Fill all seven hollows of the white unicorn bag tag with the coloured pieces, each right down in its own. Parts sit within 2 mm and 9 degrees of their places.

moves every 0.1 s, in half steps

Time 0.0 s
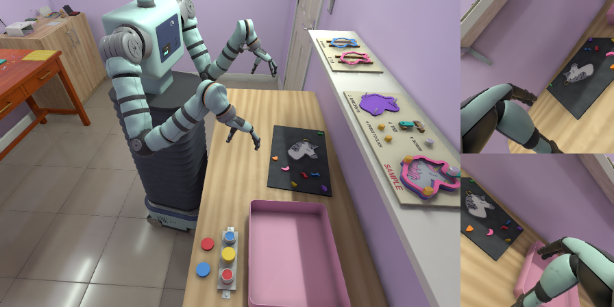C545 R512641410500600500596500474080t513490603i518589604m503590605e430640408 L540635522500600500404500526081t513510603i518411604m503410605e474647545

R498496502 L498498502
Lm500501500
Li498500500m500516499
Li497500500m500537488
Li496500500m501547468
Li497500500m502536463
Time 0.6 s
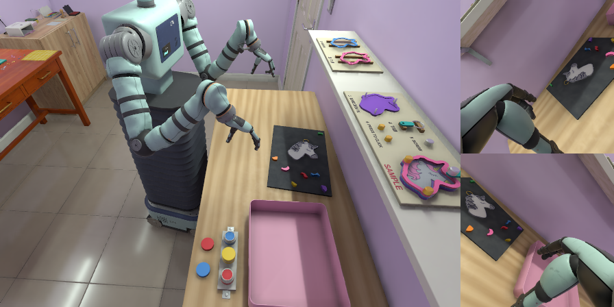C545 R512641410500600500596500474080t513490603i518589604m503590605e430640408 L539635522500600500404500526065t513510603i514411604m504454585e474647545

Li498500500m501517472
hold
Lm500502494
Lm500500496
Le505500509
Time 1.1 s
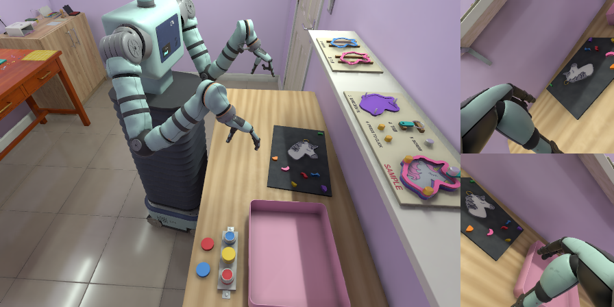C545 R512641410500600500596500474080t513490603i518589604m503590605e430640408 L539635522500600500404500526061t513511603i513411604m505464563e474647545

Le510502517
hold
hold
L499496504
hold
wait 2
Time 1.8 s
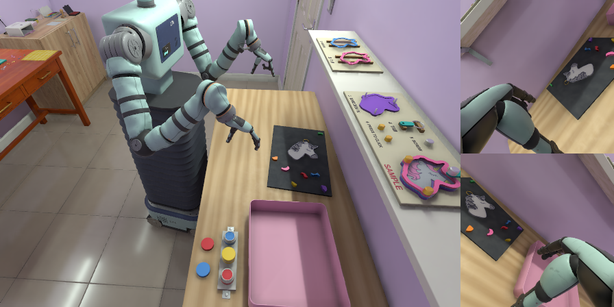C545 R512641410500600500596500474080t513490603i518589604m503590605e430640408 L540635522500600500404500527061t513511603i513411604m505463563e475647547

B500496493
B499488479
B499479463
B498471450
B497465440
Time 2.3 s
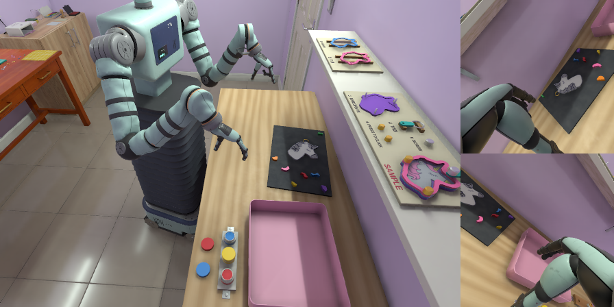C545 R498641394500600500593500464080t513490603i518589604m503590605e416640400 L538635504500600500407500536061t513511603i513411604m505463563e476647533

B497462435
B497462434
B497465439
B497471449
B498479462
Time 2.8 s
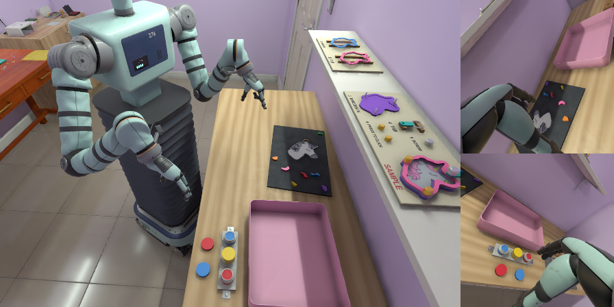C545 R459642360500600501582500443080t513490603i518589604m503590605e382640387 L523634458500600501418500557061t513511603i513411604m505463563e471647503

B499487477
B500495489
B504497488
B509493475
L499498496 B514488460
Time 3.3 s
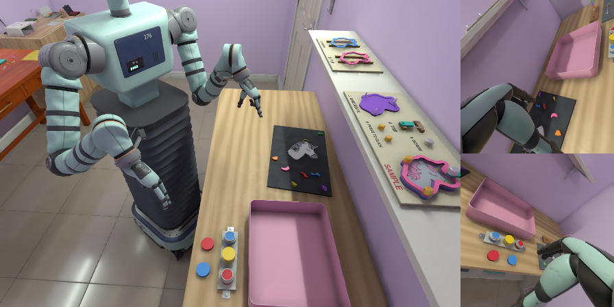C545 R449640354500600500577500437080t513490603i518589604m503590605e373640385 L520635446500600500423500563061t513511603i513411604m505463563e471647493

B518485447
B521482438
R497500496 B522480432
B522479430
B521480433
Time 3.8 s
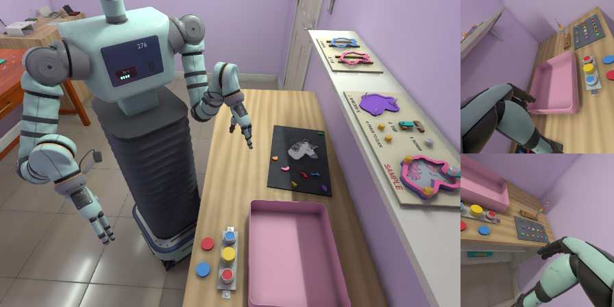C545 R418642332500600501560500420080t513490603i518589604m503590605e352640381 L509635404500600501440500580061t513511603i513411604m505463563e473647463

B520483439
B517486448
B513488460
B508492475
B503497490
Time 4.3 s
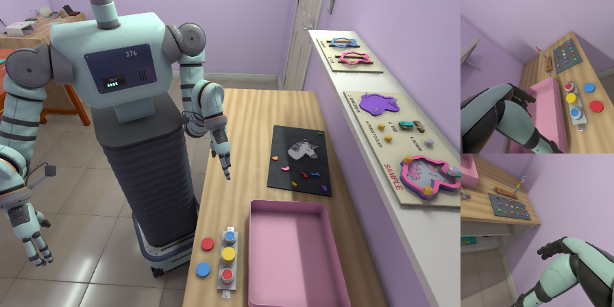C545 R392642322500600501545500411080t513490603i518589604m503590605e336640382 L494635376500600501455500589061t513511603i513411604m505463563e469647441

hold
hold
hold
hold
hold
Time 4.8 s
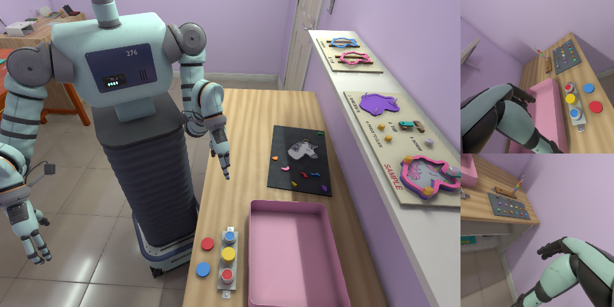C545 R392641323500600500545500411080t513490603i518589604m503590605e336640382 L494635377500600500455500589061t513511603i513411604m505463563e469647441

hold
hold
hold
hold
hold
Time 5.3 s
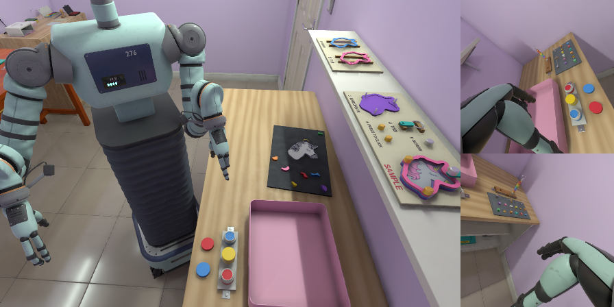C545 R392641322500600500545500411080t513490603i518589604m503590605e336640382 L494634377500600500455500589061t513511603i513411604m505463563e469647441

R502508502e481496492 L502508502e526512505
R500524500e458496483 L500524500e549530510
R500540502e450502478 L500540500e559542512
R502548502e452504480 L502548502e565546514
R502546502e458504481 L502548502e559542512
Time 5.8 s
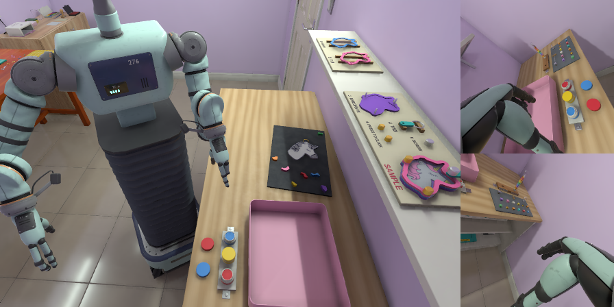C545 R392649322500600500545500411080t513490603i518589604m503590605e326640378 L494642377500600501455500589061t513511603i513411604m505463563e482655445

R500540502e466504480 L502542502e554538507
R500536502e470502480 L501536504e550534502
R499532504e469496478 L499534504e552530501
R499524504e469486474 L500526502e535532490
Re473472474 Le508524483
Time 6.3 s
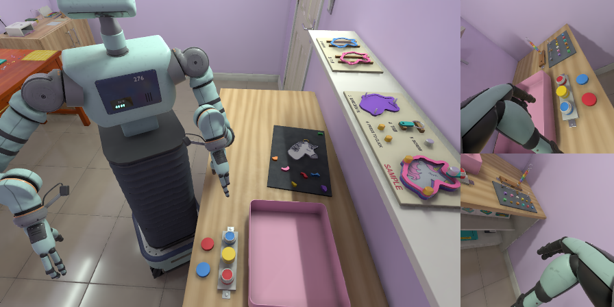C545 R392661322500600500545500411080t513490603i518589604m503590605e316639372 L494655377500600500455500589061t513511603i513411604m505463563e495665445

R500496502 L499498504
Re495486495
L499496506
hold
Lt500499500i500501500
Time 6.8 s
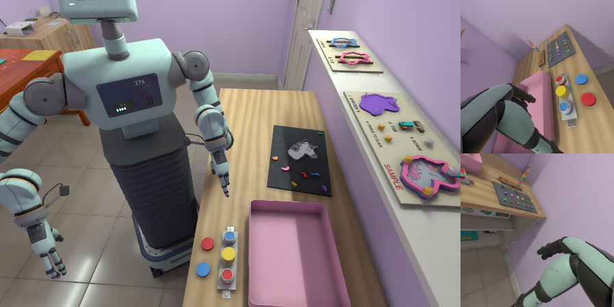C545 R392661322500600500545500411080t513490603i518589604m503590605e314635370 L494654377500600500455500589061t513511603i513411604m505463563e494667444

L507496507500496500500t500494501i500506501e515496506
L516494518500492500500t500490499i500511497e527494513
L530492536500486500500t500488495i500515490e531496524
L546492550500478500500t500487488i500513487e555488541
L558496564500472500500t500489488i500506491e596468567
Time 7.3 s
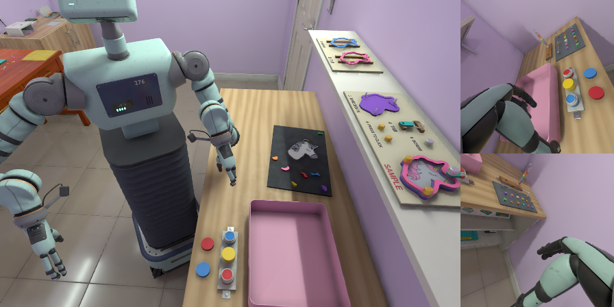C545 R392661322500600500545500411080t513490603i518589604m503590605e314635370 L500653384500600500446500584038t513496599i513429596m505463563e502665450

L567500573500468500500t500495493i500503495e616448587
L571502578500466500500t500497497i500500499e606438598
L571502578502466502500t500496500i500506498m500500499e584434601
L569504577502466502500t500499499i500501500m501500500e563432605
L569506577500464500500t500496499i501505499m500500499e549428607
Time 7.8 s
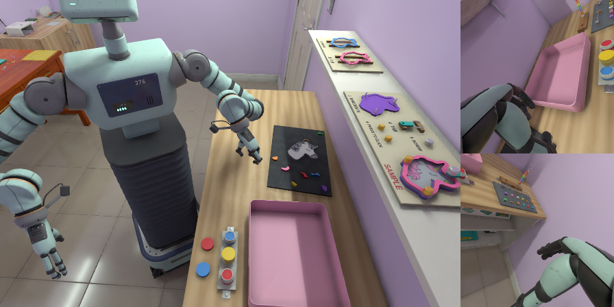C545 R392661322500600500545500411080t513490603i518589604m503590605e314635370 L519655405499600500422500562027t513489592i513434591m505463562e527649478

L569508575500464498500t500501498i500498500m500500501e531434605
L569510575502466498500t500501499
L569514575502466500500
L571518576500466500500e468508575
L571520576500466498500m500500499e461516566
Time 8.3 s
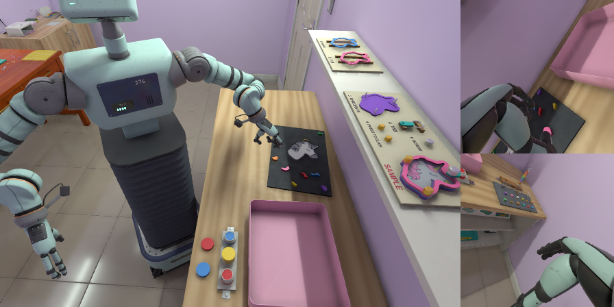C545 R392661322500600500545500411080t513490603i518589604m503590605e314636370 L538658425499600499406499534029t513489591i513432591m505463563e527640503

L569522577502464498500e460514557
L569524577502464498500e459514549
L569528577500464498500
L569532577500464500500
L571532578502464500500e465524522
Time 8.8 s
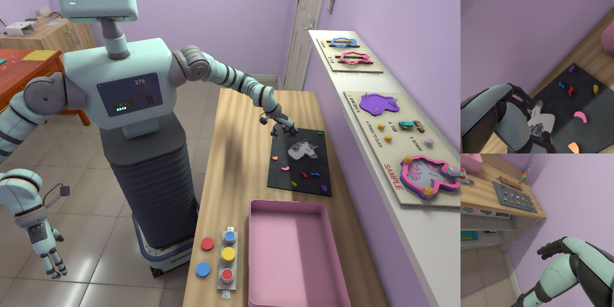C545 R392661322500600500545500411080t513490603i518589604m503590605e314636370 L557665446499600499400499500029t513489591i513432591m505463562e516643517

L569534577502464498500e468526512
L567536577502464498500
L569538577502466498500
L569538577500466498500
L560534570500468500500
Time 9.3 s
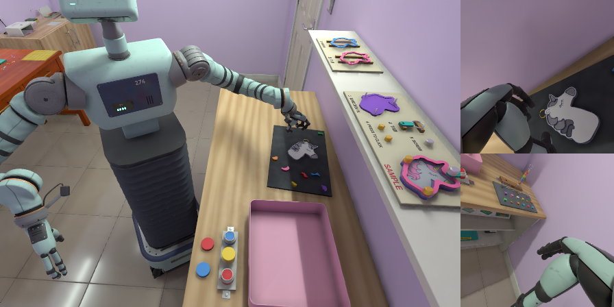C545 R392661322500600500545500411080t513490603i518589604m503590605e314636370 L577675468500600499405500468029t513489591i513432591m505463562e511646520

L549532559502472500500
L535526543502480500500
L521520527500488500500
L508512515500494498500
L501504506
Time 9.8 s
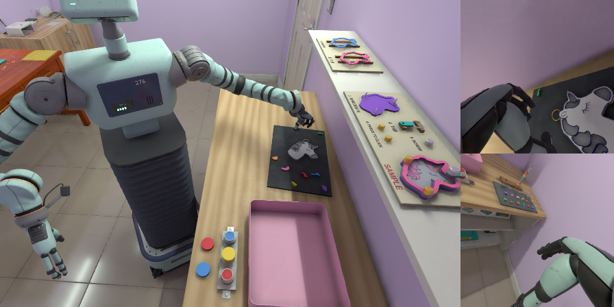C545 R392661322500600500545500411080t513490603i518589604m503590605e314636370 L586682478500600500412500453029t513489591i513432591m505463562e511647519

hold
hold
hold
hold
L498496502
L496494501
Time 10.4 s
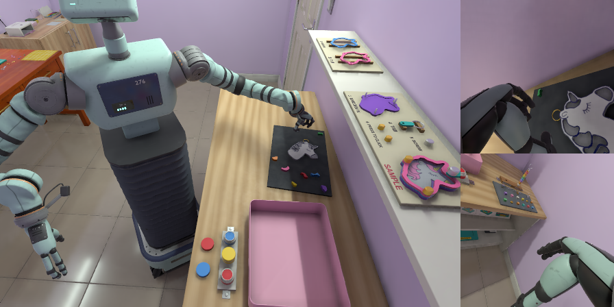C545 R392661322500600500545500411080t513490603i518589604m503590605e314636370 L586682478500600500412500453029t513489591i513432591m505463562e511647519

hold
L498496502
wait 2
L505498507498494500500t500496500i500504500
L515502512496486498500t501491500i501509501
L528510520493478495500t501488500i501512501
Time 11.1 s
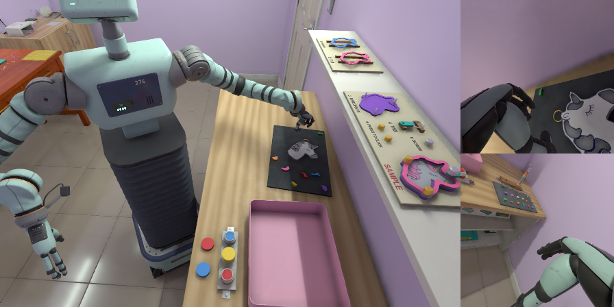C545 R392661322500600500545500411080t513490603i518589604m503590605e314636370 L587682479501600499414500448024t513486591i513436591m505463562e511647518

L539518527489470493500t501491500i501505500
L548526534487464490500t500498499i501503498e513504479
L556532537487460488500t499506500i500503500e517504474
L557534540488456484500t500502500e520506466
L556534537490456485500t500498500i500502501
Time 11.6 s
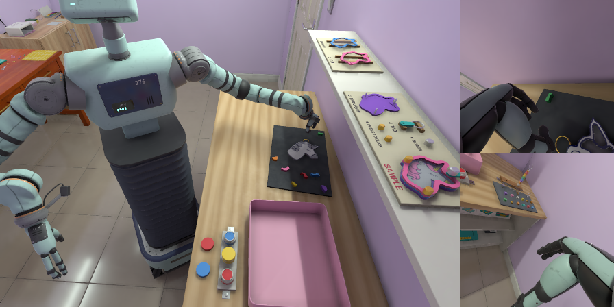C545 R392661322500600500545500411080t513490603i518589604m503590605e314636370 L601690488512599489437499422016t514482591i514444592m505463562e515649511

L548532532492462485500
L537528525494470487500t501496500
L526520517495480491500t501494498i501507497m500500499
L515512512499486494500t500499500i500501500m500500501
L505504507t500497499i500504499m501500500
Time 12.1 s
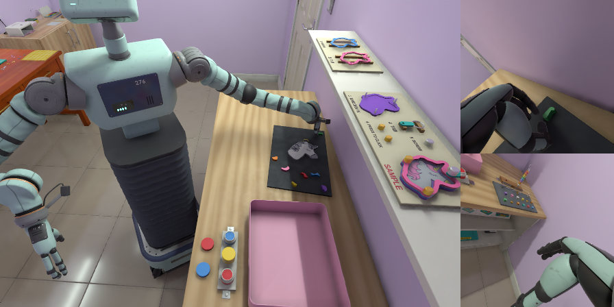C545 R392661322500600500545500411080t513490603i518589604m503590605e314636370 L611698494524596489459499409007t515475590i515448591m505463561e520649502

L500500502500498498500t500501501i500497501m500500501
L500496502
hold
L500498502
L507506507500500498500
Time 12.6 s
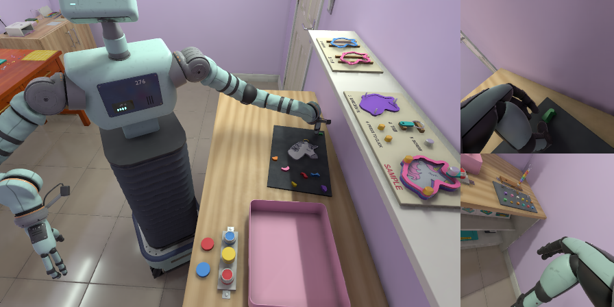C545 R392661322500600500545500411080t513490603i518589604m503590605e314636370 L612698495525596489460500408009t515476591i515445592m505463562e521649502

L513514510
L509516507
L502514502t500497500i500503500
L498510502t500495500i500505500
L498504502t500499500i500501500
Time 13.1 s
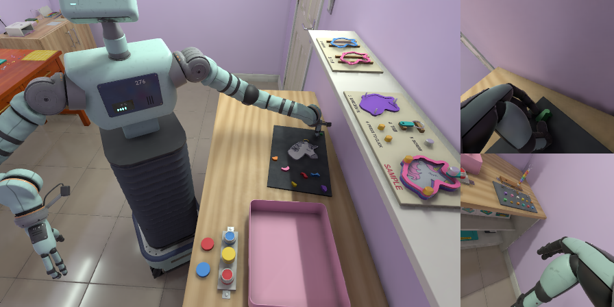C545 R392661322500600500545500411080t513490603i518589604m503590605e314636370 L614703496525596489460500408007t515475591i515446592m505463562e522648500

L498500500t500498499i500501499m500500499
Lt500501500i500502500m501500500
Lt500502500i500501500m501500500
Lt500500499i500502499m500500499
Lt500496500i500504500m499500500
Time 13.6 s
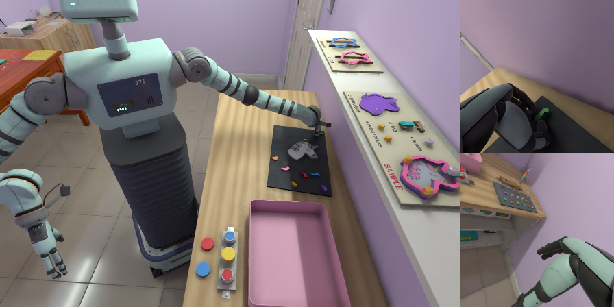C545 R392661322500600500545500411080t513490603i518589604m503590605e314636370 L614703496525596489460500408005t514474590i515449591m506463562e522649499

hold
Lt500496501i500504501m500500501
Lt500501500i500501500
Lt500500499i500502499m500500499
Li500501498m500500497
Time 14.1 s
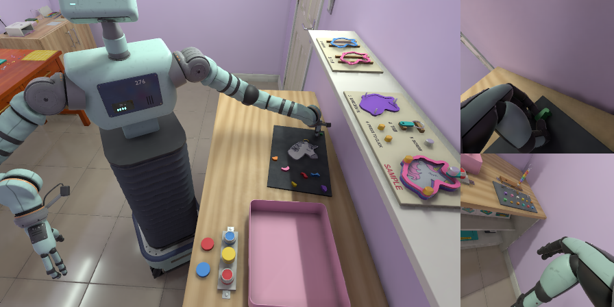C545 R392661322500600500545500411080t513490603i518589604m503590605e314636370 L614703496525596489460500408001t514472591i515452592m505464562e522649499

Lt501497499i501503499
Lm500500497
hold
Lt500497499i500502499
L498494502m500500499
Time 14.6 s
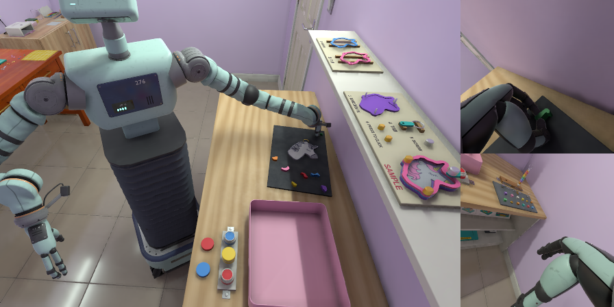C545 R392661322500600500545500411080t513490603i518589604m503590605e314636370 L614703496525596489460500408000t515471590i516453592m505464558e522649499

L498486502
L496476499
L489474495498504500500
L479476489498508500500
L465482477500512500500
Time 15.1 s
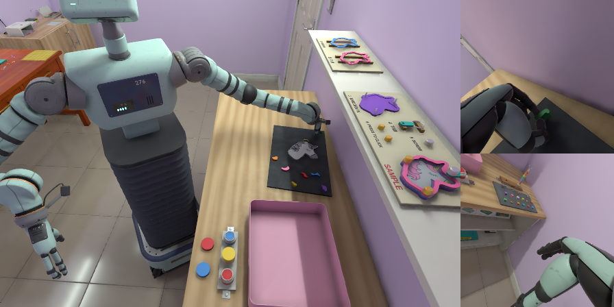C545 R392661322500600500545500411080t513490603i518589604m503590605e314636370 L612699494525596488457499410000t514471590i515453592m505464557e520649503

L450488467500516498500e465516534
L439492460500522500500
L431496455500526502500
L427498452498526500500
L427498452498526500500
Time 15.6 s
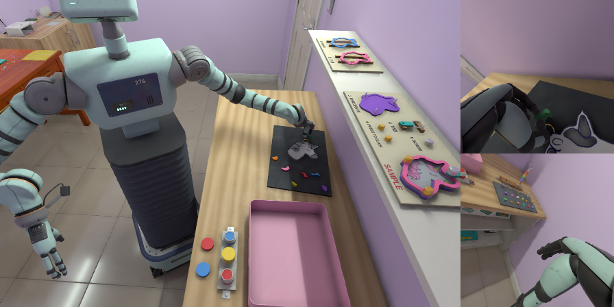C545 R392661322500600500545500411080t513490603i518589604m503590605e314636370 L595697482523596483440500420000t514471590i515453592m505464557e508655512

L429498453500526502500e462510525
L431500453500524502500e469506522
L439502458500522502500e471506519
L450504465498518502500e478506513
L465506477498512500500
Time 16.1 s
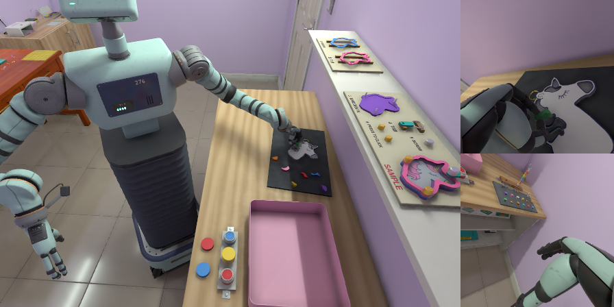C545 R392661322500600500545500411080t513490603i518589604m503590605e314636370 L578698470518596478424500435000t514471590i515453592m505464557e499657517

L477504487500508500500
L489500495
L496500499500502502500
hold
hold
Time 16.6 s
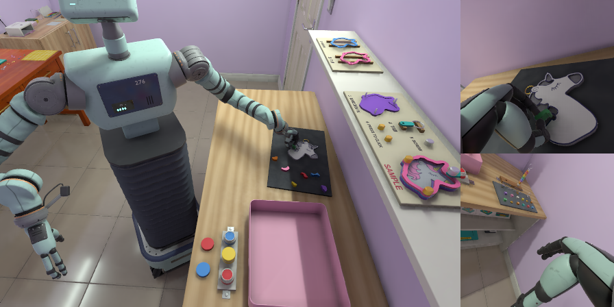C545 R392661322500600500545500411080t513490603i518589604m503590605e314636370 L575699468517596478422499438000t514471590i515453592m505464557e498658518

hold
hold
L500496502
hold
L500496502
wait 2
L500502500500498498500
L502508500
L500508500500498500500
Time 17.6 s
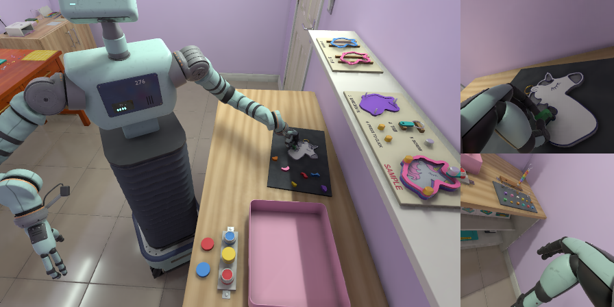C545 R392661322500600500545500411080t513490603i518589604m503590605e314636370 L576700468518596478422500437000t514471590i515453592m505464557e498658517

L500506502
L500504502
L500502502
L500502502
hold
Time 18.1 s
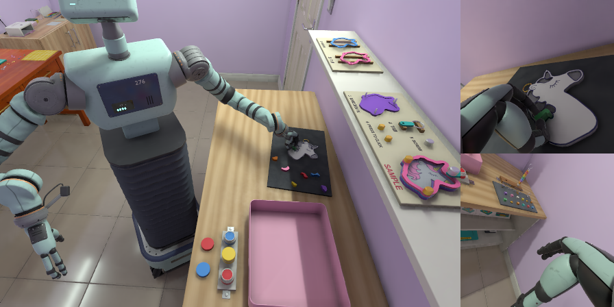C545 R392661322500600500545500411080t513490603i518589604m503590605e314636370 L576702468518596478423500437000t514471590i515453592m505464557e498659517

hold
hold
L500498502500496500500
L498496502500494500500
L498498502
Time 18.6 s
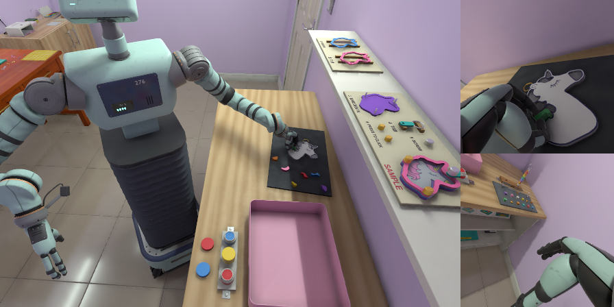C545 R392661322500600500545500411080t513490603i518589604m503590605e314636370 L576702468518596479424500435000t514471590i515453592m505464557e497659516

hold
L500498502
hold
hold
Lt501498500
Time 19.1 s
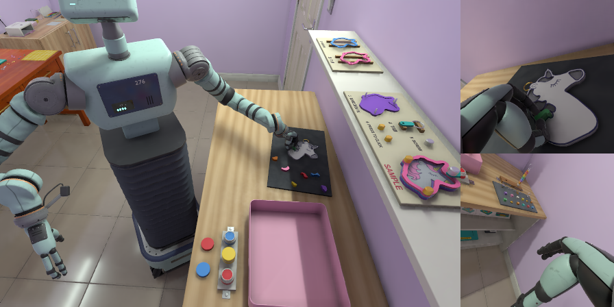C545 R392661322500600500545500411080t513490603i518589604m503590605e314636370 L576702468518596479424500435000t514471590i515453592m505464557e497659516

Lt500499500i500501500
Lt500501500i500499500
Lt500501500i500498500
Lt500502500i500498500
Lt500503500i500497500
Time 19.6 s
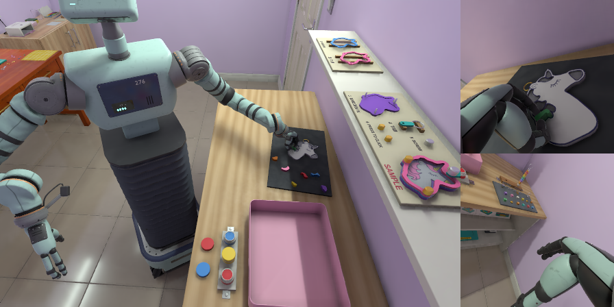C545 R392661322500600500545500411080t513490603i518589604m503590605e314636370 L576702468518596479424500435002t514472591i515451592m505464557e497659516

Lt500504500
Lt500503500
Lt500501500i499498500m500500501
Lt500499500m500500503
Lm500500504
Lm500500502
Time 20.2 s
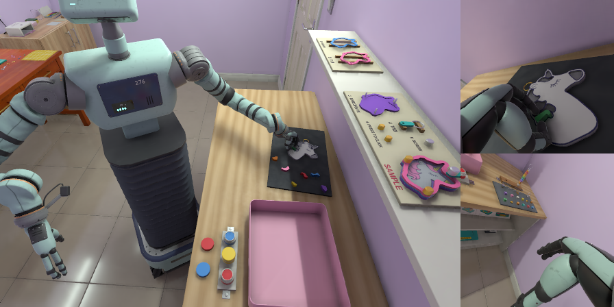C545 R392661322500600500545500411080t513490603i518589604m503590605e314636370 L576702468518596479424500435007t514475590i515447592m505464560e497659516

Lm500500502
hold
hold
L498486502
L498474500500498500500t500503500i500497499
L495476493502492500500t500504500i500496499
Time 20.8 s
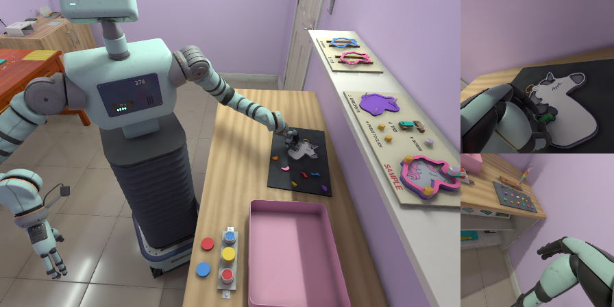C545 R392661322500600500545500411080t513490603i518589604m503590605e314636370 L576700468518596479425500434007t514475590i515446592m505464562e497660515

L492480483504484502500e505518464
L486486468505472505500e505534430
L482490455507460507500
L477494445507452511500
L474496436506444513500
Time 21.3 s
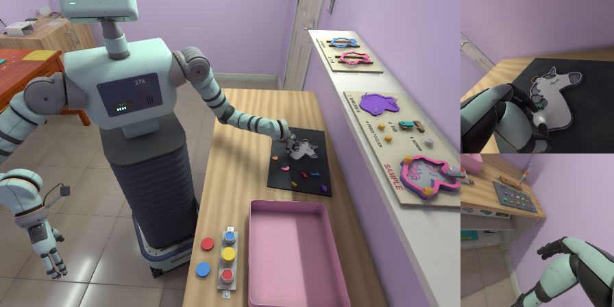C545 R392661322500600500545500411080t513490603i518589604m503590605e314636370 L571697457517598490453499412012t514478590i515443591m505464562e497670492

L474496434506442513500e474524305
L472496434506442513500e473498303
L470498434506442515500e481470318
L472500436504444515500e492448340
L475502444502452514500e500440375
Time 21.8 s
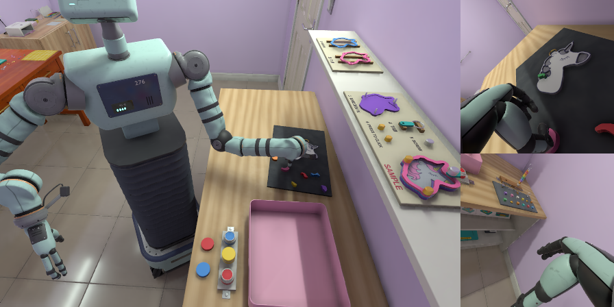C545 R392661322500600500545500411080t513490603i518589604m503590605e314636370 L564697439505600500505500400012t514478590i515443591m505464562e493667443

L480502455501460510500e506444408
L486502468499472506500e507458442
L490504481499484504500e508472467
L495502491500492502500e506486485
hold
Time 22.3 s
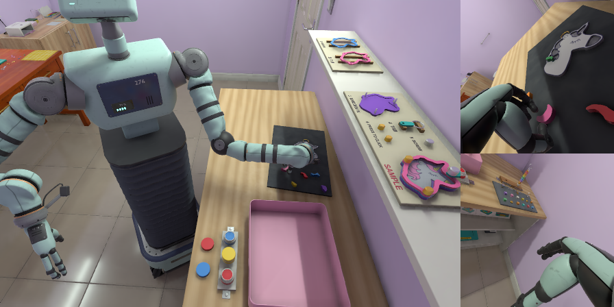C545 R392661322500600500545500411080t513490603i518589604m503590605e314635370 L561698432500600500524500403012t514478590i515443591m505464562e494657428

hold
hold
L501506510500498502500
L502516516
L500518512
L499514506498500500500t500497500i500502500e500498498
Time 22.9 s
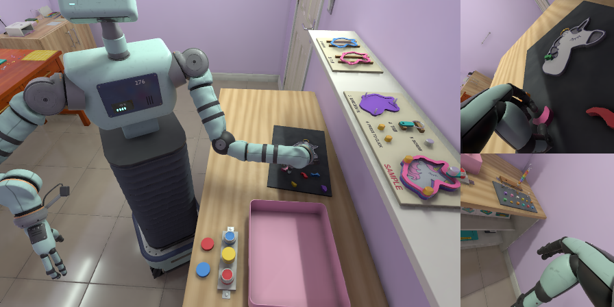C545 R392661322500600500545500411080t513490603i518589604m503590605e314636370 L561701434499600500525501403012t514478590i515443591m505464562e495658430

L500510502t500495500i500504500e499494492
L500506500i500504500
Li500504500
L500498502t500502500i500501500
Lt500501499i500502499m500500499
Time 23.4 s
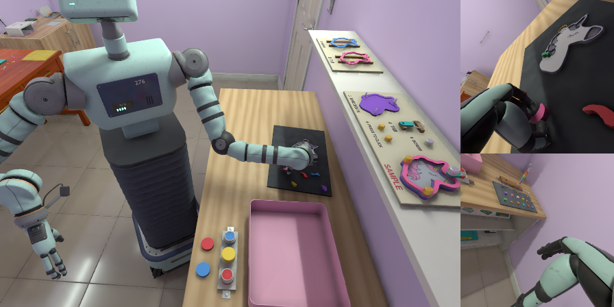C545 R392661322500600500545500411080t513490603i518589604m503590605e314636370 L562703434500600500525500403006t514475590i515447591m505464562e495657429

Lt500498500i500504500m500500501
hold
Lt500496501i500504501
Lt500500499i500500499
Lt500499499i500501499m500500498
Lt501498498i501503498m500500497
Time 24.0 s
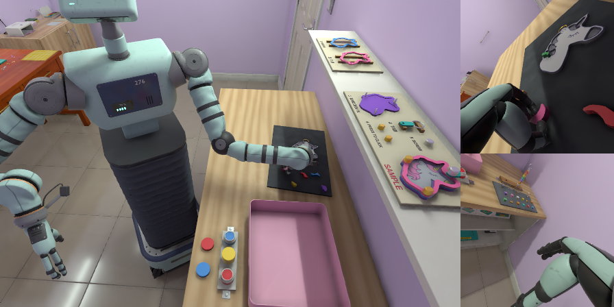C545 R392661322500600500545500411080t513490603i518589604m503590605e314635370 L561703434500600500525500403004t514473591i515450592m505464563e495657429

hold
Lm500500497
hold
Lt500498500
L500496502
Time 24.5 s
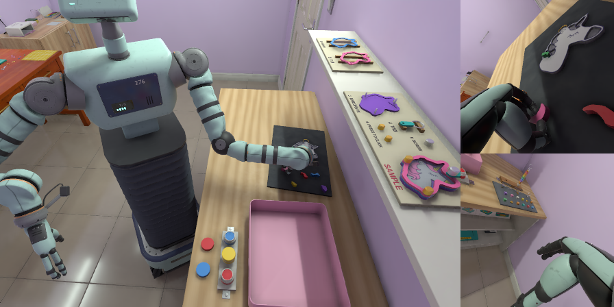C545 R392661322500600500545500411080t513490603i518589604m503590605e314635370 L561703434500600500525500403003t515473590i516451591m505464558e495657429

L500486502
L500478502
L501476506500508500500e493496489
L506478513500518500500
L513484522500532500500
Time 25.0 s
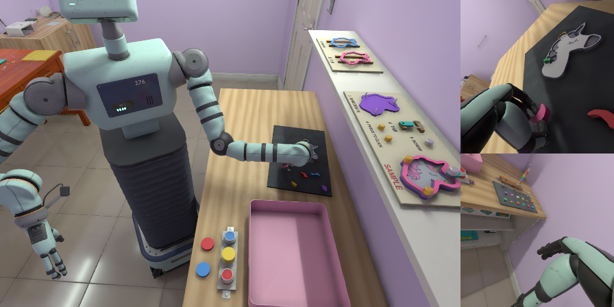C545 R392661322500600500545500411080t513490603i518589604m503590605e314636370 L562699435500600500518500402004t515473590i516451591m505464558e493657428

L517488528500546500500
L520492535500556500500e487548569
L521498539500564500500e491552588
L523500541500566500500e494546596
L523498539500566500500e497538600
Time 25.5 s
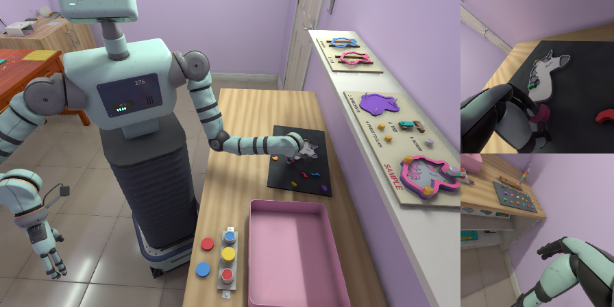C545 R392661322500600500545500411080t513490603i518589604m503590605e314636370 L567698444499600500471500404004t515473591i516451591m505464558e490670447

L525498540498568500500
L525498541498568500500
L523496541498566500500
L523498541498566500500
L525498541498566500500e517488623
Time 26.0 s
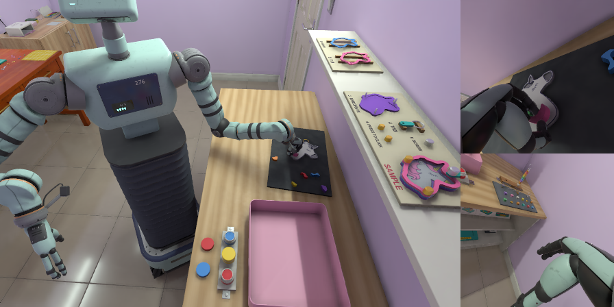C545 R392661322500600500545500411080t513490603i518589604m503590605e314636370 L574698455499600501415500447004t515473591i516451591m505464558e491674477

L525496541498566500500e520476626
L525496541498566500500
L525496541498566500500
L525496541496566499500
L527496542496568499500
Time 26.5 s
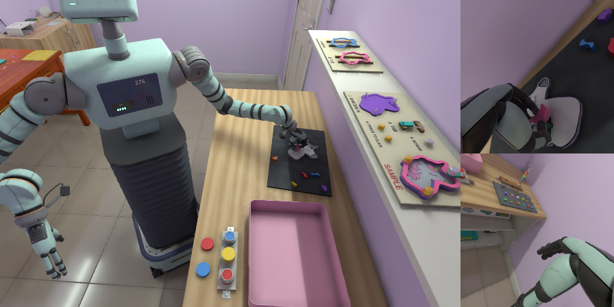C545 R392661322500600500545500411080t513490603i518589604m503590605e314636370 L580698465500600502400500502004t515473591i516451591m505464558e496664508

L527496542498568500500
L525496541498564502500
L523496537496554499500
L520498531496544498500
L513500522500532500500
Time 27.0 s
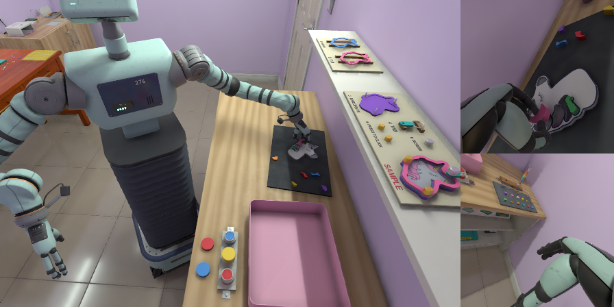C545 R392661322500600500545500411080t513490603i518589604m503590605e314636370 L586698476500600500420500560004t515473591i516451591m505464558e503650522

L506502513500522500500
hold
L500496502
hold
hold
L498502500
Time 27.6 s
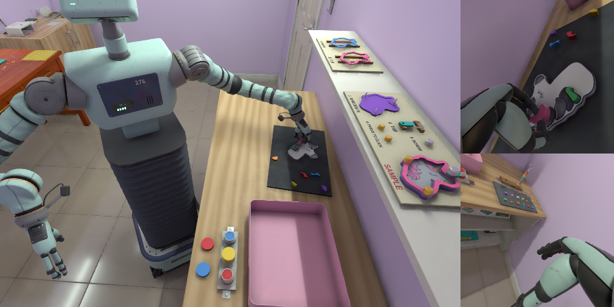C545 R392661322500600500545500411080t513490603i518589604m503590605e314636370 L587699477500600500426500567004t515473591i516451591m505464558e505649522

L498506500
L498506500
L500506502
L500504502
L500502500500500498500
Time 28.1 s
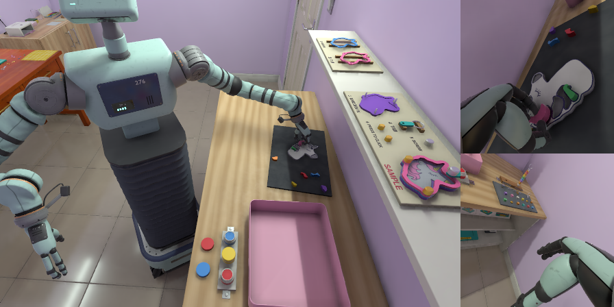C545 R392661322500600500545500411080t513490603i518589604m503590605e314636370 L587701477500600500426500567004t515473591i516451591m505464558e505650521

L500500500
L500500502i500501500m500499499
hold
hold
L498498502500502500500
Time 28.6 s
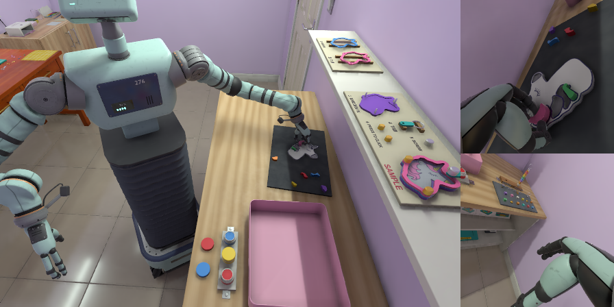C545 R392661322500600500545500411080t513490603i518589604m503590605e314636370 L587702477501600500426500567004t515474591i516451591m505463557e505650521

L496496501500504500500
L498498500500504500500
hold
L498498502
hold
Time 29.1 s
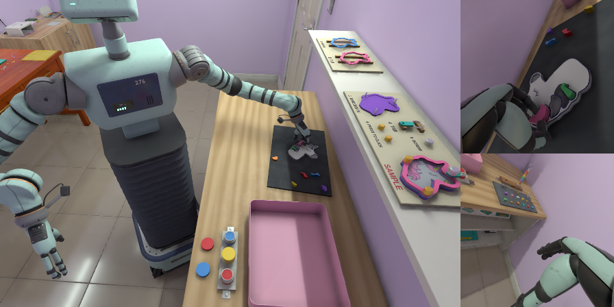C545 R392661322500600500545500411080t513490603i518589604m503590605e314636370 L587702477501600500428500569004t515473591i515450592m505463557e505650521

hold
hold
Lt500499500i500501500
Lt500501500i500499500
Lt500502500i500498500
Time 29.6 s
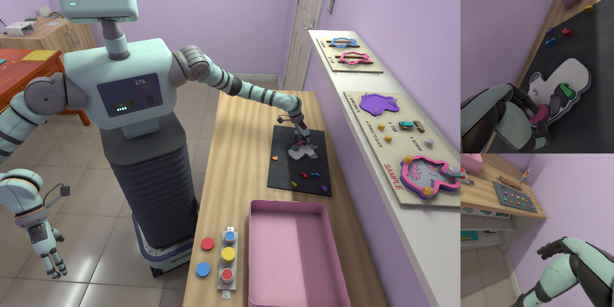C545 R392661322500600500545500411080t513490603i518589604m503590605e314636370 L587702477501600500428500569005t515474591i515449592m505463557e505650521

Lt500502500i500498500
Lt500503500i500497500
Lt500502500i499496500m500500501
Lt500501500m500500503
Lm500501504
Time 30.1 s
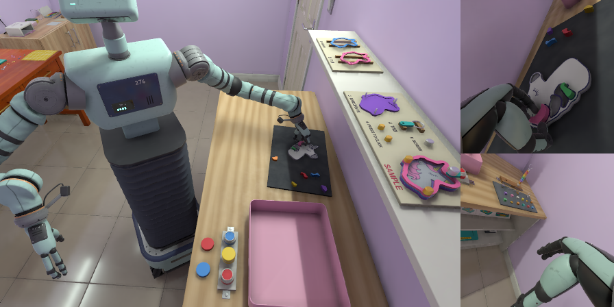C545 R392661322500600500545500411080t513490603i518589604m503590605e314636370 L587702477501600500428500569010t514476591i515445592m505463558e505650521

hold
Lm500500502
hold
Lm500500501
L498494500
L498486500
L498476500t500503500i500498500
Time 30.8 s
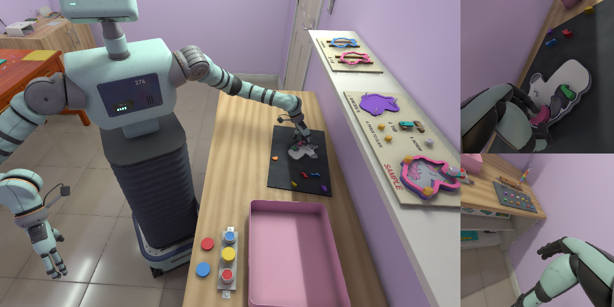C545 R392661322500600500545500411080t513490603i518589604m503590605e314636370 L587701477501600500428500569010t514476591i514444592m505464562e505649522

L489476495500504500500t499505500i499496499e497496506
L475478487500508500500e491500507
L459484475500512500500i500497500
L444490463500518502500t500501500
L431494455498522502500
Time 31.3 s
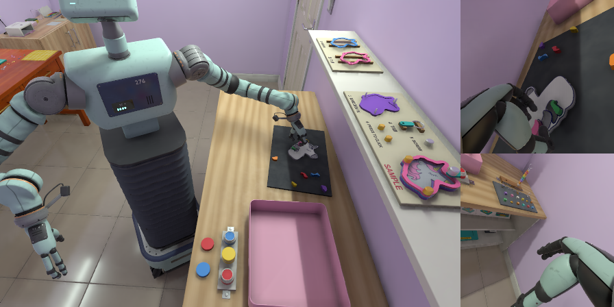C545 R392661322500600500545500411080t513490603i518589604m503590605e314636370 L579697471500600501435500576017t514481591i514440591m505464562e501649525

L424496448498524500500
L418496445500526500500
L420496447500526502500e481510504
L431500455500522502500
L444502463498518502500
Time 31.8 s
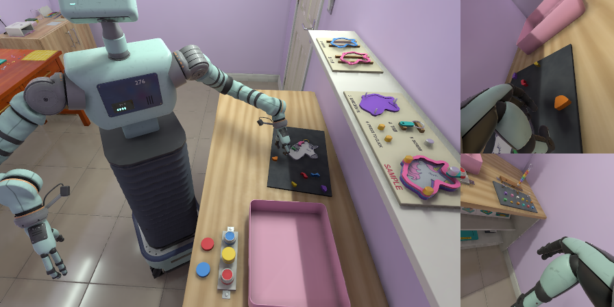C545 R392661322500600500545500411080t513490603i518589604m503590605e314636370 L558697457501600501453500588017t514481591i514440592m505464562e495651527

L461502473498514502500
L474502485500508502500
L487502492500504502500
hold
hold
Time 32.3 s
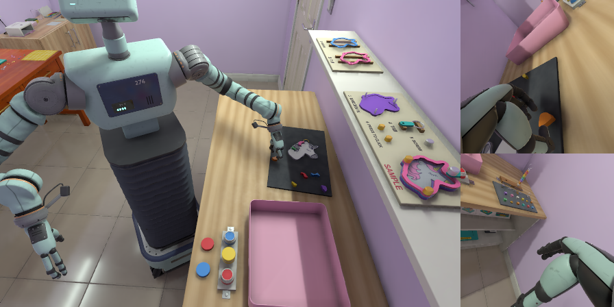C545 R392661322500600500545500411080t513490603i518589604m503590605e314636370 L552698452500600500460500592017t514481591i514440592m505464562e495652526

L500496502
L502496502
L512494504500502498500
L526490505501504494500
L548490506503508492500
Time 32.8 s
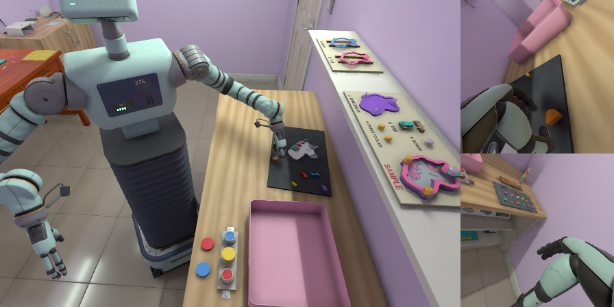C545 R392661322500600500545500411080t513490603i518589604m503590605e314636370 L557697453502600501462500592017t514481591i514440592m505464562e496651526

L567494509503510490500e539494479
L583496511504512488500e542496469
L593496514504514486500e549494464
L599496515504514484500
L599496513504514482500
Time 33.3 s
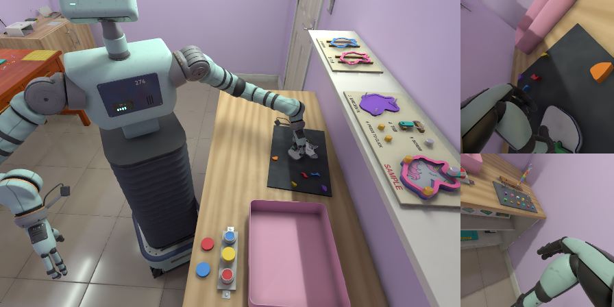C545 R392661322500600500545500411080t513490603i518589604m503590605e314636370 L582697456514599503474501597017t514481591i514440592m505464562e510649517

L597494512504514482500
L595496514504512484500
L583498513504510486500
L565502510504510488500
L545502508503508490500
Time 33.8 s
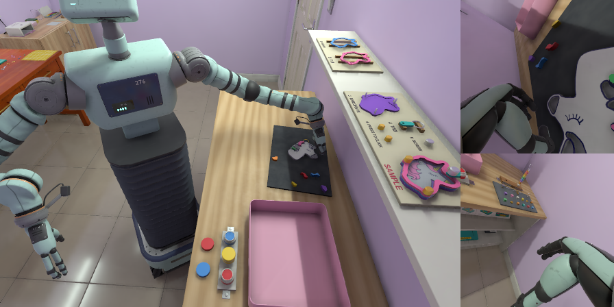C545 R392661322500600500545500411080t513490603i518589604m503590605e314636370 L605698460525597503485500599017t514481591i514440592m505464562e523645502

L528502504
L512500504501500496500
L502498502
hold
hold
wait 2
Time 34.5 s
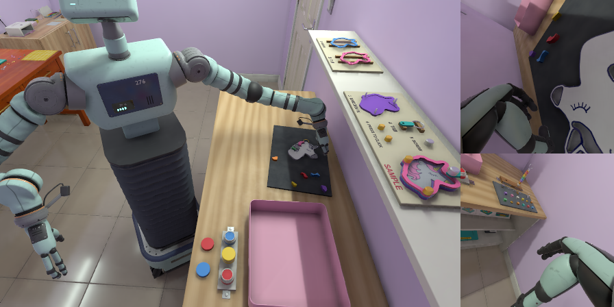C545 R392661322500600500545500411080t513490603i518589604m503590605e314636370 L608698460528596504486500599017t514481591i514440592m505464562e526644499

hold
L496496499
hold
L498496502
hold
L497490506500500502500
L489456525498496516500
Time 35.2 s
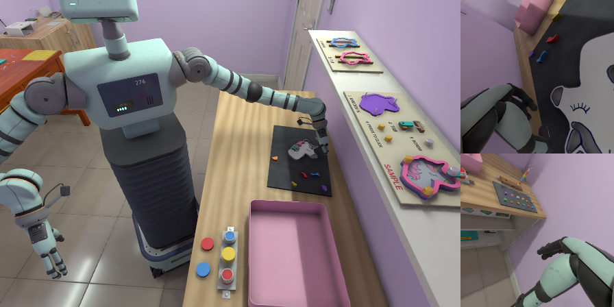C545 R392661322500600500545500411080t513490603i518589604m503590605e314636370 L608698460527596504486500599017t514481591i514440592m505464562e526644499

L480422544496490532500
L480416550493488535500
L480430546494490531500
L487458527497494520500
L495484509
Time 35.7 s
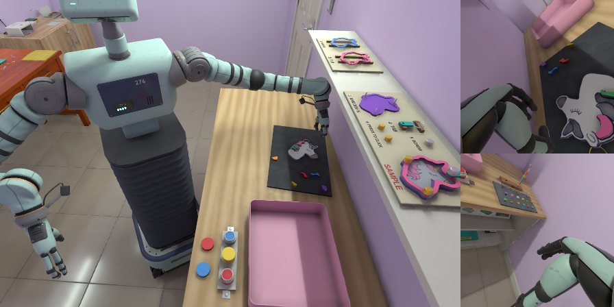C545 R392661322500600500545500411080t513490603i518589604m503590605e314636370 L602681471502600501478500598017t514481591i514440592m505464562e528634507

hold
L498496500
L493496505
L468494526498500500500
L446492547
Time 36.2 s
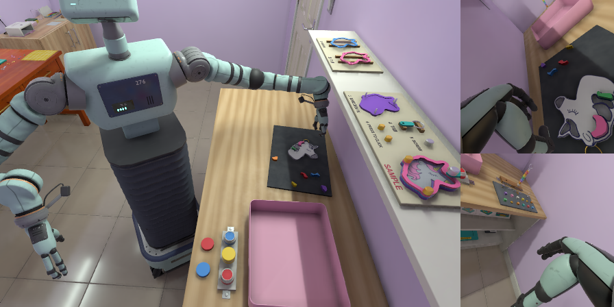C545 R392661322500600500545500411080t513490603i518589604m503590605e314636370 L600681473501600500477500597017t514481591i514440592m505464562e526634511

L439494553500498502500
L444500547
L466500528
L489498509
hold
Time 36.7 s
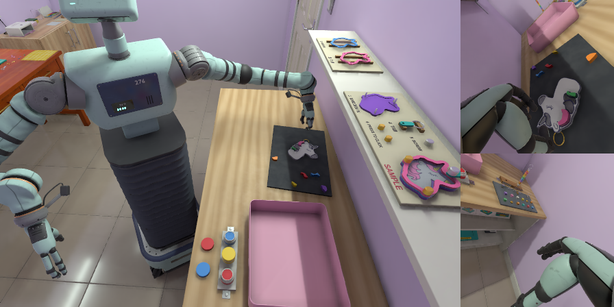C545 R392661323500600500545500411080t513490603i518589604m503590605e314636370 L589680482500600500476500597017t514481591i514440592m505464562e516636523

hold
hold
hold
L489496495
L478500485498498500500
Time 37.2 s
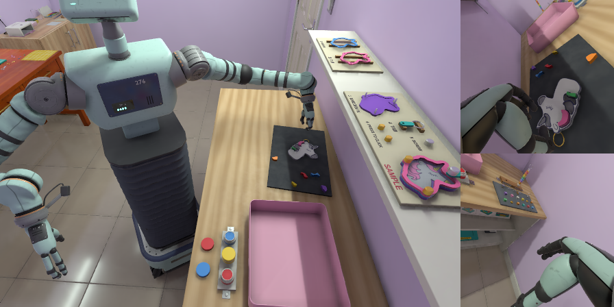C545 R392661322500600500545500411080t513490603i518589604m503590605e314636370 L588681481500600500476500597017t514481591i514440592m505464562e516636523

L465506473498494500500
L452514466500492500500e466526514
L443522456500492498500
L436526449498492500500
L432526449498490500500
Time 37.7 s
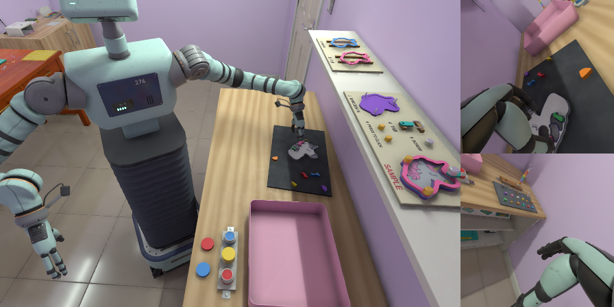C545 R392661322500600500545500411080t513490603i518589604m503590605e314636370 L575686470500600500470500595017t514481591i514440592m505464562e506643527

L432528449500490500500
L432528449500492500500
L434528449498492500500e463536493
L441526454498492502500e465536488
L452522464500494502500e473528489
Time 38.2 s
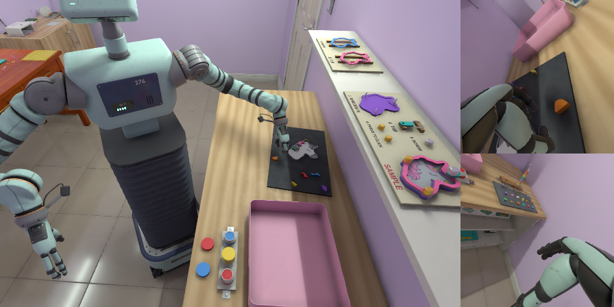C545 R392661322500600500545500411080t513490603i518589604m503590605e314636370 L558695456501600500461500592017t514481591i514440592m505464562e496651526

L467518476500496500500
L480512485
L491504495498498500500
hold
hold
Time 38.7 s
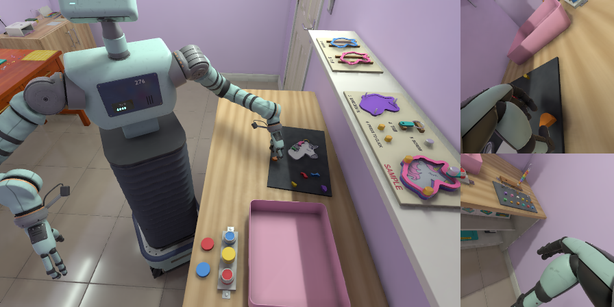C545 R392661322500600500545500411080t513490603i518589604m503590605e314636370 L553698452501600499459501591017t514481591i514440592m505464562e492654525

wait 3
L500498502
hold
L500498502
hold
hold
L508494503500492502500t499503500i499497500
L518490502500480502500
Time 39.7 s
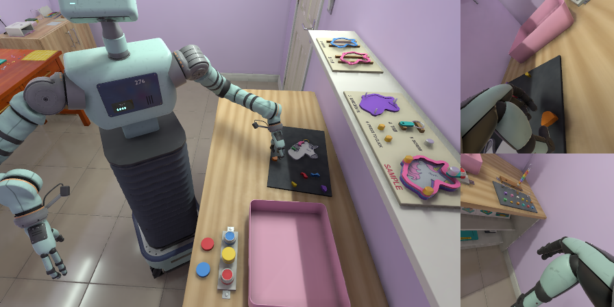C545 R392661322500600500545500411080t513490603i518589604m503590605e314636370 L554698452500600499455500589019t513482591i514439592m505464562e493654525

L530490504498466504500t500502500
L540492505495452505500
L550496506495440505500e498530466
L558496505495432505500e500536454
L560496506493430505500e503536446
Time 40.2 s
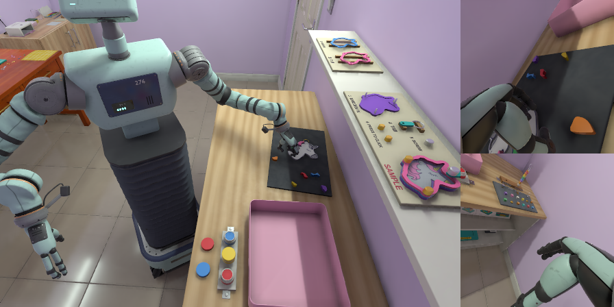C545 R392661322500600500545500411080t513490603i518589604m503590605e314636370 L567697454496600494416500554021t514484591i513437592m505464562e494660517

L560496508492428503500e504534440
L560498508492428501500e507532432
L560498508492428501500e510530425
L558498507492430501500
L558496507492430499500
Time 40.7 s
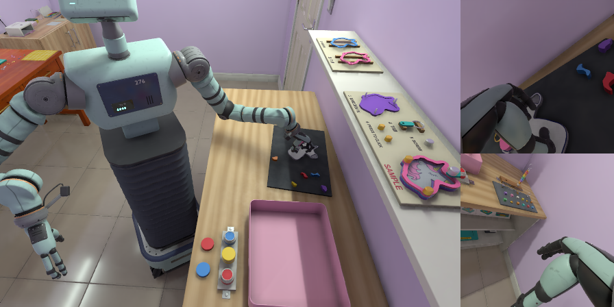C545 R392661322500600500545500411080t513490603i518589604m503590605e314636370 L584697455501599483401499490021t514484591i513437592m505464562e496668499

L558496507492428497500
L558498505495428495500
L558498505495428495500
L554498505493430495500
L548498504495440493500
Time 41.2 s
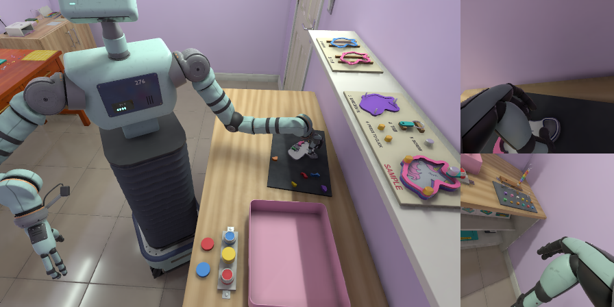C545 R392661322500600500545500411080t513490603i518589604m503590605e314636370 L600697457516597481428498431021t514484591i513437592m505464562e505668475

L540500503499450494500e539476450
L528502504499464496500e530478468
L516502502499478496500
hold
hold
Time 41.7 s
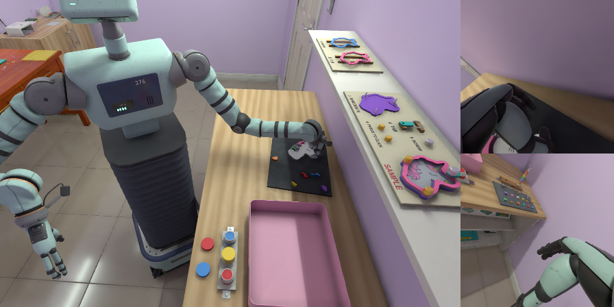C545 R392661322500600500545500411080t513490603i518589604m503590605e314636370 L606698457523596485446500416021t514484591i513437592m505464562e512663467

L498498502500500500500
L500498502
hold
L498496500500498500500
L488490498502494502500
L474484497503486506500
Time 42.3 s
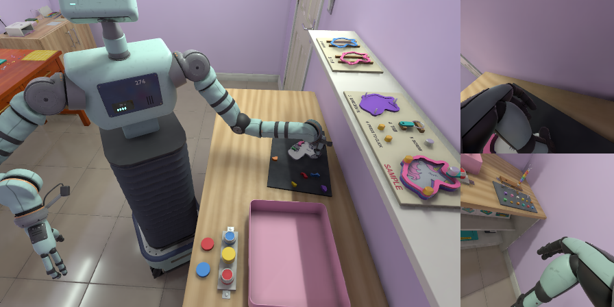C545 R392661322500600500545500411080t513490603i518589604m503590605e314636370 L606698457523596485447499415021t514484591i513437592m505464562e512663466

L455480492507476511500
L437478488508468515500
L425476486508460519500
L417476485509456523500
L425480486507460521500
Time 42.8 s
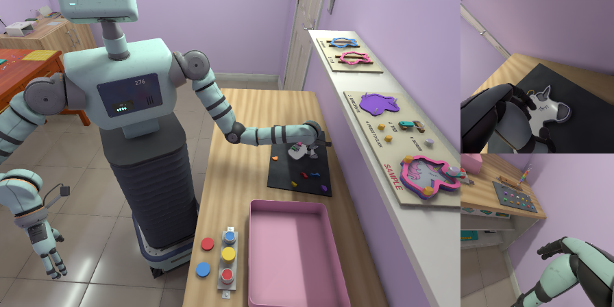C545 R392661322500600500545500411080t513490603i518589604m503590605e314636370 L590693455513599496474499404021t514484591i513437592m505464562e506663448

L439486490506466519500
L454492494504476515500
L470496496501486508500
L486498498501492504500
hold
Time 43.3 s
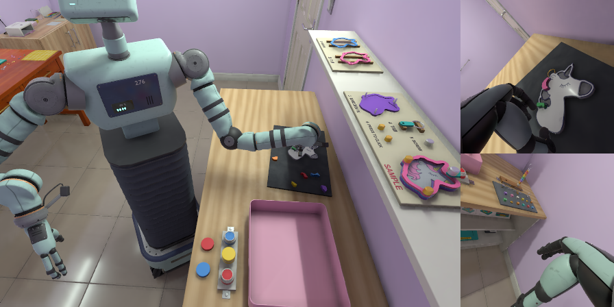C545 R392661322500600500545500411080t513490603i518589604m503590605e314636370 L577691452501600500497500400021t514484591i513437592m505464562e503660438

L500498502500500502500
hold
Lt500497500i500503500
L496494501500508500500i500502499e495510511
L494492503500520500500t500498500i500502500
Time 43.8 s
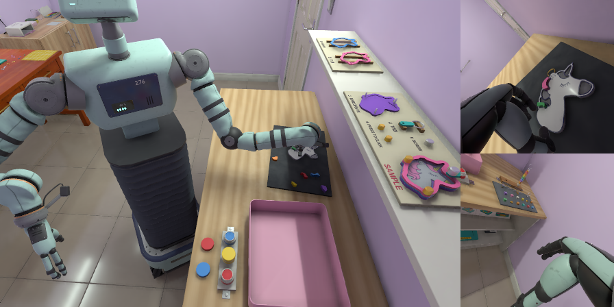C545 R392661322500600500545500411080t513490603i518589604m503590605e314636370 L577690452500600500495500400018t514482591i514439591m505464562e503660439

L490496503500534500500i500502499
L484500502500548500500t500499499m500500498
L480502501500560500500t500501500i500501500m500500501
L478504501498568500500t500499499i500502500m500500499e456544575
L477504503498570500500t500500501i500500501m500500501e461538586
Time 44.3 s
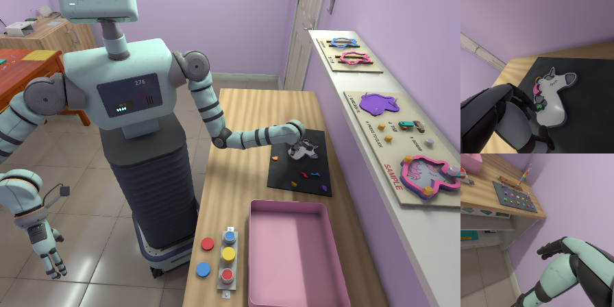C545 R392661322500600500545500411080t513490603i518589604m503590605e314636370 L572691452500600501449501414016t514481590i514441591m505464562e492671453

L477506503500570502500e467530588
L477506503500570502500t500501500e472522591
L479504503498570500500e479514600
L480504501498570500500e493502618
L480504501498570502500e500490623
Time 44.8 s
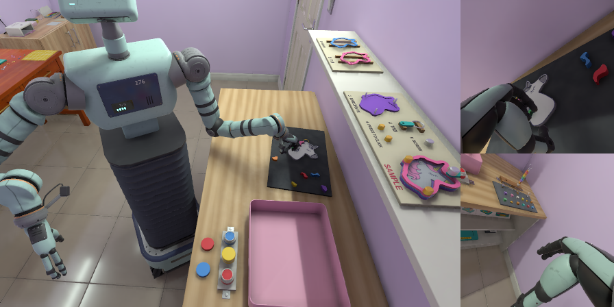C545 R392661322500600500545500411080t513490603i518589604m503590605e314636370 L566693452501600501406501465016t514481590i514441592m505464562e485676480

L479506503498570502500e502480613
L479504503498570502500e503474605
L479504503498570502500
L479504503498570502500
L479504503498570502500
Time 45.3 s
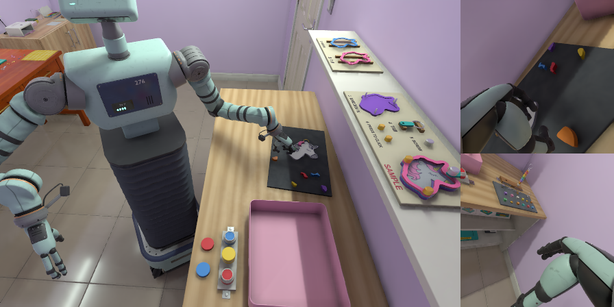C545 R392661322500600500545500411080t513490603i518589604m503590605e314636370 L561695452500600501403500525017t514481590i514441592m505464562e486668508

L479504503498570502500
L481504504498570500500
L481502504498568500500
L485502504498560502500e528460534
L490504503498548502500e524472519
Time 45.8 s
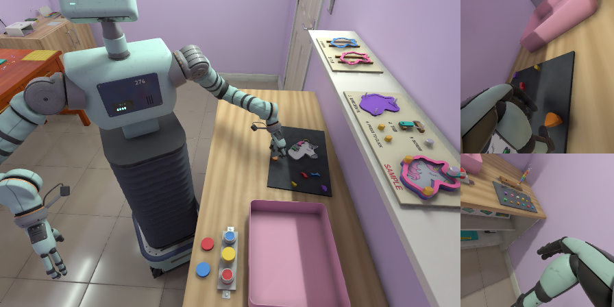C545 R392661322500600500545500411080t513490603i518589604m503590605e314636370 L554697452500600501439499579017t514481590i514441592m505464562e492656524

L492506501498534500500
L494504501500522500500
L498500502500510500500
hold
hold
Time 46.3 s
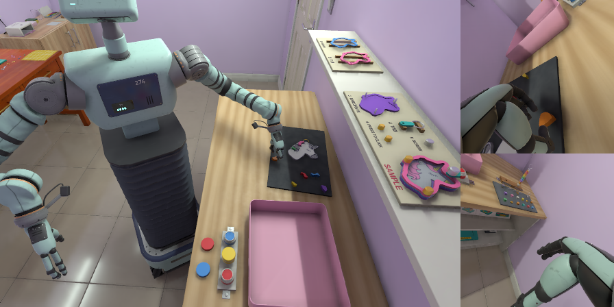C545 R392661322500600500545500411080t513490603i518589604m503590605e314636370 L553698452500600500460500592017t514481590i514441592m505464562e494653526

L502506496500496502500
L505516491500494502500
L505518493
L502514498t500498500i500503500
L500510502t501495500i501505500
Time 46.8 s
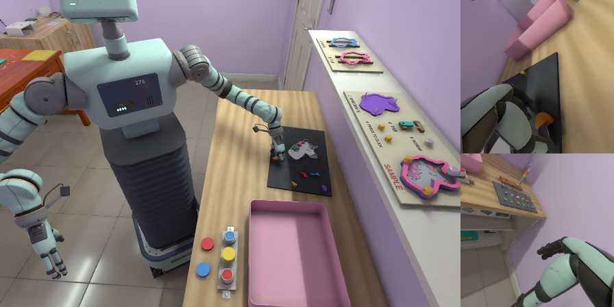C545 R392661322500600500545500411080t513490603i518589604m503590605e314636370 L554702451499600500457499590016t514481590i514441592m505464562e494655523

L498506502
hold
hold
Lt500501500i500503499m500500499
Lt500501500m500500498
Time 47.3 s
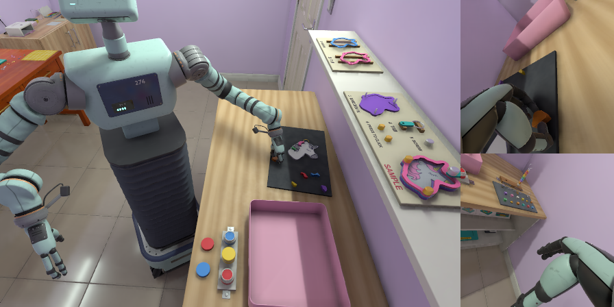C545 R392661322500600500545500411080t513490603i518589604m503590605e314636370 L554703451499600500457499590009t515477590i515446592m505464562e494655523

Lm500500497
Lt500499500i500502500
Lt500498500m500500498
Li500502500m500500498
Lt500498499
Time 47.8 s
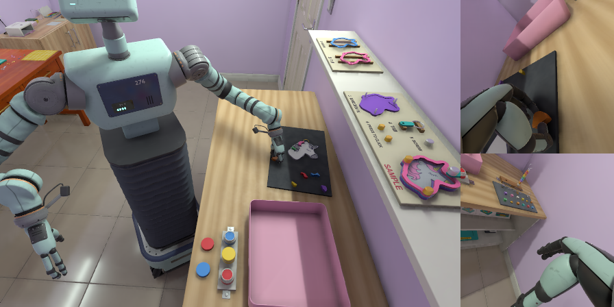C545 R392661322500600500545500411080t513490603i518589604m503590605e314636370 L554703451499600500457499590008t514477591i515448592m505464558e494655523

L500496502t500498499i500503499
L500486502t500498499
L502476502
L512474502500498500500
L528476504500494500500
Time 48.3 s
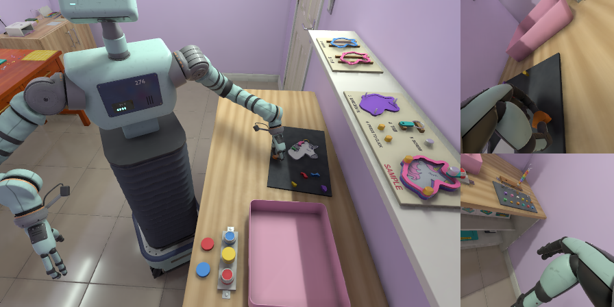C545 R392661322500600500545500411080t513490603i518589604m503590605e314636370 L555700451500600500457499590007t514476590i515448592m505464558e496654524

L550482504500492500500
L572488507500488498500e536498474
L588492507500486498500e541500465
L598496508500484498500e550496458
L604498509500484498500e554492453
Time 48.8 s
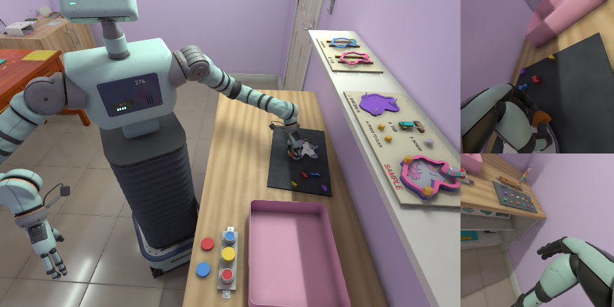C545 R392661322500600500545500411080t513490603i518589604m503590605e314636370 L576698453500600501447499585007t514476590i515448592m505464558e507652517

L602496509498484498500e553490448
L588498509500484498500
L570502507500488498500
L550504506500492498500
L530502504500494498500
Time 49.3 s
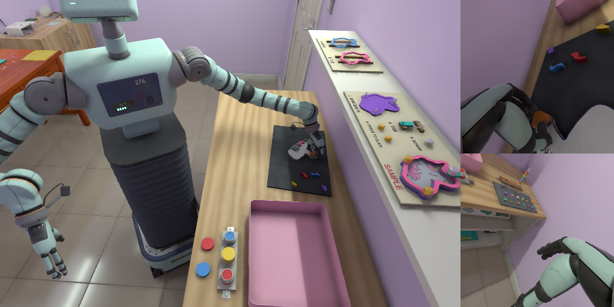C545 R392661322500600500545500411080t513490603i518589604m503590605e314636370 L598699455499600500437500578007t514476590i515448592m505464558e519649504

L514500502
hold
hold
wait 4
L498496500
hold
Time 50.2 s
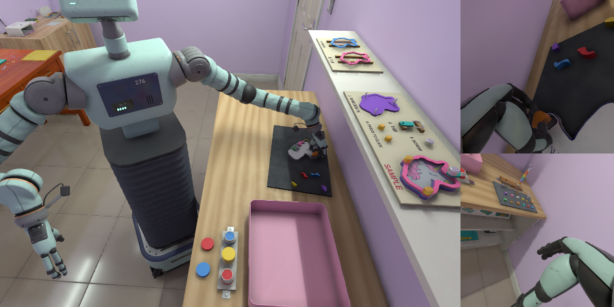C545 R392661322500600500545500411080t513490603i518589604m503590605e314636370 L600699455500600500436500577007t514476590i515448592m505464558e520649503

hold
L498500502
L496506503
L496506501
L498506502
L500504500
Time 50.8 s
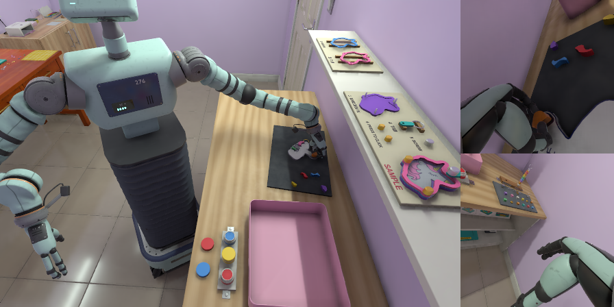C545 R392661322500600500545500411080t513490603i518589604m503590605e314636370 L599701455500600500436500577007t514476590i515448592m505464558e520650503

L500502500
L500502502
L498500502
hold
hold
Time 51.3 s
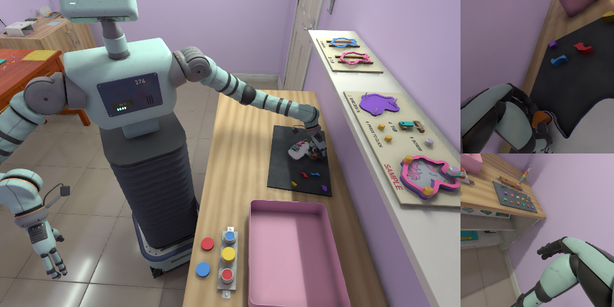C545 R392661322500600500545500411080t513490603i518589604m503590605e314636370 L600702455500600500436500577007t514476590i515448592m505464558e520650502

hold
Lt500499500i500502499
Lt499500500i500501500
Lt500501500i500499500
Lt500502500i500498500
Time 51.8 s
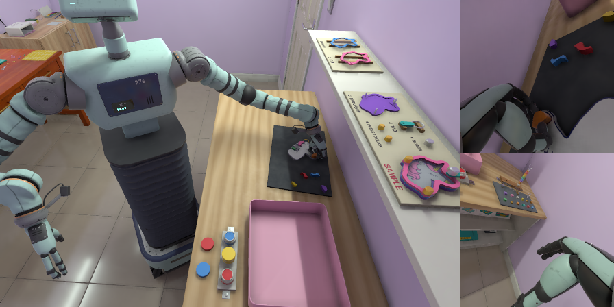C545 R392661322500600500545500411080t513490603i518589604m503590605e314636370 L600702455500600500436500577008t514476591i515447592m505464558e520650502

Lt500503500i500497500
Lt500503500i500497500
Li500496500m500500501
Lt500501500m500500503
Lt500499500
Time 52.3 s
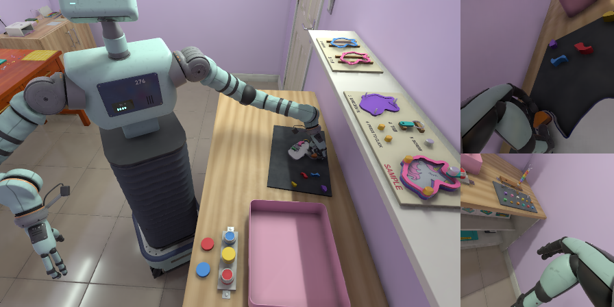C545 R392661322500600500545500411080t513490603i518589604m503590605e314636370 L600702455500600500436500577014t514480590i515442592m505464559e520650502

Lt500499500m500500503
Lm500500502
hold
hold
L498486500m500500501
L498476498t500501500i499499499
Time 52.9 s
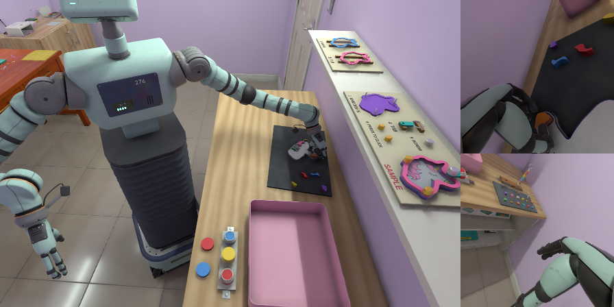C545 R392661322500600500545500411080t513490603i518589604m503590605e314636370 L600701455500600500436500577013t514479590i515442592m505464562e520650502

L494474485
L490478466
L486486440t500501500
L480490417500498500500
L477496412
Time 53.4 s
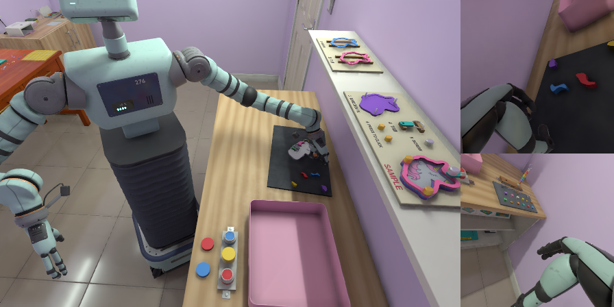C545 R392661322500600500545500411080t513490603i518589604m503590605e314636370 L596697440500600501435500576015t514480590i514441591m505464562e521650499

L478500421500498500500
L483502441500498500500
L488500464
L494500483
hold
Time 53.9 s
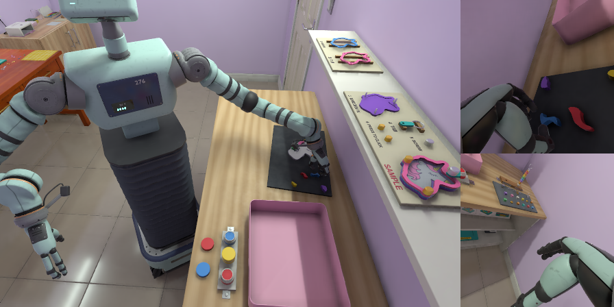C545 R392661322500600500545500411080t513490603i518589604m503590605e314636370 L594698428500600501434499576015t514480590i514441591m505464562e522652491

hold
hold
L504506497
L509514493498498500500
L507516495
L502514498t500497500i500502500
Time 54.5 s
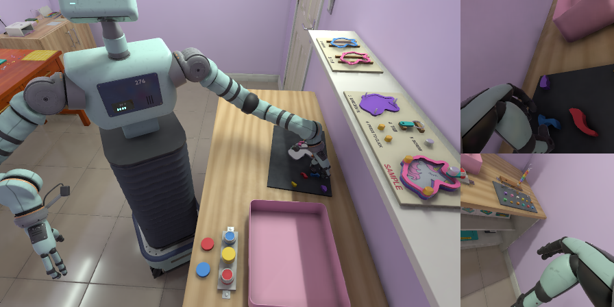C545 R392661322500600500545500411080t513490603i518589604m503590605e314636370 L595701426500600500434500575015t514480590i514441591m505464562e522652488

L500508502t500495500i500504500
L498504502i500504500
L498500502i500504500
Lt500501500i500501500m500500499
Li500501500m500499500
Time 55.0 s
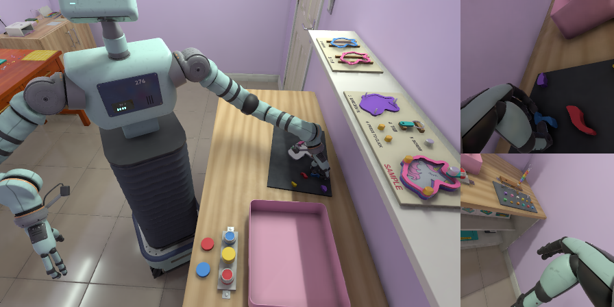C545 R392661322500600500545500411080t513490603i518589604m503590605e314636370 L595703426500600500434500575008t514475591i515445591m505464562e522653487

Lt501498500i501504500
Lt501496500
Li500505500
Lt500500499i500501499
Lt500499499i500501499m500500498
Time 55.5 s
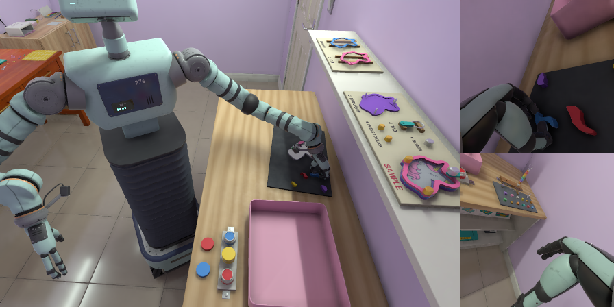C545 R392661322500600500545500411080t513490603i518589604m503590605e314636370 L595703426500600500434500575007t515475591i515448592m505463562e522653487

Lt500498499i500502499m500500497
hold
Lm500500497
hold
hold
L498486502
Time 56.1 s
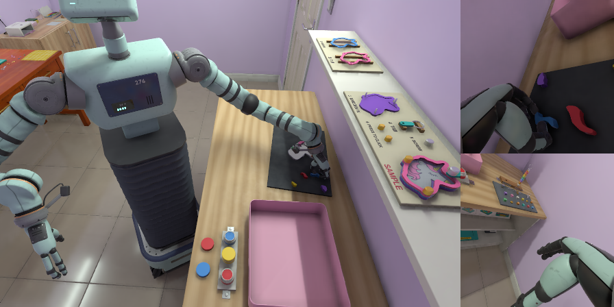C545 R392661322500600500545500411080t513490603i518589604m503590605e314636370 L595703426500600500434500575007t515475591i515448592m506463558e522653487

L498476504500502500500
L494474513500508500500e500498512
L491476525500516500500
L485482542500528500500
L478488562500540500500
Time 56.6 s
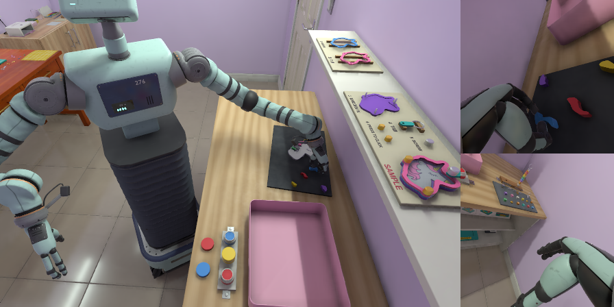C545 R392661322500600500545500411080t513490603i518589604m503590605e314636370 L593698432500600500444500583007t515475591i515448592m506463558e522651494

L472492577500550500500
L469496587500556502500
L469498589500558502500
L469498587500558502500
L472500577500550500500
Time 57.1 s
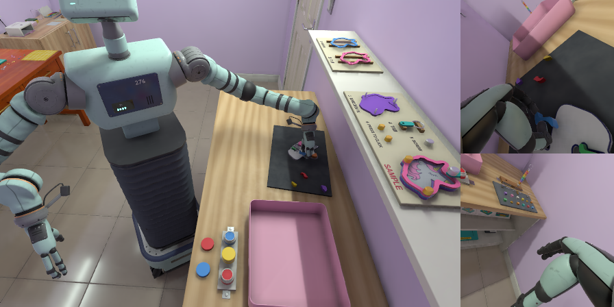C545 R392661322500600500545500411080t513490603i518589604m503590605e314636370 L585698454500600500493500600007t515475591i515448592m506463558e520647507

L478502562500540500500
L482504544500528502500
L488504529500518502500
L494500513502510500500
L498498504
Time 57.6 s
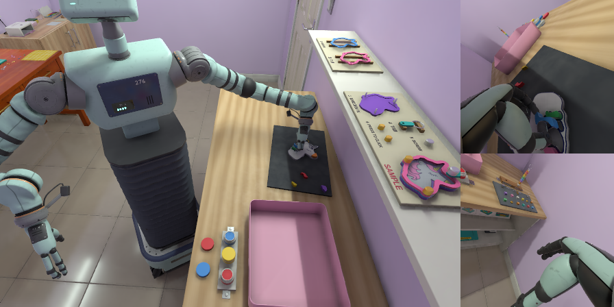C545 R392661322500600500545500411080t513490603i518589604m503590605e314636370 L581699465500600499516501599007t515475591i515448592m506463558e520645509

hold
hold
L498502502
L498506502
L498506500
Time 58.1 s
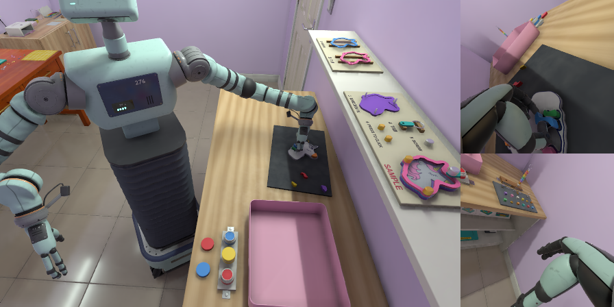C545 R392661322500600500545500411080t513490603i518589604m503590605e314636370 L581700465500600500517500599007t515475591i515448592m506463558e520645509

L498506500
L498504500
L498502500
L498502500
hold
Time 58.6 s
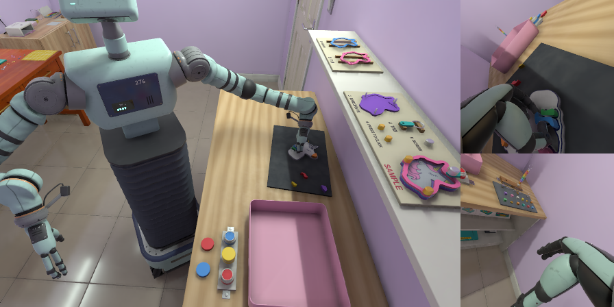C545 R392661322500600500545500411080t513490603i518589604m503590605e314636370 L581702465500600500517500599007t515475591i515448591m506463558e520646508

hold
hold
hold
Lt500499500i500501500
Lt500501500i500499500
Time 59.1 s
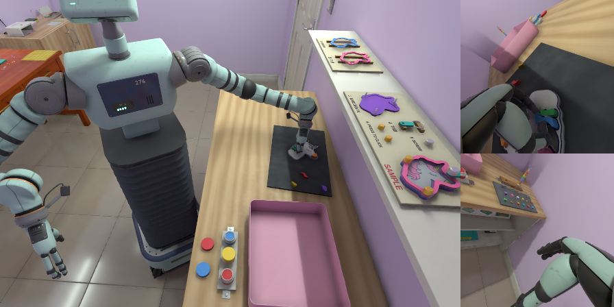C545 R392661322500600500545500411080t513490603i518589604m503590605e314636370 L581702465500600500517500599007t515475591i515448592m506463558e520646508

Lt500502500i500498500
Lt500503500
Lt500503501i500497500
Lt500502500i500496500m500500501
hold
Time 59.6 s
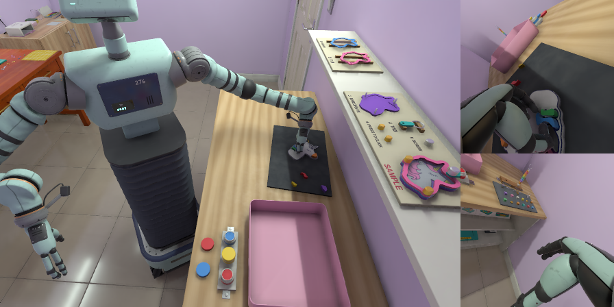C545 R392661322500600500545500411080t513490603i518589604m503590605e314636370 L581702465500600500517500599013t515479591i515444592m506463558e520646508

Li499498500
hold
hold
L500486502t499500500
L498476500i500501500
L497476490498506498500t500499500m500500502
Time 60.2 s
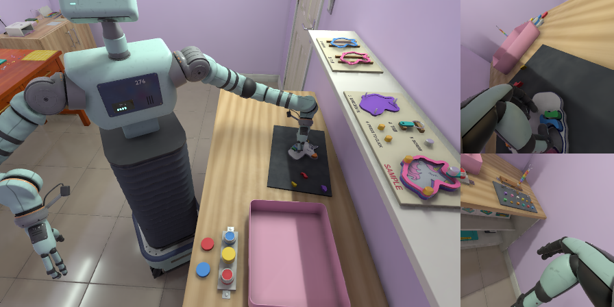C545 R392661322500600500545500411080t513490603i518589604m503590605e314636370 L581699464501600500518500598013t514479591i514443592m506463559e520645509

L497480477499514496500
L497484457497526492500m500500503
L497488441495536489500
L497492427494544487500
L498496419492550485500
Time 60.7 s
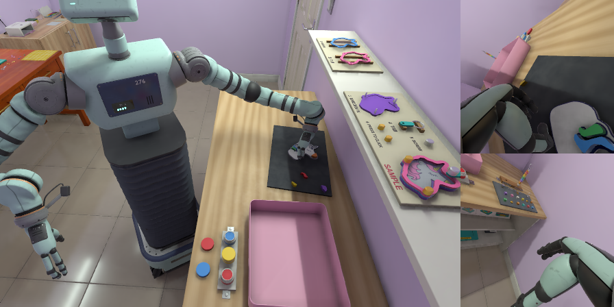C545 R392661322500600500545500411080t513490603i518589604m503590605e314636370 L581697449510599494548500588012t514478591i514444592m506463562e524645500

L496496417490552485500
L496496419488552486500
L497498429487544488500
L497500443491536491500
L499502462493524493500
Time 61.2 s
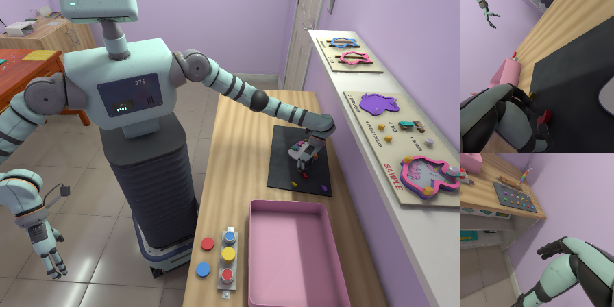C545 R392661322500600500545500411080t513490603i518589604m503590605e314636370 L582698429515597480580500560012t514478591i514444592m506463562e530644480

L499502476495516495500
L497498490
L498496498
hold
hold
L497506492500494500500
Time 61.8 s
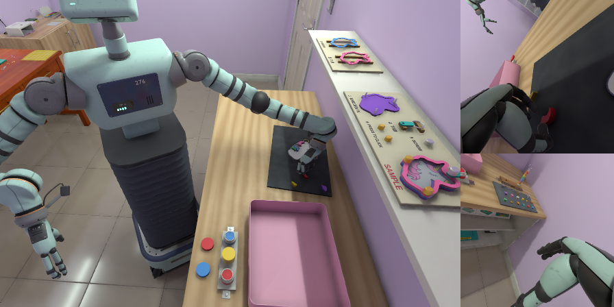C545 R392661322500600500545500411080t513490603i518589604m503590605e314636370 L582698426515596477582500557012t514478591i514444592m506463562e531643476

L498516484500490498500
L497516490
L498514498t500498500i500503500
L498508502t500496500i500505500
L498504502t500496500
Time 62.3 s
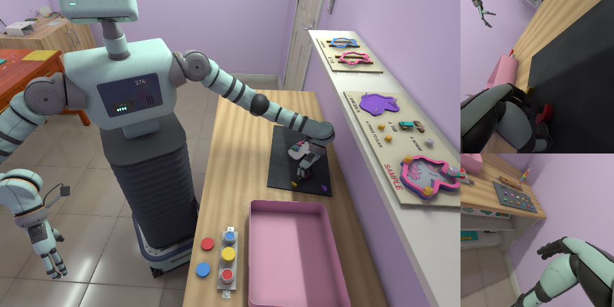C545 R392661322500600500545500411080t513490603i518589604m503590605e314636370 L582702424517596478580500560010t514477591i514445592m506463562e530645474

Lt500496500i500503500
L498498502t500501499i500501499
Lt500500499i500502499m500500499
Lt500498500i500505500m500501500
hold
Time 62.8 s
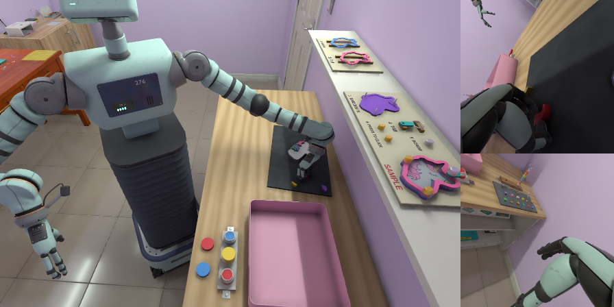C545 R392661322500600500545500411080t513490603i518589604m503590605e314636370 L582703424517596478580500560005t514474590i515450591m506463562e530645474

Lt500496500i500502500
Lt500499499i500501499
Lm500500498
Lt501498499i501503499
Lm500500497
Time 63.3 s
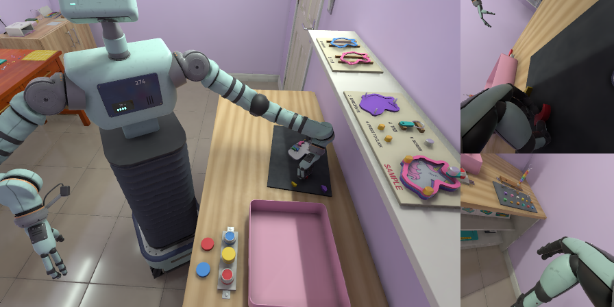C545 R392661322500600500545500411080t513490603i518589604m503590605e314636370 L582703424517596478580500560003t514473590i515451592m506464561e530645474

hold
hold
L498486502m500499498
L500476502500498500500
L501474508500490500500
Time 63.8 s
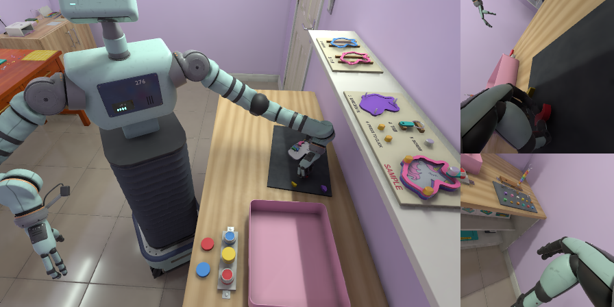C545 R392661322500600500545500411080t513490603i518589604m503590605e314636370 L582701424517596478580499561003t515473590i516451592m506463558e530645475

L502476514500480500500
L505482525500466502500
L510488535500452502500e475524557
L513492542500438500500e466528564
L514496546500430498500
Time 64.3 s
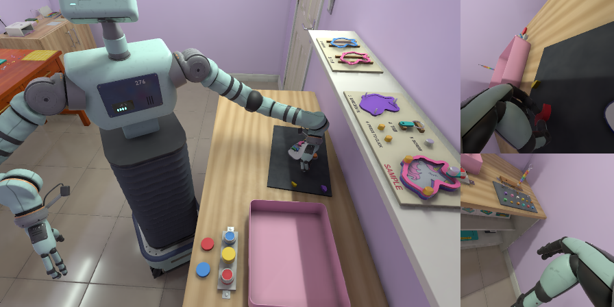C545 R392661322500600500545500411080t513490603i518589604m503590605e314636370 L584697432523596487551499586003t515473590i516451592m506463557e525650490

L516498548498430498500
L516498548498430500500
L516496548500428500500
L516496548500428500500e463518538
L516498548498428500500e465520524
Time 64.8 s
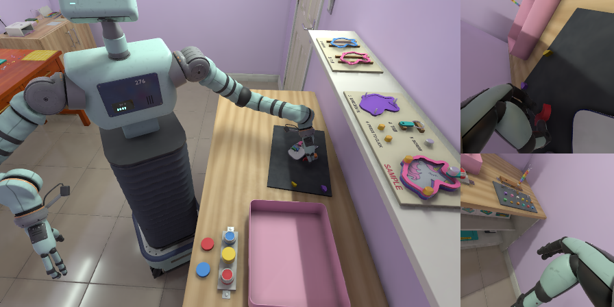C545 R392661322500600500545500411080t513490603i518589604m503590605e314636370 L589697446526596505484499599003t515473590i516451592m506463557e514654504

L516498548500428500500e468520514
L518496549500428498500e472522500
L518498549500428498500e475526489
L518498549502428500500e481526475
L518500549502428500500
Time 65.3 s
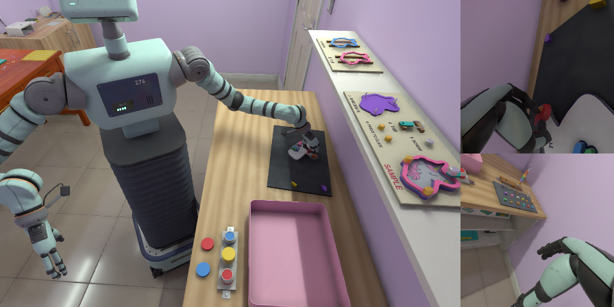C545 R392661322500600500545500411080t513490603i518589604m503590605e314636370 L593697458519596519430500571003t515473590i516451592m506463557e507660504

L518498549502428500500
L518498547502428500500
L515500542502438500500
L512504534502450500500
L509506523502464500500
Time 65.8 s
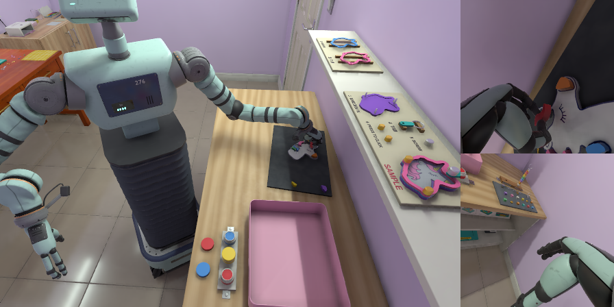C545 R392661322500600500545500411080t513490603i518589604m503590605e314636370 L598698472503596526401500511003t515473590i516451592m506463557e507665493

L504504515502478500500
L499502508502490500500
hold
hold
hold
L498502500500502500500
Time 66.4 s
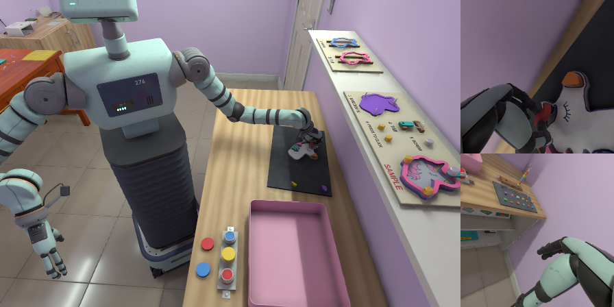C545 R392661322500600500545500411080t513490603i518589604m503590605e314636370 L599699474500596527400500501003t515473590i516451592m506463557e507665490

L498506500502506500500
L498508500
L498506500
L500504502
L502502502
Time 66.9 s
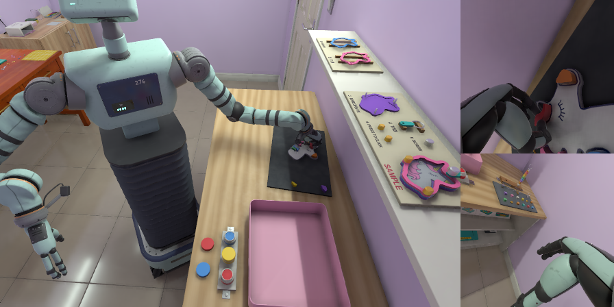C545 R392661322500600500545500411080t513490603i518589604m503590605e314636370 L599701474501596528400500503003t515473590i516451592m506463557e507665491

L500500502
L500500502
hold
hold
Lt500498500i500502499
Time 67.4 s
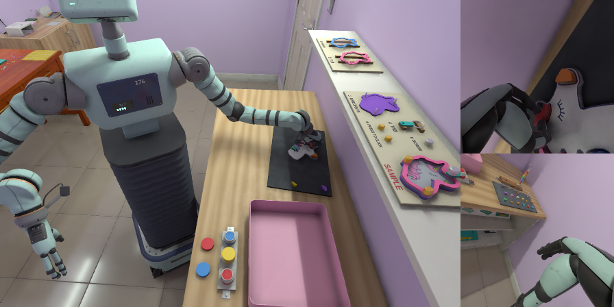C545 R392661322500600500545500411080t513490603i518589604m503590605e314636370 L599702474501596528400500504003t515473590i516452592m506463557e507665491

Lt500499500i500501500
Lt500501500i500499500
Lt500501500i500498500
Lt500502500i500498500
Lt500503500i500497500
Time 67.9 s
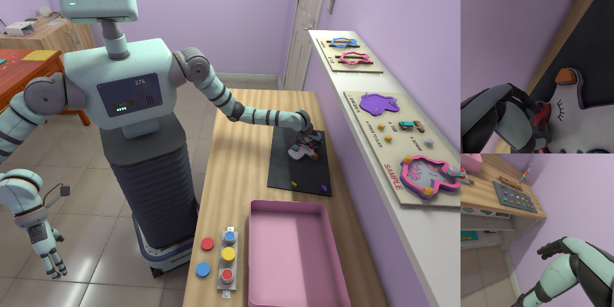C545 R392661322500600500545500411080t513490603i518589604m503590605e314636370 L599702474501596528400500504005t515475591i516450592m506463557e507665491

Lt500504500i500496500
Lt500502500
Lt500499500i499497500
hold
Li500499500
Li500501500
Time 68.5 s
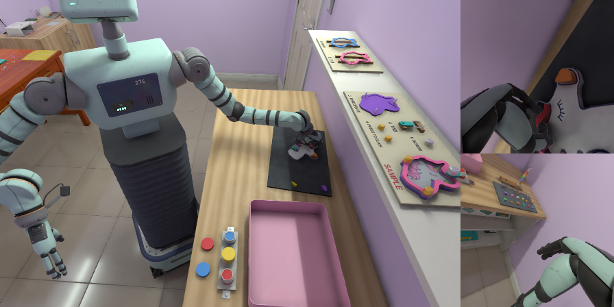C545 R392661322500600500545500411080t513490603i518589604m503590605e314636370 L599702474501596528400500504009t515476591i515446592m506463557e507665491

hold
L498496502i500501500
L498486502
L496478499i500498500m500500502
L491476489498498500500m500500504
L485480476496492499500
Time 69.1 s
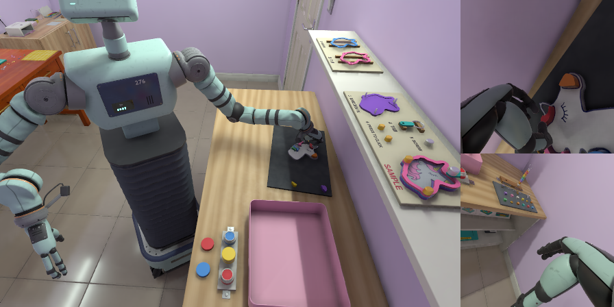C545 R392661322500600500545500411080t513490603i518589604m503590605e314636370 L598698472501596527400500502009t515476591i515445592m506463560e507665490

L475486459494486499500m500500503
L463490441492484501500
L455492426490480501500
L450494417488476498500i499501500
L446498415488474498500
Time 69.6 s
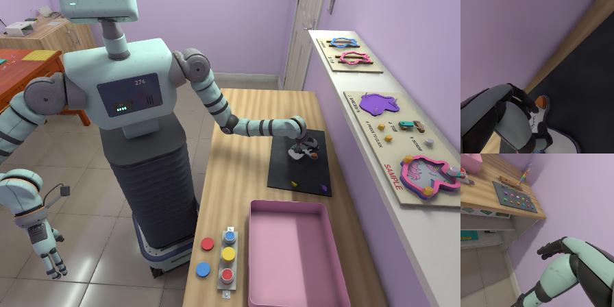C545 R392661322500600500545500411080t513490603i518589604m503590605e314636370 L588697455497598519401500486009t515476591i515445592m506463562e501670474

L446498415488474498500
L447496413488474496500e465506429
L447498413488474496500
L446498415488476496500
L448498417488476496500
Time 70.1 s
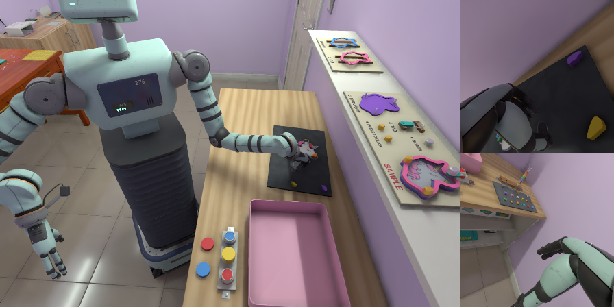C545 R392661322500600500545500411080t513490603i518589604m503590605e314636370 L572697427498600506409500459009t515476591i515445592m506463562e490672454

L455500428490478497500
L465502441492484497500
L475504460494488497500
L485504478496492498500
L493500489
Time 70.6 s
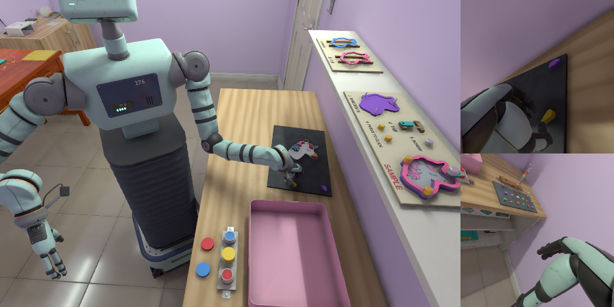C545 R392661322500600500545500411080t513490603i518589604m503590605e314636370 L565698414501600500414500448009t515476591i515445592m506463562e483670443

L498498498
hold
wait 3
L501498504
L501500504
hold
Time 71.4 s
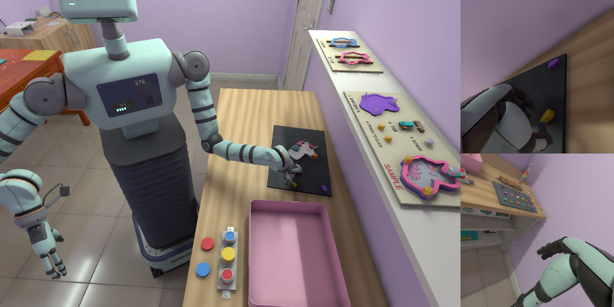C545 R392661322500600500545500411080t513490603i518589604m503590605e314636370 L565698414500600500414500448009t515476591i515445592m506463562e483670443

hold
hold
L507506505500494500500
L513516508500490500500
L509518505
L504516502t500498500i500503500
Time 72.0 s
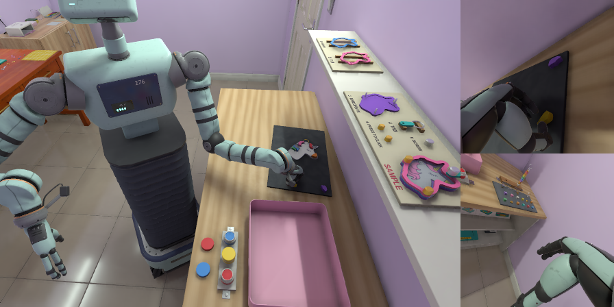C545 R392661322500600500545500411080t513490603i518589604m503590605e314636370 L567701415500600500417500445009t515476591i515445592m506463562e485669443

L500510502t500495500i501505500
L500504502e505500507
L500502502e505500505
Le504500501
Lt500501500
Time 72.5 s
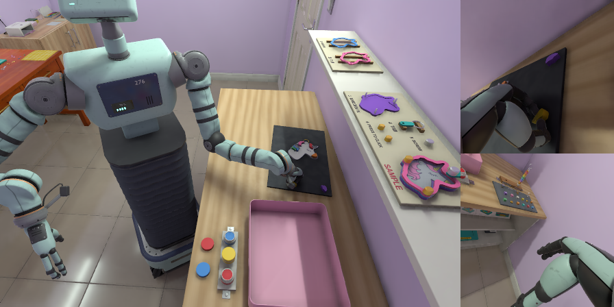C545 R392661322500600500545500411080t513490603i518589604m503590605e314636370 L567703415500600500417500445002t515471591i515450592m506463562e486670444

L500496502t500501499i500503499m500500499
Lm500500498
Lt500499499i500503499m500500497
Lt500495500i500504500m500500501
Lt500499500i500500501
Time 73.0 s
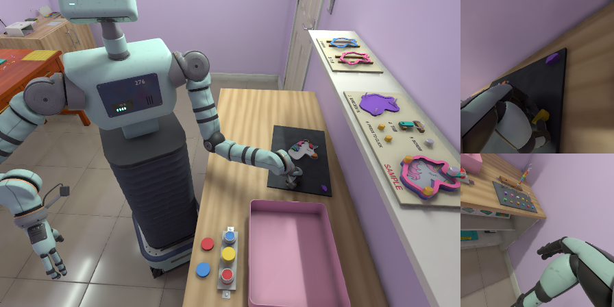C545 R392661322500600500545500411080t513490603i518589604m503590605e314636370 L567703415500600500417500445001t515472590i515453591m506463560e485670444

Lt500498499i500501499m500500501
Lm500500498
L500496502t501497499i501503498
L500486502m500500497
L499478504
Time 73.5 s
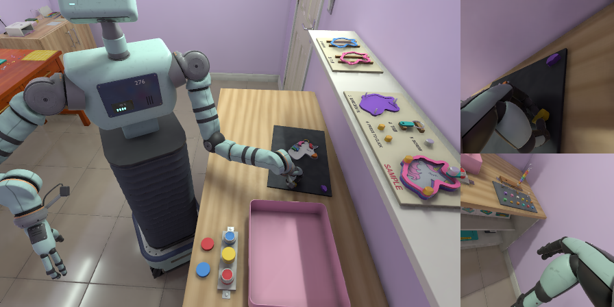C545 R392661322500600500545500411080t513490603i518589604m503590605e314636370 L567702415500600500417500445000t515471590i516453591m506463559e485670444

L507476511500508500500
L514478520500518500500
L523484537500532502500
L534490553500546502500e528518578
L542494564500558500500e545516619
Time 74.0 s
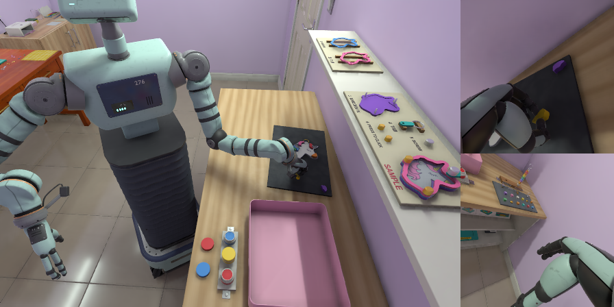C545 R392661322500600500545500411080t513490603i518589604m503590605e314636370 L572698423500600500406500466000t515471590i516453591m506463558e489672454

L546496568500566500500e552504634
L547498571498570500500
L547498573498570500500
L547498573498570500500
L547498573498570502500
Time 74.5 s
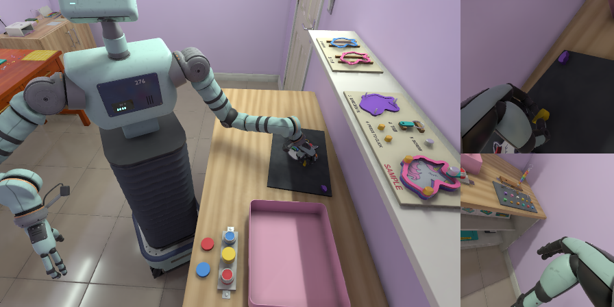C545 R392661322500600500545500411080t513490603i518589604m503590605e314636370 L583698440500600501403500524000t515471590i516453591m506463558e502668488

L547498575500570502500
L549496575498568500500e553442559
L549496575498568500500e554444531
L547496571500566500500e560444506
L541498560500558500500e561450484
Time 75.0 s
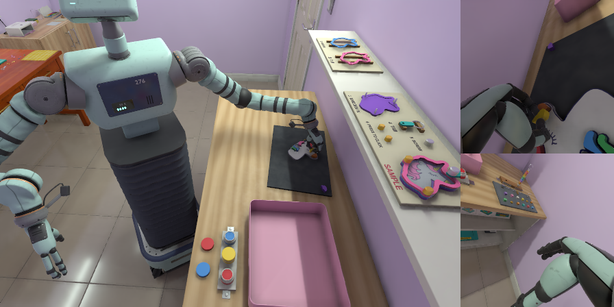C545 R392661322500600500545500411080t513490603i518589604m503590605e314636370 L598698462500600501443499582000t515471590i516453591m506463558e517653502

L532500548498548500500
L522502535500534498500
L511502522500522498500
L503500510
hold
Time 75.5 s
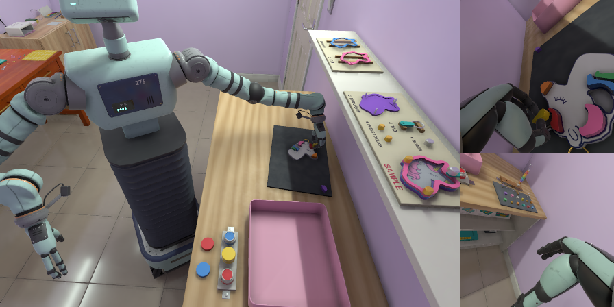C545 R392661322500600500545500411080t513490603i518589604m503590605e314636370 L603699470500600500468501595000t515471590i516453591m506463558e527644496

L500496502502500500500
L498496502
hold
hold
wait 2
L498496500
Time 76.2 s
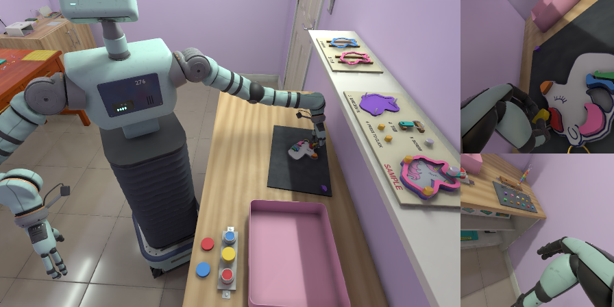C545 R392661322500600500545500411080t513490603i518589604m503590605e314636370 L603699470500600500468500595000t515471590i516453591m506463558e527644496

L496494498
hold
hold
hold
L498502504
L499508506498498500500
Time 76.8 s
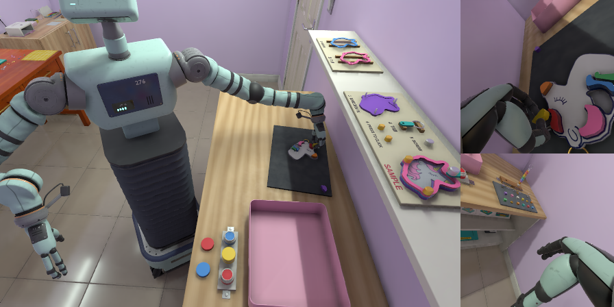C545 R392661322500600500545500411080t513490603i518589604m503590605e314636370 L603699470500600500468500595000t515471590i516453591m506463558e527644496

L499508506
L498504502
L498502500
L500502498
L500500500
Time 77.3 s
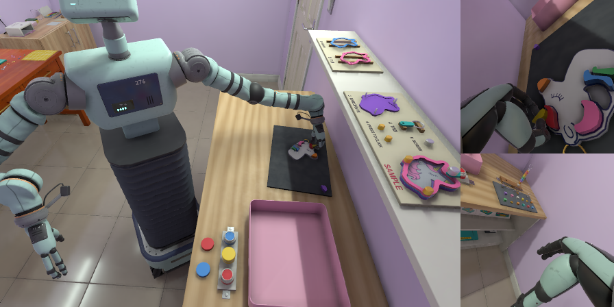C545 R392661322500600500545500411080t513490603i518589604m503590605e314636370 L603702470500600499468501595000t515471590i516453591m506463558e528644495

L498500502
hold
hold
hold
Lt500499500i500501500
Lt500501500i500501500
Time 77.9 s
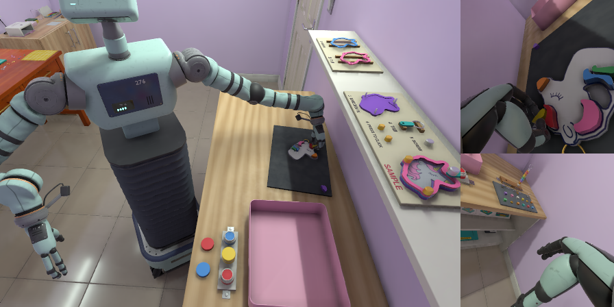C545 R392661322500600500545500411080t513490603i518589604m503590605e314636370 L603702470500600500468500595000t515471590i516453591m506463558e528644495

Li500499500
Lt500502500i500498500
Lt500502500i500497500
Lt500502500i500497500
Li499497500m500500501
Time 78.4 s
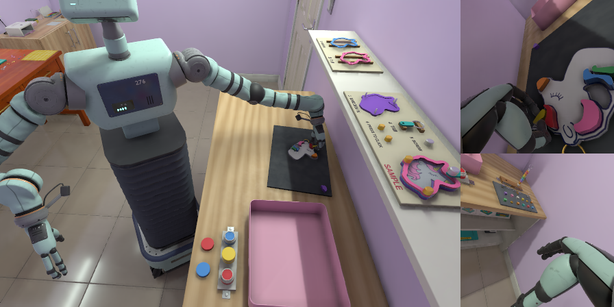C545 R392661322500600500545500411080t513490603i518589604m503590605e314636370 L603702470500600500468500595005t515474591i516450591m506463558e528644495

Lm500500503
Li499498500m500500504
hold
hold
hold
L498484502
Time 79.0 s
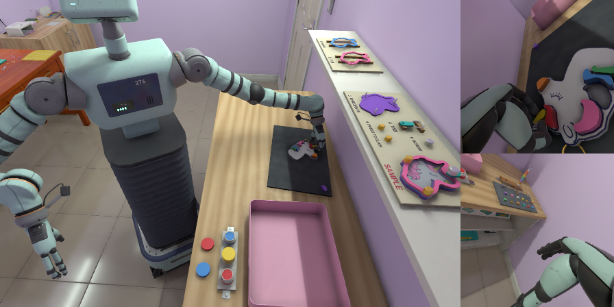C545 R392661322500600500545500411080t513490603i518589604m503590605e314636370 L603702470500600500468500595006t515474591i515447591m506463562e528644495

L498472500t500502500i500497500
L495474489500498500500t499508500i499492500
L493480475t499512500i499488500
L491486457500498500500
L490490438500496500500t499506500
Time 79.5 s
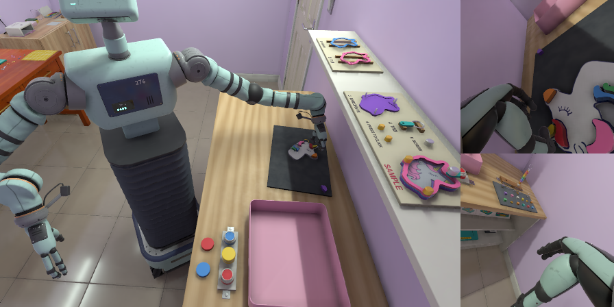C545 R392661322500600500545500411080t513490603i518589604m503590605e314636370 L603697465500600500466500594022t514484591i514437592m506463562e526646496

L486492424500496500500
L485494413500496500500
L483496409498496500500
L483496411498494500500
L485496411500494500500
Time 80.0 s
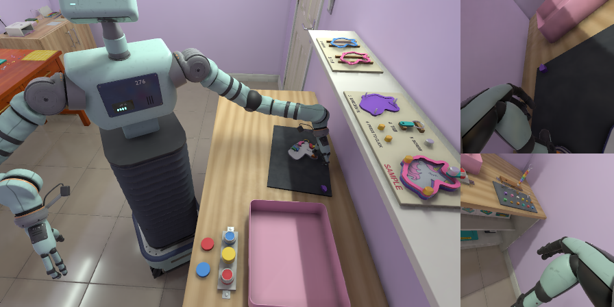C545 R392661322500600500545500411080t513490603i518589604m503590605e314636370 L599697441500600501462500592025t513486591i514435592m506463562e525650488

L485496411500496498500
L483496409498496498500
L485496411498496500500
L488498424500496500500
L489500440500496500500
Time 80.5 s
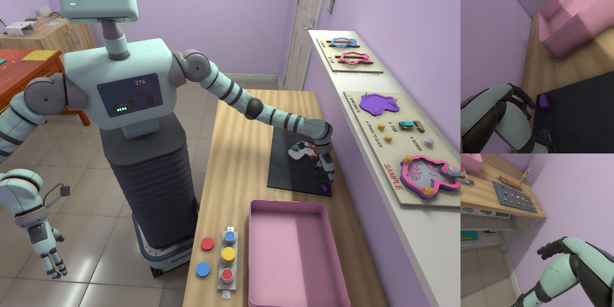C545 R392661322500600500545500411080t513490603i518589604m503590605e314636370 L596697417500600501458499591025t513486591i514435592m506463562e526651475

L491502459
L493500475498498500500
L495498489
hold
hold
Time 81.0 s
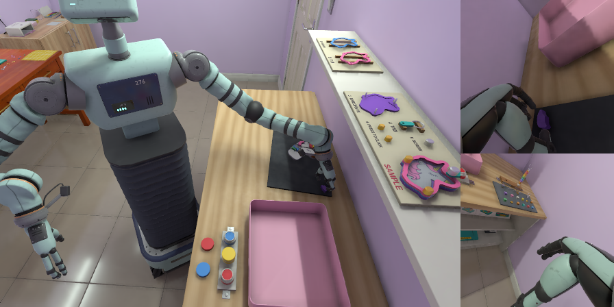C545 R392661322500600500545500411080t513490603i518589604m503590605e314636370 L595698410500600500457500590025t513486591i514435592m506463562e525651471

hold
hold
L500498502
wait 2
L504506497500498500500
L509516489500496500500
L507516491
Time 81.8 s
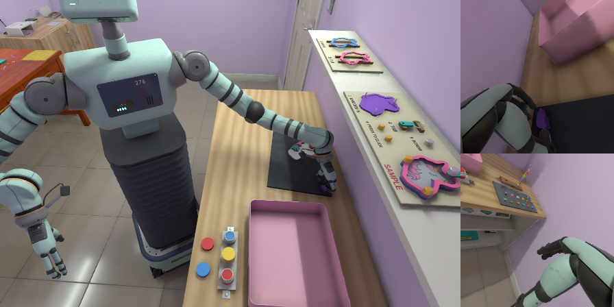C545 R392661322500600500545500411080t513490603i518589604m503590605e314636370 L596700409500600500456500590025t513486591i514435592m506463562e526650468

L500514498t500497500i500503500
L498510502t501495500i500505500
L498504502i500505500
hold
hold
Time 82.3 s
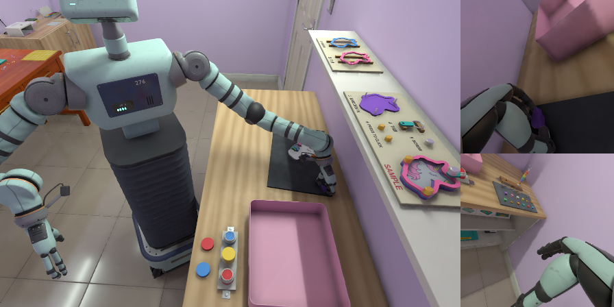C545 R392661322500600500545500411080t513490603i518589604m503590605e314636370 L597703408500600500455500589018t514482591i514440592m506463562e526650467

Lt499502500i500502500
Lt499501499i500503499m500500499
Lt500500499m500500497
Li500503499
Lt500498500m500500497
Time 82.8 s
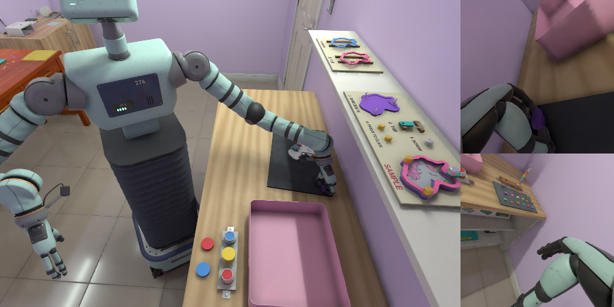C545 R392661322500600500545500411080t513490603i518589604m503590605e314636370 L597703408500600501455500589018t514483590i514442591m506463559e526650467

hold
Li500502500
Lt500498500i500503500
L500486502
L500476502500498500500
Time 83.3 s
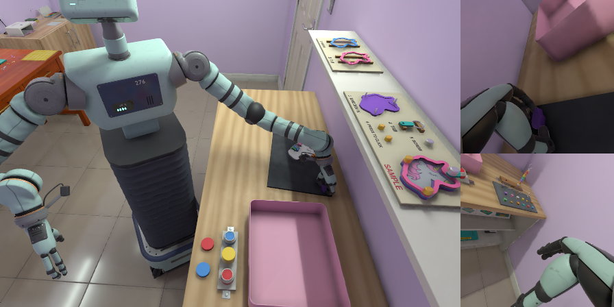C545 R392661322500600500545500411080t513490603i518589604m503590605e314636370 L597702408500600501455500589016t514481591i514442592m506463558e526650467

L497474508500490500500
L494476515498482500500
L493482525498468500500e480524528
L491488535500454500500
L491494541500442500500
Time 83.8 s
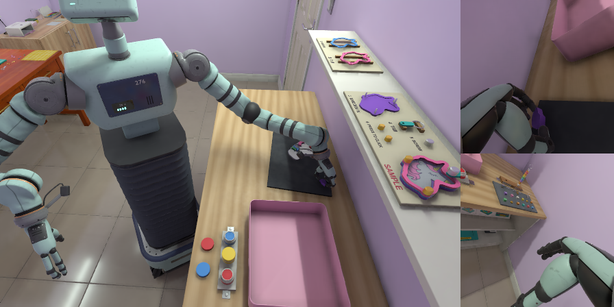C545 R392661322500600500545500411080t513490603i518589604m503590605e314636370 L596698413500600500434500576016t514481591i514442592m506463558e522655474

L488496545500436500500
L488496549500434500500
L490498549500432500500
L490498547502432500500
L488498547502432500500
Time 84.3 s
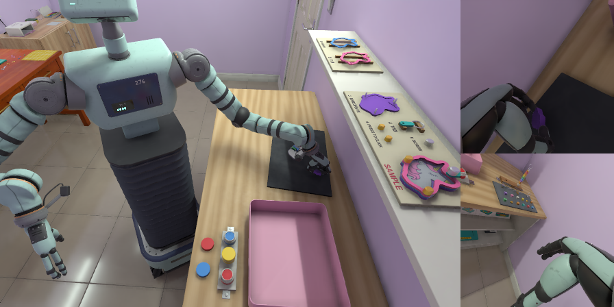C545 R392661322500600500545500411080t513490603i518589604m503590605e314636370 L593697425500600500404500528016t514481591i514442592m506463558e512664477

L488498549500432500500
L488498549500432500500
L488498547502434500500
L488498547502434500500
L488498547502432500500
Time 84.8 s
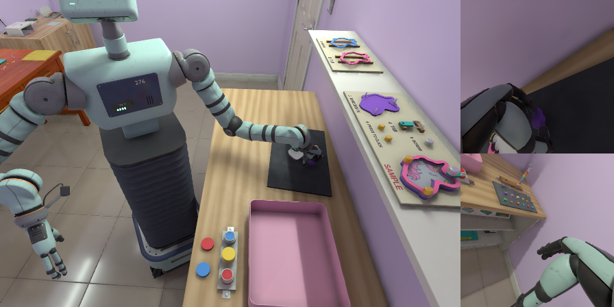C545 R392661322500600500545500411080t513490603i518589604m503590605e314636370 L590697440500600499409500459016t514481591i514442592m506463558e504668467

L488500545502432502500
L488500545502432502500
L488498547502432500500
L490498547502434500500
L488500545502434502500
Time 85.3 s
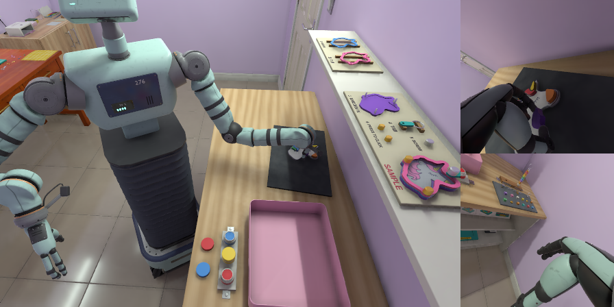C545 R392661322500600500545500411080t513490603i518589604m503590605e314636370 L587697453501600500453500412016t514481591i514442592m506463558e504666453

L488498545502434502500e527472465
L488498545500434502500
L490498547500432502500
L490498545500434500500
L491500537500444500500
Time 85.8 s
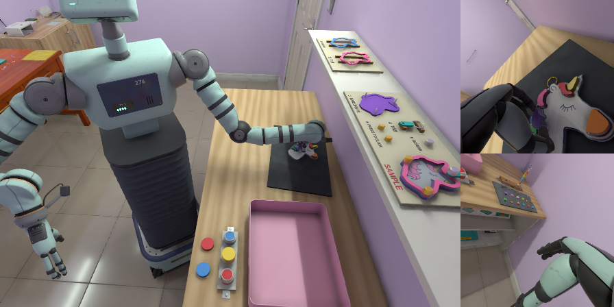C545 R392661322500600500545500411080t513490603i518589604m503590605e314636370 L584697466500600500515500401016t514481591i514442592m506463558e512657446

L492504529500454502500
L493504521500468502500
L496502514500480500500
L497500508
L498498502500498500500
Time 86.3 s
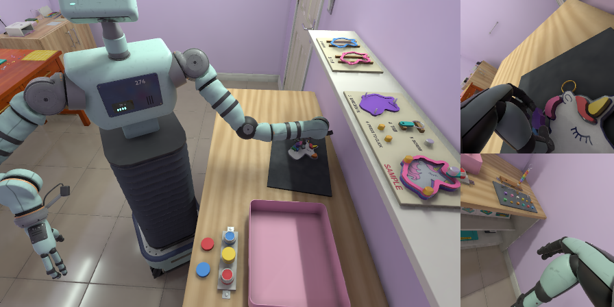C545 R392661322500600500545500411080t513490603i518589604m503590605e314636370 L582699472500600500541500409016t514481591i514442592m506463558e517652445

hold
hold
L486478470500512500500
L473458440500524500500
L468458431500526500500
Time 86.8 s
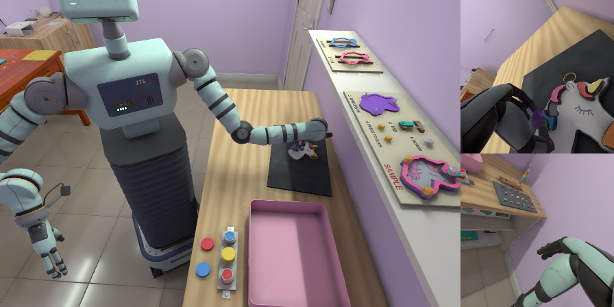C545 R392661322500600500545500411080t513490603i518589604m503590605e314636370 L579694463500600500531500405016t514481591i514442592m506463558e513654440

L471468440500522500500e460510469
L484480466500512500500
L495492491
hold
hold
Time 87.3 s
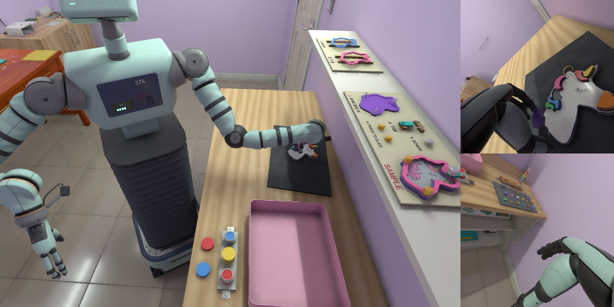C545 R392661322500600500545500411080t513490603i518589604m503590605e314636370 L576690456500600500524500403016t514481591i514442592m506463558e507655435

hold
hold
L512512532498490500500
L526528564498480500500
L529534570500478500500
L524534562500480498500
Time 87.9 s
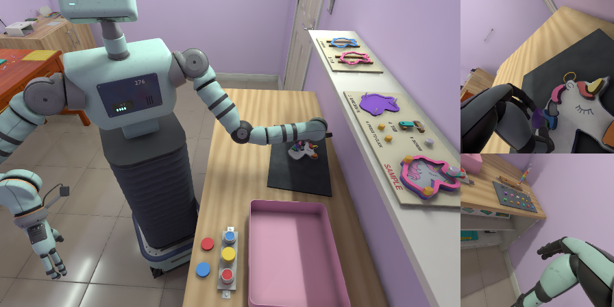C545 R392661322500600500545500411080t513490603i518589604m503590605e314636370 L580696467500600500535500406016t514481591i514442592m506463558e514654442

L514520536500488498500
L502502512
hold
hold
hold
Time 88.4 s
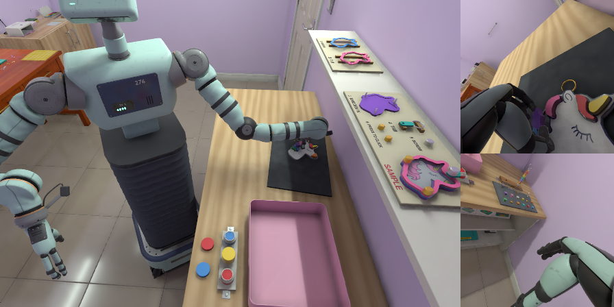C545 R392661322500600500545500411080t513490603i518589604m503590605e314636370 L582699471500600500540500408016t514481591i514442592m506463558e517653445

hold
L486480470500510500500
L473460440500520500500
L470458432500522500500
L473468440500520500500
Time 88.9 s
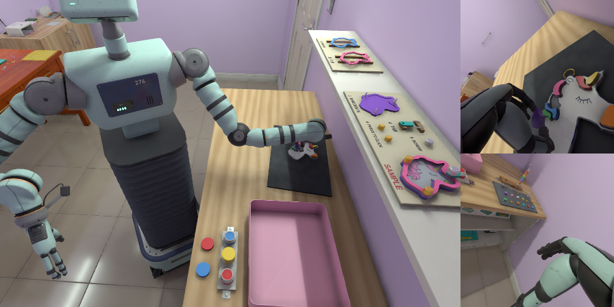C545 R392661322500600500545500411080t513490603i518589604m503590605e314636370 L577692459501600500527500404016t514481591i514442592m506463558e510654437

L484482466500512500500
hold
hold
L500498502498500502500
hold
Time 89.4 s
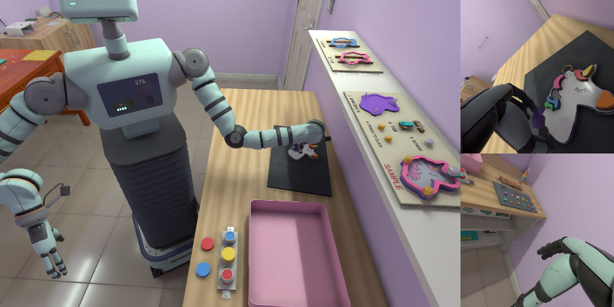C545 R392661322500600500545500411080t513490603i518589604m503590605e314636370 L576691456500600499523499403016t514481591i514442592m506463558e507655435

L500496502500500500500
L501500506500498500500
L512512534500490500500e521502525
L524524562500480500500
L528532568500478500500
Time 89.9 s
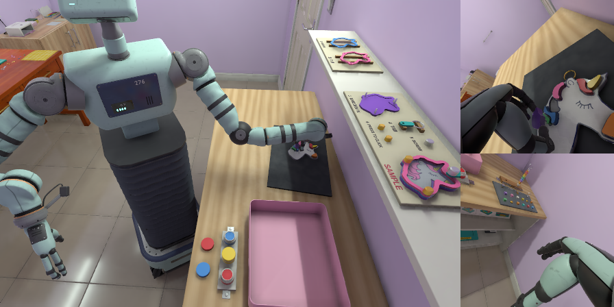C545 R392661322500600500545500411080t513490603i518589604m503590605e314636370 L579695465500600500533500406016t514481591i514442592m506463558e511654440

L525532560500482498500
L514518536500490498500
L502502512
hold
hold
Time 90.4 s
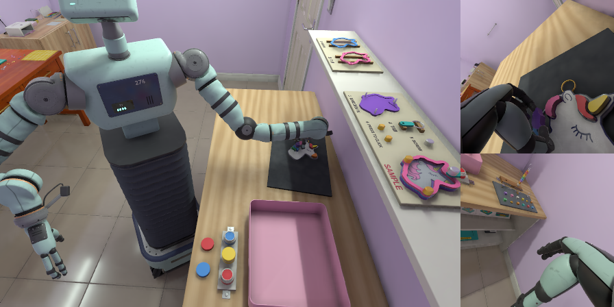C545 R392661322500600500545500411080t513490603i518589604m503590605e314636370 L582699471500600500539500408016t514481591i514442592m506463558e516653445

L486478470500510500500
L473460440500520500500
L468458431500522500500
L471468440502518500500
L484482466502510500500
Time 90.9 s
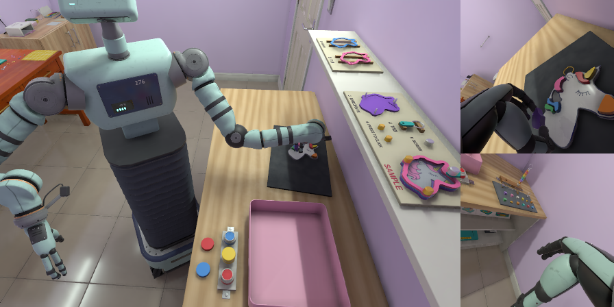C545 R392661322500600500545500411080t513490603i518589604m503590605e314636370 L576691457501600501524501403016t514481591i514442592m506463558e508655435

L495492491500504500500
L500498502
hold
hold
hold
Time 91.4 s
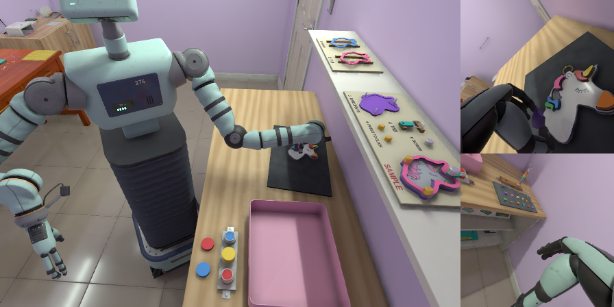C545 R392661322500600500545500411080t513490603i518589604m503590605e314636370 L576691456501600501523500403016t514481591i514442592m506463558e507655435

L502502512500496500500
L507508521500494502500
L509510525498494502500
L509510525498492500500
L509510523500492498500
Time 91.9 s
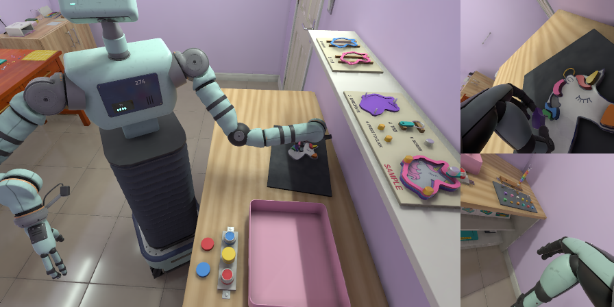C545 R392661322500600500545500411080t513490603i518589604m503590605e314636370 L578694462500600500529500404016t514481591i514442592m506463558e510654437

L507510523500494500500
L509508523500492500500
L509510523500492500500
L509510525500494500500
L507510525498494500500e513502522
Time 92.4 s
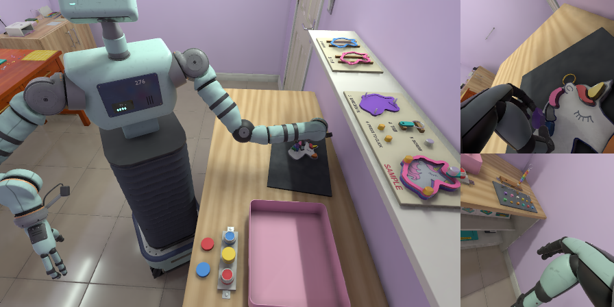C545 R392661322500600500545500411080t513490603i518589604m503590605e314636370 L581697468499600500536500407016t514481591i514442592m506463558e514653442

L507510523498492498500e515500522
L507508521500492500500e516496518
L504506515500496500500e511496511
L501508504
L500506500
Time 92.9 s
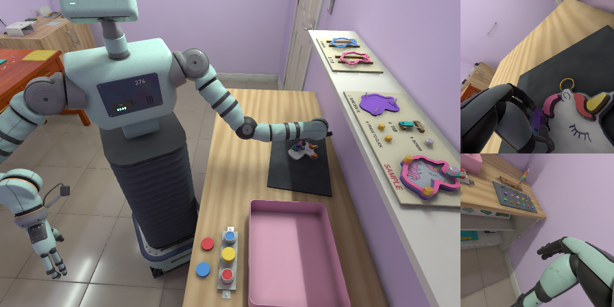C545 R392661322500600500545500411080t513490603i518589604m503590605e314635370 L582700471500600500540500408016t514481591i514442592m506463558e517653446

L498504502
L498502504
L498502504
L498502502
hold
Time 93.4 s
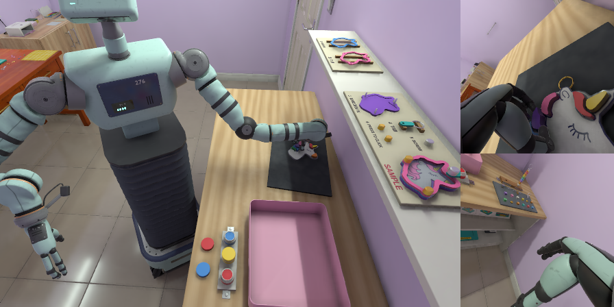C545 R392661322500600500545500411080t513490603i518589604m503590605e314636370 L582702472500600500540500408016t514481591i514442592m506463558e517654447

hold
L500498500500498500500
L500496498
L500496498
L500498500
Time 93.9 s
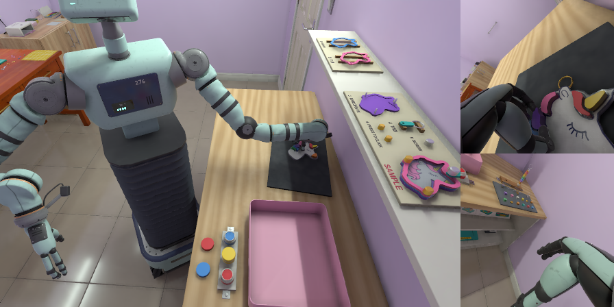C545 R392661322500600500545500411080t513490603i518589604m503590605e314636370 L582702471500600500540500409016t514481591i514442592m506463558e517653446

hold
L498498502
hold
hold
Lt499499499
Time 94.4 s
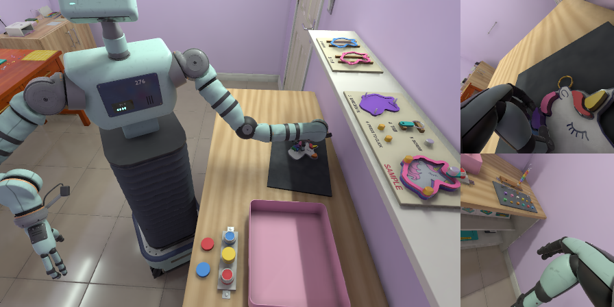C545 R392661322500600500545500411080t513490603i518589604m503590605e314636370 L582702471500600500540500409016t514481591i514442592m506463558e517653446

Lt499500500i500501500
Lt500501500i500499500
Lt500502500
Lt500502500i500498500
Lt500503500i500497500
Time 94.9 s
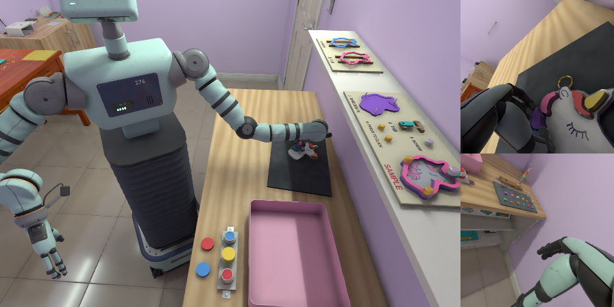C545 R392661322500600500545500411080t513490603i518589604m503590605e314636370 L582702471500600500540500409019t513483591i514440592m506463558e517653446

Lt500503500i500496500
Lt500501500m500500502
Lm500500503
Lm500500503
Lm499500503
hold
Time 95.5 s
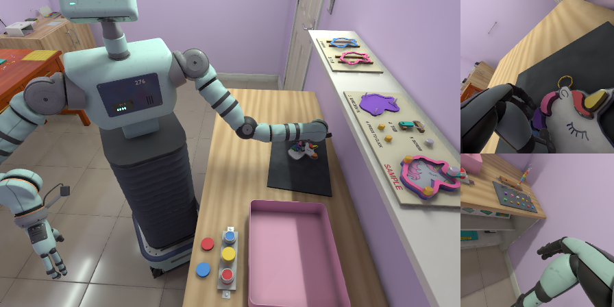C545 R392661322500600500545500411080t513490603i518589604m503590605e314636370 L582702471500600500540500409022t513485591i514437592m505463562e517653446

hold
L500488502
L498474498500504500500t500502500i499498500
L492446485500526500500t500507501i499492501
L485422472500550500500t500512507i499487507
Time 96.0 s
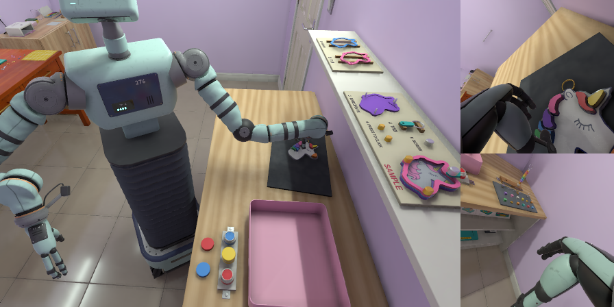C545 R392661322500600500545500411080t513490603i518589604m503590605e314636370 L581694469500600500527500404028t513489592i513432593m505463562e514654444

L482418465500556500500t500514512i500484513
L484430470500550500500t501517511i500483510e464526497
L490460483500532500500t500515506i500488504e481516504
hold
hold
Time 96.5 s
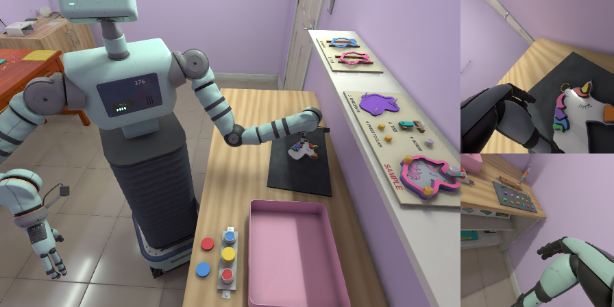C545 R392661322500600500545500411080t513490603i518589604m503590605e314636370 L579682463500600500497500400060t513510604i513411604m505463562e506659442

L500498502t499501500
hold
hold
hold
hold
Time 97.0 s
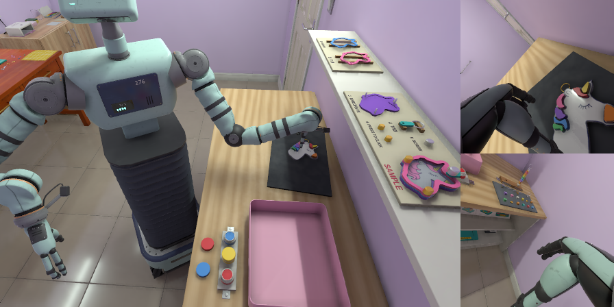C545 R392661322500600500545500411080t513490603i518589604m503590605e314636370 L579682463500600500497500400061t512510603i513411604m505463562e506659442

hold
hold
hold
hold
hold
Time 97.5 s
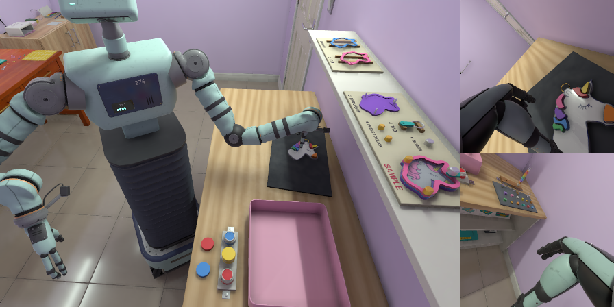C545 R392661322500600500545500411080t513490603i518589604m503590605e314636370 L579682463500600500497500400061t512510603i513411604m505463562e506659442

done
